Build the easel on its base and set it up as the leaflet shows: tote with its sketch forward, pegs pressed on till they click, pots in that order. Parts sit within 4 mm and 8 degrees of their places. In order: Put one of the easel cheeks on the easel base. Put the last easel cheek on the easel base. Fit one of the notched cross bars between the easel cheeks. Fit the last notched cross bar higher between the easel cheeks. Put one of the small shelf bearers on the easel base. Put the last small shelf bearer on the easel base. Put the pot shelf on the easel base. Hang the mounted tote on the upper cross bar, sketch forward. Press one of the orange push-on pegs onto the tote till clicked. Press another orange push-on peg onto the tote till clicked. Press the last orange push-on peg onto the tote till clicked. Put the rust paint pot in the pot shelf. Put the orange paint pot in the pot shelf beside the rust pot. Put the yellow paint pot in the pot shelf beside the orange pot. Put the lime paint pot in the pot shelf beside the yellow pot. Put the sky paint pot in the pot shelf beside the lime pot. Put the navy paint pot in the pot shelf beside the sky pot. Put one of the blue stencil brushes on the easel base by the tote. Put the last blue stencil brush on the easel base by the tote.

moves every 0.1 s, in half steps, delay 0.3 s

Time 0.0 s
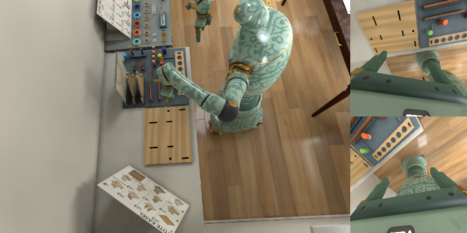C570 R520758464500600500534500594110e550709530 L480762371500600500535500594110e540716332

hold
B500501503
B502503509
R501500498 L501500498 B504506518
B505510528
B507514536
B508517544
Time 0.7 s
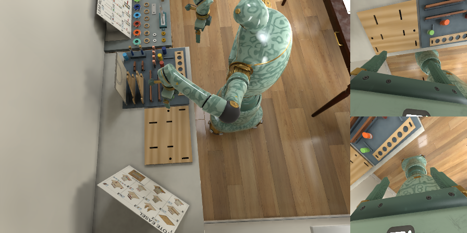C570 R519758461500600500531500595110e546709528 L481762367500600500532500595110e542716329

B509519553
B511521559
B512524565
B512527571
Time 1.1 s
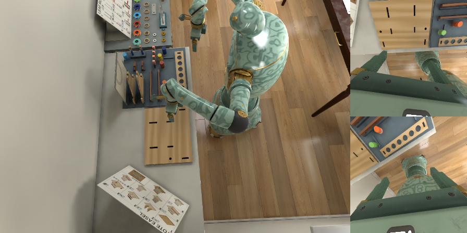C570 R511759444500600500519500598110e530709514 L486762345500600500520500598110e552716316

B513528576
B513529579
R502498501 B513530579
B514530580
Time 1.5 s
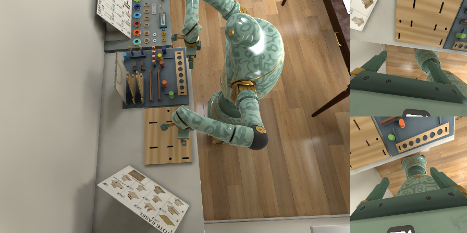C570 R504759415500600500497500600110e508709487 L501762313500600500498500600110e571716299

B514530581
B514529580
B513529578
B513527573
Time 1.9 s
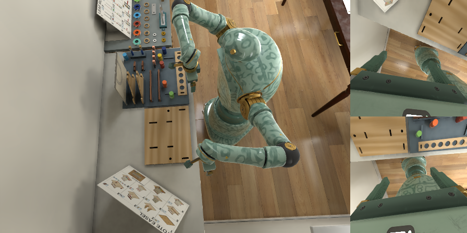C570 R504758381500600500473500596110e490709452 L525762281500600500474500597110e597716284

B512526569
B511524564
B510521558
B509518550
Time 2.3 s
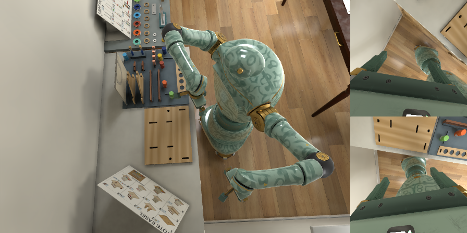C570 R512758350500600500452500588110e482709417 L554762258500600500453500588110e624717277

B508515542
B507513534
B505510526
B503506517
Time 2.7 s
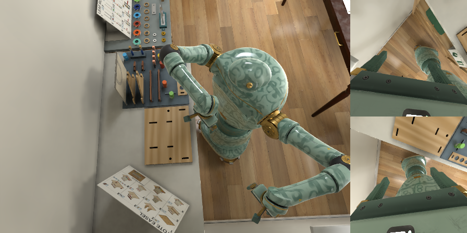C570 R521758330500600500439500579110e481709391 L578762246500600500440500580110e643717276

hold
hold
hold
hold
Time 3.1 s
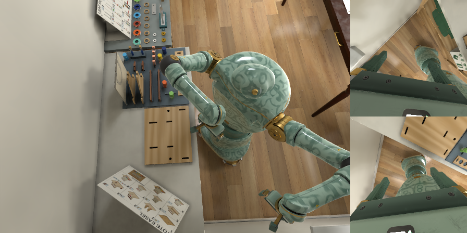C570 R525758323500600500435500576110e482709382 L586762242500600500436500577110e650716276

hold
hold
hold
R501496503 L501496503
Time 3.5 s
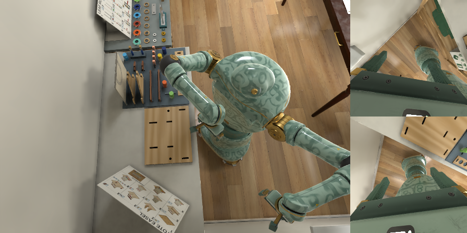C570 R525758324500600500435500576110e482709383 L586762242500600500436500577110e650716276

R502486501e503490502 L502486501e497466517
R503472502e507476504 L503472502e495438527
R502460504e510464506 L502458504499500502500e494430525
R502452504499500502500e511456509 L501450503e495436518
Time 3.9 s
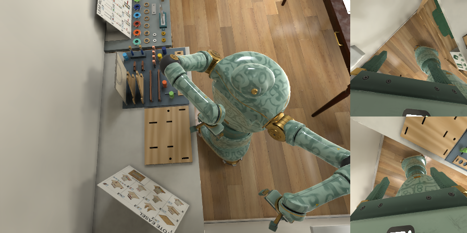C570 R525757324500600500435500576110e482708383 L586761243500600500436500577110e649714277

R502446501e514454509 L502446501e498450506
R500450500e514454509 L500450500e500456500
R500456500e512456507 L500456500e497450505
R500456500e510458506 L500454500e498452503
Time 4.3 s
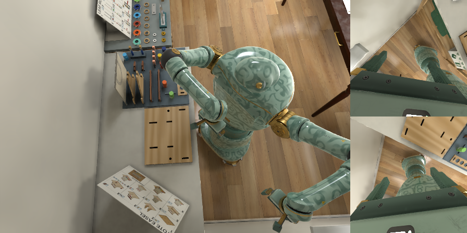C570 R525747324499600499435500576110e485699385 L586750243499600500436499577110e648700281

R499456502e510458506 L500456500e498450506
R500456500e510458506 L500456500e498454503
R500456500e508458505 L499456502e498454503
R500458500e508458505 L499458502e497450505
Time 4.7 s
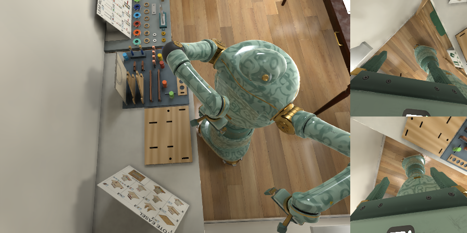C570 R525737324499600499435500576110e487689386 L586741243499600500436499577110e647689282

R500458500e508458505 L500456500e496454502
R500458500e507458504 L500456500e496454502
R500464500e504462505 L500464500e496454502
R500476500501500498500e501470503 L498478499e498466499
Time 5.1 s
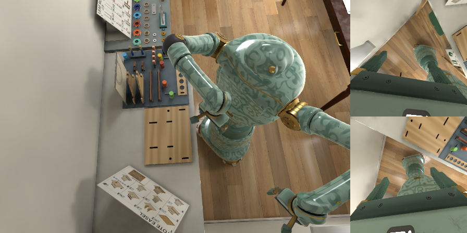C570 R525727324499600499435500576110e489680387 L586731243499600500436500577110e647678283

R497490501 Le498484496
hold
L500498500500500500500
hold
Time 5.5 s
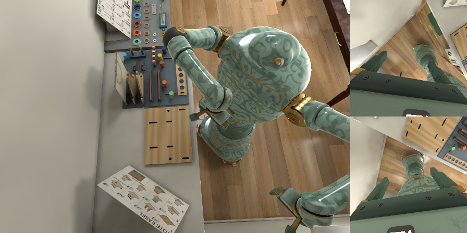C570 R525722324500600500435500576110e489674388 L586726243499600500436500577110e646671282

hold
R495502508500504500500 L501498503
R485510516500512500500
R470518529500520500500
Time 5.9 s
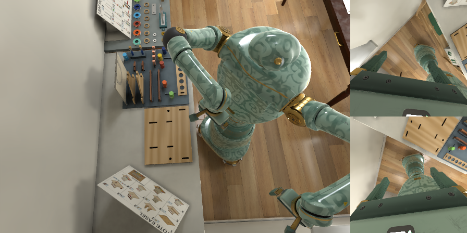C570 R525722324500600500435500576110e489674388 L586726243500600500436500577110e646671283

R457524542500526500500
R449528551500532500500
R444532555500536500500
R442534555502538501500
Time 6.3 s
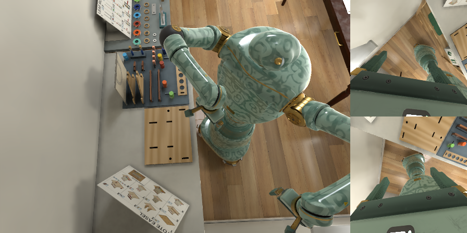C570 R519726330500600500446500584110e483676394 L586726243499600500436499577110e646671283

R444532555502538501500
R444534555500538500500
R443534556500536500500
R443532556502536501500
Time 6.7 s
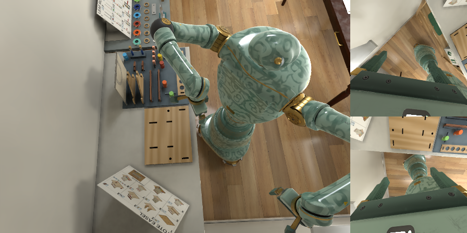C570 R506733341500600500472500596110e474681407 L586726243499600500436499577110e646671283

R444532555502536501500
R442534555502538501500
R443534556502538501500
R444534555500536500500
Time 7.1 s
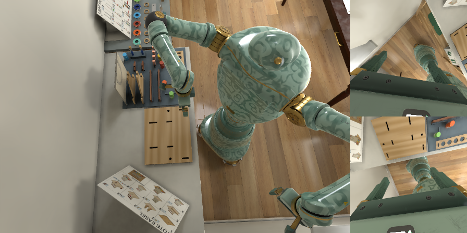C570 R493741353500600499500501600110e468687422 L586726243499600500436499577110e646671283

R443534554500536500500
R442532555502538501500
R443532556502538501500
R444532555502536501500
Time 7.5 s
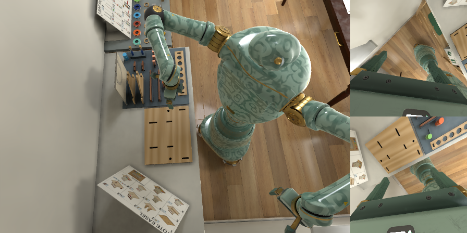C570 R480749365500600499528501596110e466695437 L586726243499600500436499577110e646671283

R444534555502536501500
R443534556502538501500
R442534555502538501500
R443534554502538501500
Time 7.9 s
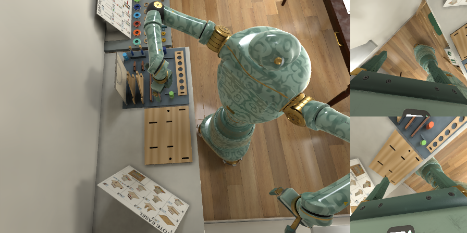C570 R468756377500600500554500584110e467702450 L586726243499600500436499577110e646671283

R443534554500538500500
R442534555499536502500
R442534555501536503500
R443532554502538501500
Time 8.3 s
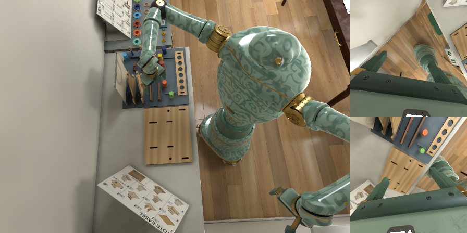C570 R453765391501600500578500563110e469709461 L586726243499600500436499577110e646671283

R443532554502538501492
R443536554502536501500
R443536554502536501475
R446536551500534500500
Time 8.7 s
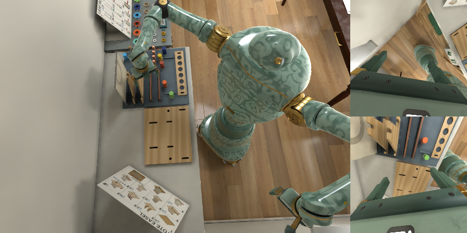C570 R442772401500600500591500542110e472715468 L586726243499600500436499577110e646671283

R452534546499532502472
R461530539501526503500
R469528530502520501468
R479522518502512501500
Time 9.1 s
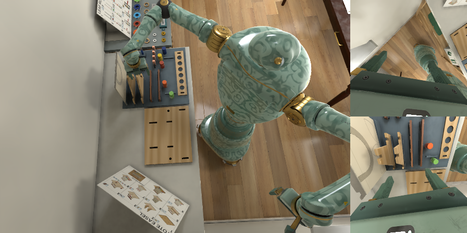C570 R430780412501600500599499516058e474718470 L586726243499600500436500577110e646671283

R489516510501508503500e497498501
R497510505499504502500e499496502
hold
hold
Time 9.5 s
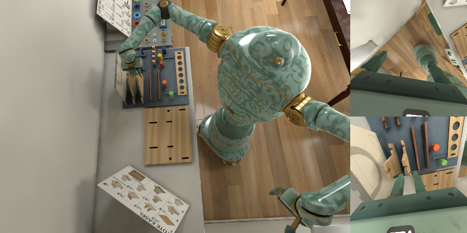C570 R425785417500600501600500505026e474719470 L586726243500600500436500577110e646671283

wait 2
R500498500
R500496500
hold
R501498498
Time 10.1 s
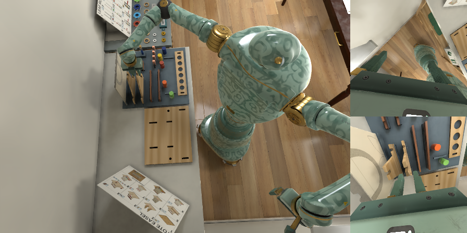C570 R425785417500600500600500505026e474719470 L586726243499600500436500577110e646671283

hold
hold
R497512501
R496524500
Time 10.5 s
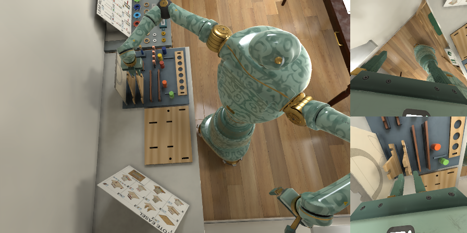C570 R425785417500600500600500505026e474719470 L586726243499600500436500577110e646671283

R496536500
R497540501500498500500
R500538500
R500530500499500502500
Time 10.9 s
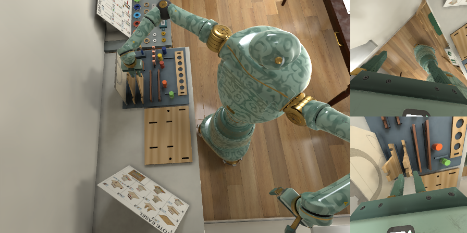C570 R425790417500600500600500505026e473719469 L586726243499600500436500577110e646671283

R502520501
R502514501
hold
hold
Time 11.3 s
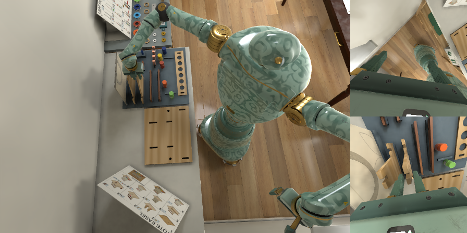C570 R424797417500600500600500506026e472721468 L586726243499600500436500577110e646671283

R500500500502500501475
hold
hold
hold
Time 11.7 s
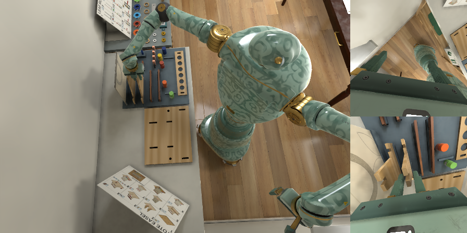C570 R424798417499600500600501506009e472721468 L586726243499600500436500577110e646671283

R502496501
R500486500
R501474498500498500500
R504458490498494499500
R507450481498490499500
R516460456500478500500
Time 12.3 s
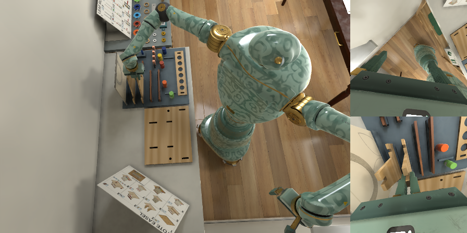C570 R424796417499600501600501506009e472721468 L586726243500600500436500577110e646671283

R523478434500468500500
R525490423500466500500e477480457 Le499500502
R525494423500466500500
R524494425500464500500
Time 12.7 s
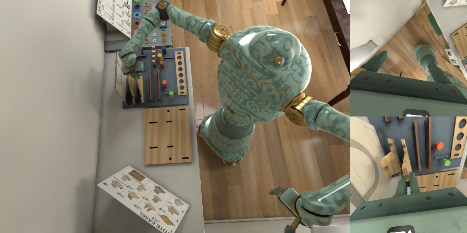C570 R427788410499600500598501518009e470718465 L586726243499600500436500577110e646671283

R525498426500464500500
R526498424500464500500
R527498423500464500500
R525498423497464501500
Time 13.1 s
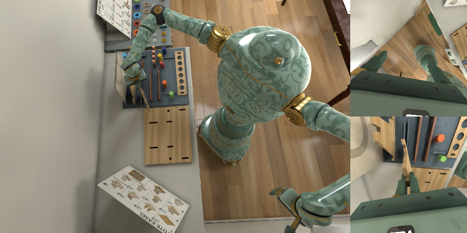C570 R432787393499600501590500543009e465715454 L586726243500600500436500577110e646671283

R525500426498464499500
R525498426500464500500
R525498423499466502500
R525498423500466500500
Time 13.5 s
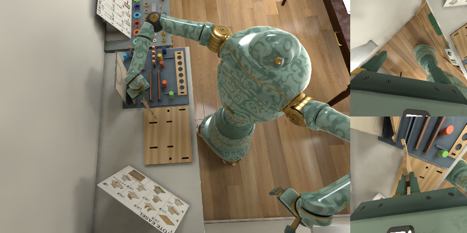C570 R438787376499600500575501566009e462713441 L586726243500600500436500577110e646671283

R526498424500464500500
R525498426499464502500
R525500426499464502500e504492429
R526500424500464500500
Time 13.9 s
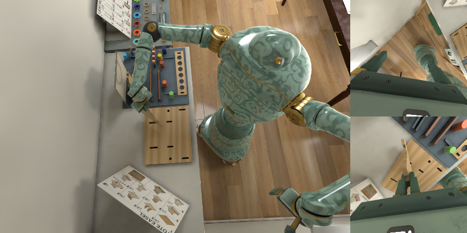C570 R443787359499600501555500584009e460713426 L586726243500600500436500577110e646671283

R525498423500464500500
R524500425500466500500
R522502427498466499500
R524504432497468501500
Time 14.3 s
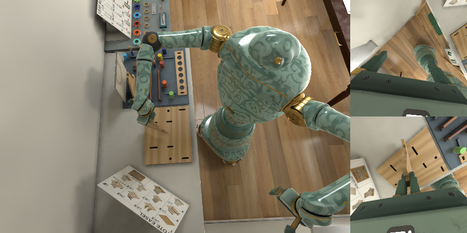C570 R449787343499600500530500596009e462712410 L586726243500600500436500577110e646671283

R521508440499472502500
R516510451499476502500
R513516464500482500500
R507518481
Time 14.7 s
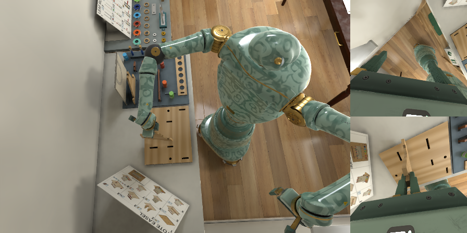C570 R454788327499600500505500600009e466714395 L586726243500600500436500577110e646671283

R500516496
R499508502
R501502503
hold
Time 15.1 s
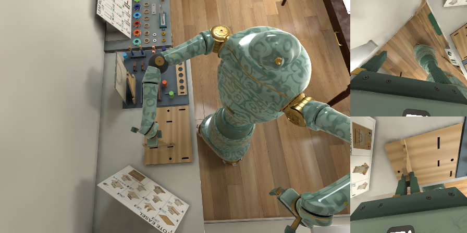C570 R457792320499600500494500600009e468717390 L586726243500600500436500577110e646671283

hold
R503502499500498500500
R504506500
R506510502
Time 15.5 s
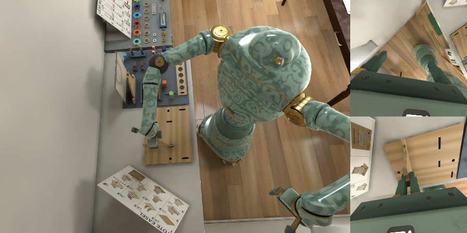C570 R457793321499600500494500600009e468717390 L586726243499600500436500577110e646671283

R506512502
R504514500
R502516501
R501514503
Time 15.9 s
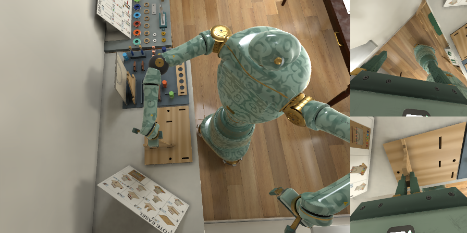C570 R457795321499600500494500600009e468719390 L586726243499600500436500577110e646671283

R500510500
hold
hold
hold
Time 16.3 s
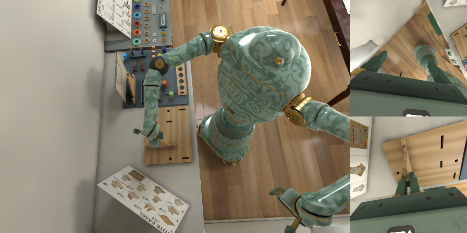C570 R458799321499600500494500600009e468721389 L586726243500600500436500577110e646671283

hold
R501500503498500499516
hold
hold
hold
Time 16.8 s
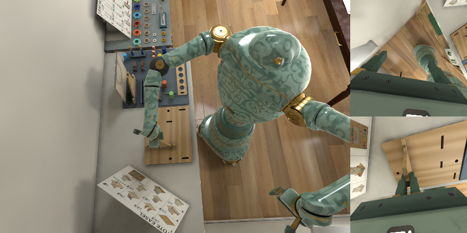C570 R458799320499600500494500600014e468721389 L586726243500600500436500577110e646671283

R500496500
R500486500
R501472498
R501450498
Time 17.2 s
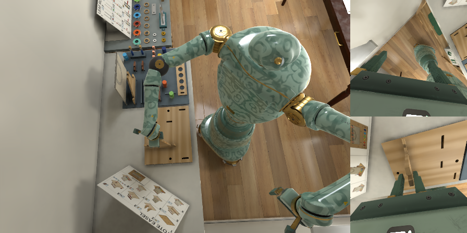C570 R458799321500600499494501600025e468721390 L586726243499600500436500577110e646671283

R500436504502502501500
R488440526502512501500
R478456550500522500500
R469474568500530500500
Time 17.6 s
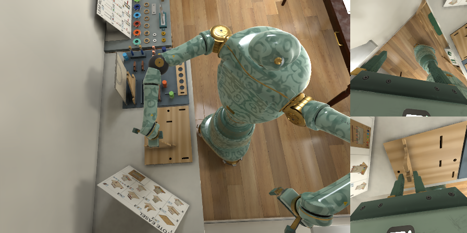C570 R458789321499600500494500600025e468715391 L586726243500600500436500577110e646671283

R464486576500536500500
R463494578500536500500
R463496578501536498500
R463498578501536498500
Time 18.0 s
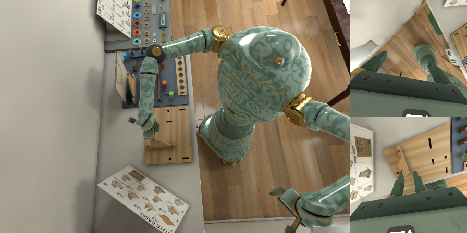C570 R452783332499600500512501599025e464710404 L586726243499600500436499577110e646671283

R464500579500538500500
R464500579500538500500
R463498578500536500500
R463498578500536500500
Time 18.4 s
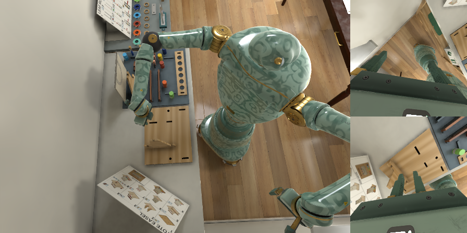C570 R444782349499600500539501592025e461709420 L586726243499600500436499577110e646671283

R463500578503536499500
R463500578503536499500
R463498578500536500500
R464498579500538500500
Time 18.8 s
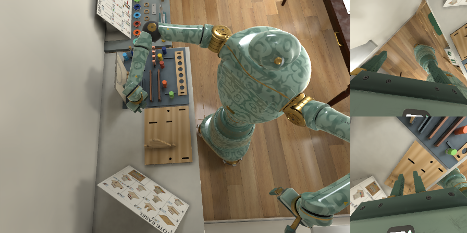C570 R435782366499600499563501578025e461710434 L586726243499600500436499577110e646671283

R464500579500538500500
R463500578500536500500
R464498576502536501500
R464500576502536501500
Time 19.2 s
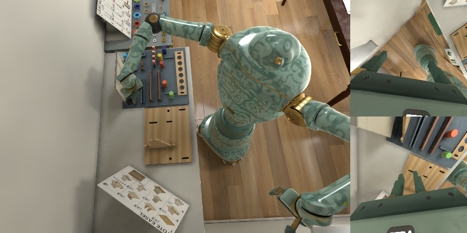C570 R427782383499600500582501557025e463712447 L586726243499600500436499577110e646671283

R464502576500536500500
R466504573500534500500
R470506564500530500500
R474508552502526501500
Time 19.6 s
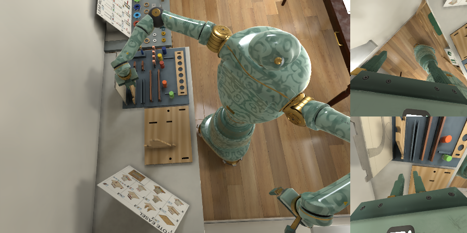C570 R419782400499600500595501532025e466714456 L586726243499600500436499577110e646671283

R481508542502520501500
R487510528500512500500
R492510516500508500500
R497506508
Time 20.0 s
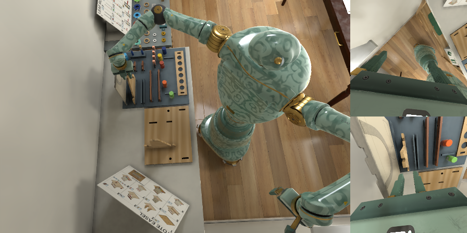C570 R412783413499600500599501511025e468716460 L586726243499600500436500577110e646671283

hold
R500500500
hold
R500502500
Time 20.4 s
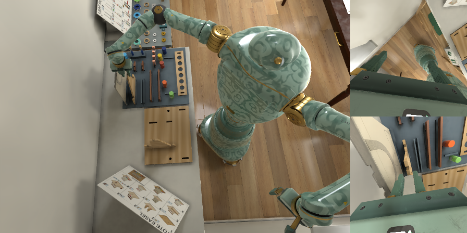C570 R411785416499600500600501506025e468717460 L586726243499600500436500577110e646671283

R500512500
R501524498
R501530498
R500530500
R500524500
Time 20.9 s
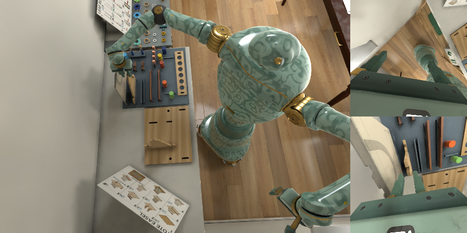C570 R411787416499600500600501506025e467718459 L586726243499600500436500577110e646671283

R500516500
R500508500
hold
hold
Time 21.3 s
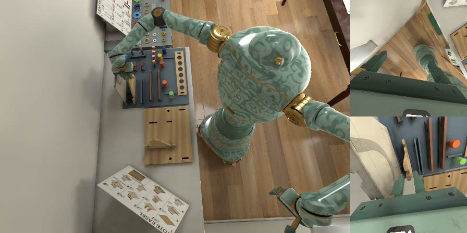C570 R411793416499600500600501506025e467719458 L586726243500600500436500577110e646671283

R502498501500500500475
hold
hold
hold
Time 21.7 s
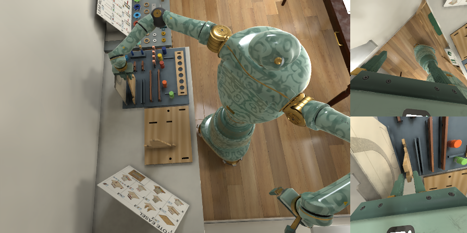C570 R411794416499600500600501506014e467720458 L586726243499600500436500577110e646671283

R500498500
R500488500
R500474500
R505458496500496500500e501480506
R512450489500490500500
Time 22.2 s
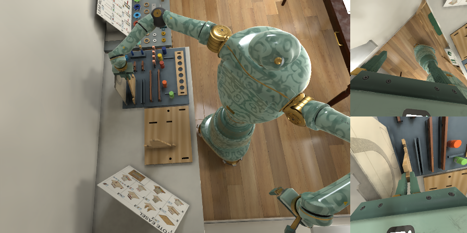C570 R411793416499600500600501506009e467719459 L586726243500600500436500577110e646671283

R523462474500478500500
R533480462500468500500
R535490456500464500500
R535494456498464499500
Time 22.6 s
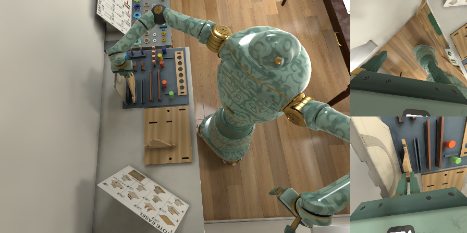C570 R413785413499600500599501514009e468716460 L586726243500600500436500577110e646671283

R535496456498466499500
R537496457500466500500
R537496457500464500500
R537498457500464500500
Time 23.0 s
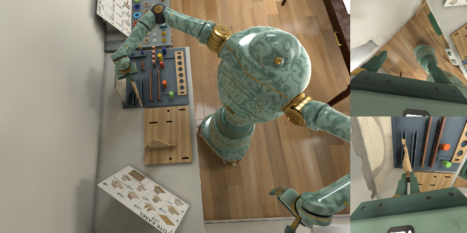C570 R422783402499600500590501543009e467715459 L586726243500600500436500577110e646671283

R536500459501464498500
R534498457501464498500
R535498456498464499500
R537500457498466499500e493490477
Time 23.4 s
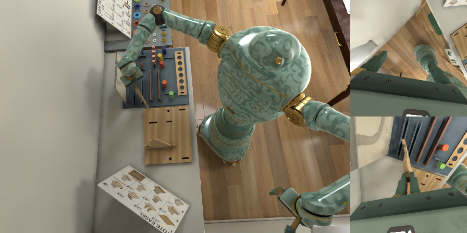C570 R429783394499600500577501564009e466714455 L586726243500600500436500577110e646671283

R537500457500466500500e493488474
R537498457500464500500e492490471
R534498457500464500500
R536500459500464500500
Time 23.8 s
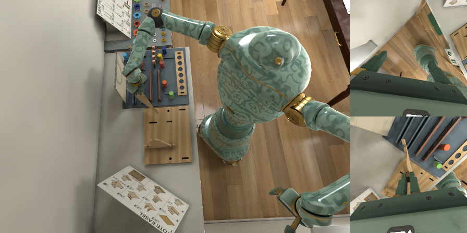C570 R436783384499600500557501582009e464712450 L586726243500600500436500577110e646671283

R537500457498464499500
R537500457498464499500
R535502456500466500500
R534504457500466500500
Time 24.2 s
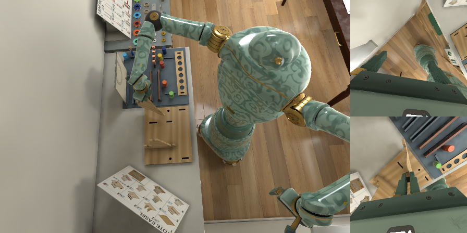C570 R444784375499600499533501595009e463710443 L586726243500600500436500577110e646671283

R532504461500468500500
R529506466500472500500
R524510473500478500500
R517514480500482500500
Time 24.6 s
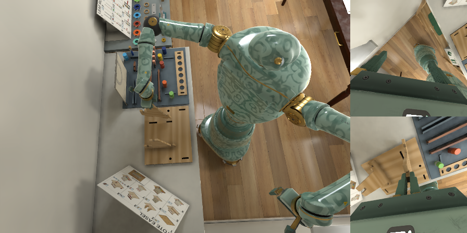C570 R452785365499600500507500600009e461709435 L586726243500600500436500577110e646671283

R509516489
R504516498
R502510501
hold
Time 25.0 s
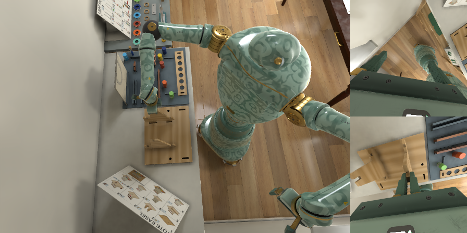C570 R456788360500600500494500600009e461710430 L586726243500600500436500577110e646671283

hold
R499504502500498500500
R496512502
R498518503
R499518502
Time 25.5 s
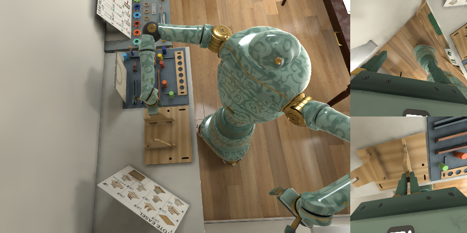C570 R456790360500600500493500600009e460711430 L586726243499600500436500577110e646671283

R500516500
R502514501499500502500
R502508501
hold
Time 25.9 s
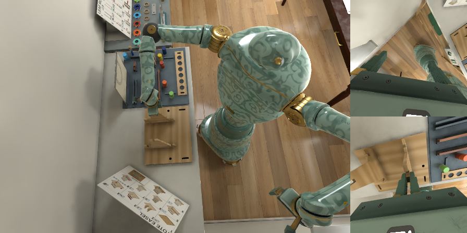C570 R455793361500600499493501600009e460714429 L586726243499600500436500577110e646671283

hold
R500500500500500500516
hold
hold
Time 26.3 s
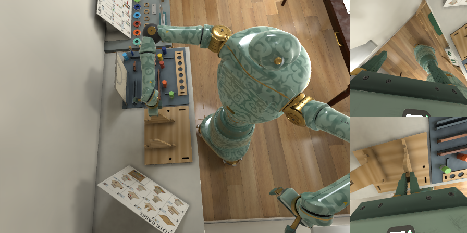C570 R455795361499600499493501600009e460714429 L586726243499600500436500577110e646671283

hold
R502494501
R502482501
R501464503
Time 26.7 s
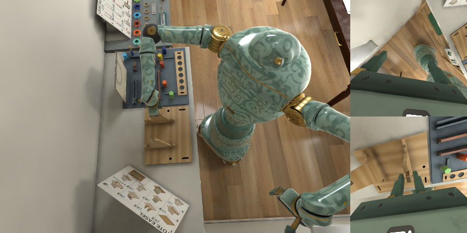C570 R455795361499600499493501600025e460714429 L586726243499600500436500577110e646671283

R500448507500504500500
R500454519500512500500
R499480535500526500500
R498504548500534500500
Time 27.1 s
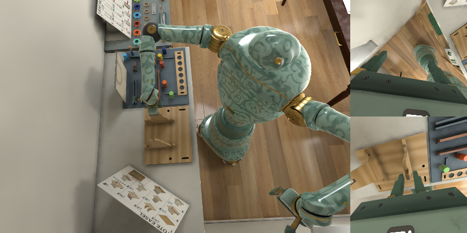C570 R455790361499600499494501600025e461711431 L586726243500600500436500577110e646671283

R498512553500536500500
R499514551500536500500
R499516551500536500500
R500518549501536498500
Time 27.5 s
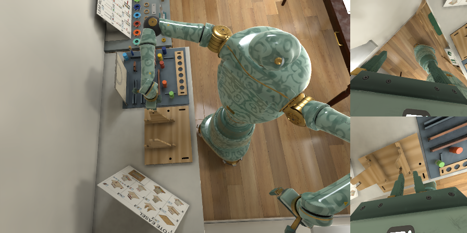C570 R455786369499600499514501599025e462711441 L586726243499600500436499577110e646671283

R497518550501536498500
R497518550500536500500e513510543
R499518551500534500500e515510545
R499518551500534500497e517514541
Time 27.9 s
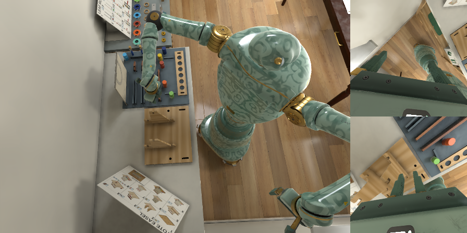C570 R454790380499600499540501592025e464715451 L586726243499600500436499577110e646671283

R499520551502536501500
R498520548500536500500
R498522548501536498500
R500522549501534498500
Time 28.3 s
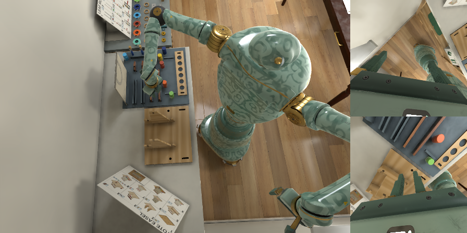C570 R453794391499600499563502578022e468718461 L586726243499600500436499577110e646671283

R498524548502534501500
R499528547502536501500
R499532547500536500500
R499536547500536500500
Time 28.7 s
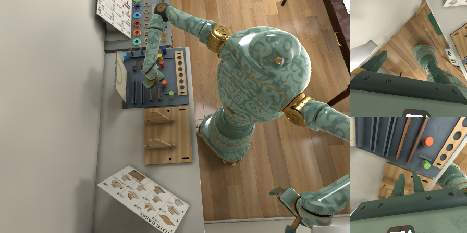C570 R453799402499600500582501558022e473721469 L586726243499600500436500577110e646671283

R498538544500536500500
R499542539500534500500
R499546532500530500500
R498548525502526501500
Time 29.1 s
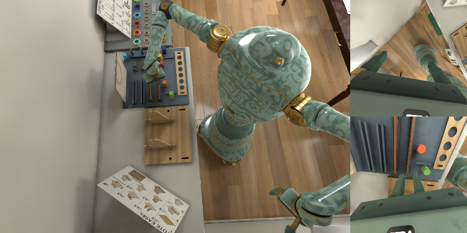C570 R452807412499600500594501533022e478725476 L586726243499600500436500577110e646671283

R498548518502520501500
R500540512500514500500
R501526506499508502500
R501514503499504502500
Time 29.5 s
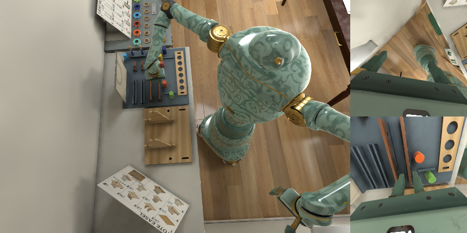C570 R452818419499600501599500510022e478726476 L586726243499600500436500577110e646671283

R500506500
hold
hold
hold
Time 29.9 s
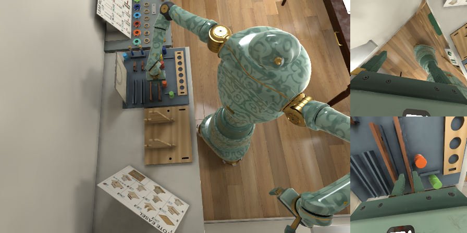C570 R452822420499600500600501506022e477727475 L586726243499600500436500577110e646671283

R500510500
R501522498
R500532500
R500536500
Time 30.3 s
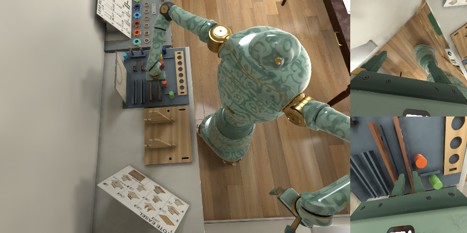C570 R452823419499600500600501506022e477727474 L586726243499600500436500577110e646671283

R502534501e493516489
R502528501e497516493
R499520502e499512497
R498512499
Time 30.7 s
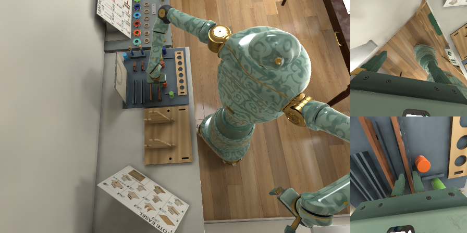C570 R452831419499600500600501506022e474729471 L586726243500600500436500577110e646671283

hold
hold
R501500503499502502478
hold
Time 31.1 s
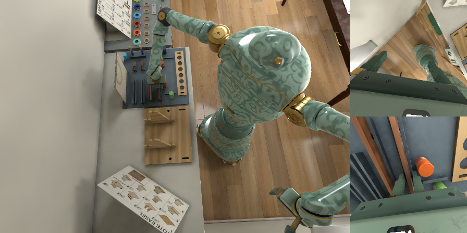C570 R452834419499600500600501506022e474731469 L586726243500600500436500577110e646671283

R500498500500500500500
hold
hold
R500486500
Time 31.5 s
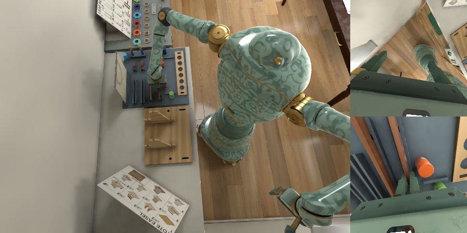C570 R452834419499600500600501506009e474731470 L586726243499600500436500577110e646671283

R500470500
R499446497
R496426488
R485420467
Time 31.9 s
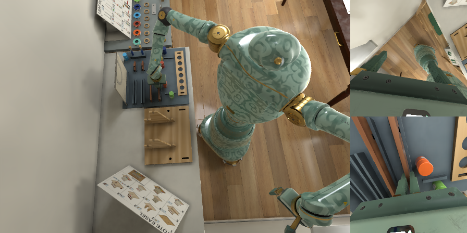C570 R452831419499600500600501506009e475730471 L586726243500600500436500577110e646671283

R470424446
R460442425
R453460414
R451472408e452490418
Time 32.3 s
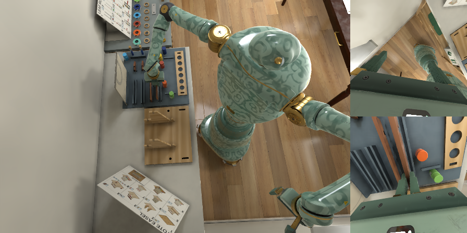C570 R448815413499600500600501506009e475727472 L586726243499600500436500577110e646671283

R451480405
R456484404
R465486402
R476484400
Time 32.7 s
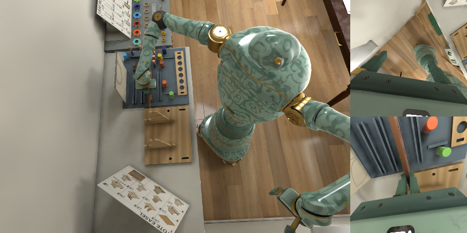C570 R438808393499600500600501506009e465726455 L586726243500600500436500577110e646671283

R487484397
R498484395
R508486394500498500500
R518488396
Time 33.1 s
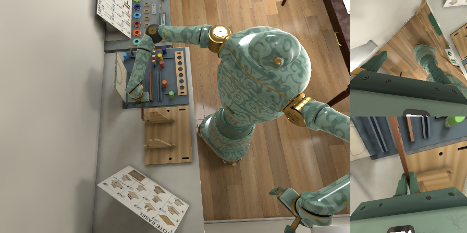C570 R432805371500600500600500506009e460726434 L586726243500600500436500577110e646671283

R524492397
R524502409
R521516421
R515532446
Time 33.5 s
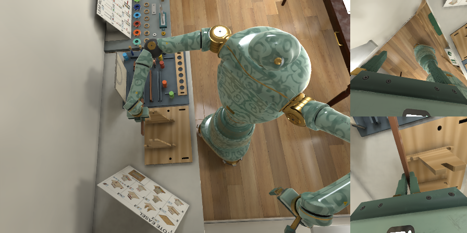C570 R436803348500600501600500506009e460727413 L586726243500600500436500577110e646671283

R508540469
R502536489
R500524500
R501512503
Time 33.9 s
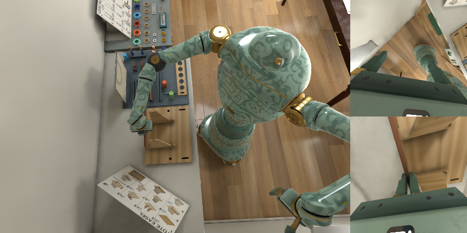C570 R439809335500600500600500506009e464732400 L586726243500600500436500577110e646671283

hold
hold
R502504501
R503512499499502502500
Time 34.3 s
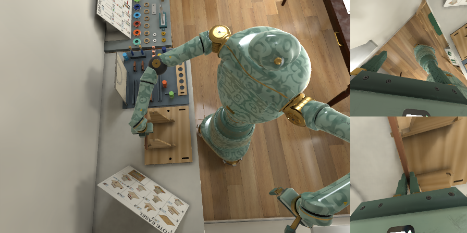C570 R439812335500600500600500506009e465734399 L586726243499600500436500577110e646671283

R503520499
R503526499
R502528501
R500528500
R500530500
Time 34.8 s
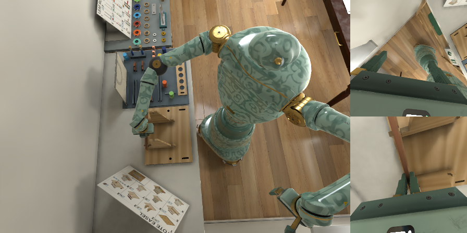C570 R440816335499600500600501505009e465736398 L586726243499600500436500577110e646671283

R500528500
R502522501
R500514500
hold
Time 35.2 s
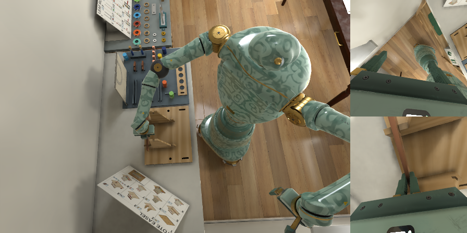C570 R440822335499600500600501505009e467740397 L586726243499600500436500577110e646671283

hold
hold
hold
hold
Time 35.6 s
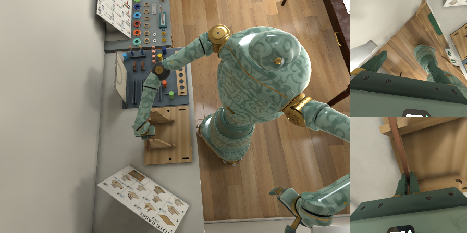C570 R440825334499600500600501506009e467742396 L586726243499600500436500577110e646671283

R502502501498500499517
hold
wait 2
R500490500
R500478500
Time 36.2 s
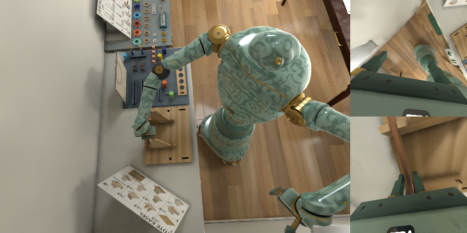C570 R440825334500600499600500506026e467742396 L586726243500600500436500577110e646671283

R499456502
R501432503
R495418516
R485418538
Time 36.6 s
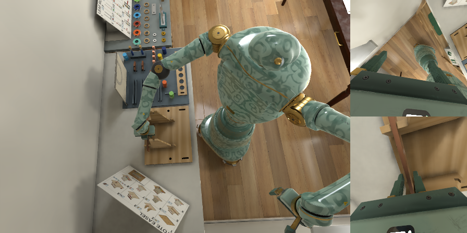C570 R440822335500600499600501506026e466739398 L586726243500600500436500577110e646671283

R475438567
R465470589
R461500600
R462516601
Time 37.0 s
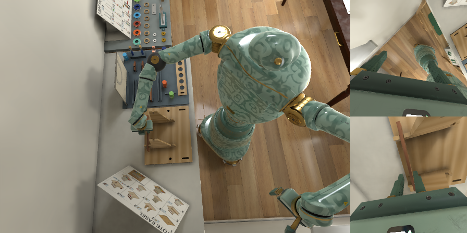C570 R437805340499600498600501506026e461728409 L586726243499600500436499577110e646671283

R467524602
R474526604
R484526604
R495526606
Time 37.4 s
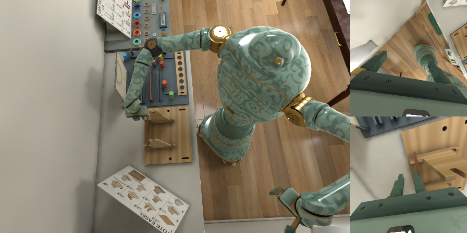C570 R429806361499600499600501506026e460728426 L586726243499600500436499577110e646671283

R507526606503500499500
R515526604
R524526600
R532526600
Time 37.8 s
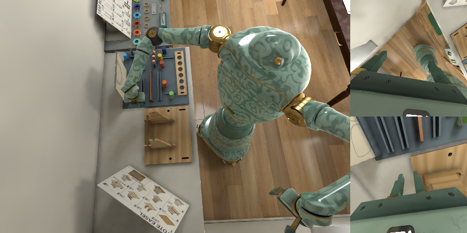C570 R426812384499600499600501506026e462729445 L586726243499600500436499577110e646671283

R535526598
R532526588
R529526575
R523524557
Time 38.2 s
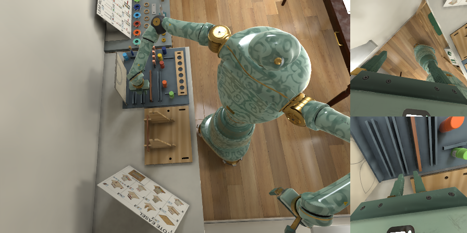C570 R432818406499600500600501506026e469729462 L586726243499600500436499577110e646671283

R517522541
R508518524
R504512512
hold
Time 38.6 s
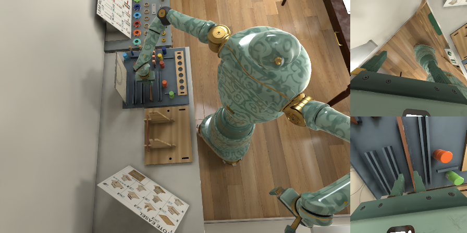C570 R437824422499600500600501506026e475729471 L586726243499600500436499577110e646671283

R502502501
hold
hold
hold
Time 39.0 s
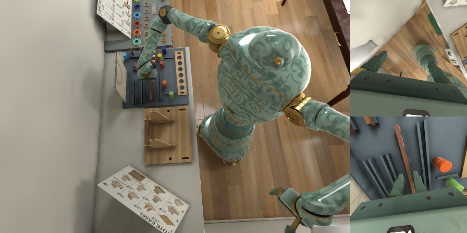C570 R438826423499600500600501506026e475730472 L586726243499600500436500577110e646671283

R500512500
R499526497
R498532499
R500530500e491504485
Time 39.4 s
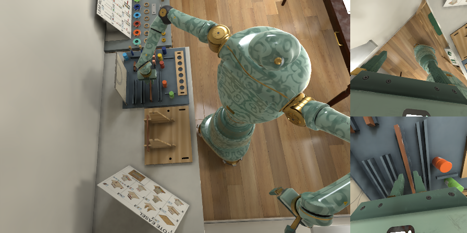C570 R438827423499600500600501506026e475730471 L586726243499600500436500577110e646671283

R502524501
R500514500
R499508502
R500502500
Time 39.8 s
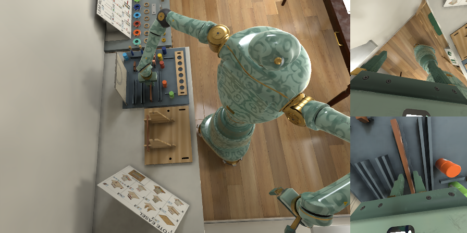C570 R438833423500600500600501506026e473732468 L586726243499600500436500577110e646671283

hold
hold
hold
R499498502500500500475
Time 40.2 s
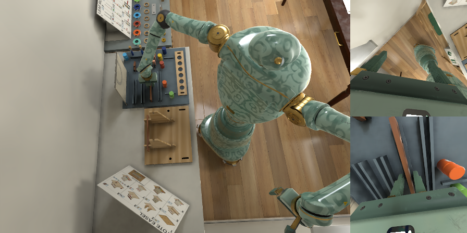C570 R438834423499600500600501506026e472732467 L586726243499600500436500577110e646671283

hold
R500500500
hold
R500492500
R500478500
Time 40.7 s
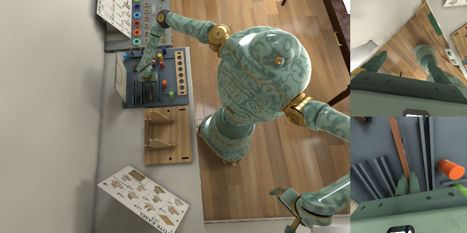C570 R438834423500600500600500506009e472732467 L586726243499600500436500577110e646671283

R499456494
R496434483
R492422464
R488422440498500499500
R482428420
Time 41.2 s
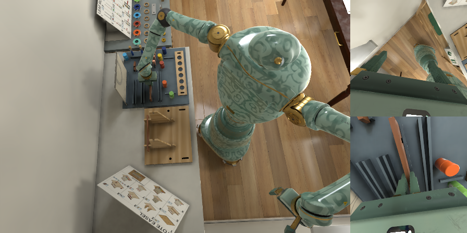C570 R438827422499600500600501506009e474729470 L586726243500600500436500577110e646671283

R480436412
R482440408
R486442406e466480434
R491444405
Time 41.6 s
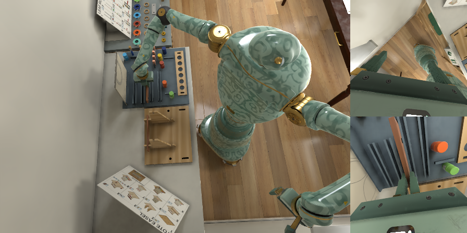C570 R434811408499600499600501506009e470727464 L586726243500600500436500577110e646671283

R499444405
R509444407
R519444406
R529444409
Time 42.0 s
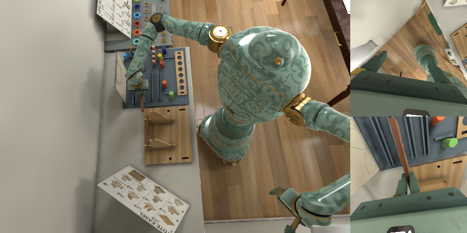C570 R432797385500600499600500506009e463723449 L586726243500600500436500577110e646671283

R536446412
R544448412
R549450415
R549458418
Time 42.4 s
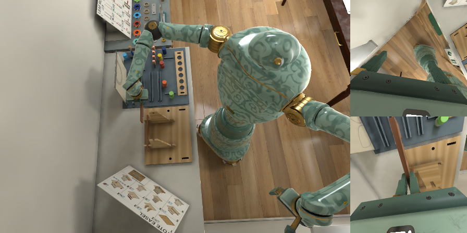C570 R437787368499600499600501506009e460718434 L586726243500600500436500577110e646671283

R548470419
R540490433
R529514454
R516528475
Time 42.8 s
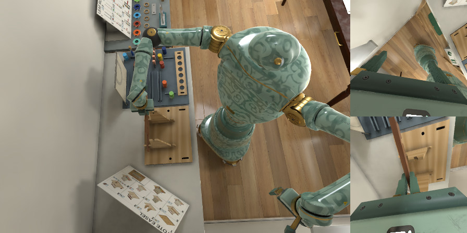C570 R447777349500600499600500506009e460714419 L586726243500600500436500577110e646671283

R505528492
R500518500
R501508503
hold
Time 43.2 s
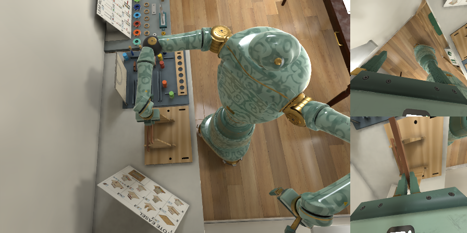C570 R453781340500600499600500506009e461716412 L586726243500600500436500577110e646671283

hold
hold
R500504500502500501500
R500512500
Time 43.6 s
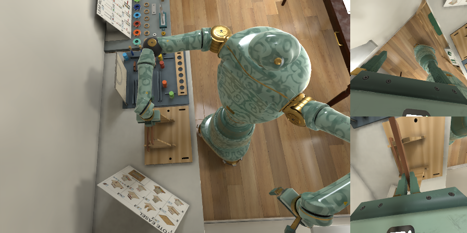C570 R453782340500600499600500506009e461717413 L586726243499600500436500577110e646671283

R502520501
R501526503
R499528502
R500530500
R500528500
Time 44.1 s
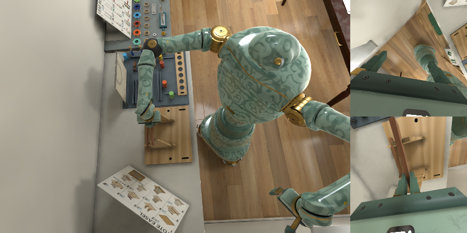C570 R453786340499600500600501506009e461719412 L586726243499600500436500577110e646671283

R502526501
R502520501
R502514501
R500508500
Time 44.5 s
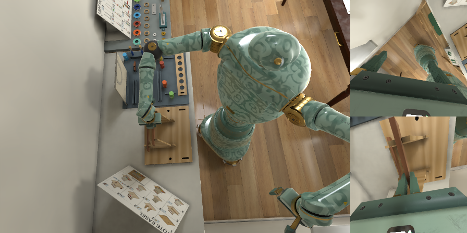C570 R453793340499600500600501506009e461723411 L586726243499600500436500577110e646671283

hold
hold
hold
R499502502500500500517
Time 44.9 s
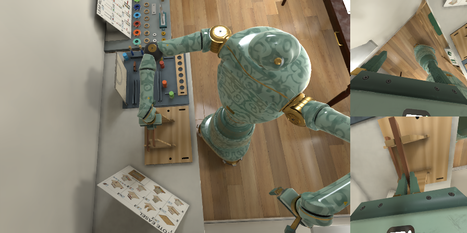C570 R453795340499600500600501506009e461724411 L586726243499600500436500577110e646671283

hold
hold
R502498501
R502490501
R502476501
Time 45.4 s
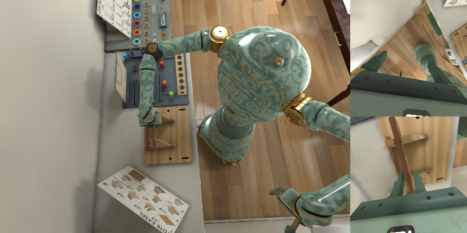C570 R453795340499600500600501506026e461724411 L586726243500600500436500577110e646671283

R501456503
R498434506
R494434529
R485456569
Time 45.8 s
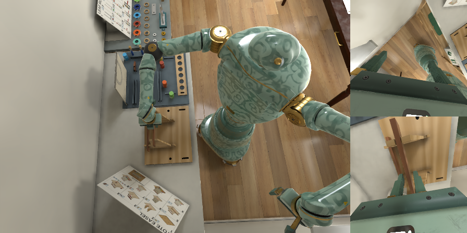C570 R453792340499600500600501506026e460721412 L586726243500600500436500577110e646671283

R478484599
R474504609
R475518607
R476524606
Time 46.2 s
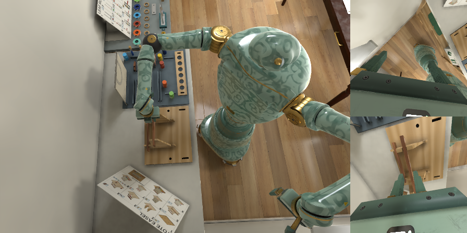C570 R450781350499600499600501506026e460716426 L586726242499600500436499577110e646671283

R476526606
R474528604
R473528606501500498500
R476526606
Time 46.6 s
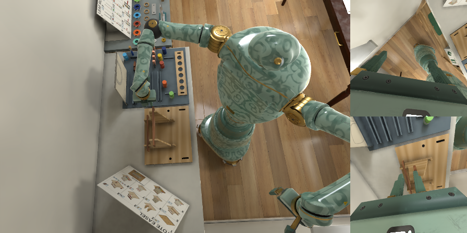C570 R444784373499600499600501506026e462718446 L586726243499600500436499577110e646671283

R476526606
R476526606
R477526604
R474526604
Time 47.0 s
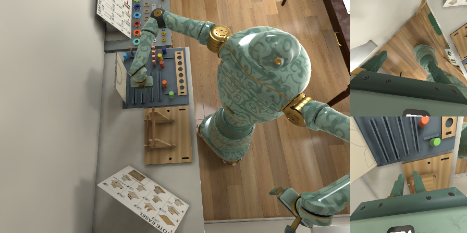C570 R439790396500600499600500506026e470722464 L586726243499600500436499577110e646671283

R474526604
R476526603
R476526603500500500500
R476528603
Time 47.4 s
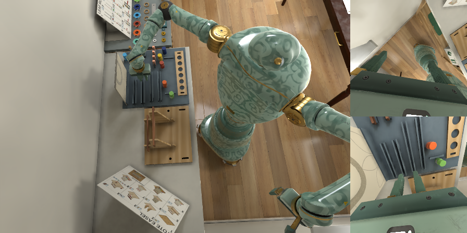C570 R432797422500600500600500506026e478724476 L586726243499600500436499577110e646671283

R477536601
R477544597
R478552588
R481560571
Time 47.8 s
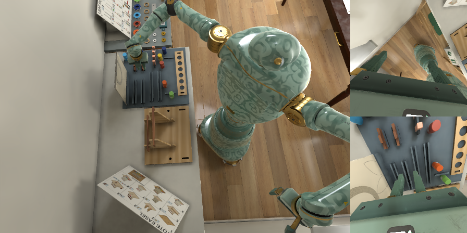C570 R427802442500600499600500506026e485726483 L586726243499600500436499577110e646671283

R487562551
R492558531
R497546517
R498532506
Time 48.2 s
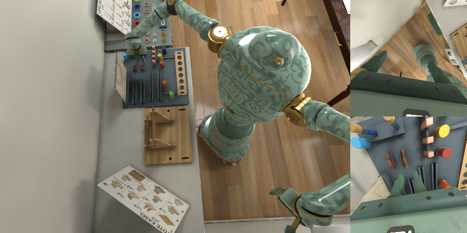C570 R423815459500600500600500506026e483727481 L586726243499600500436500577110e646671283

R501518503
R500508500
hold
hold
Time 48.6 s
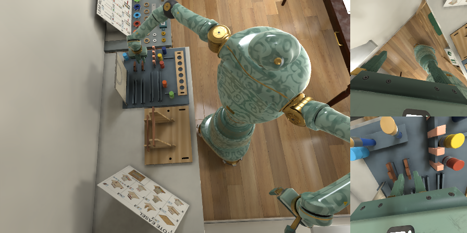C570 R422824463500600500600500506026e480728478 L586726243499600500436500577110e646671283

hold
R500506500
R498518499
R498526499
R498530499
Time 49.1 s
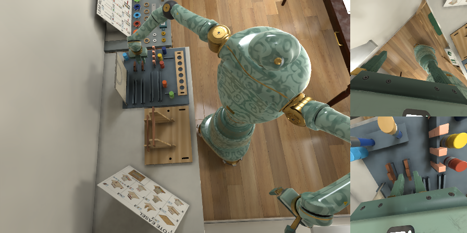C570 R422825463500600500600500506026e480728478 L586726243499600500436500577110e646671283

R500528500
R500522500
R500516500
R500510500
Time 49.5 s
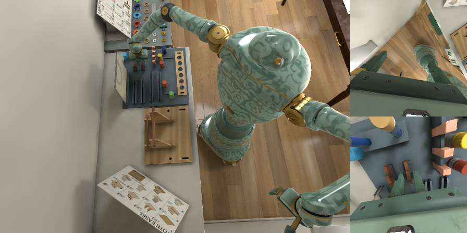C570 R422831462500600500600500506026e477731474 L586726243500600500436500577110e646671283

hold
hold
R500500500499500502475
hold
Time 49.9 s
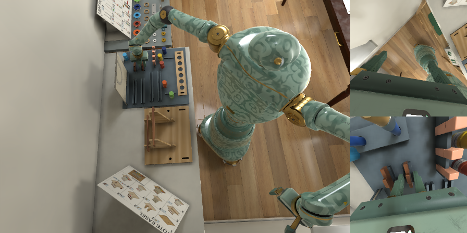C570 R422834462500600500600500506026e476732473 L586726243499600500436500577110e646671283

hold
hold
R502496501
R502484501
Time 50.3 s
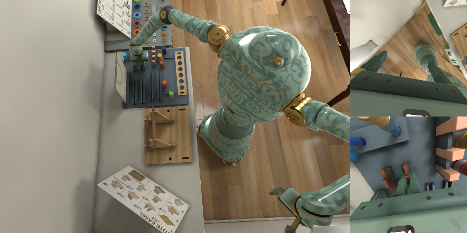C570 R422834462499600499600501506009e476732473 L586726243500600500436500577110e646671283

R501470498500502500500
R510452488500504500500
R521440471500508500500
R539446446501514498500
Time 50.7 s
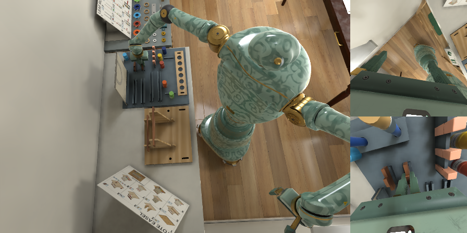C570 R422831462499600499600501505009e478730475 L586726243500600500436500577110e646671283

R552460424501520498500
R559476414501522498500
R561484411499522497500
R561490411498524499500
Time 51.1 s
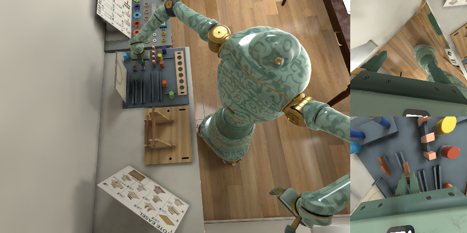C570 R431819449498600500600502493009e484727482 L586726243500600500436500577110e646671283

R564494410498524499500
R564496410500522500500
R562494409501524498500
R561494411499524497500
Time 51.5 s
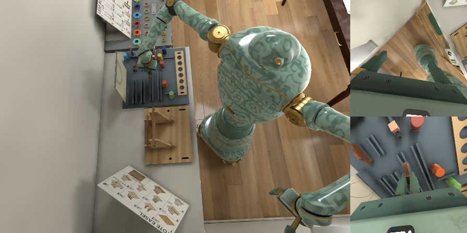C570 R443817432499600500598501478009e483727482 L586726243500600500436500577110e646671283

R561496411498524499500e463502458
R560494412500524500500
R558492411500524500500
R557496409500524500500
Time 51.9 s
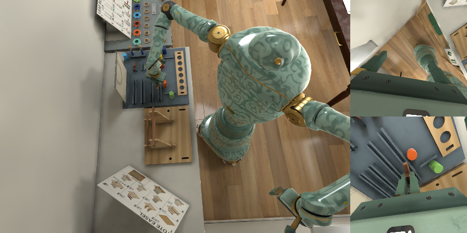C570 R456817412500600500592500461009e477728474 L586726243500600500436500577110e646671283

R552494405500524500500
R548494405498524499500
R546494401498526499500e465512405
R541494401500526500500
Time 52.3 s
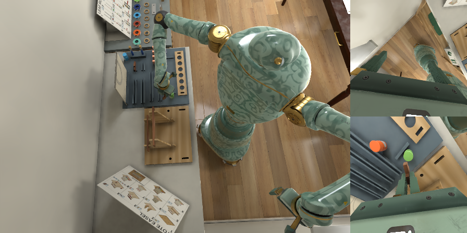C570 R469815392499600500583501445009e467730459 L586726243500600500436500577110e646671283

R538492399500526500500
R533492398497526501500
R529494398497526501500
R526494398500528500500
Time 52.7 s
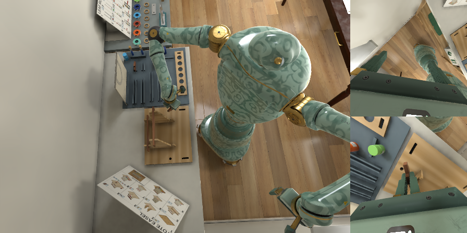C570 R478814370500600500571500429009e461734436 L586726243500600500436500577110e646671283

R526492396500528500500
R524492394497526501500
R522494393497526501500
R521496395499528502500
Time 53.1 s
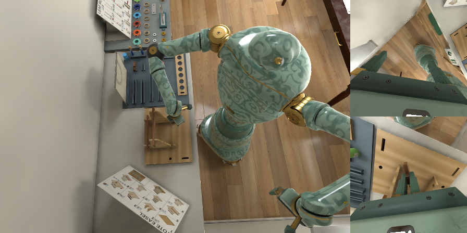C570 R485812345500600500552500415009e462738414 L586726243500600500436500577110e646671283

R521498395499528502500
R522510398497530501500
R522522401497532501500
R517538416499530502500
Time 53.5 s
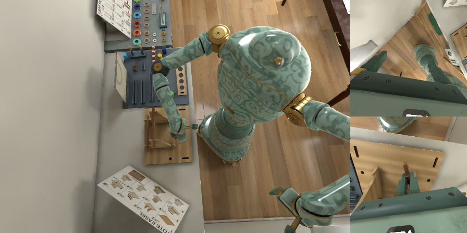C570 R489812325500600501536500407009e469740392 L586726243500600500436500577110e646671283

R513552435499528502500
R506558461496522502500
R501556484496514502500
R497542498499508502500
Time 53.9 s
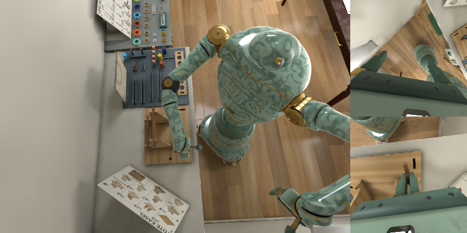C570 R494821305501600501511501401009e482747375 L586726243500600500436500577110e646671283

R496526502
R497512501
hold
hold
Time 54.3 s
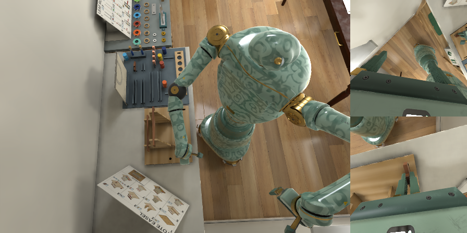C570 R494829304500600500506500400009e487752373 L586726243500600500436500577110e646671283

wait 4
R501500503
hold
hold
hold
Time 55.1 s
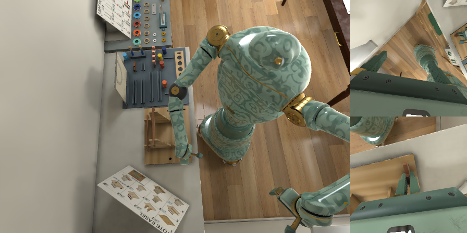C570 R494830304500600500506500400009e488753373 L586726243499600500436500577110e646671283

R502504501
R504512500499500502500
R502516501
R500518500
R500516500
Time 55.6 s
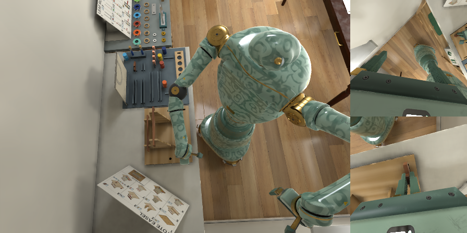C570 R495831304500600500506500400009e488753373 L586726243499600500436500577110e646671283

R502516501
R500512500
hold
hold
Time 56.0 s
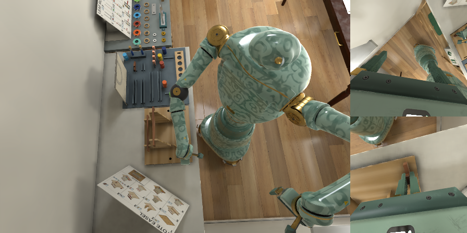C570 R495835304500600499506499400009e490755373 L586726243499600500436500577110e646671283

R499500502500500500517
hold
hold
R500500500
R500496500
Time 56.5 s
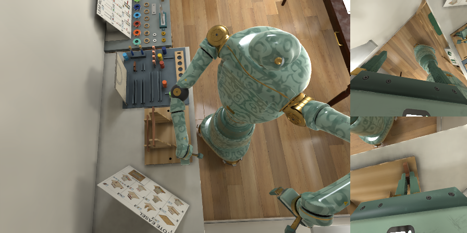C570 R495835304500600500506500400022e490756373 L586726243499600500436500577110e646671283

R500486500
R500470500
R502446501
R500428507500498500500
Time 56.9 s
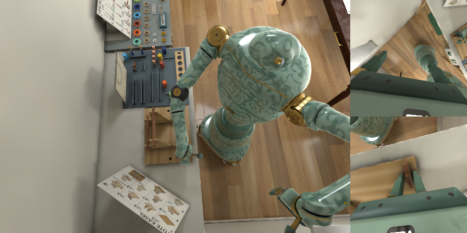C570 R495835304500600500506500400026e489755373 L586726243499600500436500577110e646671283

R496430540500490500500
R491444575501480498500
R486462597501474498500
R482478607501470498500
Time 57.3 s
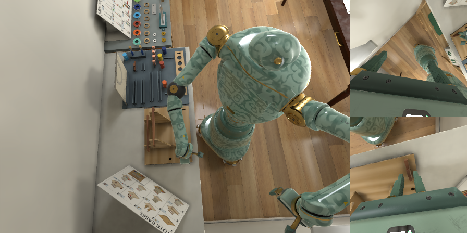C570 R494822305499600499508499400026e481747377 L586726243499600500436499577110e646671283

R483492610501470498500
R485498611503468499500
R485498611503468499500
R485500611503470499500
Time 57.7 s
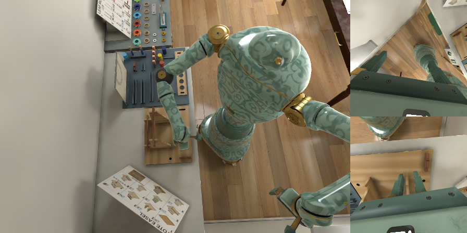C570 R490815329500600498530498405026e467742397 L586726243499600500436499577110e646671283

R485500611501470498500
R485500611501470498500
R485500611503470499500
R485500611503468499500
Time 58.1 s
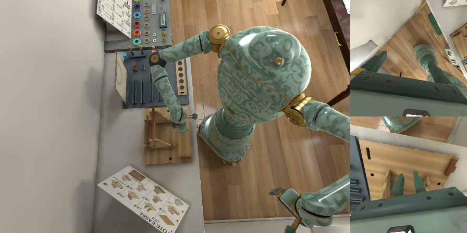C570 R487815350499600499549499413026e461739418 L586726243499600500436499577110e646671283

R485500611503468499500
R483500610501470498500
R480502608501470498500
R471502607503470499500
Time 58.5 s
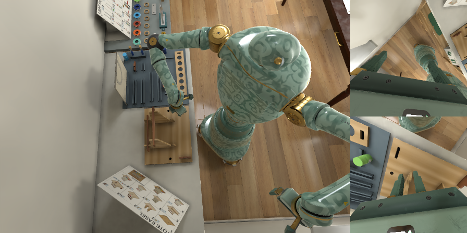C570 R483815376500600499570500428026e462734442 L586726243499600500436499577110e646671283

R462500601502472501500
R455498597500472500500
R448500595501474498500
R439500589500476500500
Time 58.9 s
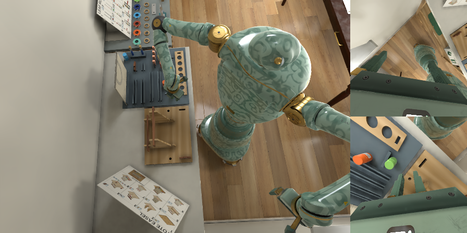C570 R478815397500600499582500443026e471730466 L586726243499600500436499577110e646671283

R430500581500476500500
R425500578502476501500
R419498572502478501500
R417498568500480500500
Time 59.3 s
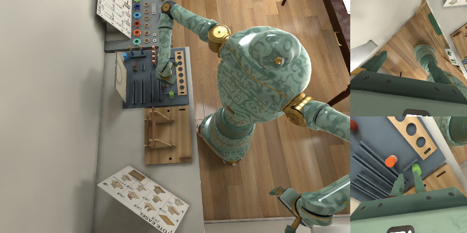C570 R465815417500600499592499460026e483727481 L586726243499600500436499577110e646671283

R415500567500480500500
R414500566502480501500
R415500564501480503500
R415500564499480502500
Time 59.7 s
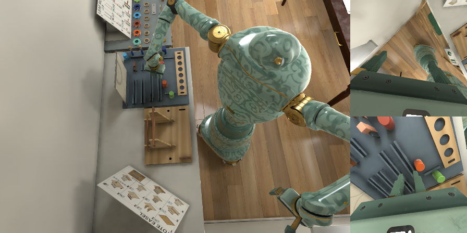C570 R447815432500600499597499475026e486726484 L586726243499600500436499577110e646671283

R414502566500480500500
R415506564502480501500
R419514560501482503500e462508459
R429520552501484503500e458510450
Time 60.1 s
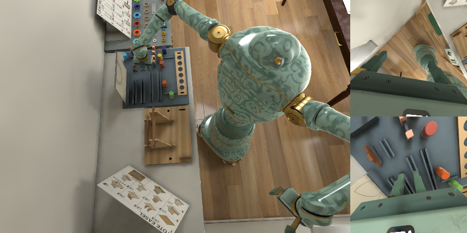C570 R428815447500600499600499490026e482726480 L586726243499600500436500577110e646671283

R444526540501486503500
R461532528502490501500
R479530515
R492524505
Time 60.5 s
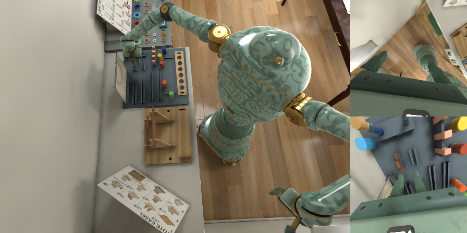C570 R412818459500600499600500503026e474729470 L586726243499600500436500577110e646671283

R499512502
hold
hold
hold
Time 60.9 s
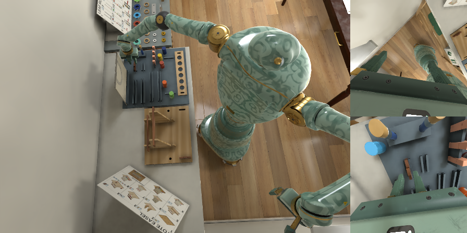C570 R408824462500600499600500506026e471733465 L586726243499600500436500577110e646671283

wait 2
R503510499
R503520499
R500528500501500503500
R500532500
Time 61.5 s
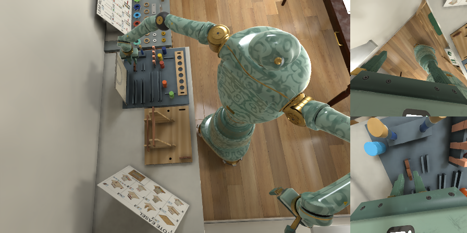C570 R408825462500600500600500506026e471733464 L586726243500600500436500577110e646671283

R500528500
R500524500
R500516500
R500510500
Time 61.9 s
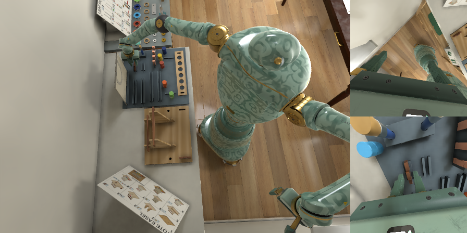C570 R408832462499600500600501506026e470738462 L586726243499600500436500577110e646671283

hold
hold
R500500500500500500475
hold
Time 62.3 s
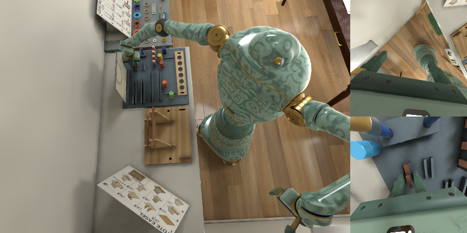C570 R408835462499600500600501506026e470740460 L586726243499600500436500577110e646671283

hold
hold
R500496500
R500484500
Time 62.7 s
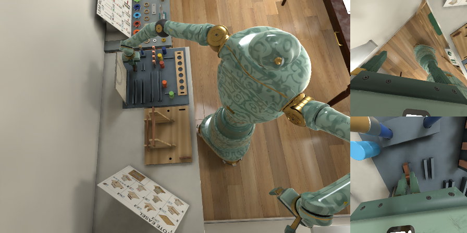C570 R408835462499600500600501506009e469740460 L586726243500600500436500577110e646671283

R504472498
R521462482500490500500
R542458463500480500500
R560464443500472500500
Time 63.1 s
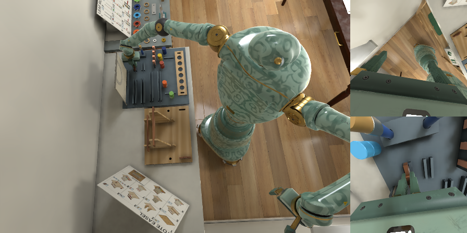C570 R408832462499600500600501506009e470737462 L586726243500600500436500577110e646671283

R571474432499466497500
R576480425499462497500
R576484425499460497500
R577484426499460497500
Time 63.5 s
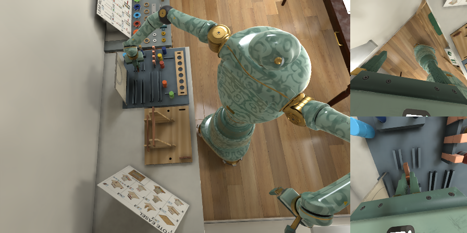C570 R422823449498600500596502529009e477729474 L586726243500600500436500577110e646671283

R577484426500462500500
R576486425500462500500
R577486426499462497500
R576486425499462497500
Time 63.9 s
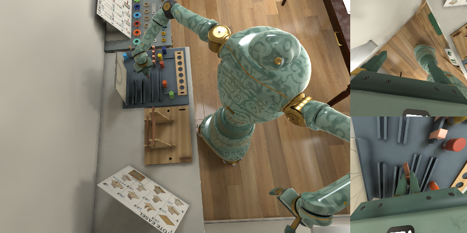C570 R436820434498600500585502552009e481727479 L586726243500600500436500577110e646671283

R576486425501462498500
R576486427501462498500
R575486426498462499500e473498469
R575486426498462499500
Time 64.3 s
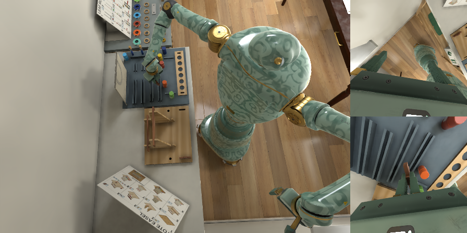C570 R453817418498600500567501575009e479727477 L586726243500600500436500577110e646671283

R572486427501462498500
R572490430501462498500
R570494430500462500500
R568504434498462499500
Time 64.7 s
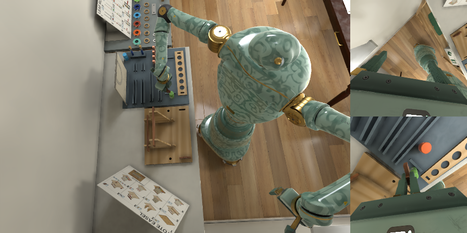C570 R471814400499600500539501592009e472727468 L586726243500600500436500577110e646671283

R562516440498462499500
R550532451500464500500e474516422
R541544462500468500500e482522427
R525552475498476499500e492526445
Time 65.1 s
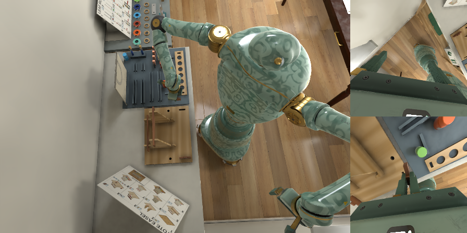C570 R484815388499600499515501599009e464730451 L586726243500600500436500577110e646671283

R513552487498482499500e498528470
R505540496e501522484
R502524501500496500500e502514494
R499512502e501506498
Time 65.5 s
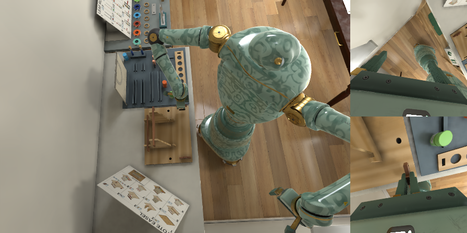C570 R490826381499600499495501600009e462735439 L586726243500600500436500577110e646671283

hold
hold
hold
R502504501500502500500
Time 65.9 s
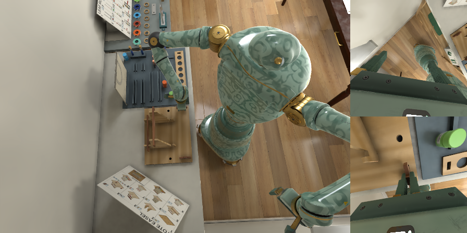C570 R490830381500600499493501600009e462737437 L586726243499600500436500577110e646671283

R503512499
R503518499
R500520500
R499516502
R499518502
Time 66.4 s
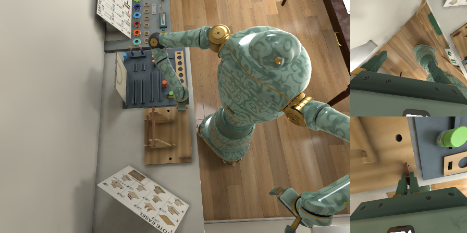C570 R490832381500600499494501600009e462739437 L586726243499600500436500577110e646671283

hold
hold
hold
R502500501500500500517
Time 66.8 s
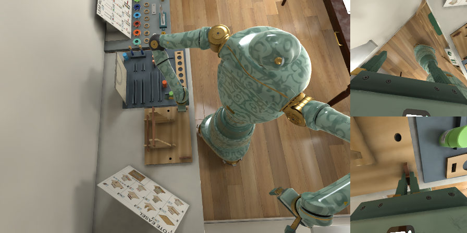C570 R490835381500600499494501600009e462741436 L586726243500600500436500577110e646671283

hold
R500500500
hold
R500492500
R500478500
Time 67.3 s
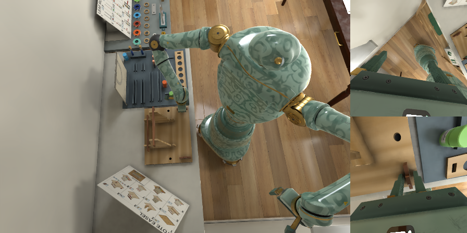C570 R490835381500600499494501600026e462741436 L586726243499600500436500577110e646671283

R501460503500502500500
R502442508500506500500
R501444522500514500504
R501466540500526500500
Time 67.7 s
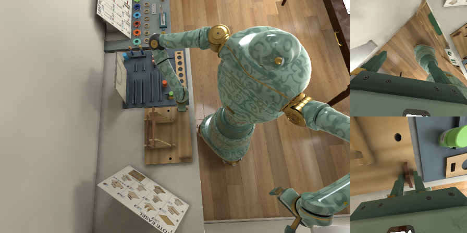C570 R490832381500600499494501600026e462738438 L586726243500600500436500577110e646671283

R498486556500536500508
R498494560500540500500
R498496560500538500504
R500498559501538498500
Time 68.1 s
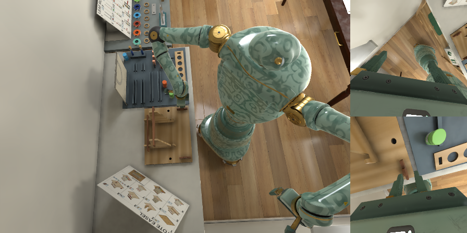C570 R490823388499600499509501600034e464734449 L586726243499600500436499577110e646671283

R500500559503538499504
R499500558502538501500
R498500560500538500504
R499500558500538500500
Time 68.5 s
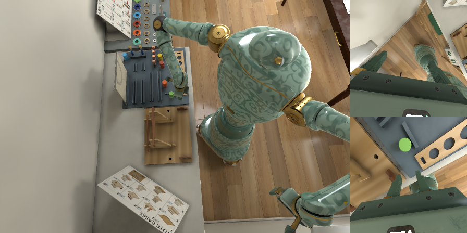C570 R489822401500600499538501593042e470733464 L586726243499600500436499577110e646671283

R499502558500538500504
R499502558500538500500
R499500558500538500504
R499502558500538500500
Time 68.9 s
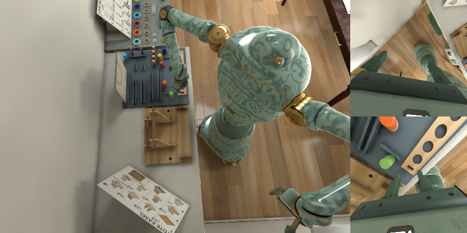C570 R489822414499600499563501578050e480730477 L586726243499600500436499577110e646671283

R498504560500538500503
R498504560500538500500
R499506558500538500504
R499510558502538501500
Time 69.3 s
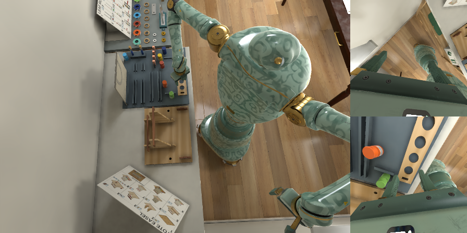C570 R488823426499600499583501556057e490725488 L586726243499600500436499577110e646671283

R499514558502536501504
R499518554500534500500
R499522547500530500500
R498526537500524500500
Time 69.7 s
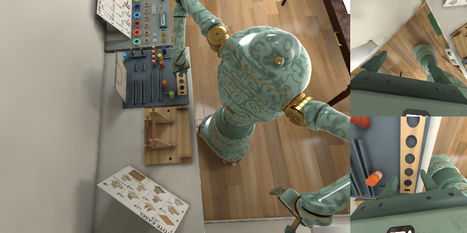C570 R488825439499600500595501530065e500721494 L586726243499600500436499577110e646671283

R498526525500516500500e490500494
R499524513500508500500e480500490
R498516506e483504489
R499506502
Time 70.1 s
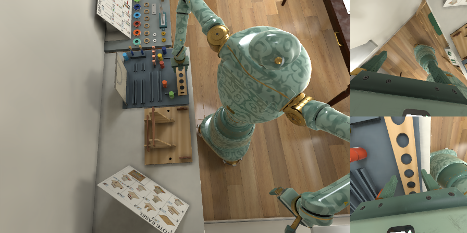C570 R487830449499600499599501510065e502721495 L586726243499600500436500577110e646671283

hold
hold
hold
hold
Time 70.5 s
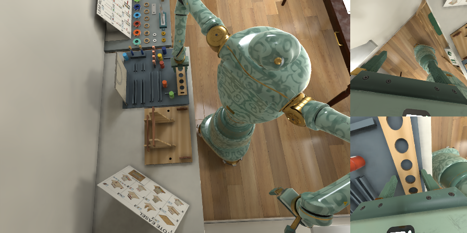C570 R487833450499600499600501508065e500721494 L586726243500600500436500577110e646671283

R501500498
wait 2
R498500499
hold
R500502500
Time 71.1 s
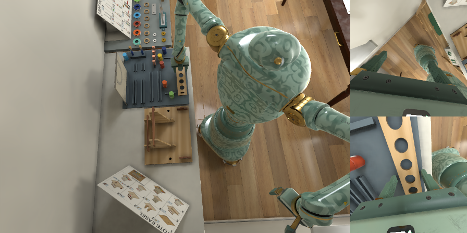C570 R487833450499600500600501508065e500721494 L586726243499600500436500577110e646671283

R499508502
R499516502
R499520502
R499522502e476508482
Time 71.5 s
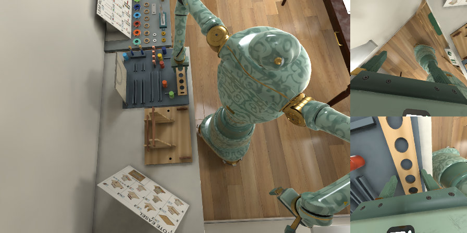C570 R487834450499600499600501508065e499721493 L586726243499600500436500577110e646671283

R500518500e476504485
R502512501e486504491
Re494502494
hold
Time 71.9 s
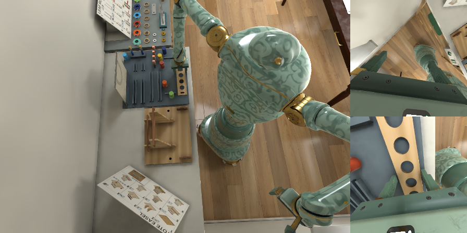C570 R487838450500600499600500508065e494723490 L586726243499600500436500577110e646671283

hold
hold
R500500500500500500460
R500500500500500500460
R500500500500500500460
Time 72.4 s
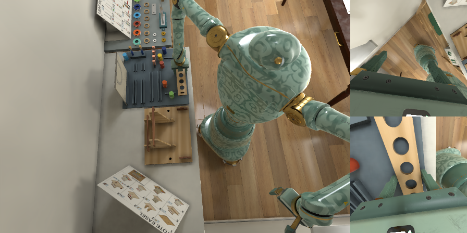C570 R487839450500600499600501508065e493723490 L586726243499600500436500577110e646671283

R500500500500500500490
R500492500500500500490
R500480500500500500490
R502464489
R504448472
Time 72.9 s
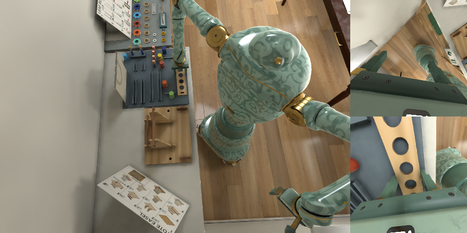C570 R487839450500600499600500508060e494723490 L586726243499600500436500577110e646671283

R504444446
R502454421
R503468405
R503478398500502500500
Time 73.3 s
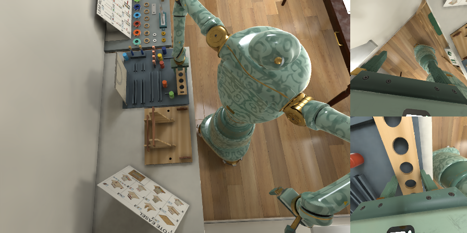C570 R487830445500600500600500508060e497720492 L586726243499600500436500577110e646671283

R504482396
R505484394
R505486394
R505488394e435538407
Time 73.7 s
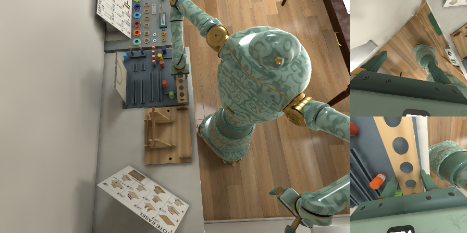C570 R488823425500600500600500507060e484728482 L586726243500600500436500577110e646671283

R505488394e440530401
R503488398e450524395
R504486396
R504486396
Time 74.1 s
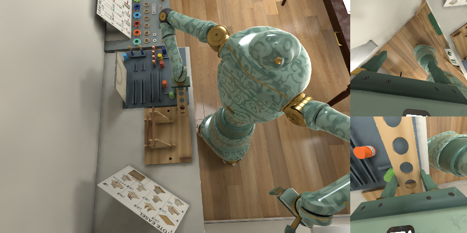C570 R489821402500600500600500507060e470736463 L586726243500600500436500577110e646671283

R504488396
R504488396
R505490394
R505494394
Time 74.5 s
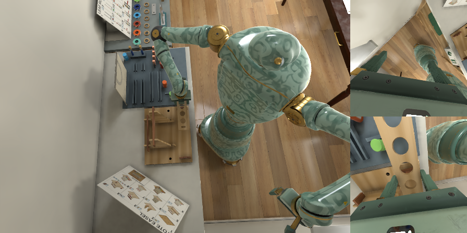C570 R490818379500600500600500507060e463740439 L586726243500600500436500577110e646671283

R504502403497502501500
R503512412
R503524431
R502534456
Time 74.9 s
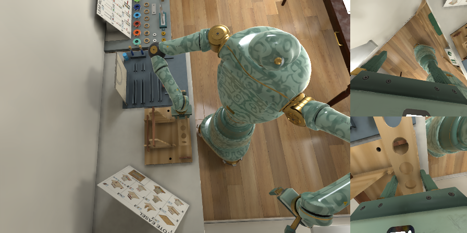C570 R491817356500600500600500507060e462743418 L586726243500600500436500577110e646671283

R499536478
R499530494
R499516502
R500506504
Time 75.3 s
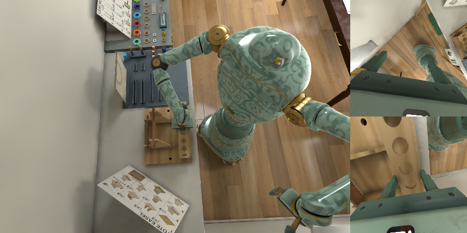C570 R492823343500600500600500506060e466748407 L586726243500600500436500577110e646671283

hold
hold
R500500500502500501500
hold
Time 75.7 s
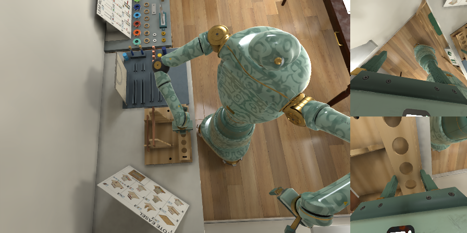C570 R492826342500600499600500506060e466749408 L586726243499600500436500577110e646671283

R500498500
R501500503
R502508504499500497500
R504514505
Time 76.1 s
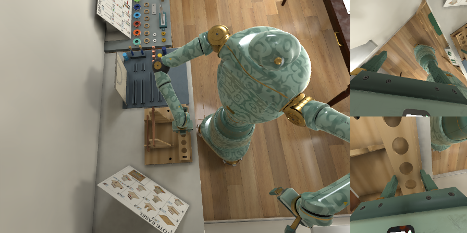C570 R492826342499600500600501506060e466749407 L586726243499600500436500577110e646671283

R502518501
R502518501
R502514501
R500510500
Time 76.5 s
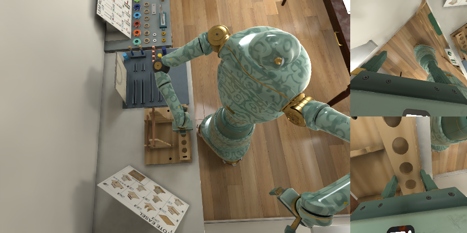C570 R492828343501600499600499506060e467751407 L586726243500600500436500577110e646671283

hold
hold
hold
R502500501500500500515
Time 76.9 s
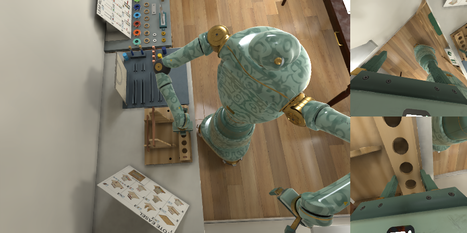C570 R492831343501600499600499506060e467752407 L586726243499600500436500577110e646671283

hold
hold
R499498502
R499492502
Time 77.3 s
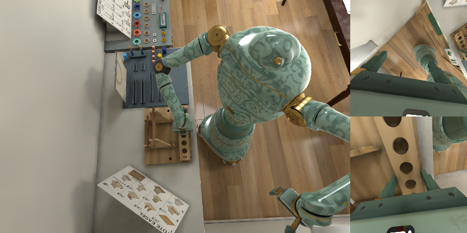C570 R493831343501600499600499506075e467752407 L586726243499600500436500577110e646671283

R500480500
R500458500
R498432503498500499500
R490418515496500500493
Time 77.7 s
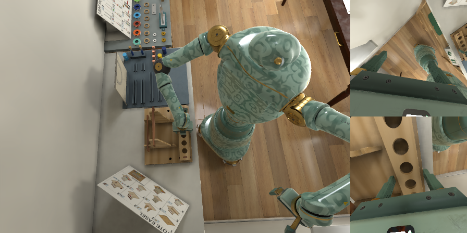C570 R492829343501600499600499506075e467751407 L586726243500600500436500577110e646671283

R478412531496500500500
R467416548494500498491
R459426562493500500500
R453438572493500500491
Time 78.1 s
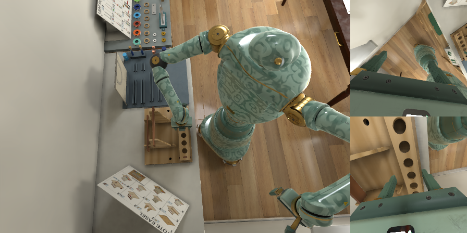C570 R490813346501600497600500506068e462741414 L586726243499600500436499577110e646671283

R449446577494500498500
R448452579492500497490
R444454581491500499500
R440458580493500500493
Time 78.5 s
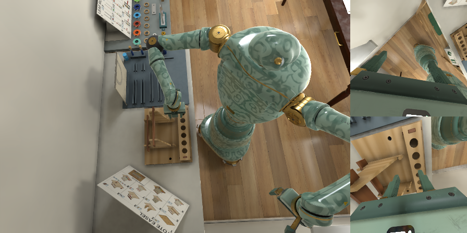C570 R480799361501600490600500506049e461732435 L586726243499600500436499577110e646671283

R438460577494500498500
R435460573494500498495
R432460571493500500500
R429464568493500500497
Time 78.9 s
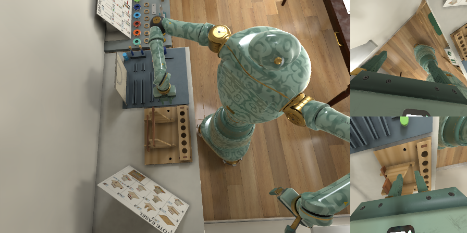C570 R467789378501599484600500506032e467727459 L586726243499600500436499577110e646671283

R424464568494500498500
R422464564496500500500
R419466560494500501500
R419468558494502501500
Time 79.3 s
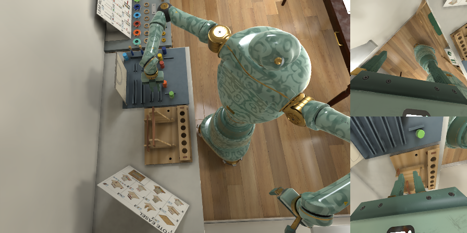C570 R451781393502598478600500506024e476724473 L586726243499600500436499577110e646671283

R416468558496502500500
R415468556496500500500
R417468554494500501500
R415470556494500501500
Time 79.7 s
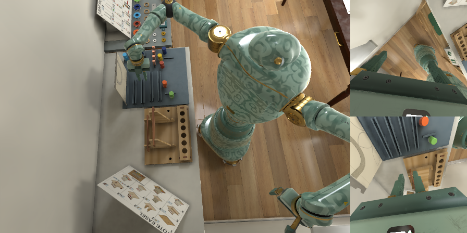C570 R433774406502597474600500506024e478723476 L586726243499600500436499577110e646671283

R414472554494500501500
R416478551494500501500
R419486546494500501500e469488455
R430498536e470488450
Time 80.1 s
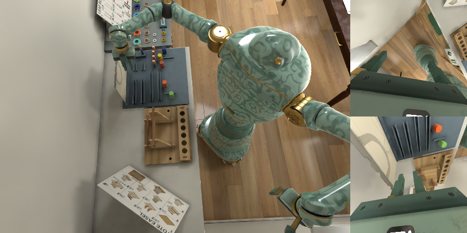C570 R414767418502595469600500506024e475722472 L586726243499600500436500577110e646671283

R445510524499500502500
R463520510
R481522500
R493518496
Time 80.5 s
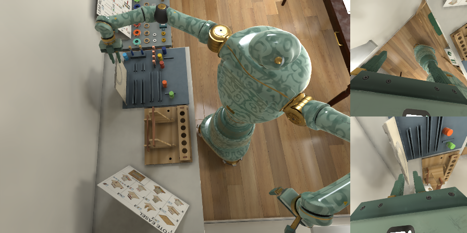C570 R399766427502594466600500506024e469721462 L586726243500600500436500577110e646671283

hold
R500500500499502502500
hold
R502500501500500500500
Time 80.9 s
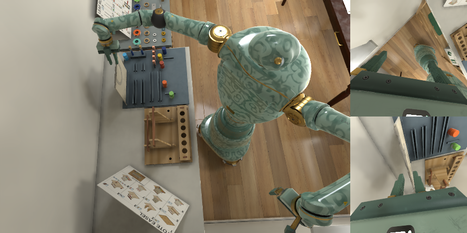C570 R397770426502594466600500506024e467721458 L586726243499600500436500577110e646671283

hold
R501502498
R500510496
R501522491
R500536486
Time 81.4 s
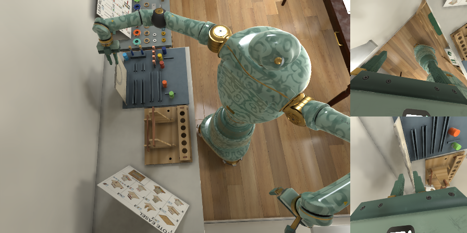C570 R397770426502594466600500506024e467722459 L586726243500600500436500577110e646671283

R501544484
R501546484
R501542484
R501534487502500501500
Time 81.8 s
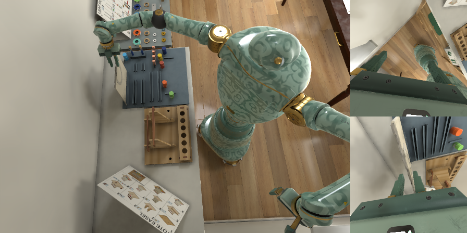C570 R397776424502594466600500506024e467724458 L586726243499600500436500577110e646671283

R501526491
R502520494
R500512496
hold
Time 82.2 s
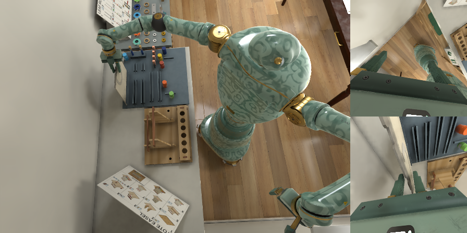C570 R397785420502594466600500506024e466727457 L586726243499600500436500577110e646671283

R500500500
R500500500500500500476
hold
hold
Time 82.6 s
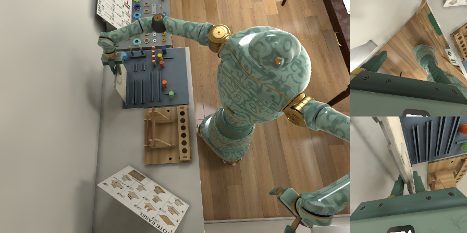C570 R397787420501594466600501506024e466728456 L586726243499600500436500577110e646671283

hold
R502496501
R502486501
R500470500
R501452498
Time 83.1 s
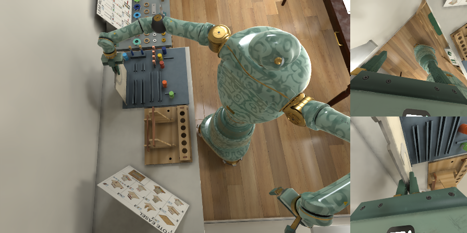C570 R397787420502594466600500506007e466728456 L586726243500600500436500577110e646671283

R501438498
R505426492498500499500
R511420479499500497500
R520420456500498496500
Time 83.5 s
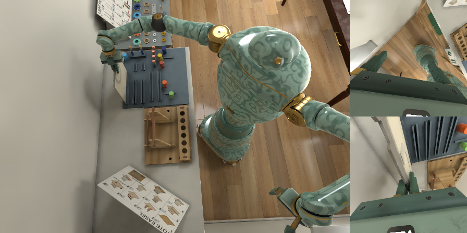C570 R397780420501594467600500506007e466725457 L586726243500600500436500577110e646671283

R529424435500498493500
R535430423499500490500
R538436417499500490500
R539442416499500490500
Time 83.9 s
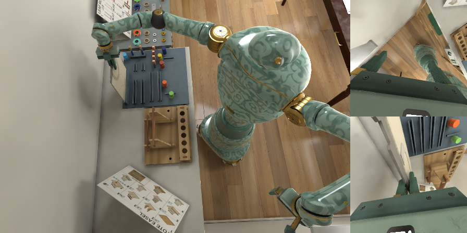C570 R400763413504594467600498506007e465719455 L586726243500600500436500577110e646671283

R539444416499500490500
R538444413499500490500
R538444413501500491500
R540446414501500491500
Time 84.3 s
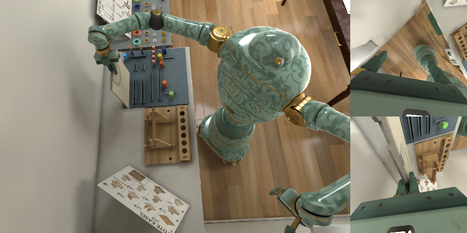C570 R408750395511594467599490506007e463714447 L586726243500600500436500577110e646671283

R540446414499498490500
R539446416499498490500
R539444416498500492500
R541448412500500493500
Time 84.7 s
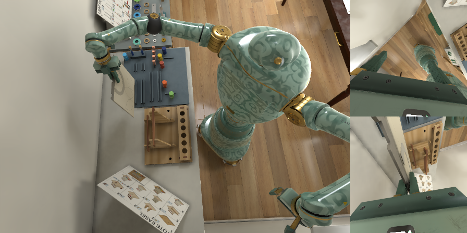C570 R416738376518593468598483506007e461708435 L586726243500600500436500577110e646671283

R545456413501500491500
R552474414500500488500
R557498417499500490500
R559532433499500490500
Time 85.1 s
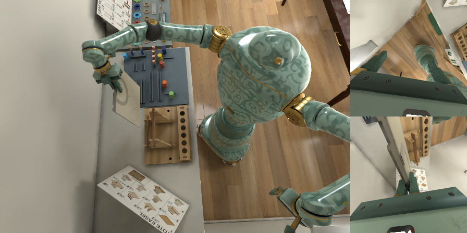C570 R425727357525591468597476506007e463701419 L586726243500600500436500577110e646671283

R557562455500500493500
R552584478500500493500
R544594494
R539598501
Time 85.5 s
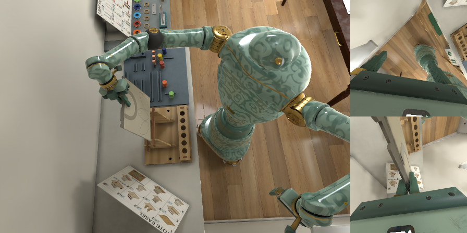C570 R438730340531589468595469506007e462707413 L586726243500600500436500577110e646671283

R537600505501500498500
R536594506
R532584506
R526568504
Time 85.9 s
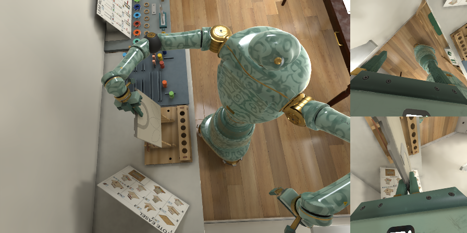C570 R447750338533588467594467506007e460721420 L586726243500600500436500577110e646671283

R521554504
R514536504
R510522504
hold
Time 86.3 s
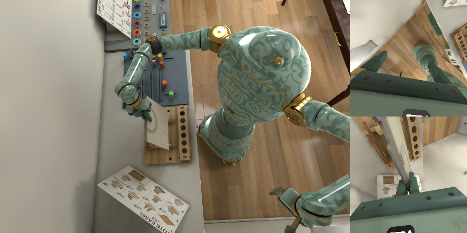C570 R453768339534588467594466506007e460730425 L586726243499600500436500577110e646671283

R502500501
hold
hold
R502498501
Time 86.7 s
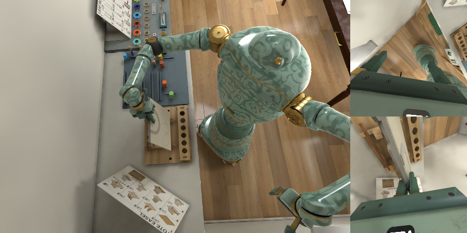C570 R455772339534588468594466506007e460732425 L586726243500600500436500577110e646671283

hold
R503498502
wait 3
R500504500
R500510500
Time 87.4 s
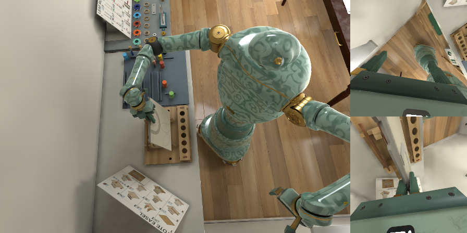C570 R455772339534588468594466506007e460732426 L586726243500600500436500577110e646671283

R497512501
R497512501
R500514500
R502516501
R504516500
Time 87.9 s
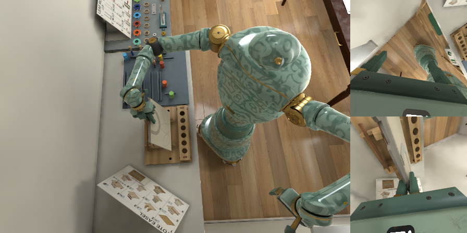C570 R455775339534588468594466506007e460733425 L586726243500600500436500577110e646671283

R504516500
R504512500
R503510502
R503506502
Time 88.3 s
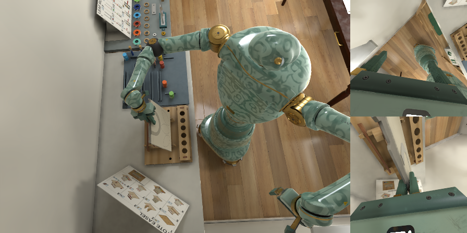C570 R455779339534588468594466506007e460735425 L586726243500600500436500577110e646671283

hold
hold
hold
R502500501500500500516
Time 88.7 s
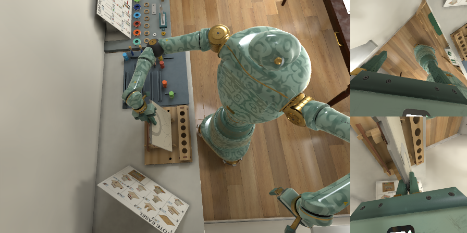C570 R456780339534588468594466506007e461736426 L586726243499600500436500577110e646671283

hold
hold
hold
R498494503
R494482506
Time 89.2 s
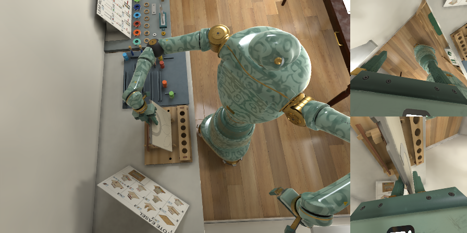C570 R456780339534588468594466506023e461736426 L586726243500600500436500577110e646671283

R488466511
R481448519
R476438523
R475434525
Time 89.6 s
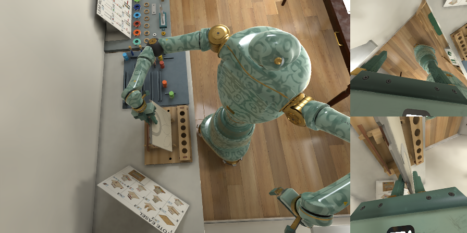C570 R454777340534588468594466505023e460734427 L586726243500600500436500577110e646671283

R474432533
R470430552501500503500
R471450572500500507500
R479482590499500509500
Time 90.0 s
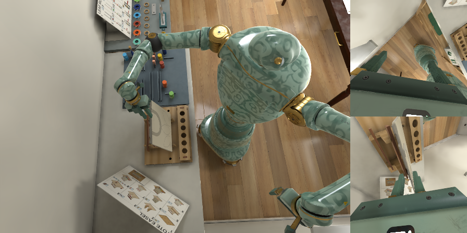C570 R449763346534588468594466505023e460727430 L586726243500600500436500577110e646671283

R488512599500500507503
R494532600500500507500
R497542595500498507500
R500548594500498507500
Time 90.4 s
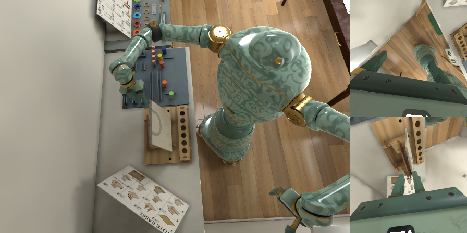C570 R444758364528590467596472505025e462723445 L586726243499600500436499577110e646671283

R501552593500500507500
R501552593500500507500
R501552593501500506500
R501552593501500506500
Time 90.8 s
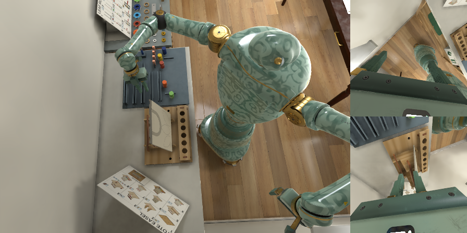C570 R443768385523592467597478506026e470726464 L586726243499600500436499577110e646671283

R502550591500500507503
R499550592499500509500
R500550590500500507500
R501550593500500507500
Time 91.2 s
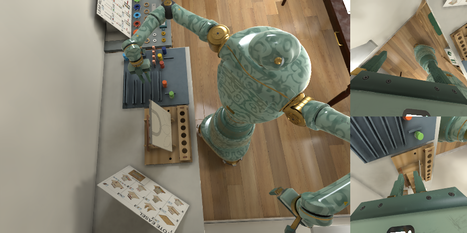C570 R443780405518593467598483506027e481724479 L586726243499600500436499577110e646671283

R501550593500500507500
R501552593500502507500
R499552592500502507500e536492525
R499550592500500507500
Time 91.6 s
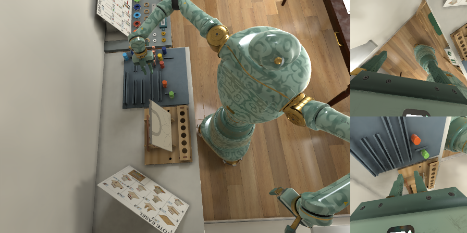C570 R443791425513593466599489506029e491720488 L586726243499600500436499577110e646671283

R500550590498500506503
R502552591500500507500
R501552585500500507500
R501548577500500507500
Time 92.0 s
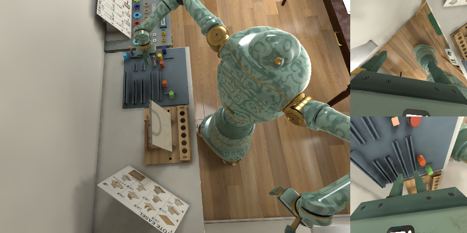C570 R443802445508594466600494505032e497718492 L586726243499600500436499577110e646671283

R500544564500500507500
R499538551
R499530535501500503500
R501524517501502503500
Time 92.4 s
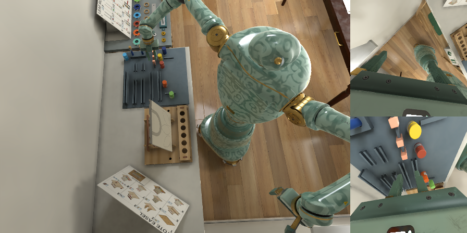C570 R443813462503594465600499506032e499719493 L586726243499600500436500577110e646671283

R501516506
hold
hold
R500498500
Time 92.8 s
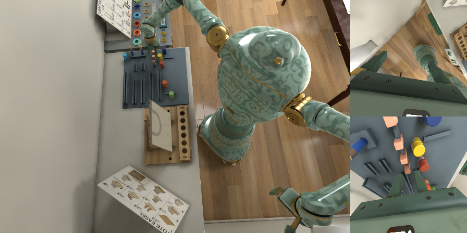C570 R443819467501594466600501505032e498720492 L586726243499600500436500577110e646671283

hold
hold
hold
R498500499
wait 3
R499512497
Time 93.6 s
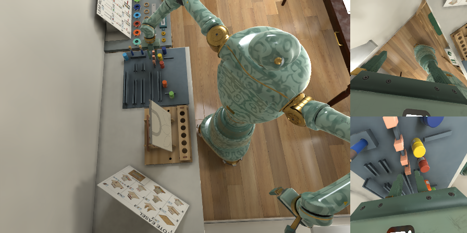C570 R442819467501594466600501505032e497720492 L586726243499600500436500577110e646671283

R500524493
R499530490500498500500
R499530490
R500524493
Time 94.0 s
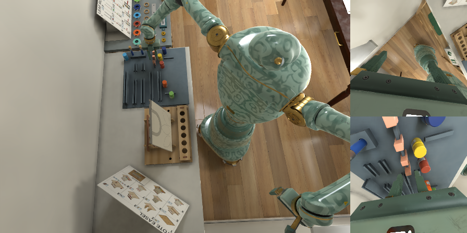C570 R442822466501594466600500505032e496721491 L586726243499600500436500577110e646671283

R502514494
R501506498
hold
R500500500
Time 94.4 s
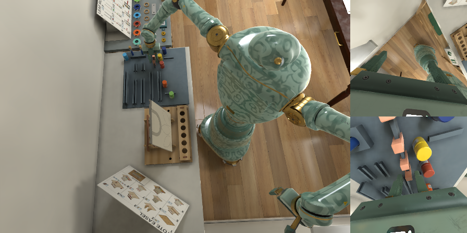C570 R442827464502594466600500506032e492724489 L586726243499600500436500577110e646671283

R500500500500500500468
hold
hold
hold
R500496500
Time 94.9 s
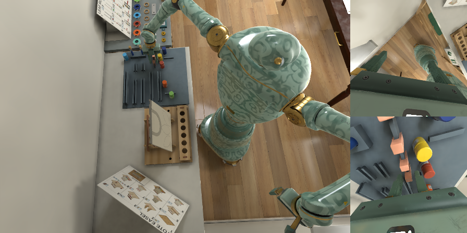C570 R442827464502594466600500506015e492724489 L586726243499600500436500577110e646671283

R500486500
R500472500
R502454501
R500440496e532482520
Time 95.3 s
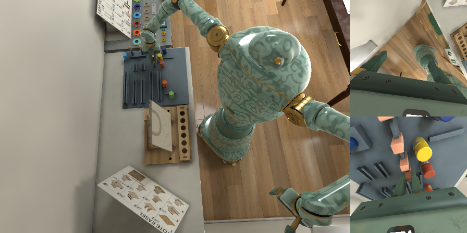C570 R442825464502594466600500506015e493723489 L586726243500600500436500577110e646671283

R494436465501500498500e520490513
R487440435500500496500
R482446416500500493500
R480452407500500493500
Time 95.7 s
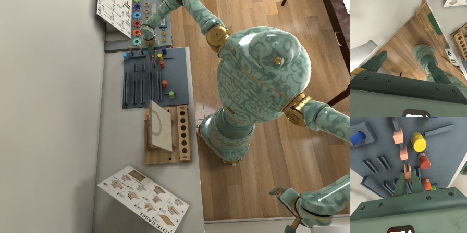C570 R442814461502594466600500506015e498720493 L586726243499600500436500577110e646671283

R480456405500500493500
R480456405500500493500
R480456405500500493500
R478458403499500494500
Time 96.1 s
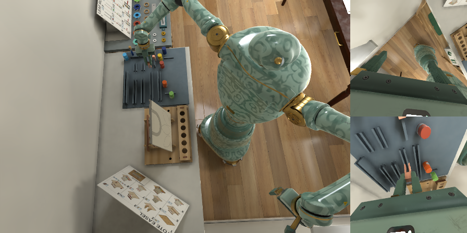C570 R438803441506594466600495505015e493720489 L586726243500600500436500577110e646671283

R479458402499500494500
R481456403500500493500
R482456404500498493500
R485458403500500496500
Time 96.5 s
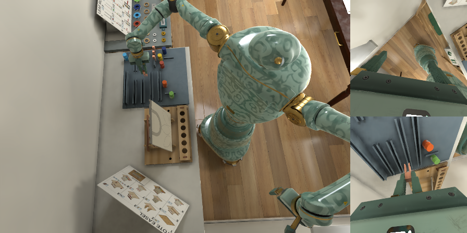C570 R433794420511593466599490505015e483724481 L586726243500600500436500577110e646671283

R488458403500500496500
R492456403499500494500
R498456402500500493500e459496430
R502456402500500493500
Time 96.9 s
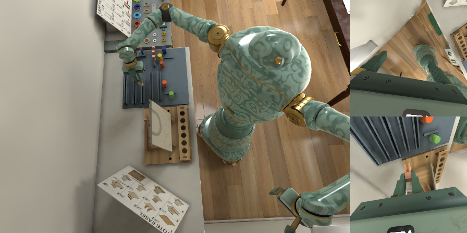C570 R430785399516593467599485505015e473727469 L586726243500600500436500577110e646671283

R507454403500500496500
R511456403500500496500
R516456404500500493500
R519456403500500493500
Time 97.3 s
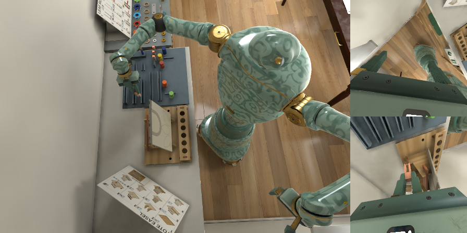C570 R431774375521592467598480505015e464726453 L586726243500600500436500577110e646671283

R522456405499500494500
R524456406499500494500
R523454403499500494500
R523456403499500494500
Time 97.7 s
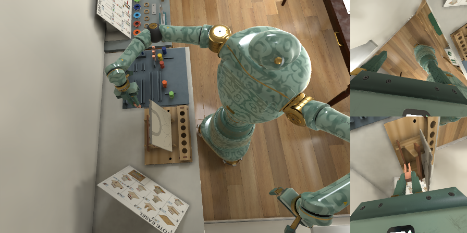C570 R434765356525591467597475505015e460723435 L586726243500600500436500577110e646671283

R526460403499500494500
R527462404500500496500
R526470410500500496500
R528482418499500494500
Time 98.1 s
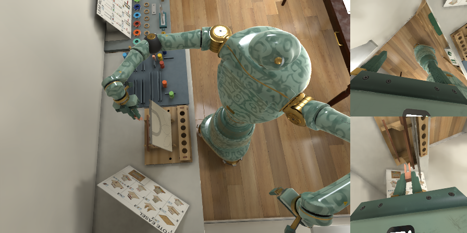C570 R439756335530589467595470506015e460719415 L586726243500600500436500577110e646671283

R526500436
R522514457499500497500
R516520479
R510518495
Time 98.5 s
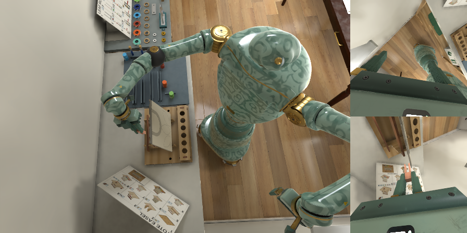C570 R446752317534588468594466506015e465716396 L586726243500600500436500577110e646671283

R504510500
R502504501
hold
hold
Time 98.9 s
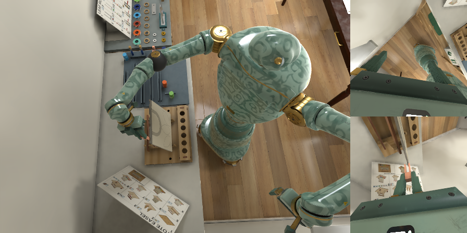C570 R448756315534588467594466506015e466718394 L586726243500600500436500577110e646671283

R503504502
R505510503499502502500
R507516504
R510520504
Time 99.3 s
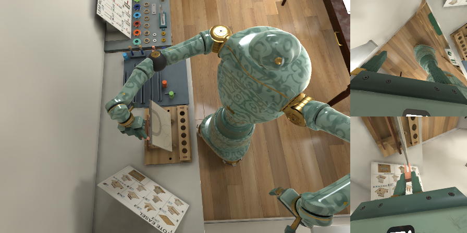C570 R448757315534588467594465506015e466718395 L586726243499600500436500577110e646671283

R511526502
R511526502
R512528500
R512526500
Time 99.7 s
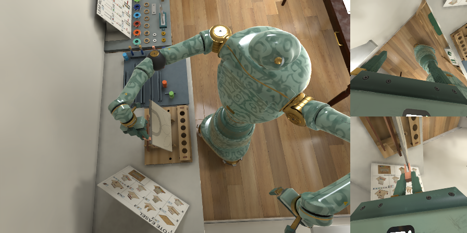C570 R450762315533588467594466505015e464721398 L586726243499600500436500577110e646671283

R511528502
R511530502
R511530502
R509524501
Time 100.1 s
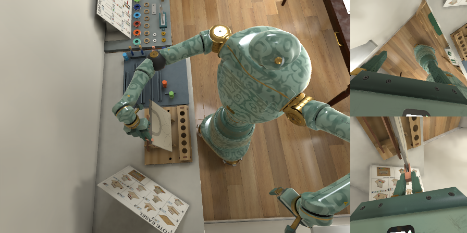C570 R452766315533588466594466505015e464725400 L586726243499600500436500577110e646671283

hold
R503508502
hold
hold
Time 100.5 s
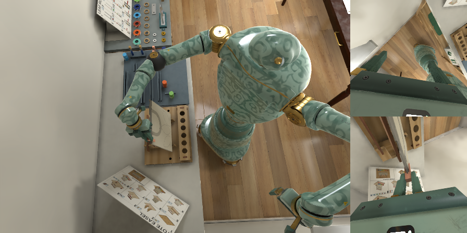C570 R453769315533588466594466505015e464727400 L586726243499600500436500577110e646671283

R502506501
R502502501503498499517
hold
R500500500
R499498502
R499496502
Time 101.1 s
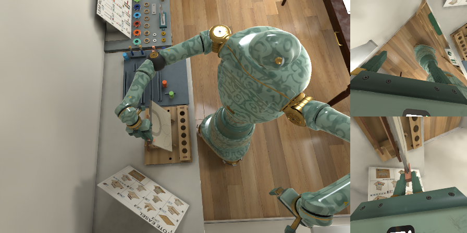C570 R453770315534588467594466506032e464727400 L586726243500600500436500577110e646671283

R497486505
R491474511499502502500
R483454520
R475442532
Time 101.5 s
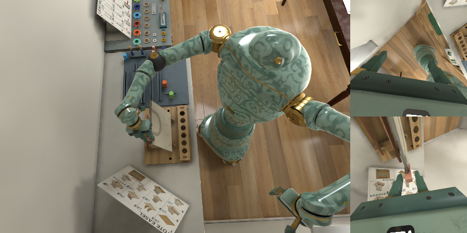C570 R453769315534588467594466506032e464726400 L586726243499600500436500577110e646671283

R469456561502500501500
R466482587504498505500
R466506599506498506500
R469522601507498504497
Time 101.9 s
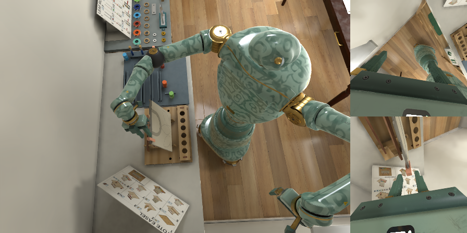C570 R449759321533588466594467505032e462721406 L586726243499600500436500577110e646671283

R475532600508498505497
R476536598507498507500
R475540600507498507500
R476542598506498506500
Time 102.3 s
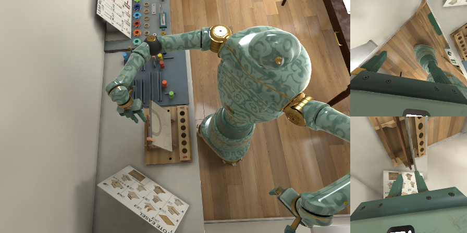C570 R441762342529591470596471504029e459721424 L586726243499600500436499577110e646671283

R476540598506500506500
R478540599507500507500
R480540599508498505500
R483538598508498505500
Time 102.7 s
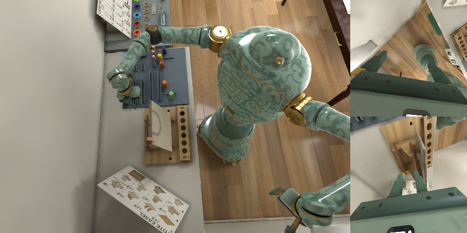C570 R436770363524594475597476504029e461724441 L586726243499600500436499577110e646671283

R487540600507498507500
R492540599507498507500
R495538598507500507500
R498540600507500507500
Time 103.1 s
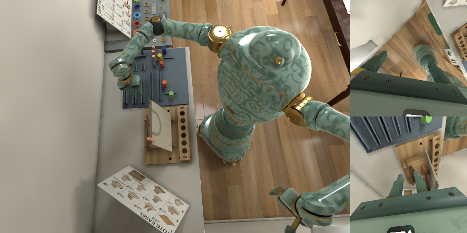C570 R431779385520596480598481504029e466725456 L586726243499600500436499577110e646671283

R504540599506498506500
R510540601506498506500
R514538598507498507500
R516536598507500507500
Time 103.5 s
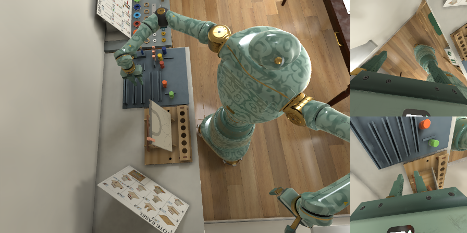C570 R430789410514598485599486504029e473726469 L586726243499600500436499577110e646671283

R519536597506500506500
R521538598506500506500
R519538597507498507500
R519538597507498507500
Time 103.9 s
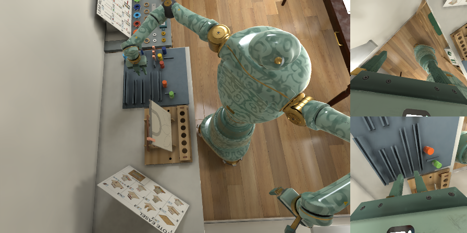C570 R433797428510599489599491504029e483724481 L586726243499600500436499577110e646671283

R519538597506500506500e541494533
R520538595506500506500
R518538587506500506500
R517536579507500504500
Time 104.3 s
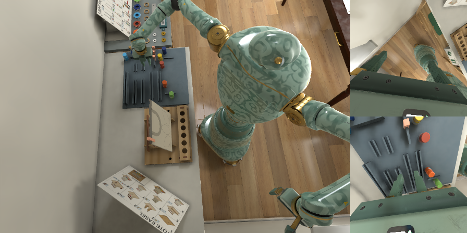C570 R437805450505600494600495505029e493722489 L586726243499600500436499577110e646671283

R513532562505498503500
R510528549504498505500
R507524530
R504516517
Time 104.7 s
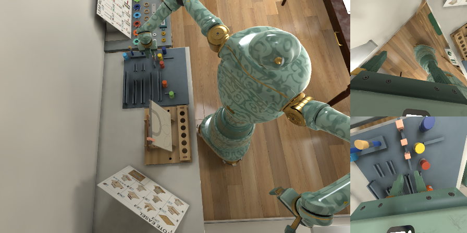C570 R441814468501600498600499505029e498720493 L586726243499600500436500577110e646671283

R500508507
hold
hold
hold
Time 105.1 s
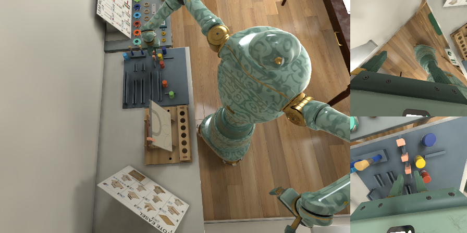C570 R442818474499600500600501506029e498721493 L586726243499600500436500577110e646671283

R498512499
R498526499
R498534499502500501500
R500532500502498501500
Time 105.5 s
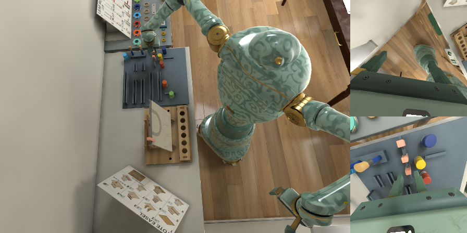C570 R442819474499600500600501506029e498721492 L586726243499600500436500577110e646671283

R500524500
R500516500
R500508500
hold
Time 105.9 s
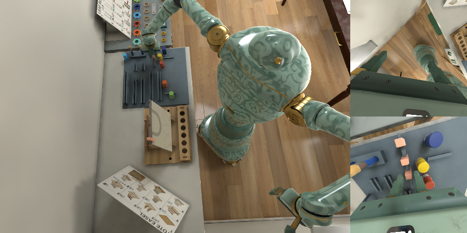C570 R441826474499600500600501507029e494723490 L586726243499600500436500577110e646671283

hold
R502498501500500500471
hold
hold
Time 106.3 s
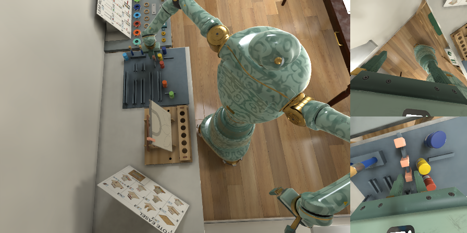C570 R441827474499600500600501507029e493723490 L586726243499600500436500577110e646671283

R500500500
R500498500
R500486500
R500470500
R501452498
R500438493e529490518
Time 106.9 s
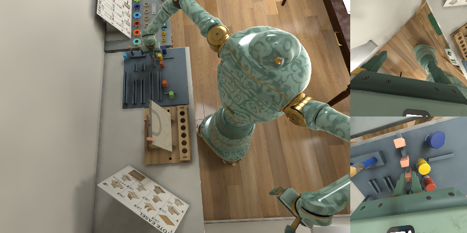C570 R441827474499600500600501507015e494723490 L586726243500600500436500577110e646671283

R492436464499500497500
R485440434502500494500
R480444412501500491500
R478448403500500493500
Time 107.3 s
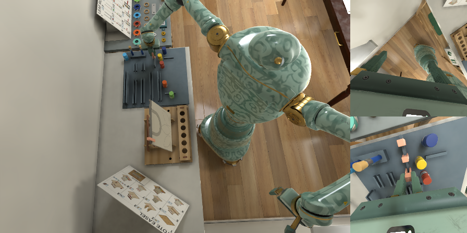C570 R441816473499600500600501506015e499720493 L586726243500600500436500577110e646671283

R478452403500500493500
R480454405500500493500
R479454402500500493500
R477456401500500493500
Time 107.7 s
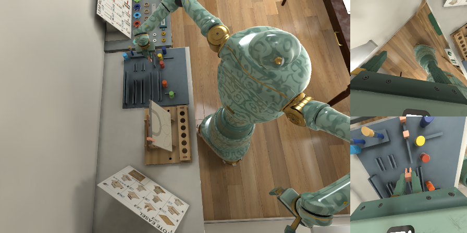C570 R437804454504600501600496506015e491721488 L586726243500600500436500577110e646671283

R478456403500500493500
R481454403500500493500
R485454403500500493500
R488454403500500493500
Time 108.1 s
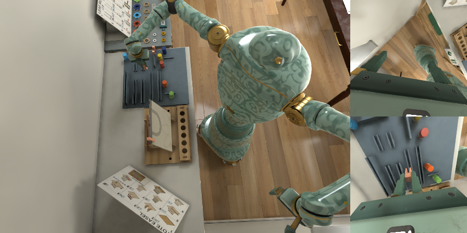C570 R432793430510599501599490506015e479725478 L586726243500600500436500577110e646671283

R492452403500500493500e454494426
R496452401500500493500
R502452402502500494500
R507454403502500494500
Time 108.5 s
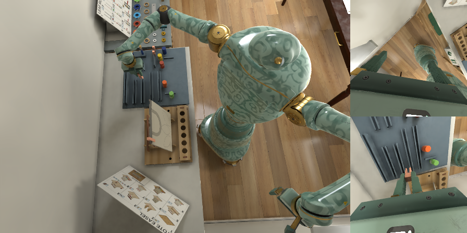C570 R429784411516599501599484506015e469726462 L586726243500600500436500577110e646671283

R511454403499500494500
R517452402499500494500
R521452402500500493500
R523452403500500493500
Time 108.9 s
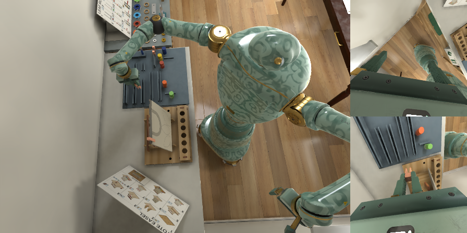C570 R430772387521598501598479506015e462723445 L586726243500600500436500577110e646671283

R525454404500500493500
R525454404500500493500
R525456404499500494500
R527458404499500494500
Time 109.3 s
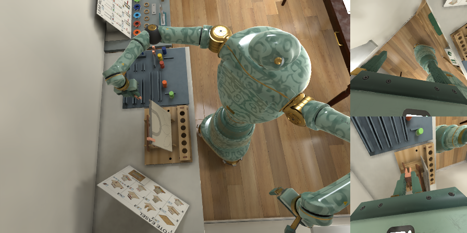C570 R435763368526597502596474506015e460717426 L586726243500600500436500577110e646671283

R529468409499500494500
R529478417499500494500
R529498435500500496500
R525514457
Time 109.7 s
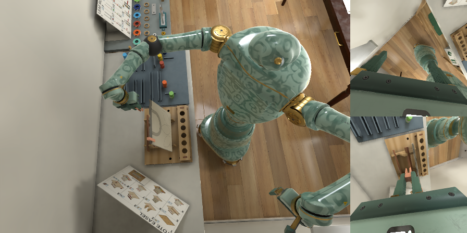C570 R441753345532595502595468506015e463712404 L586726243500600500436500577110e646671283

R517520477
R510518492498500499500
R506510499
hold
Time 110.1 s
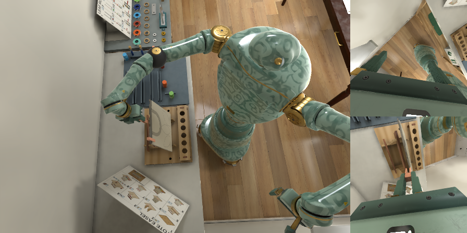C570 R446754334534594502594466505015e467713394 L586726243500600500436500577110e646671283

hold
R502504504
R504512505
R507518504
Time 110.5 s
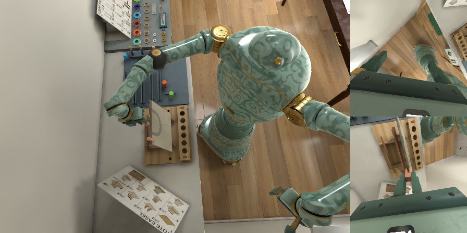C570 R447756334534594502594466506015e466714394 L586726243499600500436500577110e646671283

R510520504
R511524502
R511526502
R511528502
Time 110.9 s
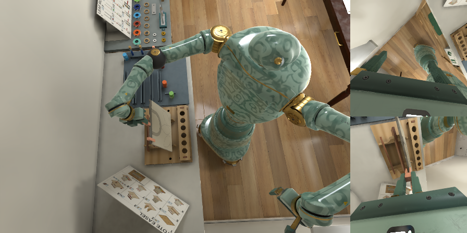C570 R448760334534594502594466506015e465716397 L586726243499600500436500577110e646671283

R511528502
R509526501
R511526502
R511528502
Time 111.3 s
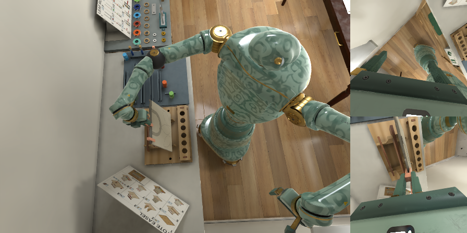C570 R451766335534594502594466506015e464720399 L586726243499600500436500577110e646671283

R507518500
R506518502
hold
hold
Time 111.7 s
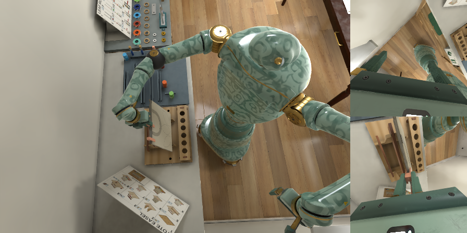C570 R452770334534594501594466506015e464723400 L586726243499600500436500577110e646671283

hold
R501506503
R501502503502500501517
hold
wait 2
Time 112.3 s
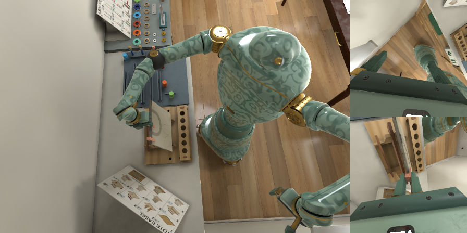C570 R452770334534594501594466506020e464723400 L586726243499600500436500577110e646671283

R500496500
R496486500
R490472501
R485450502
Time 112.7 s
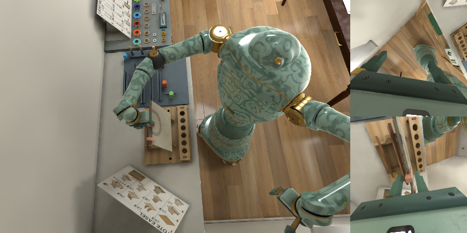C570 R452770335534594502594466505032e464723400 L586726243499600500436500577110e646671283

R476436511
R477450544499500502500e489478536
R482476581500500504500
R486502602498500506500
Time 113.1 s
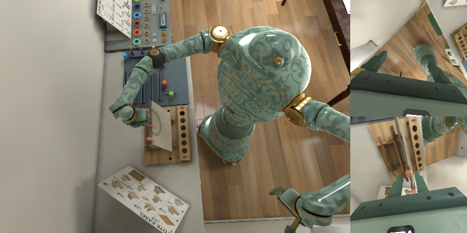C570 R448760336534594502594466505032e464716398 L586726243500600500436500577110e646671283

R492518606498500506500
R498528605501500506500
R500530602501500506500
R498534600501500506500
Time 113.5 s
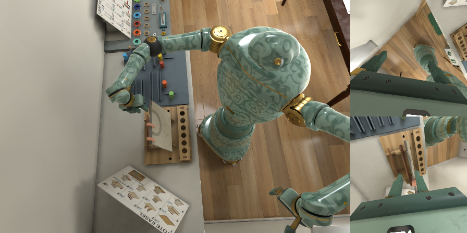C570 R445759355529596500595471506032e460718420 L585726243499600500436500577110e646671283

R499534603501500506500
R499534603501500506500
R499532603501500506500
R500534602501500506500
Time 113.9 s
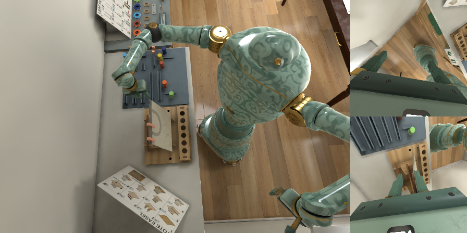C570 R444767380524597500597476506032e461722443 L586726243499600500436499577110e646671283

R500534602501500506500
R498532600501500506500
R497532602500500504500
R500532602500500504500
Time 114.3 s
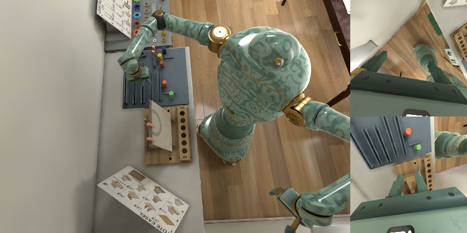C570 R444774399520598501598480505032e469724462 L586726243499600500436499577110e646671283

R498532600501500506500
R498532600501500506500
R499532599500500507500
R498530600500500507500
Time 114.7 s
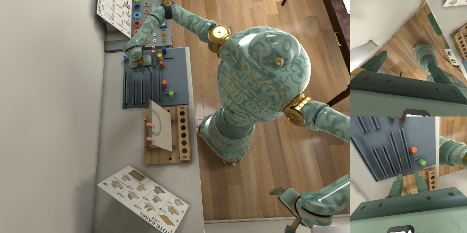C570 R443781421516599500599484505032e480724478 L586726243499600500436499577110e646671283

R498530600501500506500
R498532600501500506500
R498534600500500507500
R498536600500500507500
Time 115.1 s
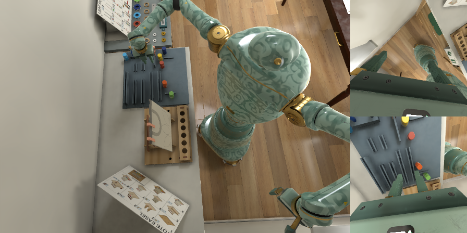C570 R442788443511599500599489506032e492722489 L586726243499600500436499577110e646671283

R499538596500500507500
R498546593500502507500
R498556586500502507500
R497562572500500507500e510514506
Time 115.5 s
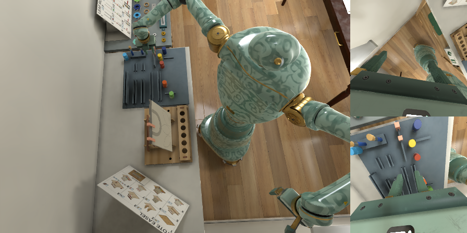C570 R442796465506600500600494506032e501719494 L586726243499600500436499577110e646671283

R498564553500500507500
R499560532501500506500
R498550518502500504500
R498536506501500503500
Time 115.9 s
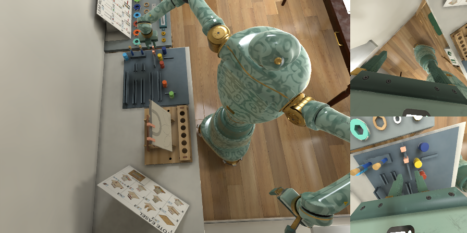C570 R441809481501600500600499505032e504721496 L586726243499600500436500577110e646671283

R499524502
R502510501499500502500
hold
hold
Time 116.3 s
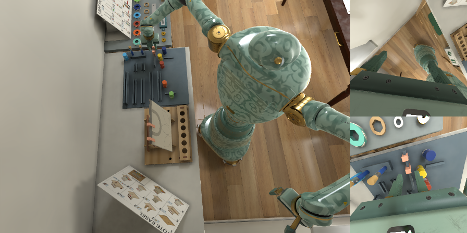C570 R441818483500600500600500505032e501723494 L586726243499600500436500577110e646671283

hold
R497514501
R497526501500498500500
R497530501
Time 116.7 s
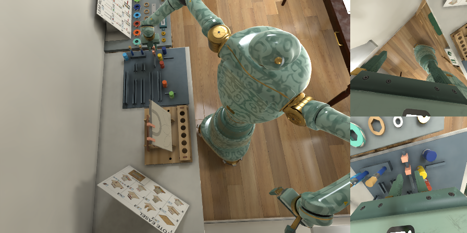C570 R441819484499600500600501505032e501723494 L586726243499600500436500577110e646671283

R500530500
R500524500502498501500
R500516500
R502508501
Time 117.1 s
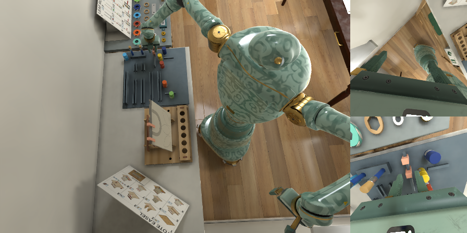C570 R441825484499600500600501506032e497725492 L586726243499600500436500577110e646671283

hold
hold
R500498500499500502468
hold
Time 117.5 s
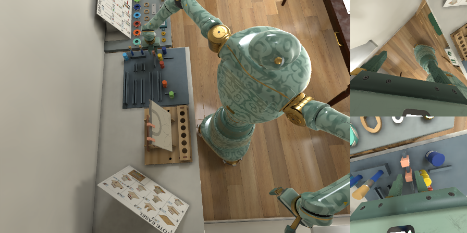C570 R441827484499600501600501507032e496725491 L586726243499600500436500577110e646671283

hold
hold
R500498500
R500488500
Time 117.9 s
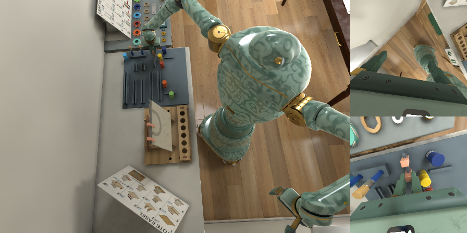C570 R441827484498600500600502507015e496725492 L586726243499600500436500577110e646671283

R500472500e517500511
R500454500e525498516
R501440498
R500424496499500497500
R502410489
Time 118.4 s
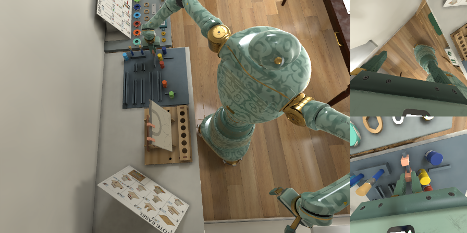C570 R441823484499600501600501507015e500724494 L586726243500600500436500577110e646671283

R501406472500500496500
R502408456500500493500e508484503
R501418439500500493500e495490497
R500428425500500493500e482494491
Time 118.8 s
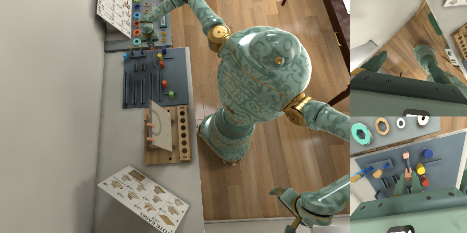C570 R441805482499600500600501507015e506719497 L586726243500600500436500577110e646671283

R502442414501500491500e469498485
R502452407501500491500
R502460402501500491500
R502464400500500493500
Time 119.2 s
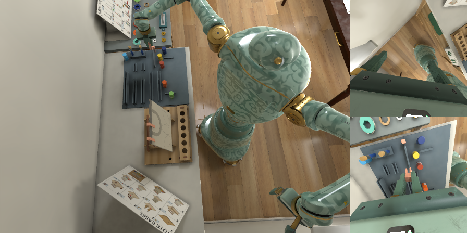C570 R441788468504600501600496507015e503718495 L586726243500600500436500577110e646671283

R500466398500500493500
R502468400500500493500
R502468400500500493500
R502468400500500493500
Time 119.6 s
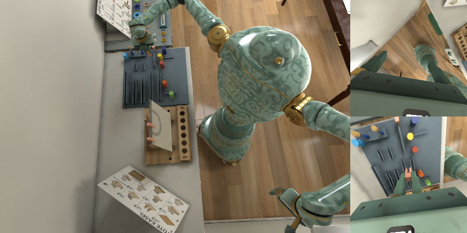C570 R441780447509600501599491506015e492719489 L586726243500600500436500577110e646671283

R502468400498500492500
R502466400500500493500
R501466401500500493500
R501468401500500493500
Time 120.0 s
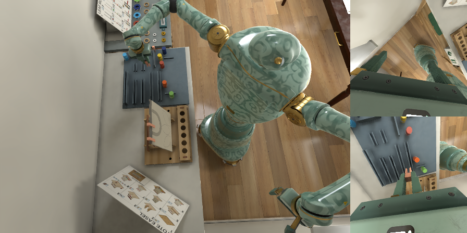C570 R442773424515599501599485506015e479723477 L586726243500600500436500577110e646671283

R501468401500500493500e455494422
R501466401500500493500e459490415
R501466401499500494500e464490411
R502468402499500494500
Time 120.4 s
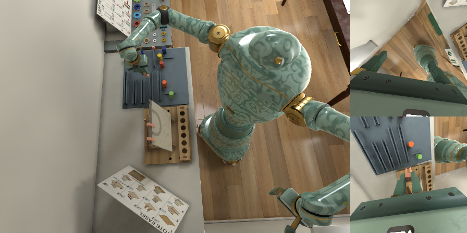C570 R442766403521598502598479506015e468724460 L586726243500600500436500577110e646671283

R503466401499500494500
R503468401500500493500
R502470400500500493500e490470399
R502474402499502494500
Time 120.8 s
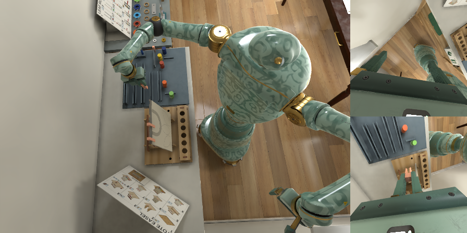C570 R442758381526597502596474506015e461721440 L586726243500600500436500577110e646671283

R505482409499502497500
R509492418499500497500
R512508436499500497500
R513522456499500497500
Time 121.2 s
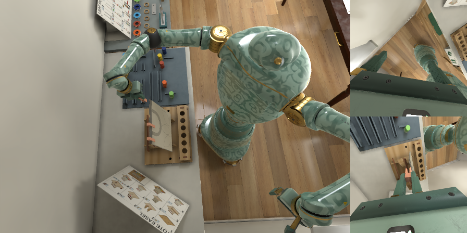C570 R443752359531595502595469505015e460716418 L586726243500600500436500577110e646671283

R510524480
R508520495498500499500
hold
hold
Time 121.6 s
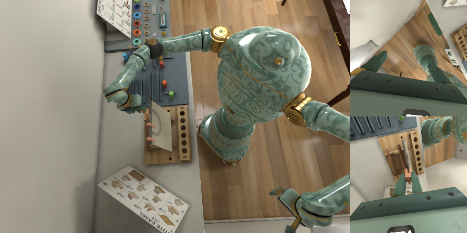C570 R446755346534594503594466505015e462717408 L586726243500600500436500577110e646671283

hold
R502506501
R503512502499500502500
R505518503
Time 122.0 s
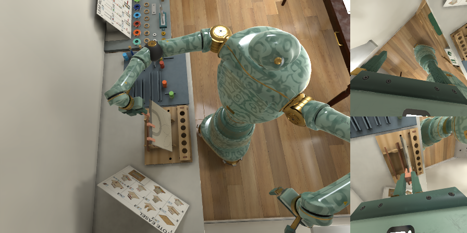C570 R447756346534594502594466506015e461718408 L586726243500600500436500577110e646671283

R508522503
R511526502
R512526500
R511526502
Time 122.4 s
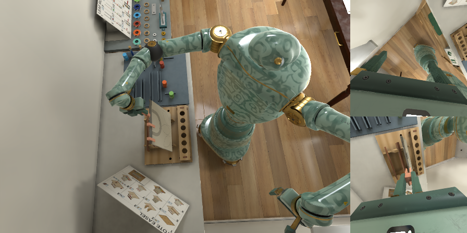C570 R447760347533594502594467506015e461721410 L586726243499600500436500577110e646671283

R511526502
R511528502
R511528502
R511530502
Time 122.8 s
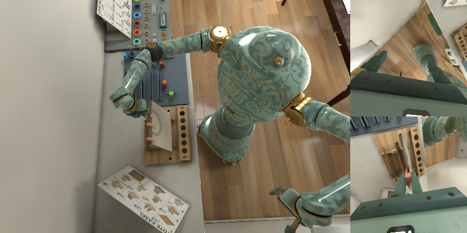C570 R450765347533594501594467506015e461725412 L586726243499600500436500577110e646671283

R507522500
R506514502
hold
hold
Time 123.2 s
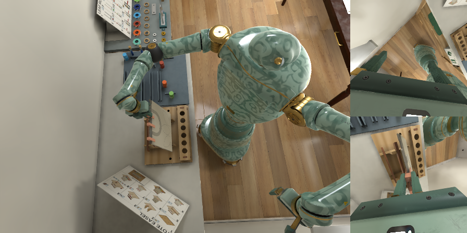C570 R451770347533594501594467506015e461728412 L586726243499600500436500577110e646671283

R502506501
R501502503500500500517
hold
hold
R500498500
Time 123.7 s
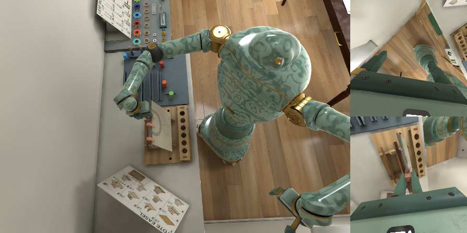C570 R451770347533594501594467506015e461728413 L586726243499600500436500577110e646671283

R500496500
R496486500
R490472501
R483450504
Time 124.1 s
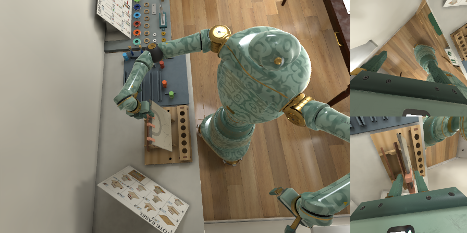C570 R451770347533594501594467506032e461728413 L586726243499600500436500577110e646671283

R478436512
R477454547500500504500
R480486584500500507500e492500580
R486514605500500507500
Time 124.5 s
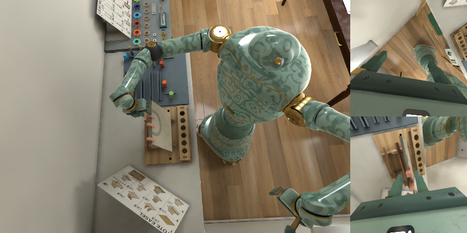C570 R448760348533594501594467506032e461721412 L586726243500600500436500577110e646671283

R492530606501500506500
R497538602501500506500
R498542600501500506500
R498542600501500506500
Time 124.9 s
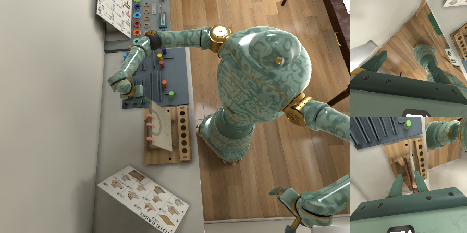C570 R444761368528596501596472506032e460723432 L586726243499600500436500577110e646671283

R498542600500500507500
R500542602500500507500
R498542600501500506500
R498540598501500506500
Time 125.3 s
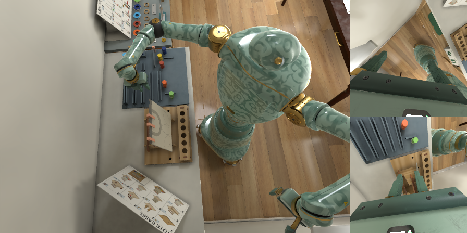C570 R443771389523597501597477506032e465727453 L586726243499600500436499577110e646671283

R499540599501500506500
R498540600500500507500
R497540599500500507500
R498542600500500507500
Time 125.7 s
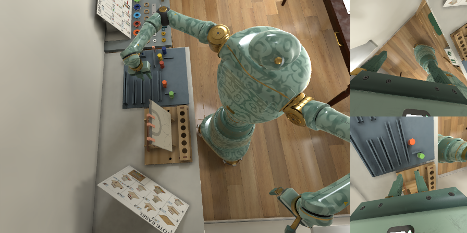C570 R443780411518598501598482506032e474726471 L586726243499600500436499577110e646671283

R499542599500500507500
R498540598
R498540598500500507500
R497540599500502507500
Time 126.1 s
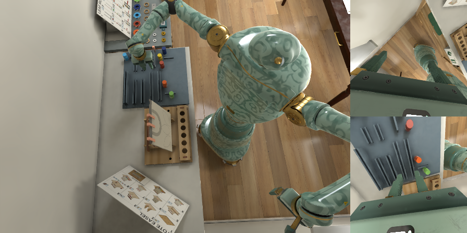C570 R442789433513599501599487506032e486722484 L586726243499600500436499577110e646671283

R498540600500502507500
R498540598500500507500
R498542598500500507500e529496518
R498542598500500507500
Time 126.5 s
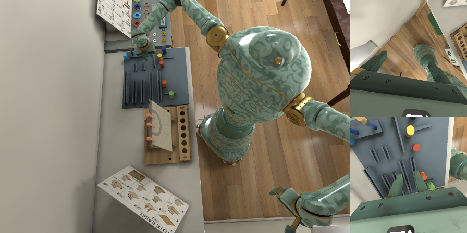C570 R441799455508600501600492505032e494717490 L586726243499600500436499577110e646671283

R499540596500500507500
R500540590500500507500
R498538582500500507500
R497536564
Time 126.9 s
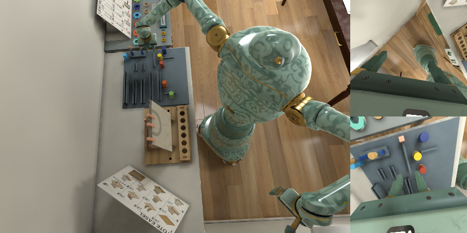C570 R441808476503600500600497505032e499716493 L586726243499600500436499577110e646671283

R498530548501500503500
R500524531501500503500
R499518516501500503500
R500508507
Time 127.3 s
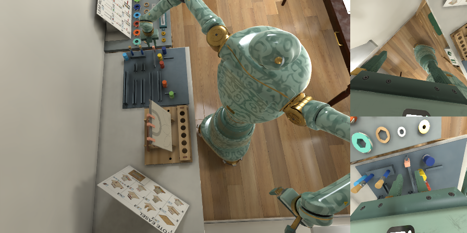C570 R440816491500600500600500505032e499718493 L586726243499600500436499577110e646671283

hold
hold
hold
R500508500
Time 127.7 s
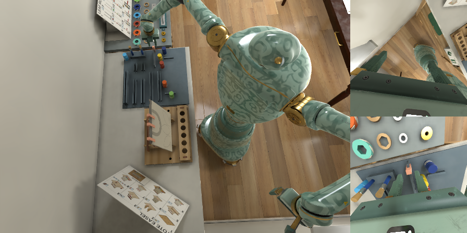C570 R440818493499600500600501505032e498719493 L586726243499600500436500577110e646671283

R500518500
R500526500
R501528498
R500526500
R502520501
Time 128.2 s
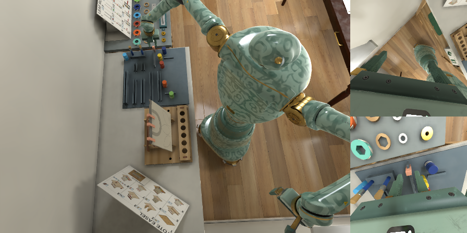C570 R440821493499600501600501505032e496720492 L586726243499600500436500577110e646671283

R500514500
R500510500501500498500
hold
hold
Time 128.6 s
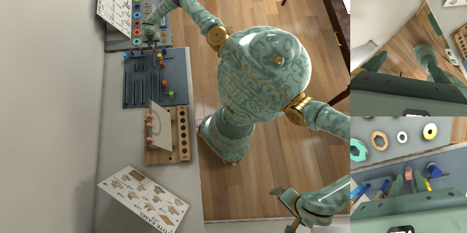C570 R440826493499600501600501505032e494722490 L586726243499600500436500577110e646671283

R502500501500500500468
hold
hold
hold
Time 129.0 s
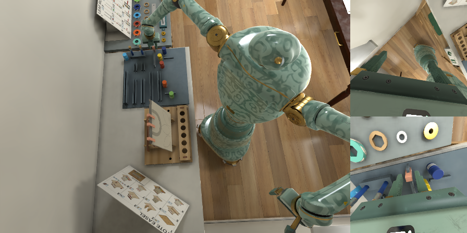C570 R440827493500600501600500505032e493722490 L586726243499600500436500577110e646671283

R500496500
R500486500
R500472500
R501454498
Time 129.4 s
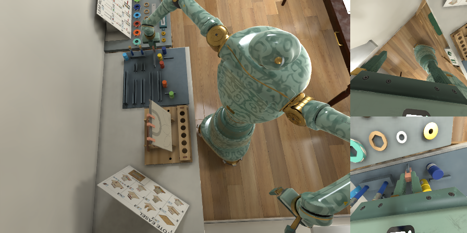C570 R440827493500600501600500505015e493722490 L586726243500600500436500577110e646671283

R502438497e537480521
R501426479
R502422456499500497500
R502428433500500493500
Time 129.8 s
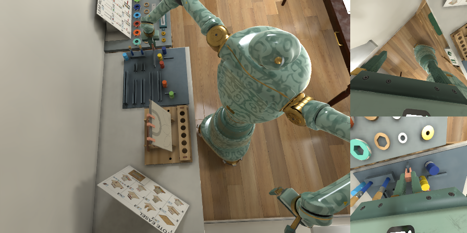C570 R440818493499600501600500505015e499719493 L586726243500600500436500577110e646671283

R501438416501500491500
R502448407501500491500
R502452402498500492500
R503456401498500492500e479510489
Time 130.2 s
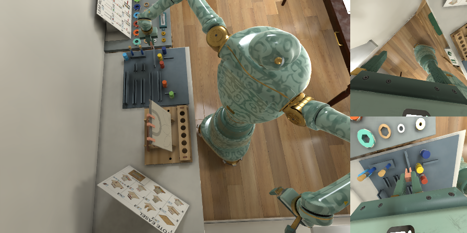C570 R441802480503600502600497505015e502713494 L586726243500600500436500577110e646671283

R503458401499500490500e469520485
R502458400499500490500
R502460400500500493500
R503462401501498491500
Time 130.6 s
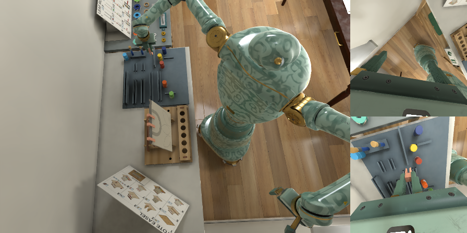C570 R441792458509600501599491505015e497715492 L586726243500600500436500577110e646671283

R503458401501500491500
R503458401500500493500
R503458401498500492500
R502458402498500492500
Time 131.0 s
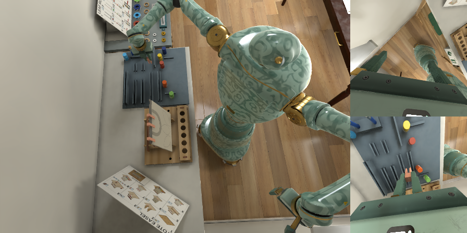C570 R442783437515599502599485505015e487719485 L586726243500600500436500577110e646670283

R502458400500500493500
R503458401501500491500
R503458401501498491500
R502458402500498493500
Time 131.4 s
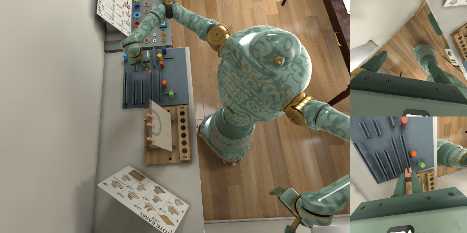C570 R443773412521598501598479505015e475726472 L586726243500600500436500577110e646670283

R502460402500500493500
R502460402500500493500
R504460403500500493500e472470414
R504464408499500494500e478466415
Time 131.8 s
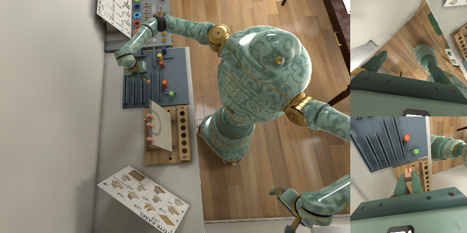C570 R443765393527596502596473506015e465727453 L586726243500600500436500577110e646670283

R504468418499500494500
R505476432
R505488447498500496500
R507498467
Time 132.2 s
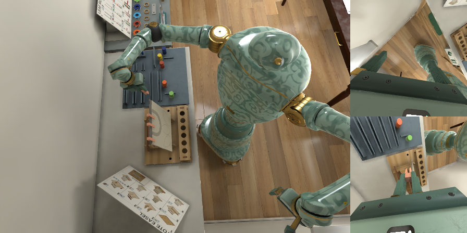C570 R444757373532595503595468506015e460721435 L586726243500600500436500577110e646671283

R506506483
R503506495
hold
hold
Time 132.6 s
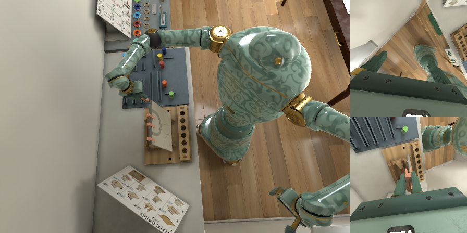C570 R445756365534594502594466506015e459721427 L586726243500600500436500577110e646671283

R502500501
R502502501
R502506501
R504510500501502498500
R506516502
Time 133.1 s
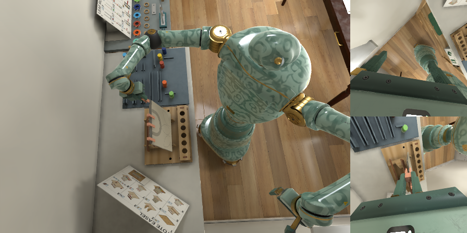C570 R446757365533594502594466506015e459721427 L586726243499600500436500577110e646671283

R509522501500500500500
R511526502
R511526502
R511526502
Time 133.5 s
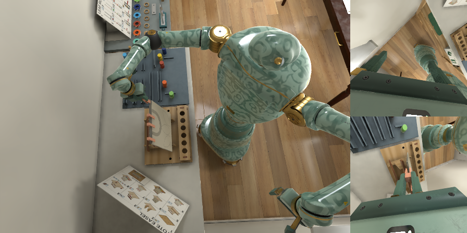C570 R447760365534594502594466505015e459724428 L586726243499600500436500577110e646671283

R509526501
R511528502
R511528502
R511528502
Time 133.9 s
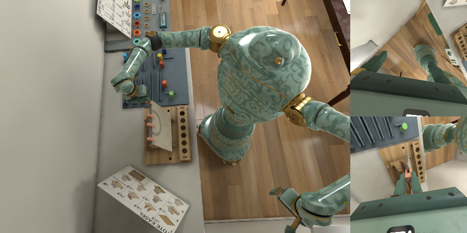C570 R449766365534594502594466505015e460728429 L586726243499600500436500577110e646671283

R509522501
hold
hold
R503506499
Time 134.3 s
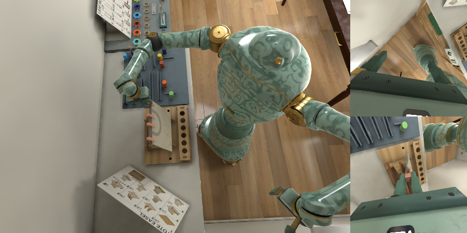C570 R450770365534594501594466505015e460730430 L586726243500600500436500577110e646671283

R502504501500500500517
R502502501
hold
hold
R500496500
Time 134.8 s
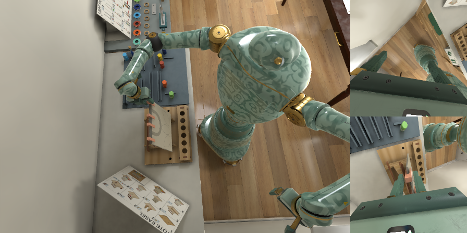C570 R450770365534594501594466505032e460731431 L586726243500600500436500577110e646671283

R496486500
R491474504
R484460514
R484458530501500503503
R492490561500500507500
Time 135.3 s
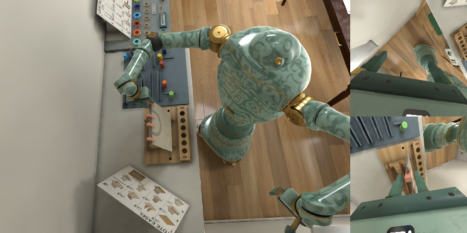C570 R450768365534594501594466505032e460729430 L586726243500600500436500577110e646671283

R501526588499500509500
R507544599499500509500
R509550598501500510500
R510550596501500510500
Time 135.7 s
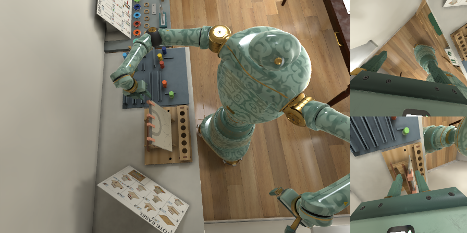C570 R447765377530596501595470505035e461727442 L586726243499600500436499577110e646671283

R510550596501500510503
R510550596501500510500
R510550596499500509500
R510550596499500509500
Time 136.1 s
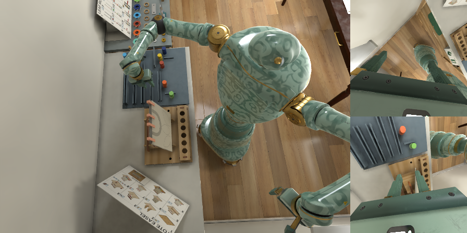C570 R449775396523597501597477505035e470729463 L586726243499600500436499577110e646671283

R511550595501500510500
R510550596501500510500
R509550595499500509504
R509550595499500509500
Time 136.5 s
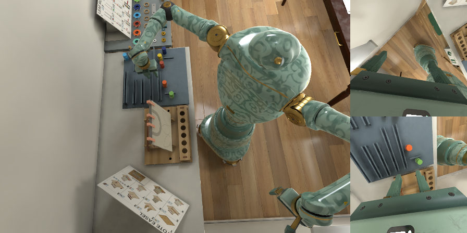C570 R451787417515599500599485505038e482724480 L586726243499600500436499577110e646671283

R509552595501500510500
R510554594501500510500
R510556589499500509500
R508558581499500509500
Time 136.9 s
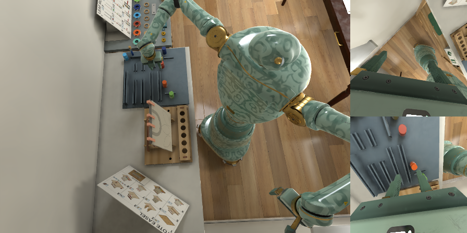C570 R453800440507600500600493505042e494715489 L586726243499600500436499577110e646671283

R507558568499500509503
R504554550
R502548534502498504500
R501536517
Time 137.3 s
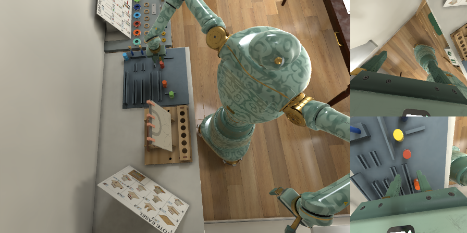C570 R455813458501600500600499505045e499712493 L586726243499600500436499577110e646671283

R501522506501500503500
R502510501
hold
R500500500
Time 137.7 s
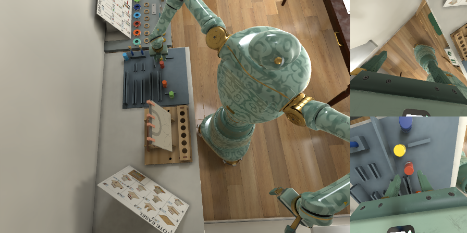C570 R455821463500600500600500506045e497714492 L586726243499600500436500577110e646671283

hold
hold
R502508501
R502516501498500499500
R502524501
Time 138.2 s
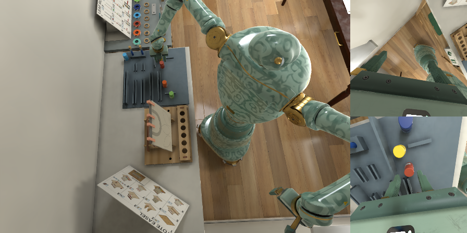C570 R455821463499600500600501506045e497714492 L586726243500600500436500577110e646671283

R502528501
R500526500
R500520500
R500514500
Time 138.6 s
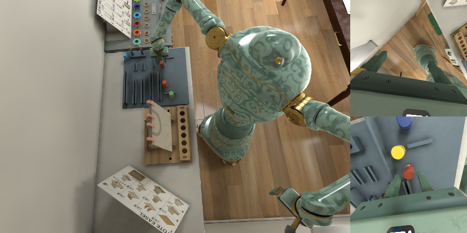C570 R455827463500600500600500506045e495716490 L586726243499600500436500577110e646671283

R500510500
hold
hold
hold
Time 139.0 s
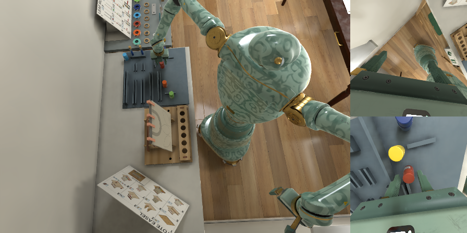C570 R455830463500600500600500506045e493718489 L586726243499600500436500577110e646671283

R500500500500500500460
R500500500500500500460
R500500500500500500469
hold
R502492501
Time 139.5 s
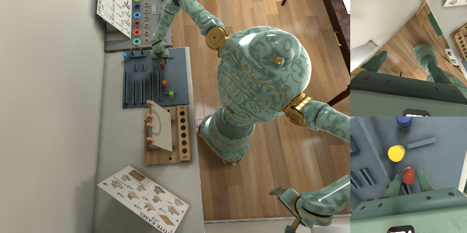C570 R455830463500600500600501506027e493719489 L586726243499600500436500577110e646671283

R502480501
R502460494
R503438483e530476516
R509430463e530478516
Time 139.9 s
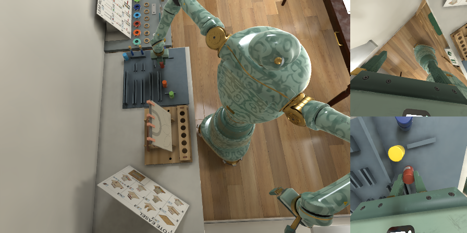C570 R455829463499600500600501506027e494717490 L586726243500600500436500577110e646671283

R519436436
R523450415
R523468403499500497500
R524482397
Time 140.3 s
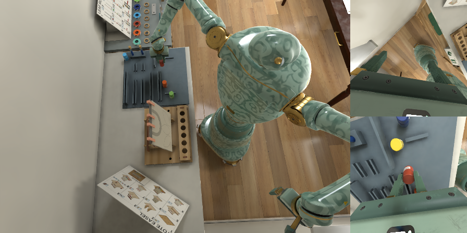C570 R457815454499600500600501506027e499713493 L586726243499600500436500577110e646671283

R526492396
R526496398
R527496397
R527498397
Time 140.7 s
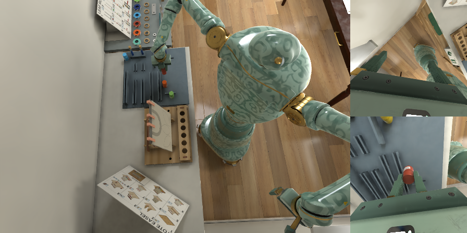C570 R463810433500600500600500506027e492717488 L586726243500600500436500577110e646671283

R527498397
R526498396
R524496397
R526496398e450546414
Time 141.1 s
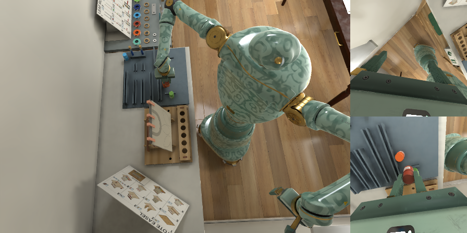C570 R470809407500600499600500506027e480729478 L586726243500600500436500577110e646671283

R527496397
R527498397
R526498396
R527498397
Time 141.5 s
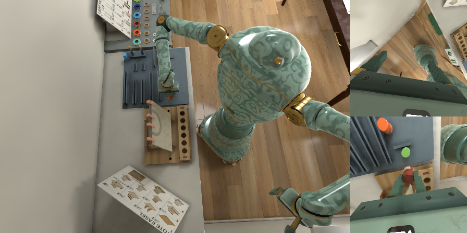C570 R475809388501600499600500506027e469739459 L586726243500600500436500577110e646671283

R527496397499500502500
R527496397
R524496397
R526498398
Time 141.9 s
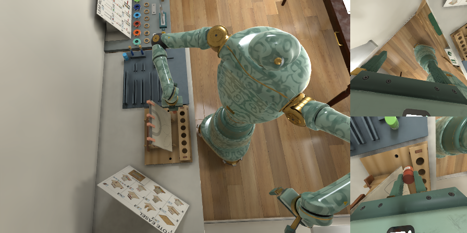C570 R481808362500600500600500506027e464746435 L586726243500600500436500577110e646671283

R527496397
R526498398
R524502397
R524510402
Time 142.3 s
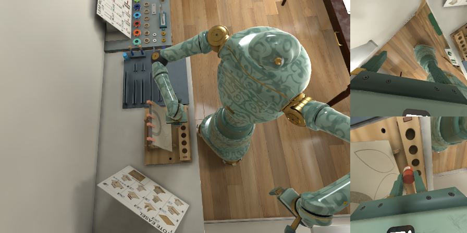C570 R486808342500600500600500506027e465749412 L586726243500600500436500577110e646671283

R523518411
R518524431
R512532451
R505534473
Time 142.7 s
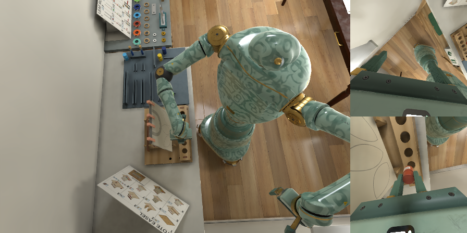C570 R492810321500600500600500506027e473750391 L586726243500600500436500577110e646671283

R500528488e511508490
R498518499e503502499
Re500498500
R501502503
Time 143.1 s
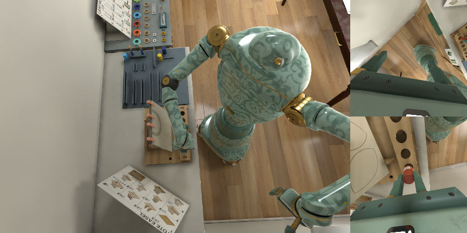C570 R494816313500600500600500506027e478752384 L586726243500600500436500577110e646671283

hold
hold
hold
R500506500
R503514499
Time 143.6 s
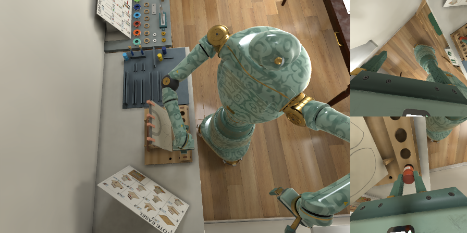C570 R494817313500600499600500506027e478752384 L586726243500600500436500577110e646671283

R502522501
R500528500
R500532500
R501530503
R501524503
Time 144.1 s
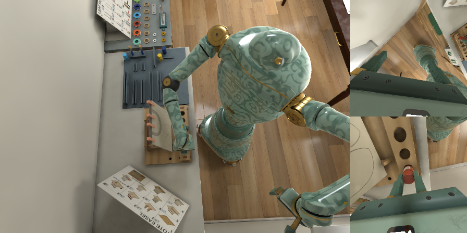C570 R494821313500600499600500506027e479754384 L586726243499600500436500577110e646671283

R500516500
R500508500
hold
hold
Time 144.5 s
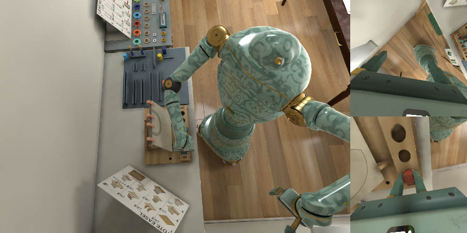C570 R494827313500600499600500506027e481757384 L586726243499600500436500577110e646671283

R500500500500500500517
hold
hold
hold
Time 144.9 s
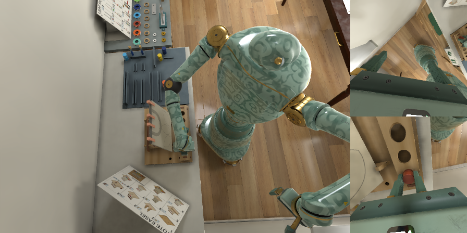C570 R494828313500600499600500506028e481757384 L586726243499600500436500577110e646671283

R502496501
R500486500
R499472502
R499452509
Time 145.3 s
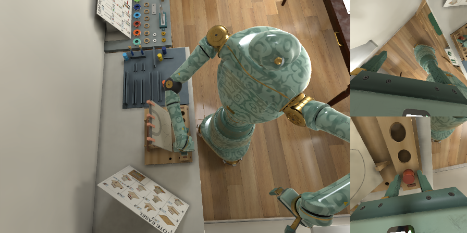C570 R494828313500600499600500506044e481757384 L586726243499600500436500577110e646671283

R501442522501500498500
R501456555
R503478589
R502492605
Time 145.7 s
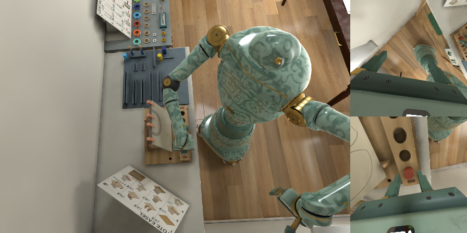C570 R494819315500600499600500506044e477752386 L586726243499600500436499577110e646671283

R503498608e467506590
R504500606e475506593
R502502605503500499500e479500593
R495502606e485494595
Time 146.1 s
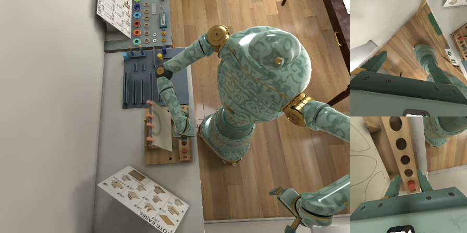C570 R494816339500600499600500506044e468752404 L586726243499600500436499577110e646671283

R491504608
R485504606
R479502605
R471502602
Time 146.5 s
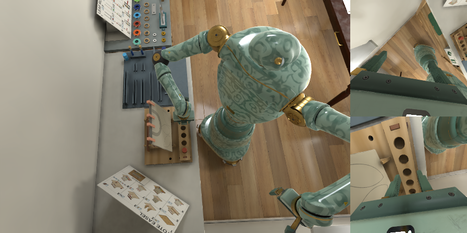C570 R493816358500600499600500506044e465751425 L586726243499600500436499577110e646671283

R466502599
R460502598
R456502593
R452502591
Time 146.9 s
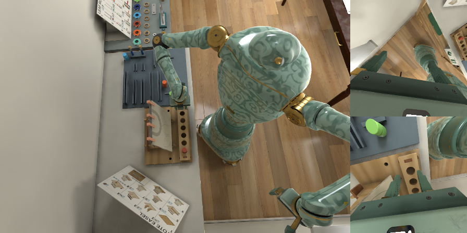C570 R487817380500600499600500506044e467745449 L586726243499600500436499577110e646671283

R448502590
R446502589
R448502586
R452504581
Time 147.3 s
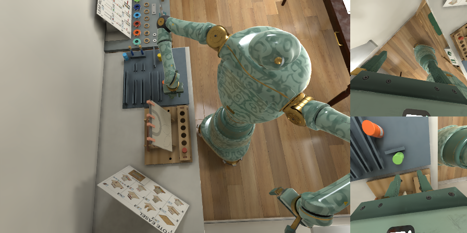C570 R476817401500600500600500506044e474736469 L586726243499600500436499577110e646671283

R457508572
R463510559
R471512546
R484512530
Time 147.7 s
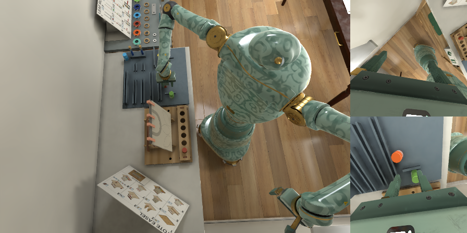C570 R466818418500600500600500506044e482728480 L586726243499600500436499577110e646671283

R492510516
R496506507499500502500
hold
hold
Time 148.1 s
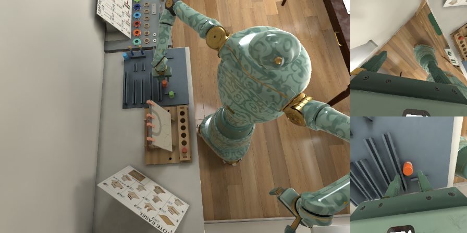C570 R461821425500600500600500506044e484726482 L586726243499600500436500577110e646671283

hold
R502512501
R503526499
R501534498
R500532500
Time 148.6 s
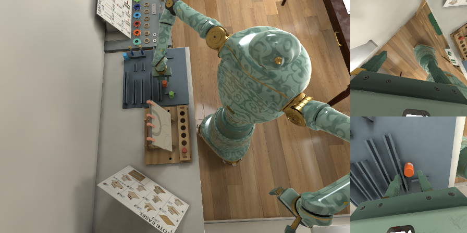C570 R461822425500600499600501506044e484726482 L586726243499600500436500577110e646671283

R500524500
R502516501
R500508500
hold
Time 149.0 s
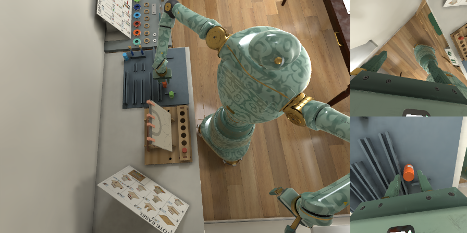C570 R461829425500600499600500506044e482729480 L586726243500600500436500577110e646671283

hold
R502498501500500500460
R502498501500500500460
R500500500500500500467
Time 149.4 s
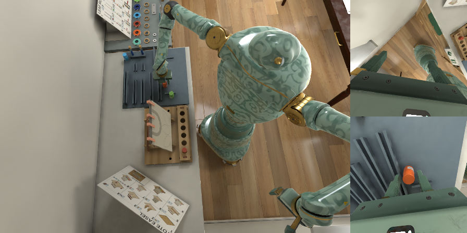C570 R461830425500600499600500506044e481730479 L586726243499600500436500577110e646671283

hold
R500498500
R500486500
R501470498
R504450490
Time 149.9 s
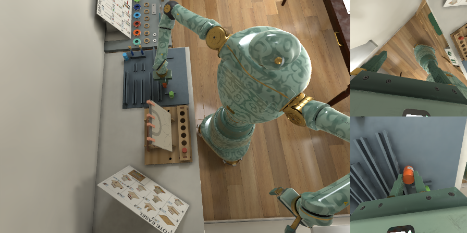C570 R461830425500600499600500506027e481730479 L586726243499600500436500577110e646671283

R508434479
R515432453
R522440427
R528458411
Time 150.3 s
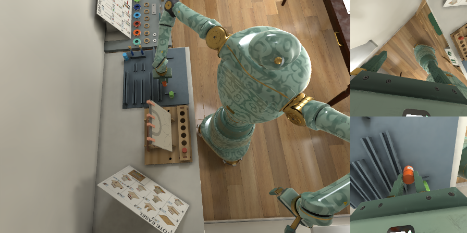C570 R462818422499600499600501506027e483726482 L586726243499600500436500577110e646671283

R530474403
R532484400e450540429
R532492400e451536417
R532494400e455534410
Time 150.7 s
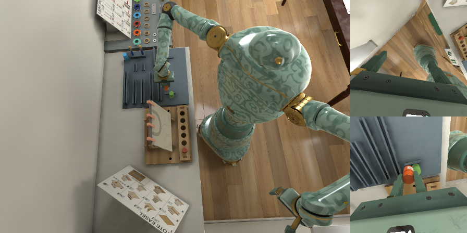C570 R468810405500600499600500506027e477732474 L586726243500600500436500577110e646671283

R531496402
R531496402
R532496400
R532496400
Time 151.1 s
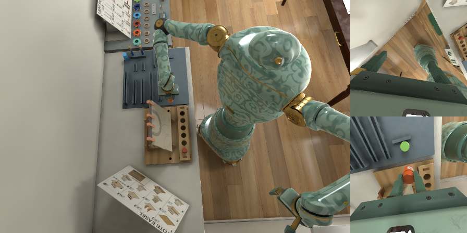C570 R475809383500600500600500506027e467739454 L586726243500600500436500577110e646671283

R532496400
R532496400
R531496402
R532500400
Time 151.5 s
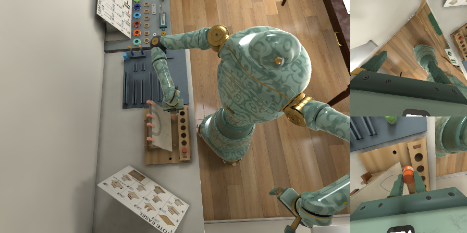C570 R482808361500600500600500506027e463745431 L586726243500600500436500577110e646671283

R531506402
R528512411
R525520423
R517528442
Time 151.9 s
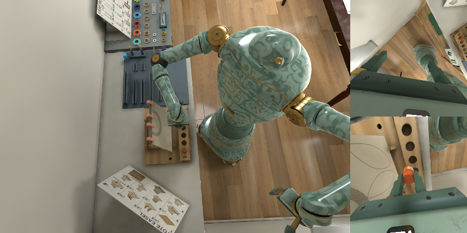C570 R489808339500600500600500506027e466748408 L586726243500600500436500577110e646671283

R512534463
R505530482
R500522496
R499512502
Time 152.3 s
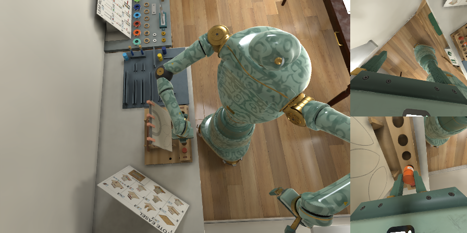C570 R493814326500600500600500506027e471751395 L586726243500600500436500577110e646671283

hold
hold
hold
hold
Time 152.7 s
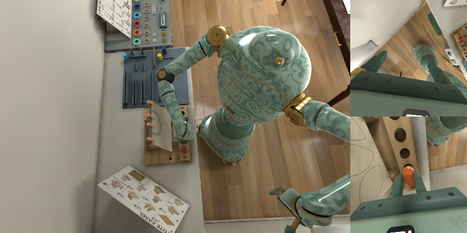C570 R493817325500600499600500506027e472753394 L586726243499600500436500577110e646671283

R499504502
R499510502
R502516501
R502520501
R499524502
R499526502
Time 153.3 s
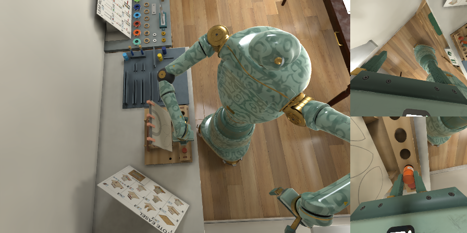C570 R493819325500600499600500506027e473754395 L586726243499600500436500577110e646671283

R500526500
R500524500
R500518500
R502510501
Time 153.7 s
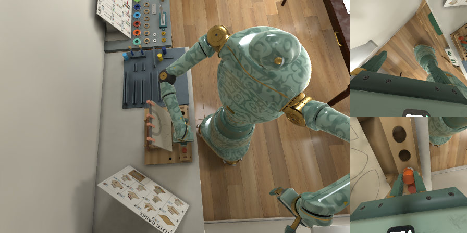C570 R493825325500600499600500506027e474757395 L586726243499600500436500577110e646671283

R502504501
hold
R500500500
hold
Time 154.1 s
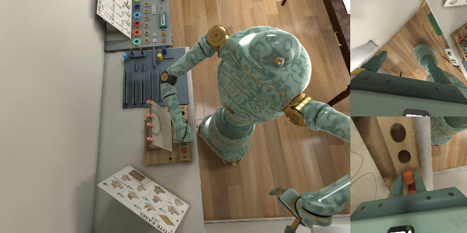C570 R493828325500600499600500506027e475758395 L586726243499600500436500577110e646671283

R500500500500500500518
hold
hold
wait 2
R500486500
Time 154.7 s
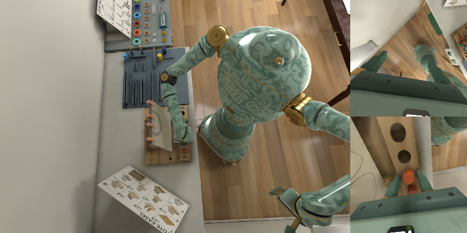C570 R493828325500600499600500506045e475758394 L586726243499600500436500577110e646671283

R501470503498500499500
R497450512
R493440526
R485454557e470480552
R478476588
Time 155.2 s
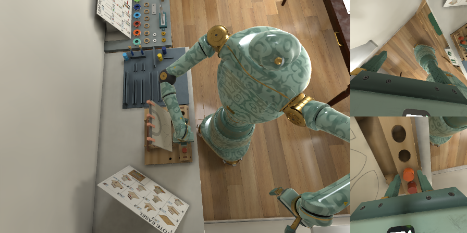C570 R493822326500600498600500506045e473755396 L586726243499600500436499577110e646671283

R473488603
R471492607
R473496606503500499500
R473498606
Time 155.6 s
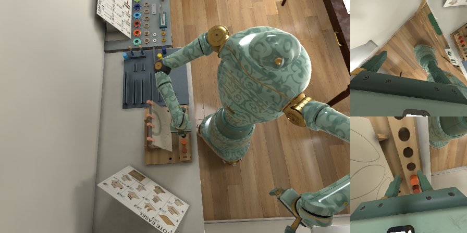C570 R488815342500600498600500506045e466751412 L586726243499600500436499577110e646671283

R472498608
R472498608
R472498608
R473496606
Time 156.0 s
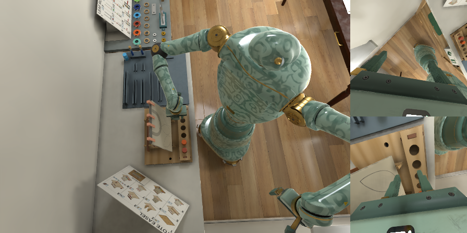C570 R482814365500600498600500506045e464747435 L586726243499600500436499577110e646671283

R473496603
R472498605
R473498603
R472496605
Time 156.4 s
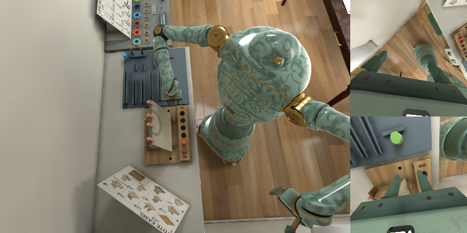C570 R476814388500600499600500506045e469740459 L586726243499600500436499577110e646671283

R473496603
R473496603
R473498603
R473498603
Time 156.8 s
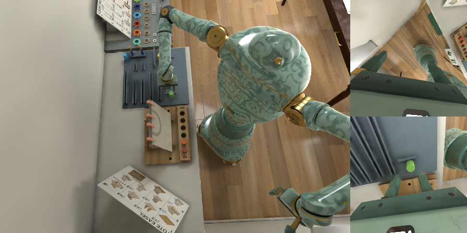C570 R470813411500600499600500506045e480729478 L586726243499600500436499577110e646671283

R473496603
R473496603
R473496603e545468526
R472498605e541474521
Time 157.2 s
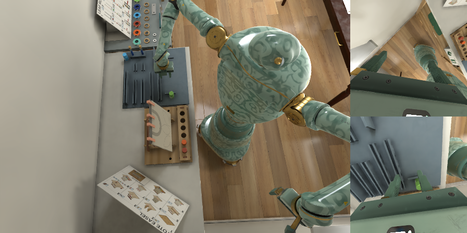C570 R463813433500600499600500506045e492718488 L586726243499600500436499577110e646671283

R472500605e536480518
R474504602
R476512594
R478520583502500501500
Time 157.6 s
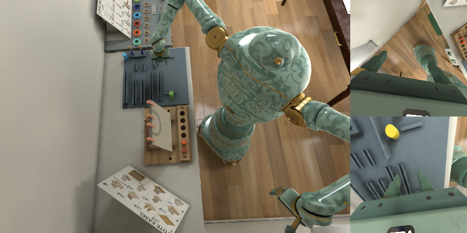C570 R457812456500600499600500506045e501712493 L586726243499600500436499577110e646671283

R483526565
R488532545
R493528522
R497520508
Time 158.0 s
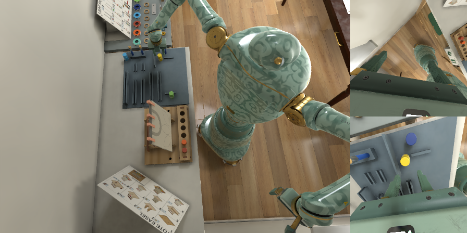C570 R452817474500600500600500506045e502712494 L586726243499600500436500577110e646671283

R501510503
hold
R500500500
hold
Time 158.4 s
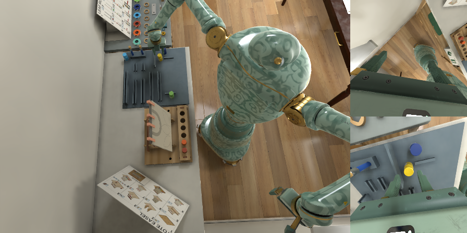C570 R451821477500600500600500506045e500714493 L586726243499600500436500577110e646671283

R500502500
R500508500
R500516500
R502524501
R502528501500502500500
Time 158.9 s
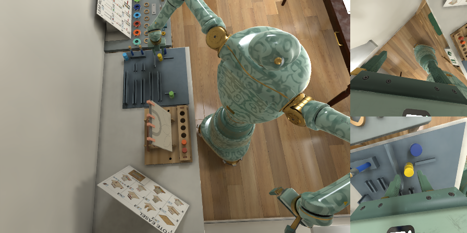C570 R451822477500600500600500506045e499714493 L586726243499600500436500577110e646671283

R500526500
R500520500
R500514500
R502510501
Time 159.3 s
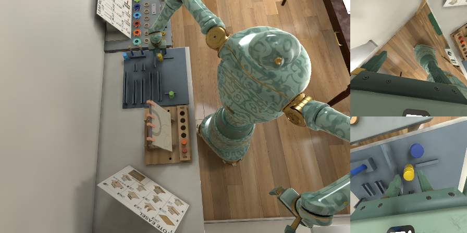C570 R451828477500600500600500505045e496717491 L586726243499600500436500577110e646671283

hold
hold
R500498500500500500460
R500498500500500500460
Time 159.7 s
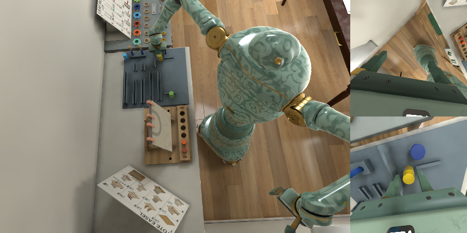C570 R451831477500600500600500505045e495718491 L586726243499600500436500577110e646671283

R500500500500500500472
hold
R501498498
R501486498
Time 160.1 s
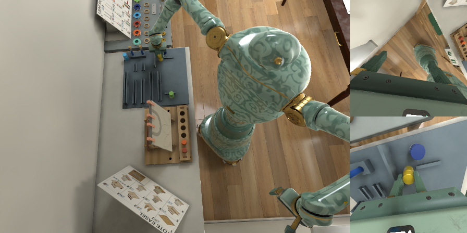C570 R451830477500600500600500505027e495718491 L586726243499600500436500577110e646671283

R501470498
R504448490e530480516
R508432476
R516434449
R523446422
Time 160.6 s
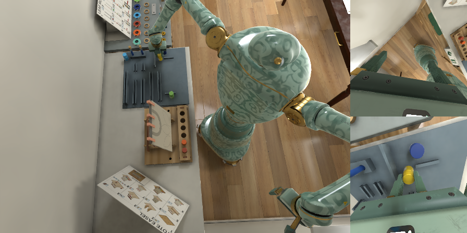C570 R452826477500600500600500506027e499715493 L586726243500600500436500577110e646671283

R526462406
R528478399
R531492399e476520490
R532500397
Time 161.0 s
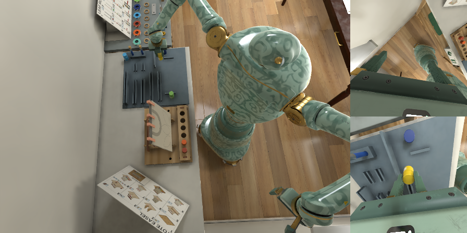C570 R455813464499600500600501505027e502711494 L586726243500600500436500577110e646671283

R530502396
R530502396
R529500398
R529502398
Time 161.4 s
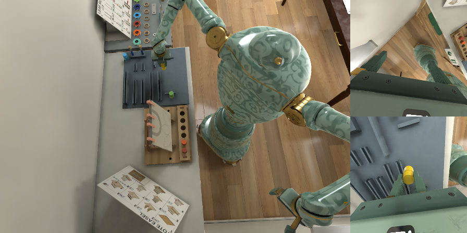C570 R462811442500600500600500505027e495716490 L586726243500600500436500577110e646671283

R531502399
R530502396
R529502398
R532502397e446552421
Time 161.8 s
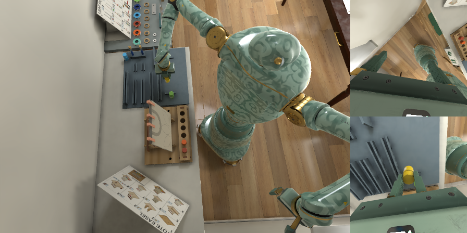C570 R468812419500600500600500505027e483726481 L586726243500600500436500577110e646671283

R529500398
R529500398
R532502397498498499500
R530502396
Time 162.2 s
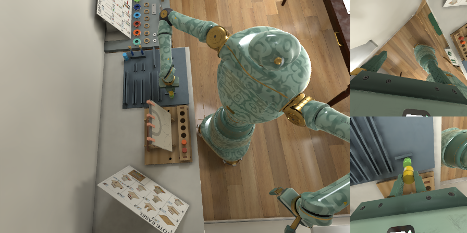C570 R475812397500600500600500505027e471738464 L586726243500600500436500577110e646671283

R529500398
R531502399
R531502399
R528502399
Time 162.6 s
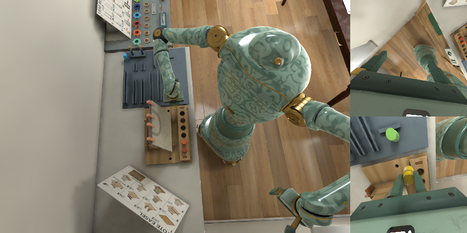C570 R483812371501600499600499506027e465746441 L586726243500600500436500577110e646671283

R526504406
R524506416
R521510433
R516512449
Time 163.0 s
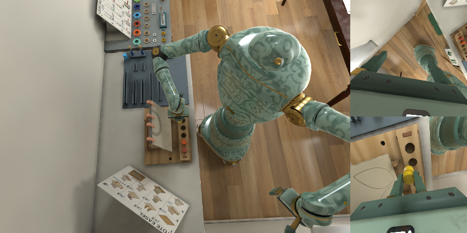C570 R488813352501600500600499506027e465751418 L586726243500600500436500577110e646671283

R509514468
R504516486
R502510497
hold
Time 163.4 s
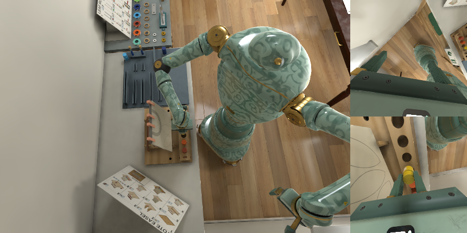C570 R493815338501600499600499506027e468753406 L586726243500600500436500577110e646671283

hold
R499504502
R499510502
R499516502
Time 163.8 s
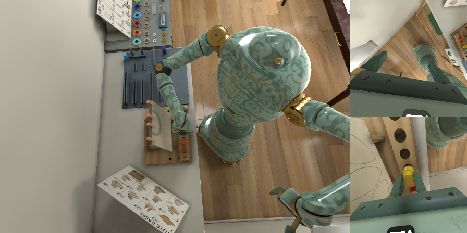C570 R493817337501600499600499506027e468754406 L586726243499600500436500577110e646671283

R500520500
R500524500
R500526500
R500524500
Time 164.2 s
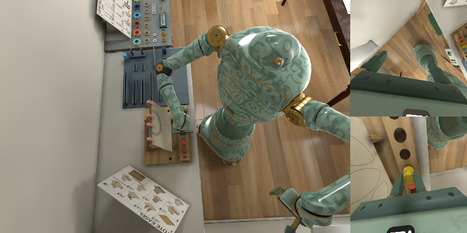C570 R493821337501600499600499506027e469756406 L586726243499600500436500577110e646671283

R500522500
R502518501
R502512501
R499506502
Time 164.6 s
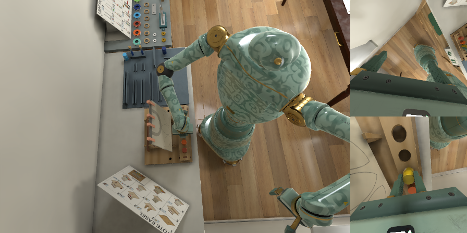C570 R492826337501600499600499506027e471759406 L586726243499600500436500577110e646671283

hold
hold
R500500500502502501517
hold
hold
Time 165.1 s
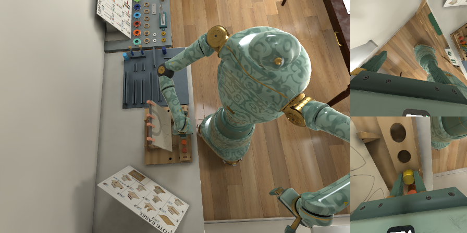C570 R493828337501600499600499506027e471759406 L586726243499600500436500577110e646671283

hold
R501492503
R501482503
R499464502498498499500
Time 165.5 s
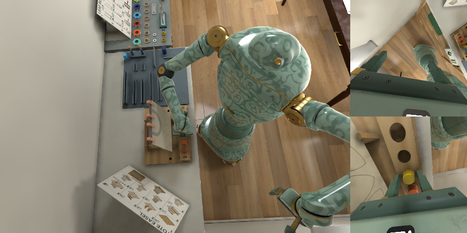C570 R493828337500600500600500505044e471759405 L586726243499600500436500577110e646671283

R498446506
R494448529
R483466565
R474484590
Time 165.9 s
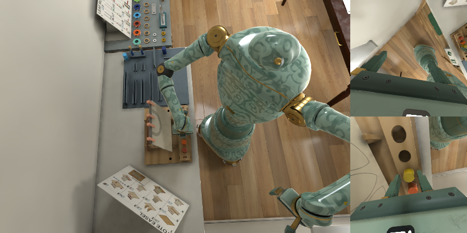C570 R492822337501600499600499506044e469756407 L586726243500600500436500577110e646671283

R472496601
R473500599
R474502597
R473504599
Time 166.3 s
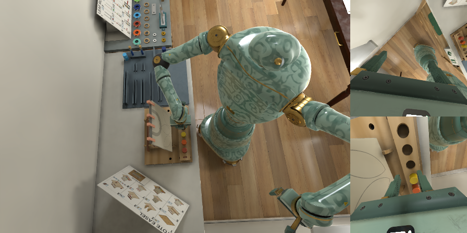C570 R488816352500600498600500506044e465751424 L586726243499600500436499577110e646671283

R473504599
R474504597502500501500
R474504597
R476506591
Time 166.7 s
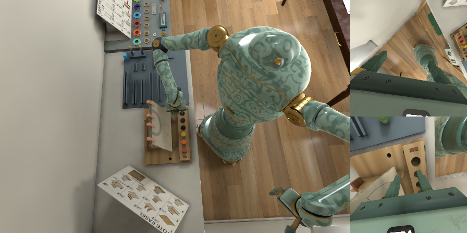C570 R482817373500600498600500506044e466746446 L586726243499600500436499577110e646671283

R477508582
R481510568
R485510554
R489512540
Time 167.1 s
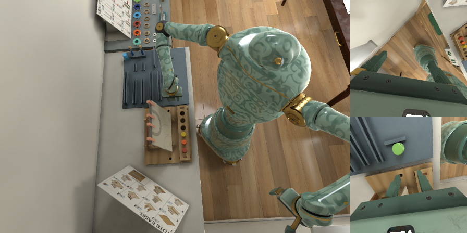C570 R476818393500600499600500506044e472739465 L586726243499600500436499577110e646671283

R494512525
R497510512
hold
hold
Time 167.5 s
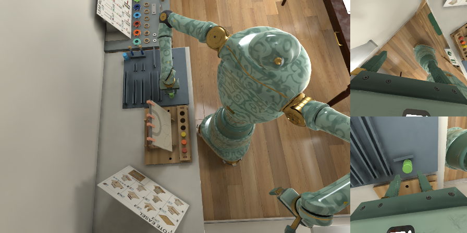C570 R473820404500600499600500506044e476736471 L586726243499600500436499577110e646671283

hold
R501512498
R501526498
R501532498500502500500
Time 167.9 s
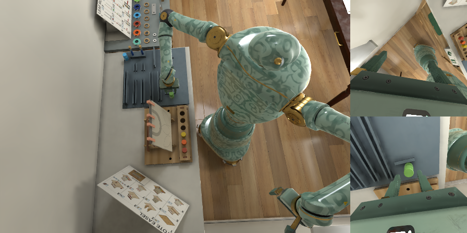C570 R473821405500600499600500506044e476736472 L586726243499600500436500577110e646671283

R500530500
R500524500
R501516503
R502508501
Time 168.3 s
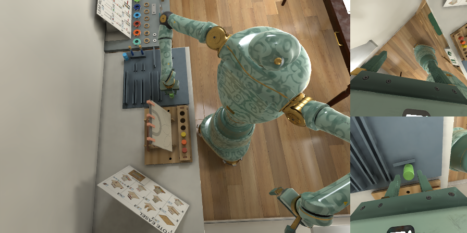C570 R473828405500600499600500505044e475739469 L586726243500600500436500577110e646671283

hold
hold
R500498500502500501460
R500498500502500501460
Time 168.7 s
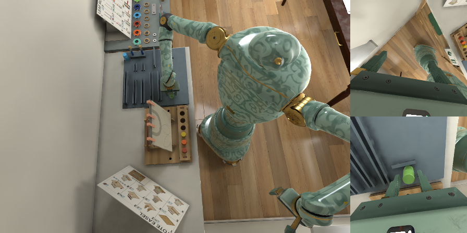C570 R473830405500600499600500505044e475740469 L586726243499600500436500577110e646671283

R500498500500500500473
hold
R500498500
R500486500
R502470497
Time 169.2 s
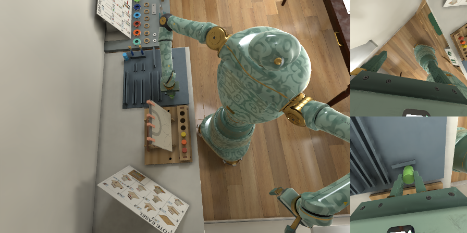C570 R473830405500600500600500505027e475740469 L586726243499600500436500577110e646671283

R509456478
R517448454
R524454425
R531466406
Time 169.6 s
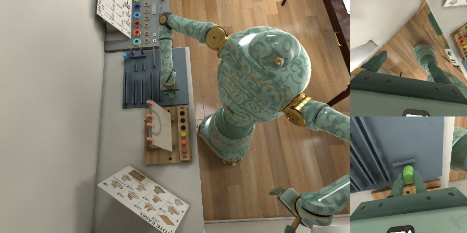C570 R474824403500600499600500505027e475738469 L586726243499600500436500577110e646671283

R533478398
R534484396498500499500
R534488396
R535492399
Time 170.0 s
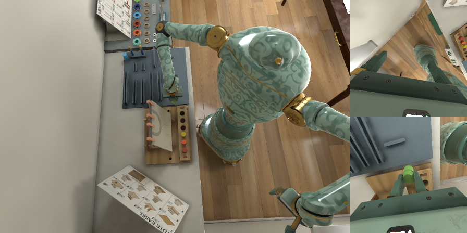C570 R480816384500600500600500505027e468744454 L586726243500600500436500577110e646671283

R532496404
R530498410
R525502426
R518506445
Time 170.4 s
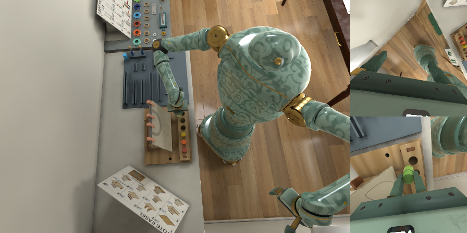C570 R488815359500600500600500505027e465751431 L586726243500600500436500577110e646671283

R511512467
R507514485
R503510495
hold
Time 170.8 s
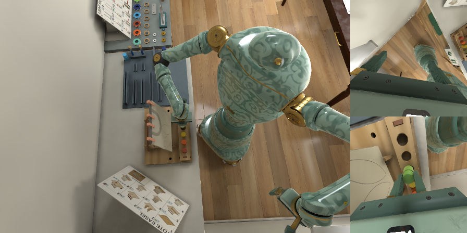C570 R492816349500600499600500505027e466753417 L586726243500600500436500577110e646671283

hold
hold
R499504502500498500500
R499510502
R499516502
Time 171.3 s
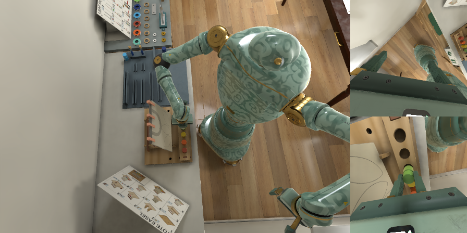C570 R492817348500600499600500505027e466754417 L586726243499600500436500577110e646671283

R500520500
R500524500
R500526500
R500524500
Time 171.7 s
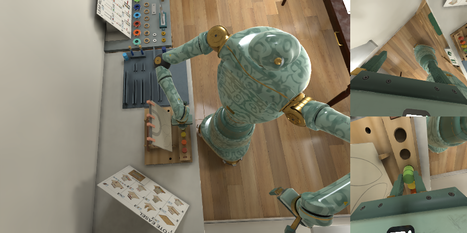C570 R492821348500600499600500506027e467756417 L586726243499600500436500577110e646671283

R501522503
R501518503
R500510500
R500504500
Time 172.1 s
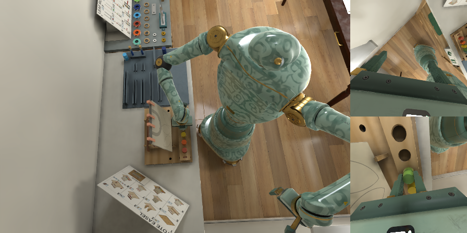C570 R492826348500600499600500506027e468759417 L586726243499600500436500577110e646671283

hold
hold
R502500501500500500518
hold
hold
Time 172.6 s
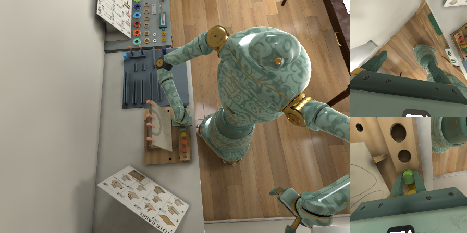C570 R492828348500600499600500506027e469759417 L586726243499600500436500577110e646671283

hold
R500492500
R500480500
R499458502
R497434505
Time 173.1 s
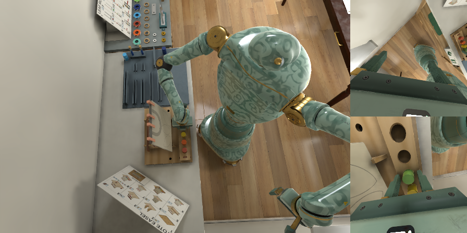C570 R492828348500600499600500506045e469759417 L586726243499600500436500577110e646671283

R488428526503496499500
R473440558508492503500
R460460586512490503500
R454476599514490504500
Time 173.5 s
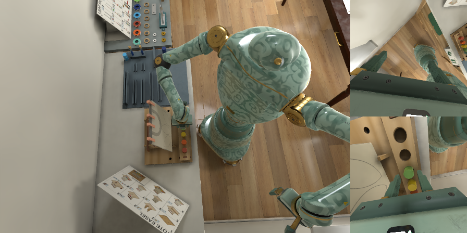C570 R491817349500600499600500506045e465752419 L586726243499600500436500577110e646671283

R454488603516490505500
R454496603517488503500
R454500603517488503500
R452500602516488505500
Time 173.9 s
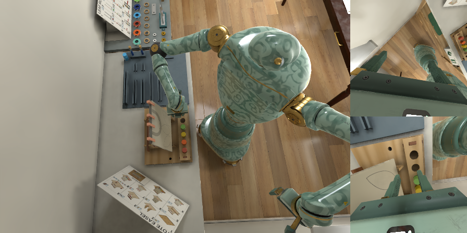C570 R482809368497600507599502514045e463743435 L586726243499600500436499577110e646671283

R448500602516488505500
R444500600516488505500
R443500599514490504500
R438500595514490504500
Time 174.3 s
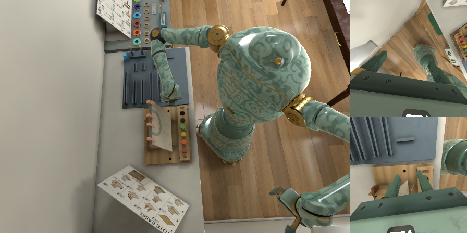C570 R472809390492598517597504523045e465736452 L586726243499600500436499577110e646671283

R434500591514490504500
R432500589513490506500
R430498586513490506500
R426498581513490506500
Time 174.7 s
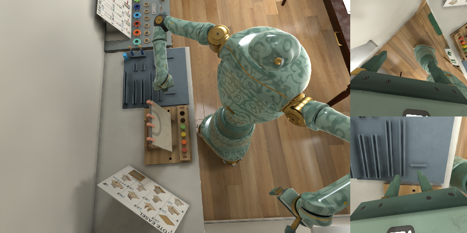C570 R459809410487596526595504531045e471731466 L586726243499600500436499577110e646671283

R421498580511490505500
R420500578511490505500
R420500575511490505500
R419498577511490505500
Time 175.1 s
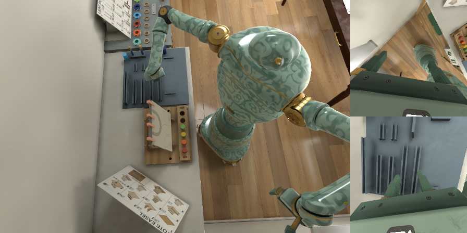C570 R443809429482592534592504539045e476729473 L586726243499600500436499577110e646671283

R419498577511490505500
R420498575511492505500
R420502575511492505500
R420506575511490505500
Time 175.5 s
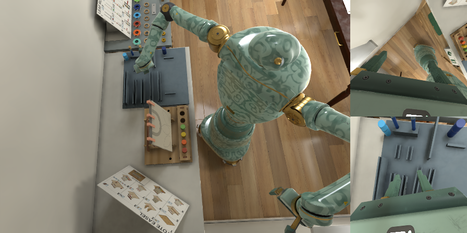C570 R425809445477589540589503546045e478728475 L586726243499600500436500577110e646671283

R424510573508490505500
R432514566508492505500
R444518555507494504500
R456522543505496503500e482512472
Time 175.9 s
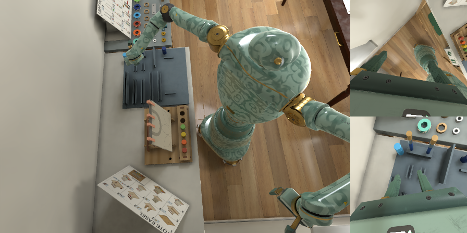C570 R407810462472585545586501551045e476730473 L586726243499600500436500577110e646671283

R471522531
R482518517501498503500
R493514507
R496504502
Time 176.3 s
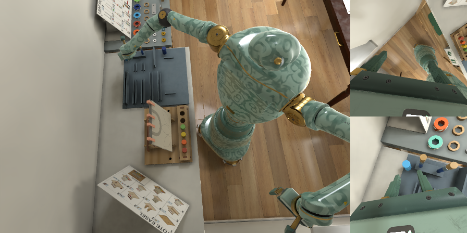C570 R396815474469582548584500554045e473733468 L586726243499600500436500577110e646671283

hold
hold
R495512504
R490526512
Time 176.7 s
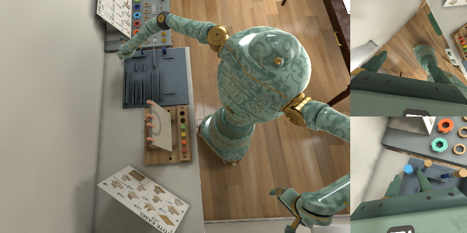C570 R395817475468582548584501555045e472734466 L586726243499600500436500577110e646671283

R487534518
R484538521
R486536522
R489528517
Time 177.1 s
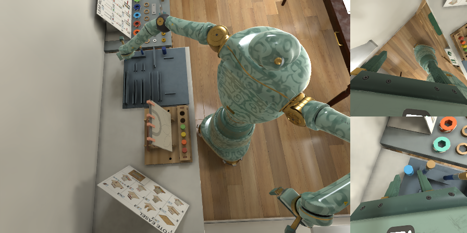C570 R393822477468582548584501555045e471738463 L586726243499600500436500577110e646671283

R493518512
R495512508
hold
hold
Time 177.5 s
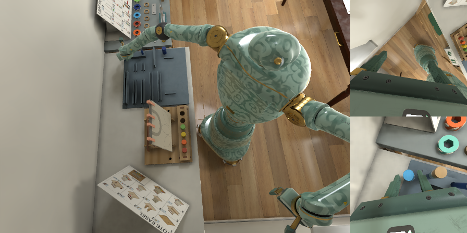C570 R390829481468582547584501555045e469745456 L586726243499600500436500577110e646671283

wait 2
R500500500500500500460
R500500500500500500460
R500500500500500500460
R502500501500500500490
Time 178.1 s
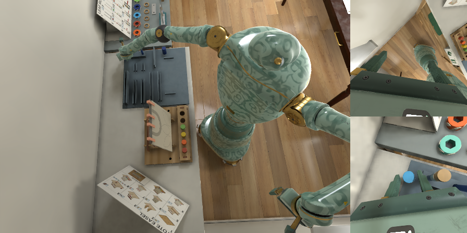C570 R390829482468582548584501555045e469746455 L586726243499600500436500577110e646671283

R502496501500500500490
R500486500500500500490
R501474498
R518458486500502500500
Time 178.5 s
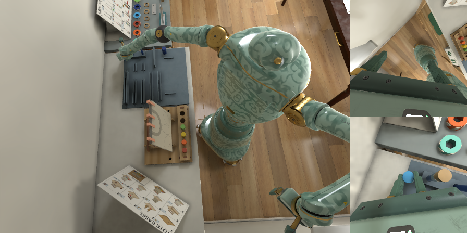C570 R390829482468582548584501555027e469746456 L586726243500600500436500577110e646671283

R540448471500504500500
R559456455500506500500
R573470440498508499500
R580482432499510497500
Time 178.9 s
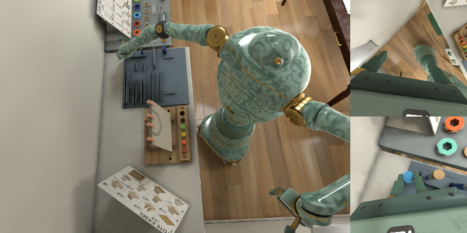C570 R392822479468582548584501554027e471737464 L585726243500600500436500577110e646671283

R583490432501510498500
R583496432501510498500
R583498432501510498500
R583498432499510497500
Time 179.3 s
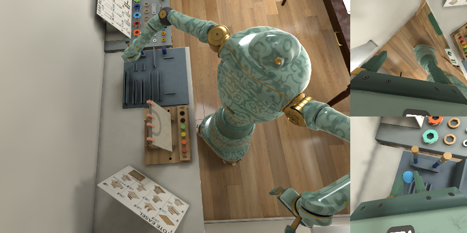C570 R408816466471582549587501550027e476731473 L586726243500600500436500577110e646671283

R584498430499510497500
R582498429501510498500
R581496431501510498500
R583498432501510498500
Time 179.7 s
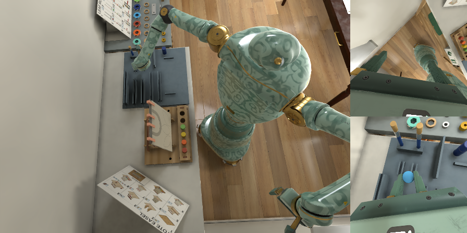C570 R426815451474582551590501544027e476731473 L586726243500600500436500577110e646671283

R584498430500510500500e477510462
R584498430498510499500e476512456
R582496429499510497500e474516448
R582498429501510498500e469514436
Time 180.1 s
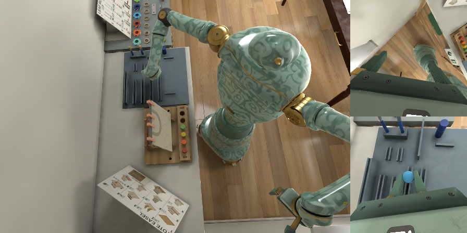C570 R444815436478582553593501537027e472733467 L586726243500600500436500577110e646671283

R581498428501510498500e466506422
R577498423501510498500e465500409
R573496418501510498500e470504401
R568496415501512498500e478508396
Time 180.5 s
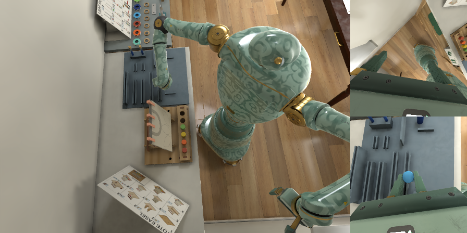C570 R462814421482582554595501531027e466735454 L586726243500600500436500577110e646671283

R561496411498512499500e487510397
R552496405498512499500
R546496401498512499500
R537498400500512500500
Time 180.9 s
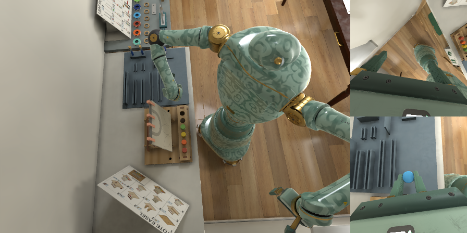C570 R477813403487582556597500523027e461736431 L586726243500600500436500577110e646671283

R531498399500512500500
R525500404498512499500
R522502412498510499500
R518508431498508499500
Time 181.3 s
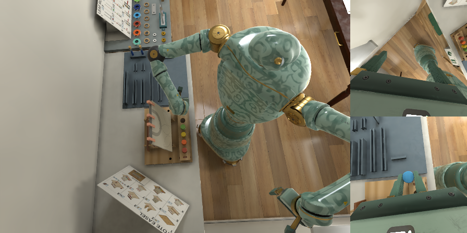C570 R486813382492582557599500514027e463740410 L586726243500600500436500577110e646671283

R512512446498506499500
R507514467
R503514483499502502500
R500510496
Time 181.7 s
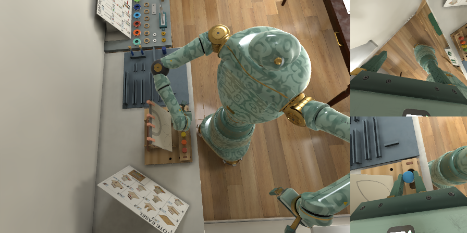C570 R490814365496582557600499507027e468743396 L586726243500600500436500577110e646671283

hold
hold
hold
R502504501501500498500
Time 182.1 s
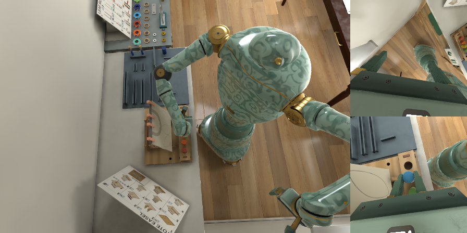C570 R491816361497582557600500506027e469744394 L586726243500600500436500577110e646671283

R502510501503500499500
R500514500504500500500
R500518500504500500500
R500524500
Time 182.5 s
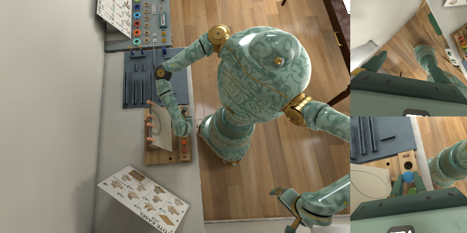C570 R491817362497582557600499506027e470745394 L586726243499600500436500577110e646671283

R502526501e509524501
R502526501
R501526503
R500522500
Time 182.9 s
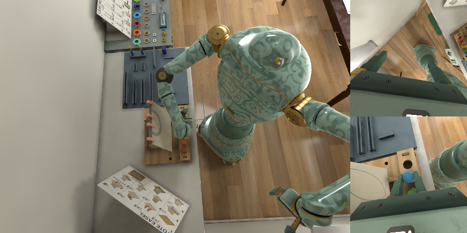C570 R491822361497580559600499506027e472749392 L586726243499600500436500577110e646671283

R500514500
R500506500
hold
hold
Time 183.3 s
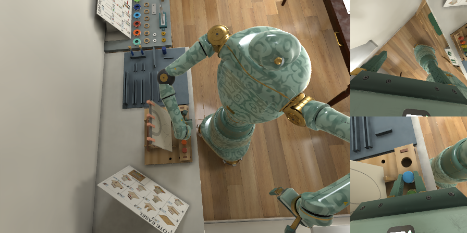C570 R491827361497580559600499506027e473752392 L586726243499600500436500577110e646671283

hold
R499504502500500500518
hold
hold
hold
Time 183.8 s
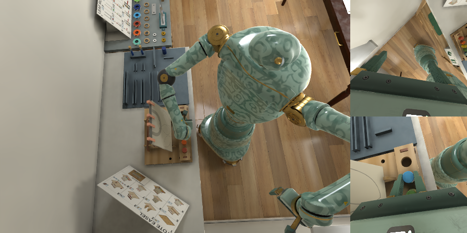C570 R491827361497580559600500506041e473752392 L586726243499600500436500577110e646671283

R502492497
R502480489
R500466481
R499450476498500499500
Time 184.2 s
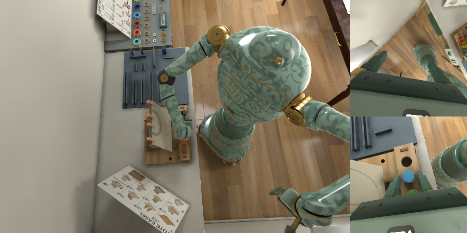C570 R491827361497580559600500506045e473752392 L586726243499600500436500577110e646671283

R493452503496500500500
R484470556496500500500
R474488597496500500500
R474496609494500498500
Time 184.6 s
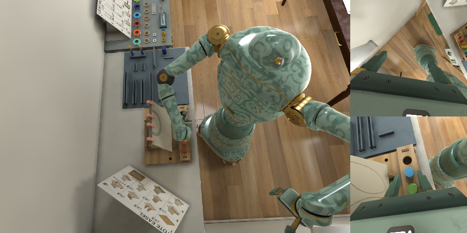C570 R491818358497581558600500506045e471746391 L586726242499600500436499577110e646671283

R475498607493500500500e471494617
R475500607494500501500e482494619
R475502607496500500500
R475502607496500500500
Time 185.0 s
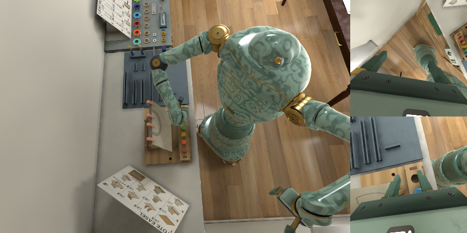C570 R485816380497584553600500506045e463743414 L586726243499600500436499577110e646671283

R475502607496502500500
R476500606496502500500
R476500606496500500500
R476500606494500498500
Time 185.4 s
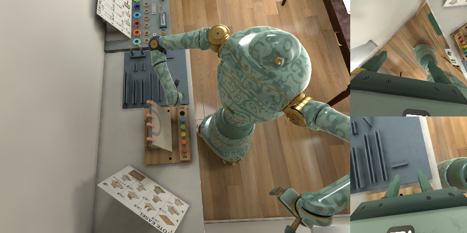C570 R478817406497587549600500505045e463739440 L586726243499600500436499577110e646671283

R476502606493500500500
R476502606494500501500
R476500606496500500500
R476500606496500500500
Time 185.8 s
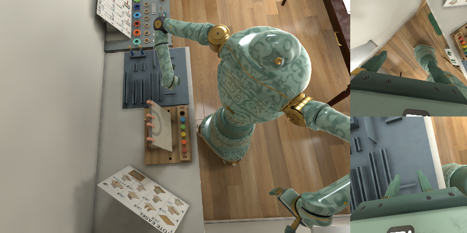C570 R473817426498589545600500505045e471733465 L586726243499600500436499577110e646671283

R476500606494500501500
R476502606493500500500
R474502604493500500500
R474502604494500501500e567480544
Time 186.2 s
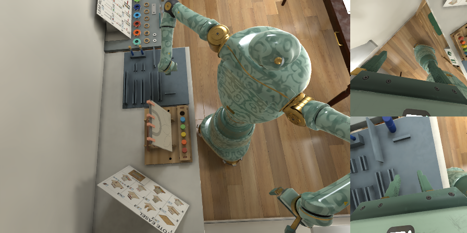C570 R468818449498591541600500506045e486726484 L586726243499600500436499577110e646671283

R477502601494500501500
R479504593494500501500
R482506581496500500500
R485510566496500500500
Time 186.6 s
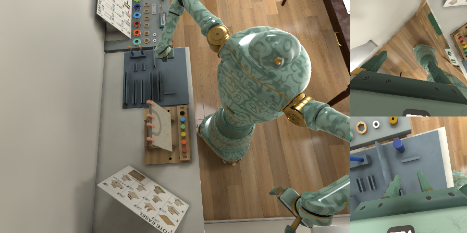C570 R462818472498593537600500506045e501721494 L586726243499600500436499577110e646671283

R489512547
R494510529e505504503
R498508515e503508502
R498504506
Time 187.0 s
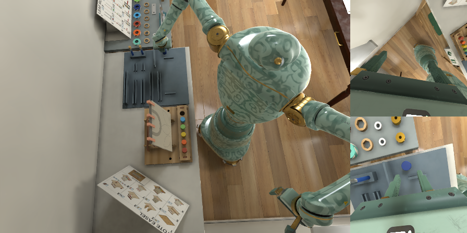C570 R459820487498594534600500506045e505719496 L586726243499600500436500577110e646671283

hold
hold
hold
R500510504
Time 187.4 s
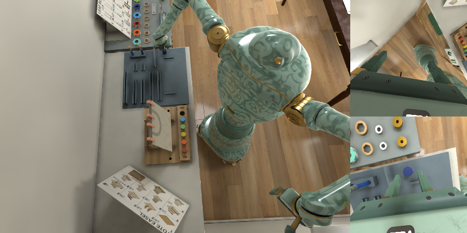C570 R458822489498594534600500506045e506720497 L586726243500600500436500577110e646671283

R501524510
R500530512499500502500
R498528511
R499522509
R501516506
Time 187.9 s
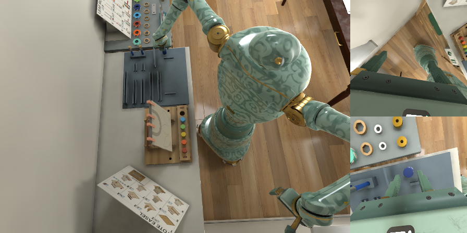C570 R458826491497594534600501506045e504721496 L586726243499600500436500577110e646671283

hold
hold
hold
R500500500500500500460
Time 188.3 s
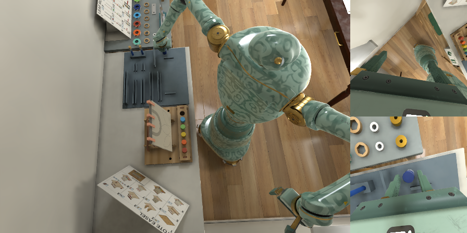C570 R458830492497594534600501506045e502722495 L586726243499600500436500577110e646671283

R500500500500500500460
R500500500500500500466
hold
R500492500
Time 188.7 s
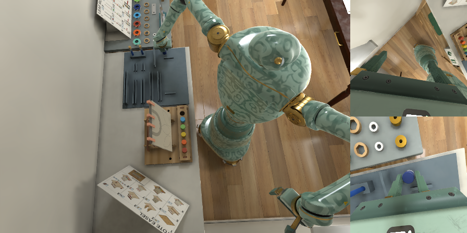C570 R458830492497594534600501506027e502722495 L586726243499600500436500577110e646671283

R501478498
R508470479
R514472447e510498504
R521476421
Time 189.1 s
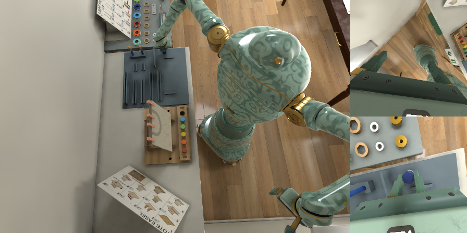C570 R458828492497594534600501506027e503721495 L586726243500600500436500577110e646671283

R526480403
R527486394
R529490393
R528490395
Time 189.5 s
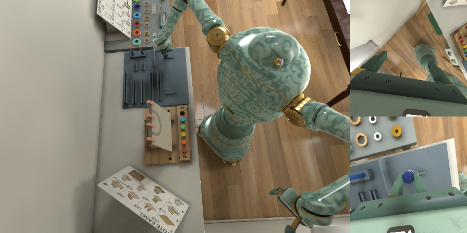C570 R462822476497594534600501506027e503721495 L586726243499600500436500577110e646672283

R528490395
R528490392
R529490393
R528490395e430522435
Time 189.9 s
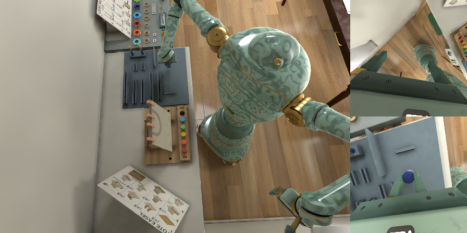C570 R469820453497594534600501506027e492724489 L586726243500600500436500577110e646672283

R527490397
R526490396
R528492395499498497500
R529490393
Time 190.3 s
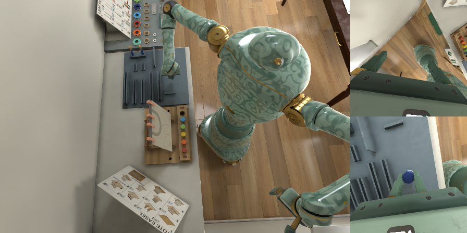C570 R475818429497594534600501505027e477730474 L586726243500600500436500577110e646671283

R529490393
R528492395
R528492395
R527494397
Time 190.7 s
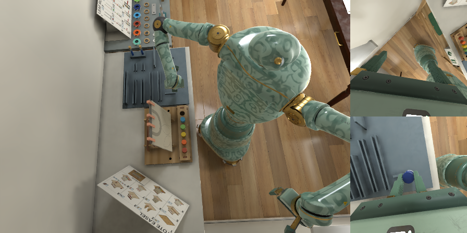C570 R481816406498594534600500506027e465735452 L586726243500600500436500577110e646671283

R525496404
R523500418
R518504433
R513508454
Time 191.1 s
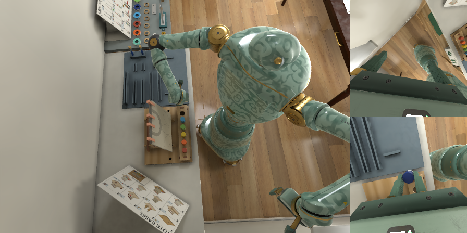C570 R488814384498594534600500506027e461740429 L586726243500600500436500577110e646671283

R506512475
R502512489
hold
hold
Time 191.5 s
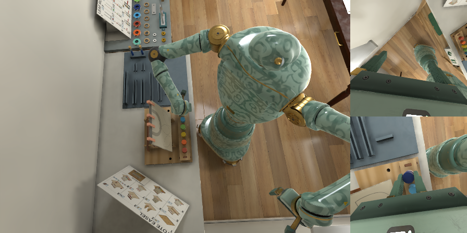C570 R491816373498594534600500506027e462742418 L586726243500600500436500577110e646671283

hold
R500502500503500499500
R500506500504500500500
R500508500506502502500
R498510499506502502500
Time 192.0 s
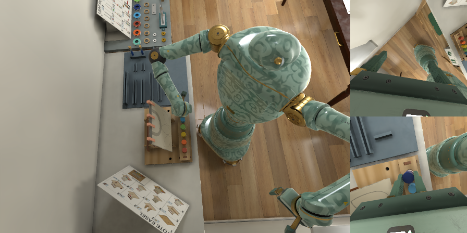C570 R491817373498594533600500506027e463743417 L586726243499600500436500577110e646671283

R500518500
R500526500
R500530500
R500530500
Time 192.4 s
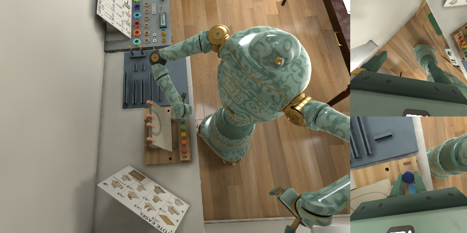C570 R490819372498593537600500505027e463744414 L586726243499600500436500577110e646671283

R502524501
R500516500
R500508500
hold
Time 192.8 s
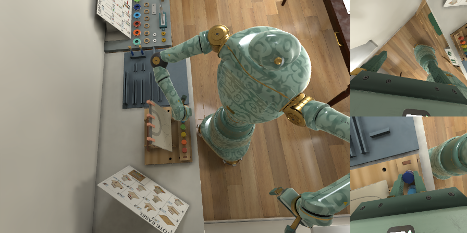C570 R490826372498593538600500505027e464748414 L586726243499600500436500577110e646671283

hold
R502500501501500498517
hold
R500500500500500500500
hold
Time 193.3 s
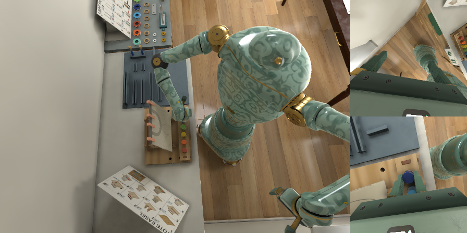C570 R490827372498593538600500505027e465749413 L586726243499600500436500577110e646671283

R501492498
R502480494
R500464493
R496448495
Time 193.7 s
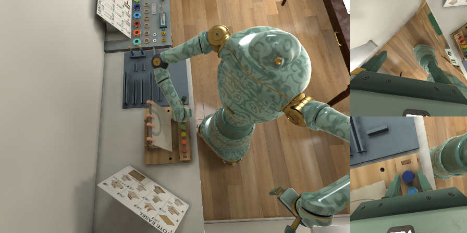C570 R490828372498593538600500505044e465748413 L586726243499600500436500577110e646671283

R488446523499500502497
R478460564
R471476595
R470484604499500497500
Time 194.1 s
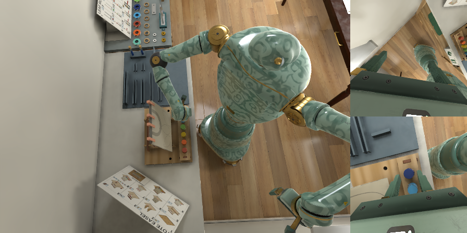C570 R489817373498593537600500506041e462742415 L586726242499600500436499577110e646671283

R470488604499500497496
R471490602500500500500
R468490600
R463488600
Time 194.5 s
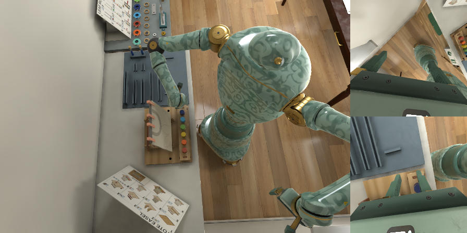C570 R483813391498593536600500506037e462736439 L586726243499600500436499577110e646671283

R460490598500500500496
R454490596
R450490594
R445492591500500500500
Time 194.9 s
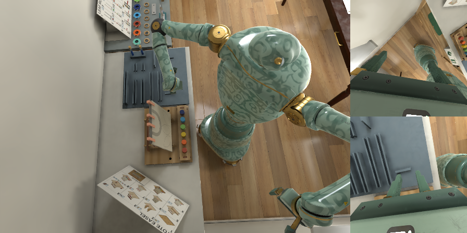C570 R476811413498593536600500506033e469730462 L586726243499600500436499577110e646671283

R440492588
R437490585
R432492582
R430492581
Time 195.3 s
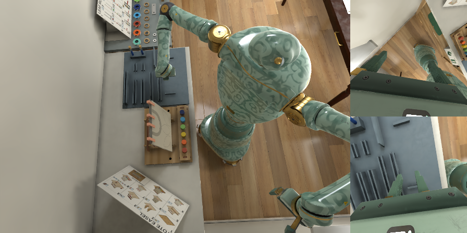C570 R464809433498594535600500506033e482727480 L586726243499600500436499577110e646671283

R428492577499500502500
R428492577
R427492579e510502506
R425492578e503504499
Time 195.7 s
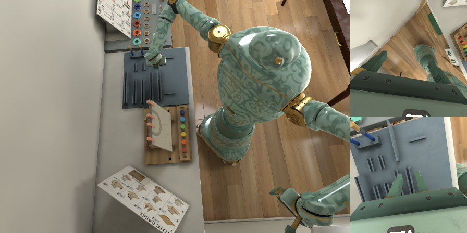C570 R449807451498594535600500506033e489725486 L586726243499600500436499577110e646671283

R428494573e494502494
R436496568499500502500e487502487
R446500560
R456504548
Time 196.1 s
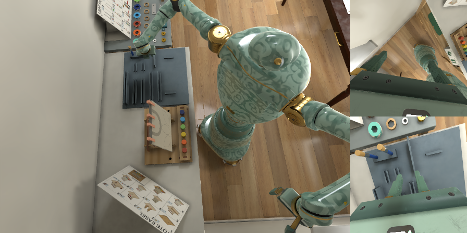C570 R433806468498594534600500505033e489725487 L586726243499600500436499577110e646671283

R467508534
R480508521
R491506511
R497504505
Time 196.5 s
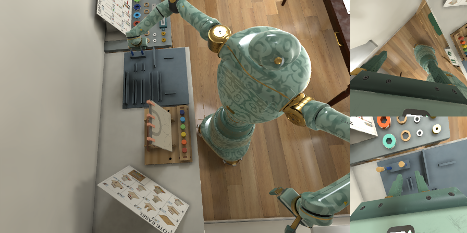C570 R422807480498594533600500505033e486726484 L586726243499600500436500577110e646671283

hold
hold
hold
R500512504
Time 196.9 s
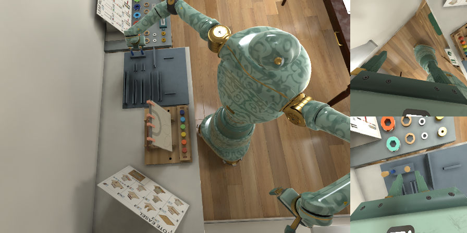C570 R421808482498594534600500506033e485726483 L586726243499600500436500577110e646671283

R499526509
R498536515
R498542518
R499540516502498501500
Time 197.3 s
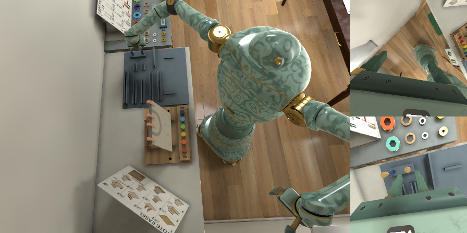C570 R420811483498594534600500505033e484726482 L586726243499600500436500577110e646671283

R500532512
R502522508
R501514506
hold
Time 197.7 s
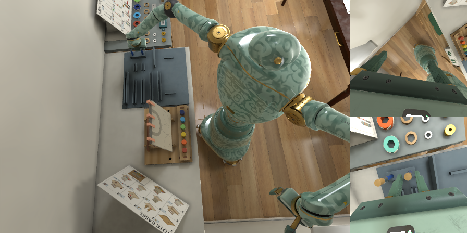C570 R420819487497594535600501506033e481728479 L586726243499600500436500577110e646671283

hold
R500500500
R500500500500500500467
hold
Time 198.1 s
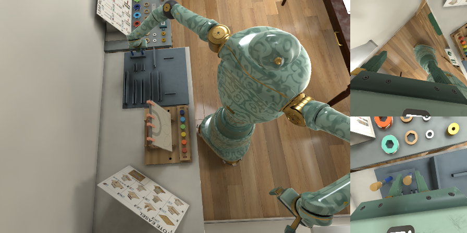C570 R420821487497594534600501506033e481728479 L586726243499600500436500577110e646671283

hold
hold
R500492500
R500480500
R502462497
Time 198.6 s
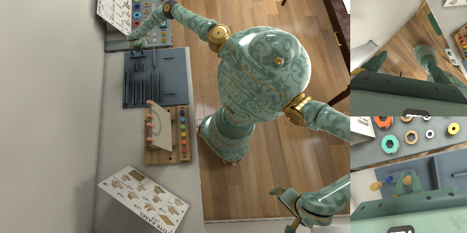C570 R420822487497594535600501506015e481728479 L586726243499600500436500577110e646671283

R504446493500498500500
R515446472498494499500
R531456439498486499500
R541466417500482500500
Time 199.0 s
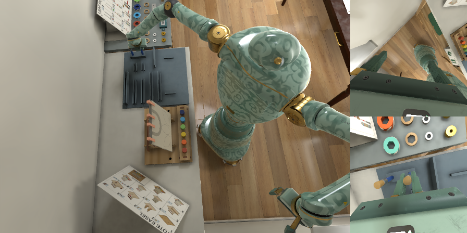C570 R420816487497594535600501507015e484726482 L586726243500600500436500577110e646671283

R546472408501480498500
R547478407501478498500e510502506
R548480405498478499500e504504500
R546480404498480499500e494500494
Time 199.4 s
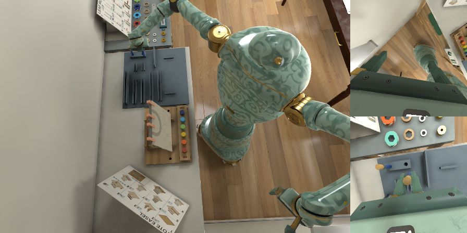C570 R427806473493594534598502517015e490724487 L586726243500600500436500577110e646671283

R548480405499480497500e484498488
R548482405499478497500e478502482
R546482404500478500500
R546482404500478500500
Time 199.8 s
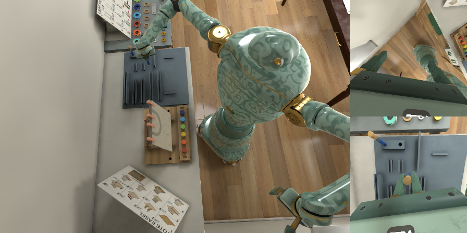C570 R437802453487594532594502533015e489725486 L586726243500600500436500577110e646671283

R548482405499478497500
R548482405499478497500
R546480404498478499500
R546480404500478500500e448498432
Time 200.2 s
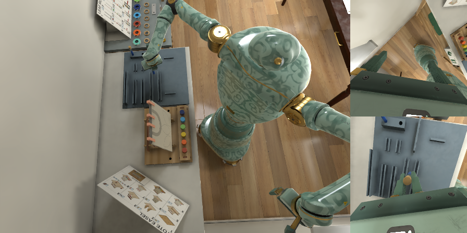C570 R447798432482594530588502548015e482725480 L586726243500600500436500577110e646671283

R548480405501478498500e446490424
R547482407501478498500
R545482406498480499500
R545480403498480499500
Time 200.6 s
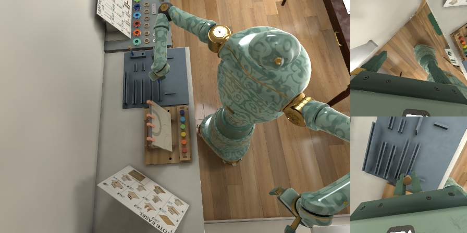C570 R458793411478594526578501562015e470725465 L586726243500600500436500577110e646671283

R542480403498478499500
R536480402500476500500
R531480399500478500500
R526480396498478499500
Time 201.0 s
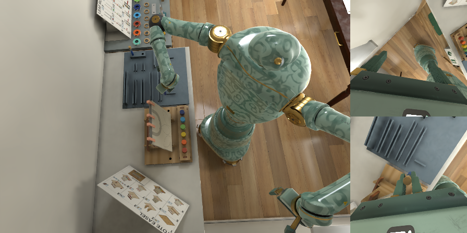C570 R468789390474594523568501574015e462723444 L586726243500600500436500577110e646671283

R520480397498476499500
R514478395498476499500
R507478396498476499500
R499478393497476501500
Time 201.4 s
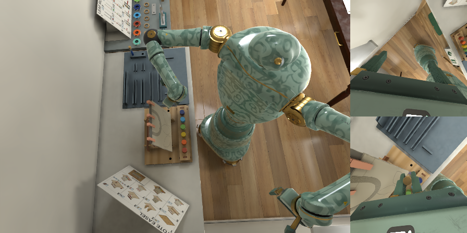C570 R474785368471594518554500584015e460721420 L586726243500600500436500577110e646671283

R494478393497476501500e521494421
R490480392497476501500
R486482394497476501500
R485492396497474501500
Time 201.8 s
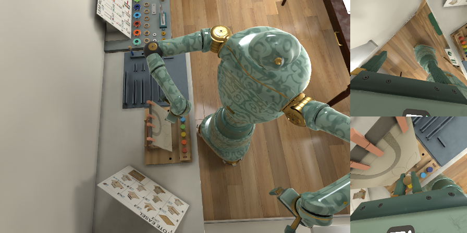C570 R475780345468594513538500592015e463718401 L586726243500600500436500577110e646671283

R486506394499472502500
R486530402499474502500
R488556417497476501500
R489578439497478501500
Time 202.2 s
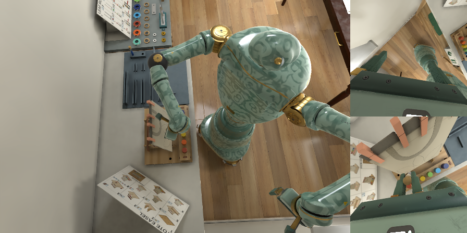C570 R473778322467594507520500598015e471717385 L586726243500600500436500577110e646671283

R491596461497480501500
R494600480497484501500e515572491
R495594492497488501500
R497582501499492502500
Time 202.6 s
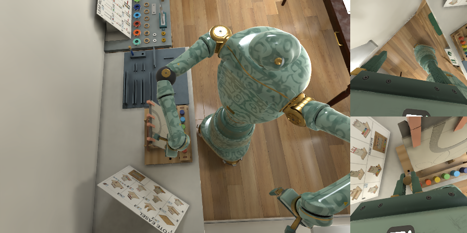C570 R472791305466594501503500600015e478728375 L586726243500600500436500577110e646671283

R498568503499494502500
R496550502
R498534503
R499520502
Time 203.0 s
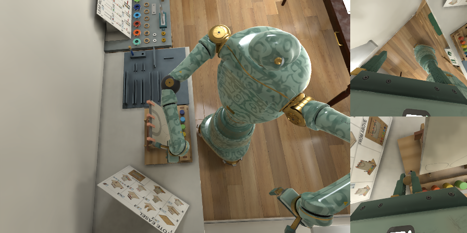C570 R472810303466594498495501600015e481740374 L586726243499600500436500577110e646671283

hold
hold
hold
hold
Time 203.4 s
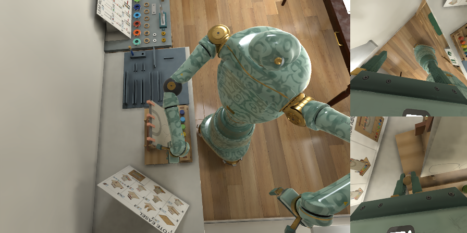C570 R471817303466594497495501600015e482743374 L586726243499600500436500577110e646671283

R502504501501500498500
R503508502
R505512503501498498500
R503514502
R502516501
R502516501
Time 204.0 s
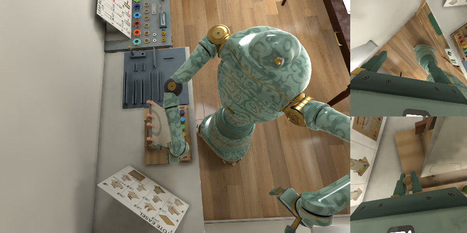C570 R472818303467594497494501600015e483744374 L586726243499600500436500577110e646671283

R502516501
R500512500
hold
hold
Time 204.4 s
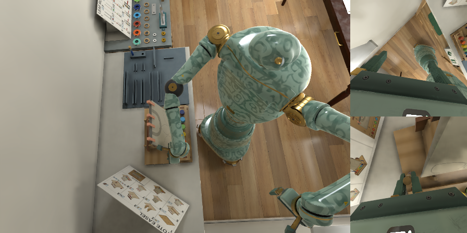C570 R472821303467594497494501600015e484746373 L586726243499600500436500577110e646671283

hold
hold
R499500502500500500512
hold
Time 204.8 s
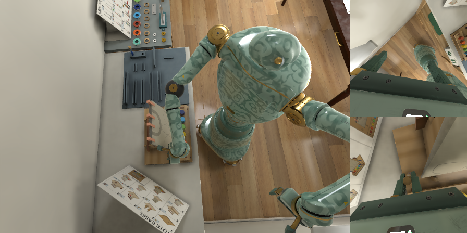C570 R472822303467594497494501600015e484746373 L586726243499600500436500577110e646671283

hold
R502500501
R504492500
R507480500
R513460501
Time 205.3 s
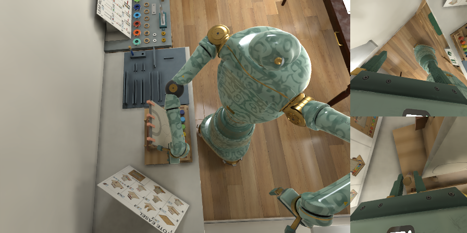C570 R472823303467594497494501600027e484746373 L586726243499600500436500577110e646671283

R519442503
R521436516498504499500
R520440536497514498500
R514456561492522497500
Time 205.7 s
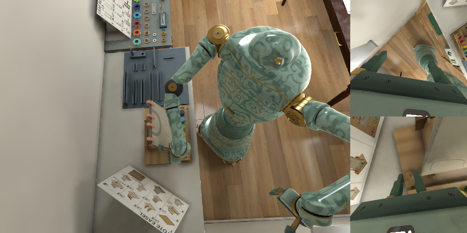C570 R474816303467594497493501600027e482741374 L586726243500600500436500577110e646671283

R503478582490530496500
R498490593489536495500
R498496598489538495500e455486578
R498498598489538495500e461492584
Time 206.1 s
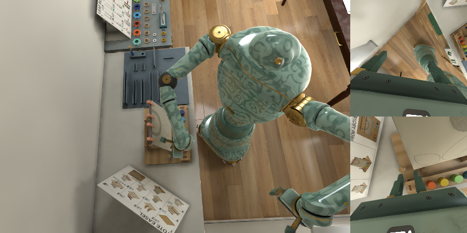C570 R478806313467594496505506600027e472735384 L586726243499600500436499577110e646671283

R498500598489538495500e467504590
R496500597489536495500
R496502597489536495500
R496502597489538495503
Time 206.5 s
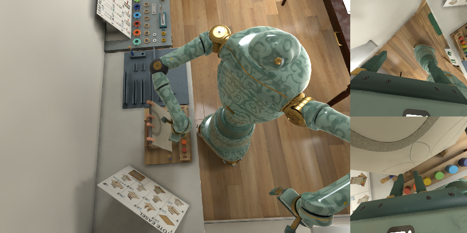C570 R477804333470595496532514594027e464734402 L586726243499600500436499577110e646671283

R497500595489538495500
R498500598489538495500
R496500597489536495500
R497500595489536495500
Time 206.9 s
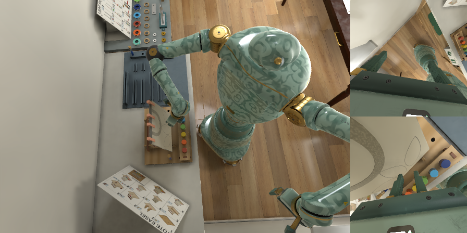C570 R476805354472596495557521580030e460735424 L586726243499600500436499577110e646671283

R498500593488536497500
R497500595488536497500
R495500594489536495500
R497500595489536495500
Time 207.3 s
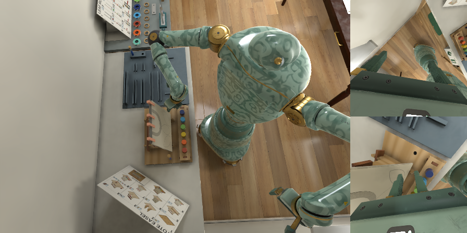C570 R475805375474596493577525559030e464735448 L586726243499600500436499577110e646671283

R495500594489536495500
R491500593489536495500
R486500593487536494500
R482500593486536496500
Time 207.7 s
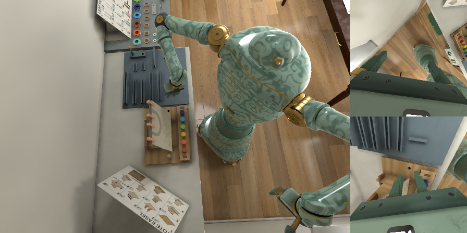C570 R474805395475596491590527533030e475731472 L586726243499600500436499577110e646671283

R475498593488536497500
R466498592489536495500e586462559
R459500592489536495500
R448500590488534497500
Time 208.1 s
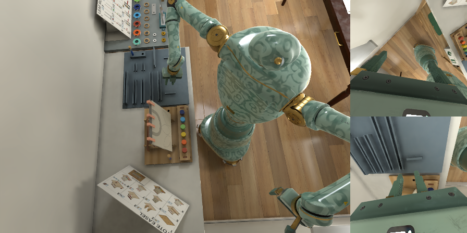C570 R470805416475596488597525504030e493720490 L586726243499600500436499577110e646671283

R439498589488534497500
R432498585488534497500
R427498582488532497500e519502507
R422498579490530496500e505510503
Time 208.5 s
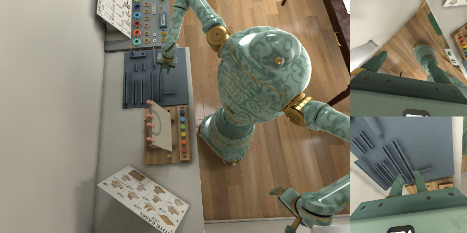C570 R460805436475596486595521477030e508715497 L586726243499600500436499577110e646671283

R422498576490530496500e494514498
R422500576489530498500
R422500576489530498500
R422498576490530496500
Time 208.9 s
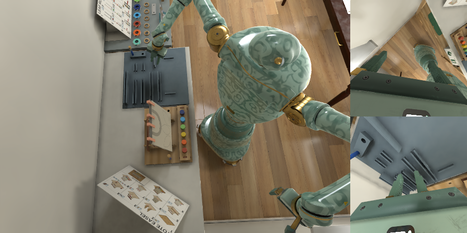C570 R443804454475595484587515453030e509716498 L586726243499600500436499577110e646671283

R422500576490530496500
R424502573489530498500
R428504566491528499500
R436506557494524498500
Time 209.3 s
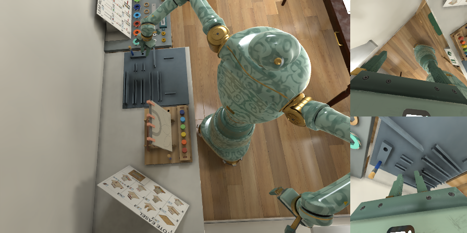C570 R426804470473595482574508433030e503720495 L586726243499600500436499577110e646671283

R450510546495520497500
R464512531497514498500
R475512517498508499500
R486510508500504500500
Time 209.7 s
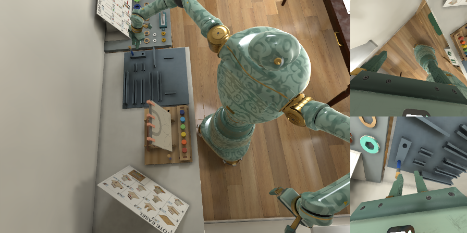C570 R411805484472594481560501420030e492724488 L586726243499600500436500577110e646671283

hold
hold
hold
R497512498
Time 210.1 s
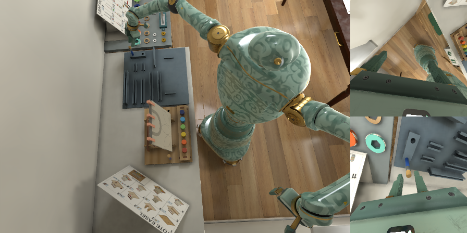C570 R406808488471594481555499416030e487726485 L586726243499600500436500577110e646671283

R492528495
R486540491
R485544493502500501500
R485540493
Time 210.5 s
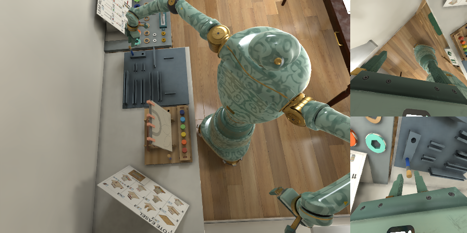C570 R405811487471594481555500416030e485727483 L586726243499600500436500577110e646671283

R490532494
R493522496
R497514498
R498506499
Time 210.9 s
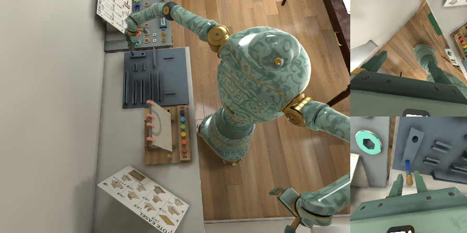C570 R403819486471594481555500416030e479732476 L586726243499600500436500577110e646671283

R500502500
R500500500
hold
hold
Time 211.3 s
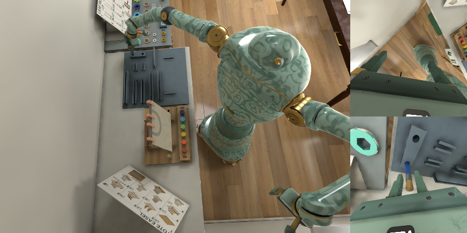C570 R402822485471594481555500416030e477734474 L586726243499600500436500577110e646671283

R500498500500500500470
hold
hold
hold
R502498501
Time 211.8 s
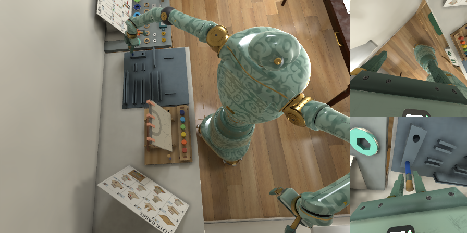C570 R402822485471594481555500416016e477734474 L586726243500600500436500577110e646671283

R502486501
R501472498
R504456493500498500500
R512446484500492500500
R532456454498480499500
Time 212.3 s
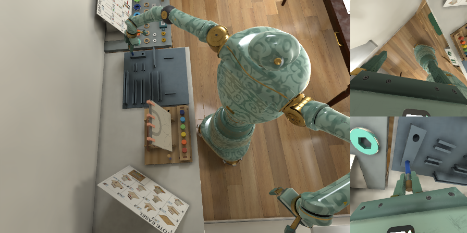C570 R402819485471594481555500416016e479732476 L586726243500600500436500577110e646671283

R548474424498470499500
R553486413500464500500
R555492409498462499500
R556496408499462497500
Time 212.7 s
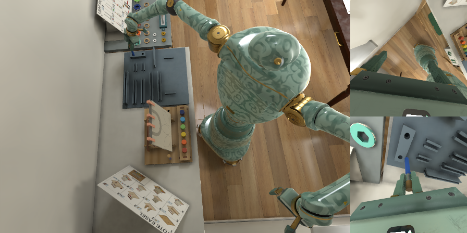C570 R408810476473594478566501425016e488726485 L586726243500600500436500577110e646671283

R557496409499462497500e516500512 Le501500498
R559498410499462497500
R557498409498460499500
R556500410498460499500
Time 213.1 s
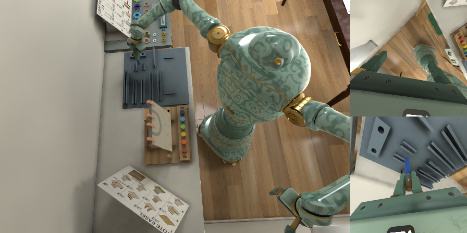C570 R421808454481594471586502449016e493724490 L586726243500600500436500577110e646671283

R556498410499462497500
R556498410499462497500
R557498413498462499500
R558498411498462499500
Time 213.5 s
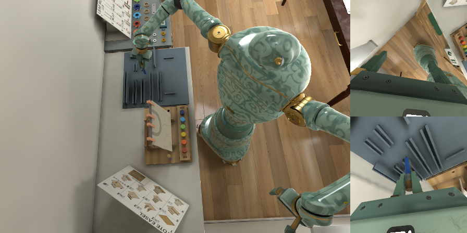C570 R432808436489594468596501472016e493724489 L586726243500600500436500577110e646671283

R555498412498464499500
R555498412499464497500
R556496415498462499500
R556496415500462500500
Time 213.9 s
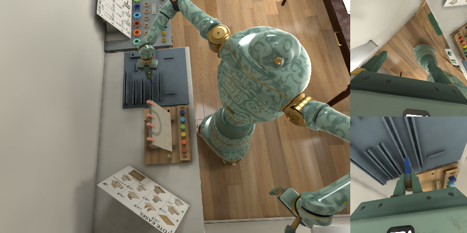C570 R444807417499594465600501500016e488724486 L586726243500600500436500577110e646671283

R556498415500462500500
R554498414500462500500e453510447
R553502415498464499500e453506440
R550506420498466499500
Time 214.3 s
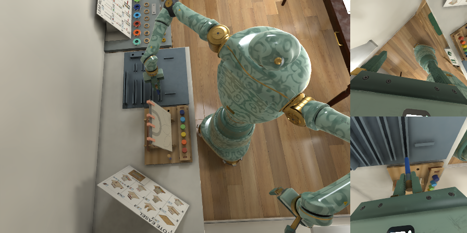C570 R456807398509594467596501529016e479727477 L586726243500600500436500577110e646671283

R544516433500470500500
R528530459500482500500
R510542485
R501536498
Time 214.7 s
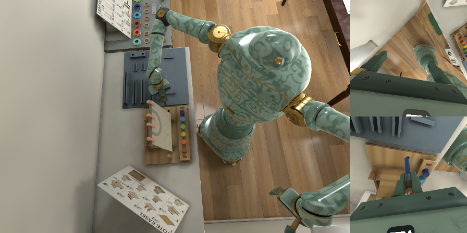C570 R467809381518594470585501552016e470729464 L586726243500600500436500577110e646671283

R499524502
R501512503500498500500
hold
hold
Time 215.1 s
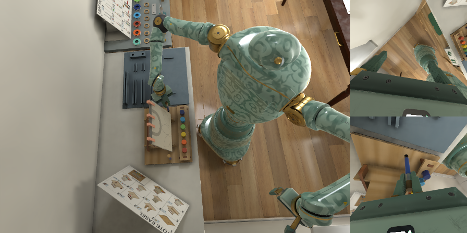C570 R468817379519594471584500555016e468732460 L586726243500600500436500577110e646671283

hold
R500504500
R498510499500502500500
R500514500
R500514500
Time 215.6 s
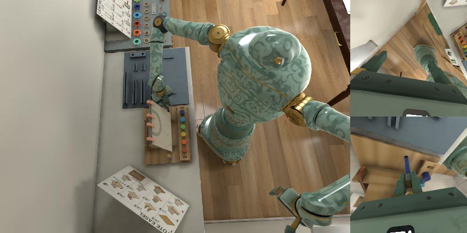C570 R468817379519594471583500555016e468733459 L586726243499600500436500577110e646671283

R500514500499500502500
R500516500
R502514501
R500510500
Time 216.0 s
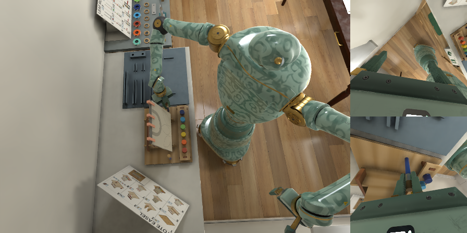C570 R468821379518594470584501555016e468734458 L586726243499600500436500577110e646671283

R500504500
hold
hold
hold
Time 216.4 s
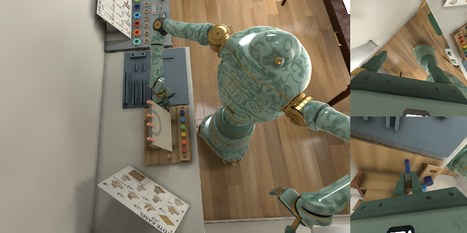C570 R468822379518594470584501554016e468735458 L586726243499600500436500577110e646671283

R500502500500500500517
hold
R500500500
hold
R502496501
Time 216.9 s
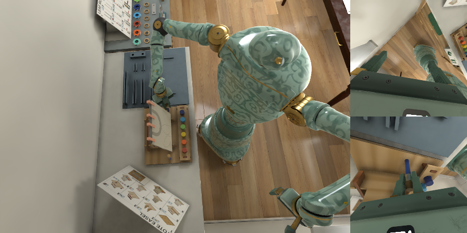C570 R468823379518594470584501554033e468735458 L586726243499600500436500577110e646671283

R498488503
R496476507
R493460512
R491446518
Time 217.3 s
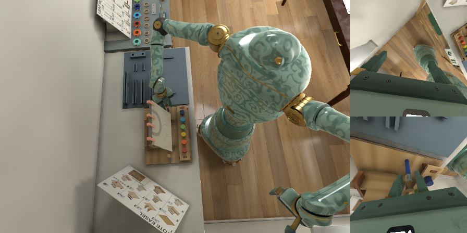C570 R468822379518594470584501554033e468735458 L586726243499600500436500577110e646671283

R490434524
R492430531500502500518
R495430546
R496434559500500500535
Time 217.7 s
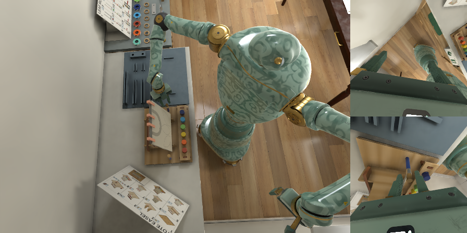C570 R466810383518594470584501554033e470730465 L586726243499600500436500577110e646671283

R499446566
R499458561499498497523
R499470554
R498480544501500498508
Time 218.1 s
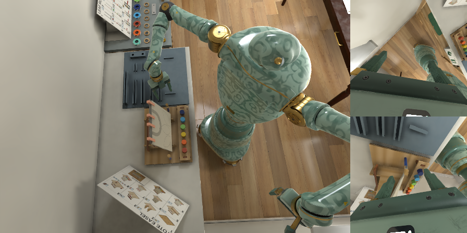C570 R465796394517594470584502554079e479725477 L586726243499600500436499577110e646671283

R500488531
R499492521
R498494511
hold
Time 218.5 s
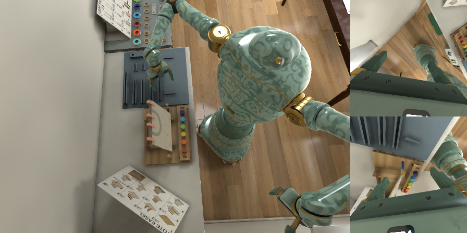C570 R465791404518594470584501554110e486724484 L586726243499600500436500577110e646671283

hold
hold
hold
hold
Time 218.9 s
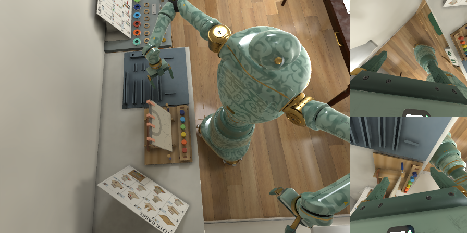C570 R464791405518594470584501554110e487724485 L586726243499600500436500577110e646671283

hold
hold
hold
hold
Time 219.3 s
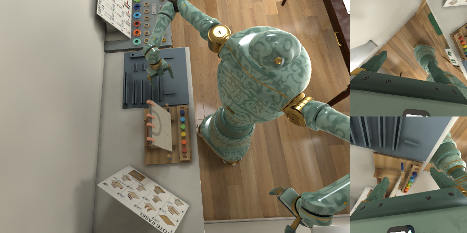C570 R464791405518594470584501554110e487724485 L586726243499600500436500577110e646671283

hold
hold
hold
hold
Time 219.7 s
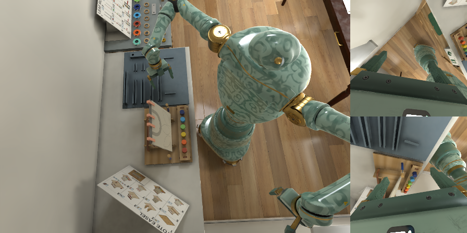C570 R464791405518594470584501554110e487724485 L586726243499600500436500577110e646671283

done
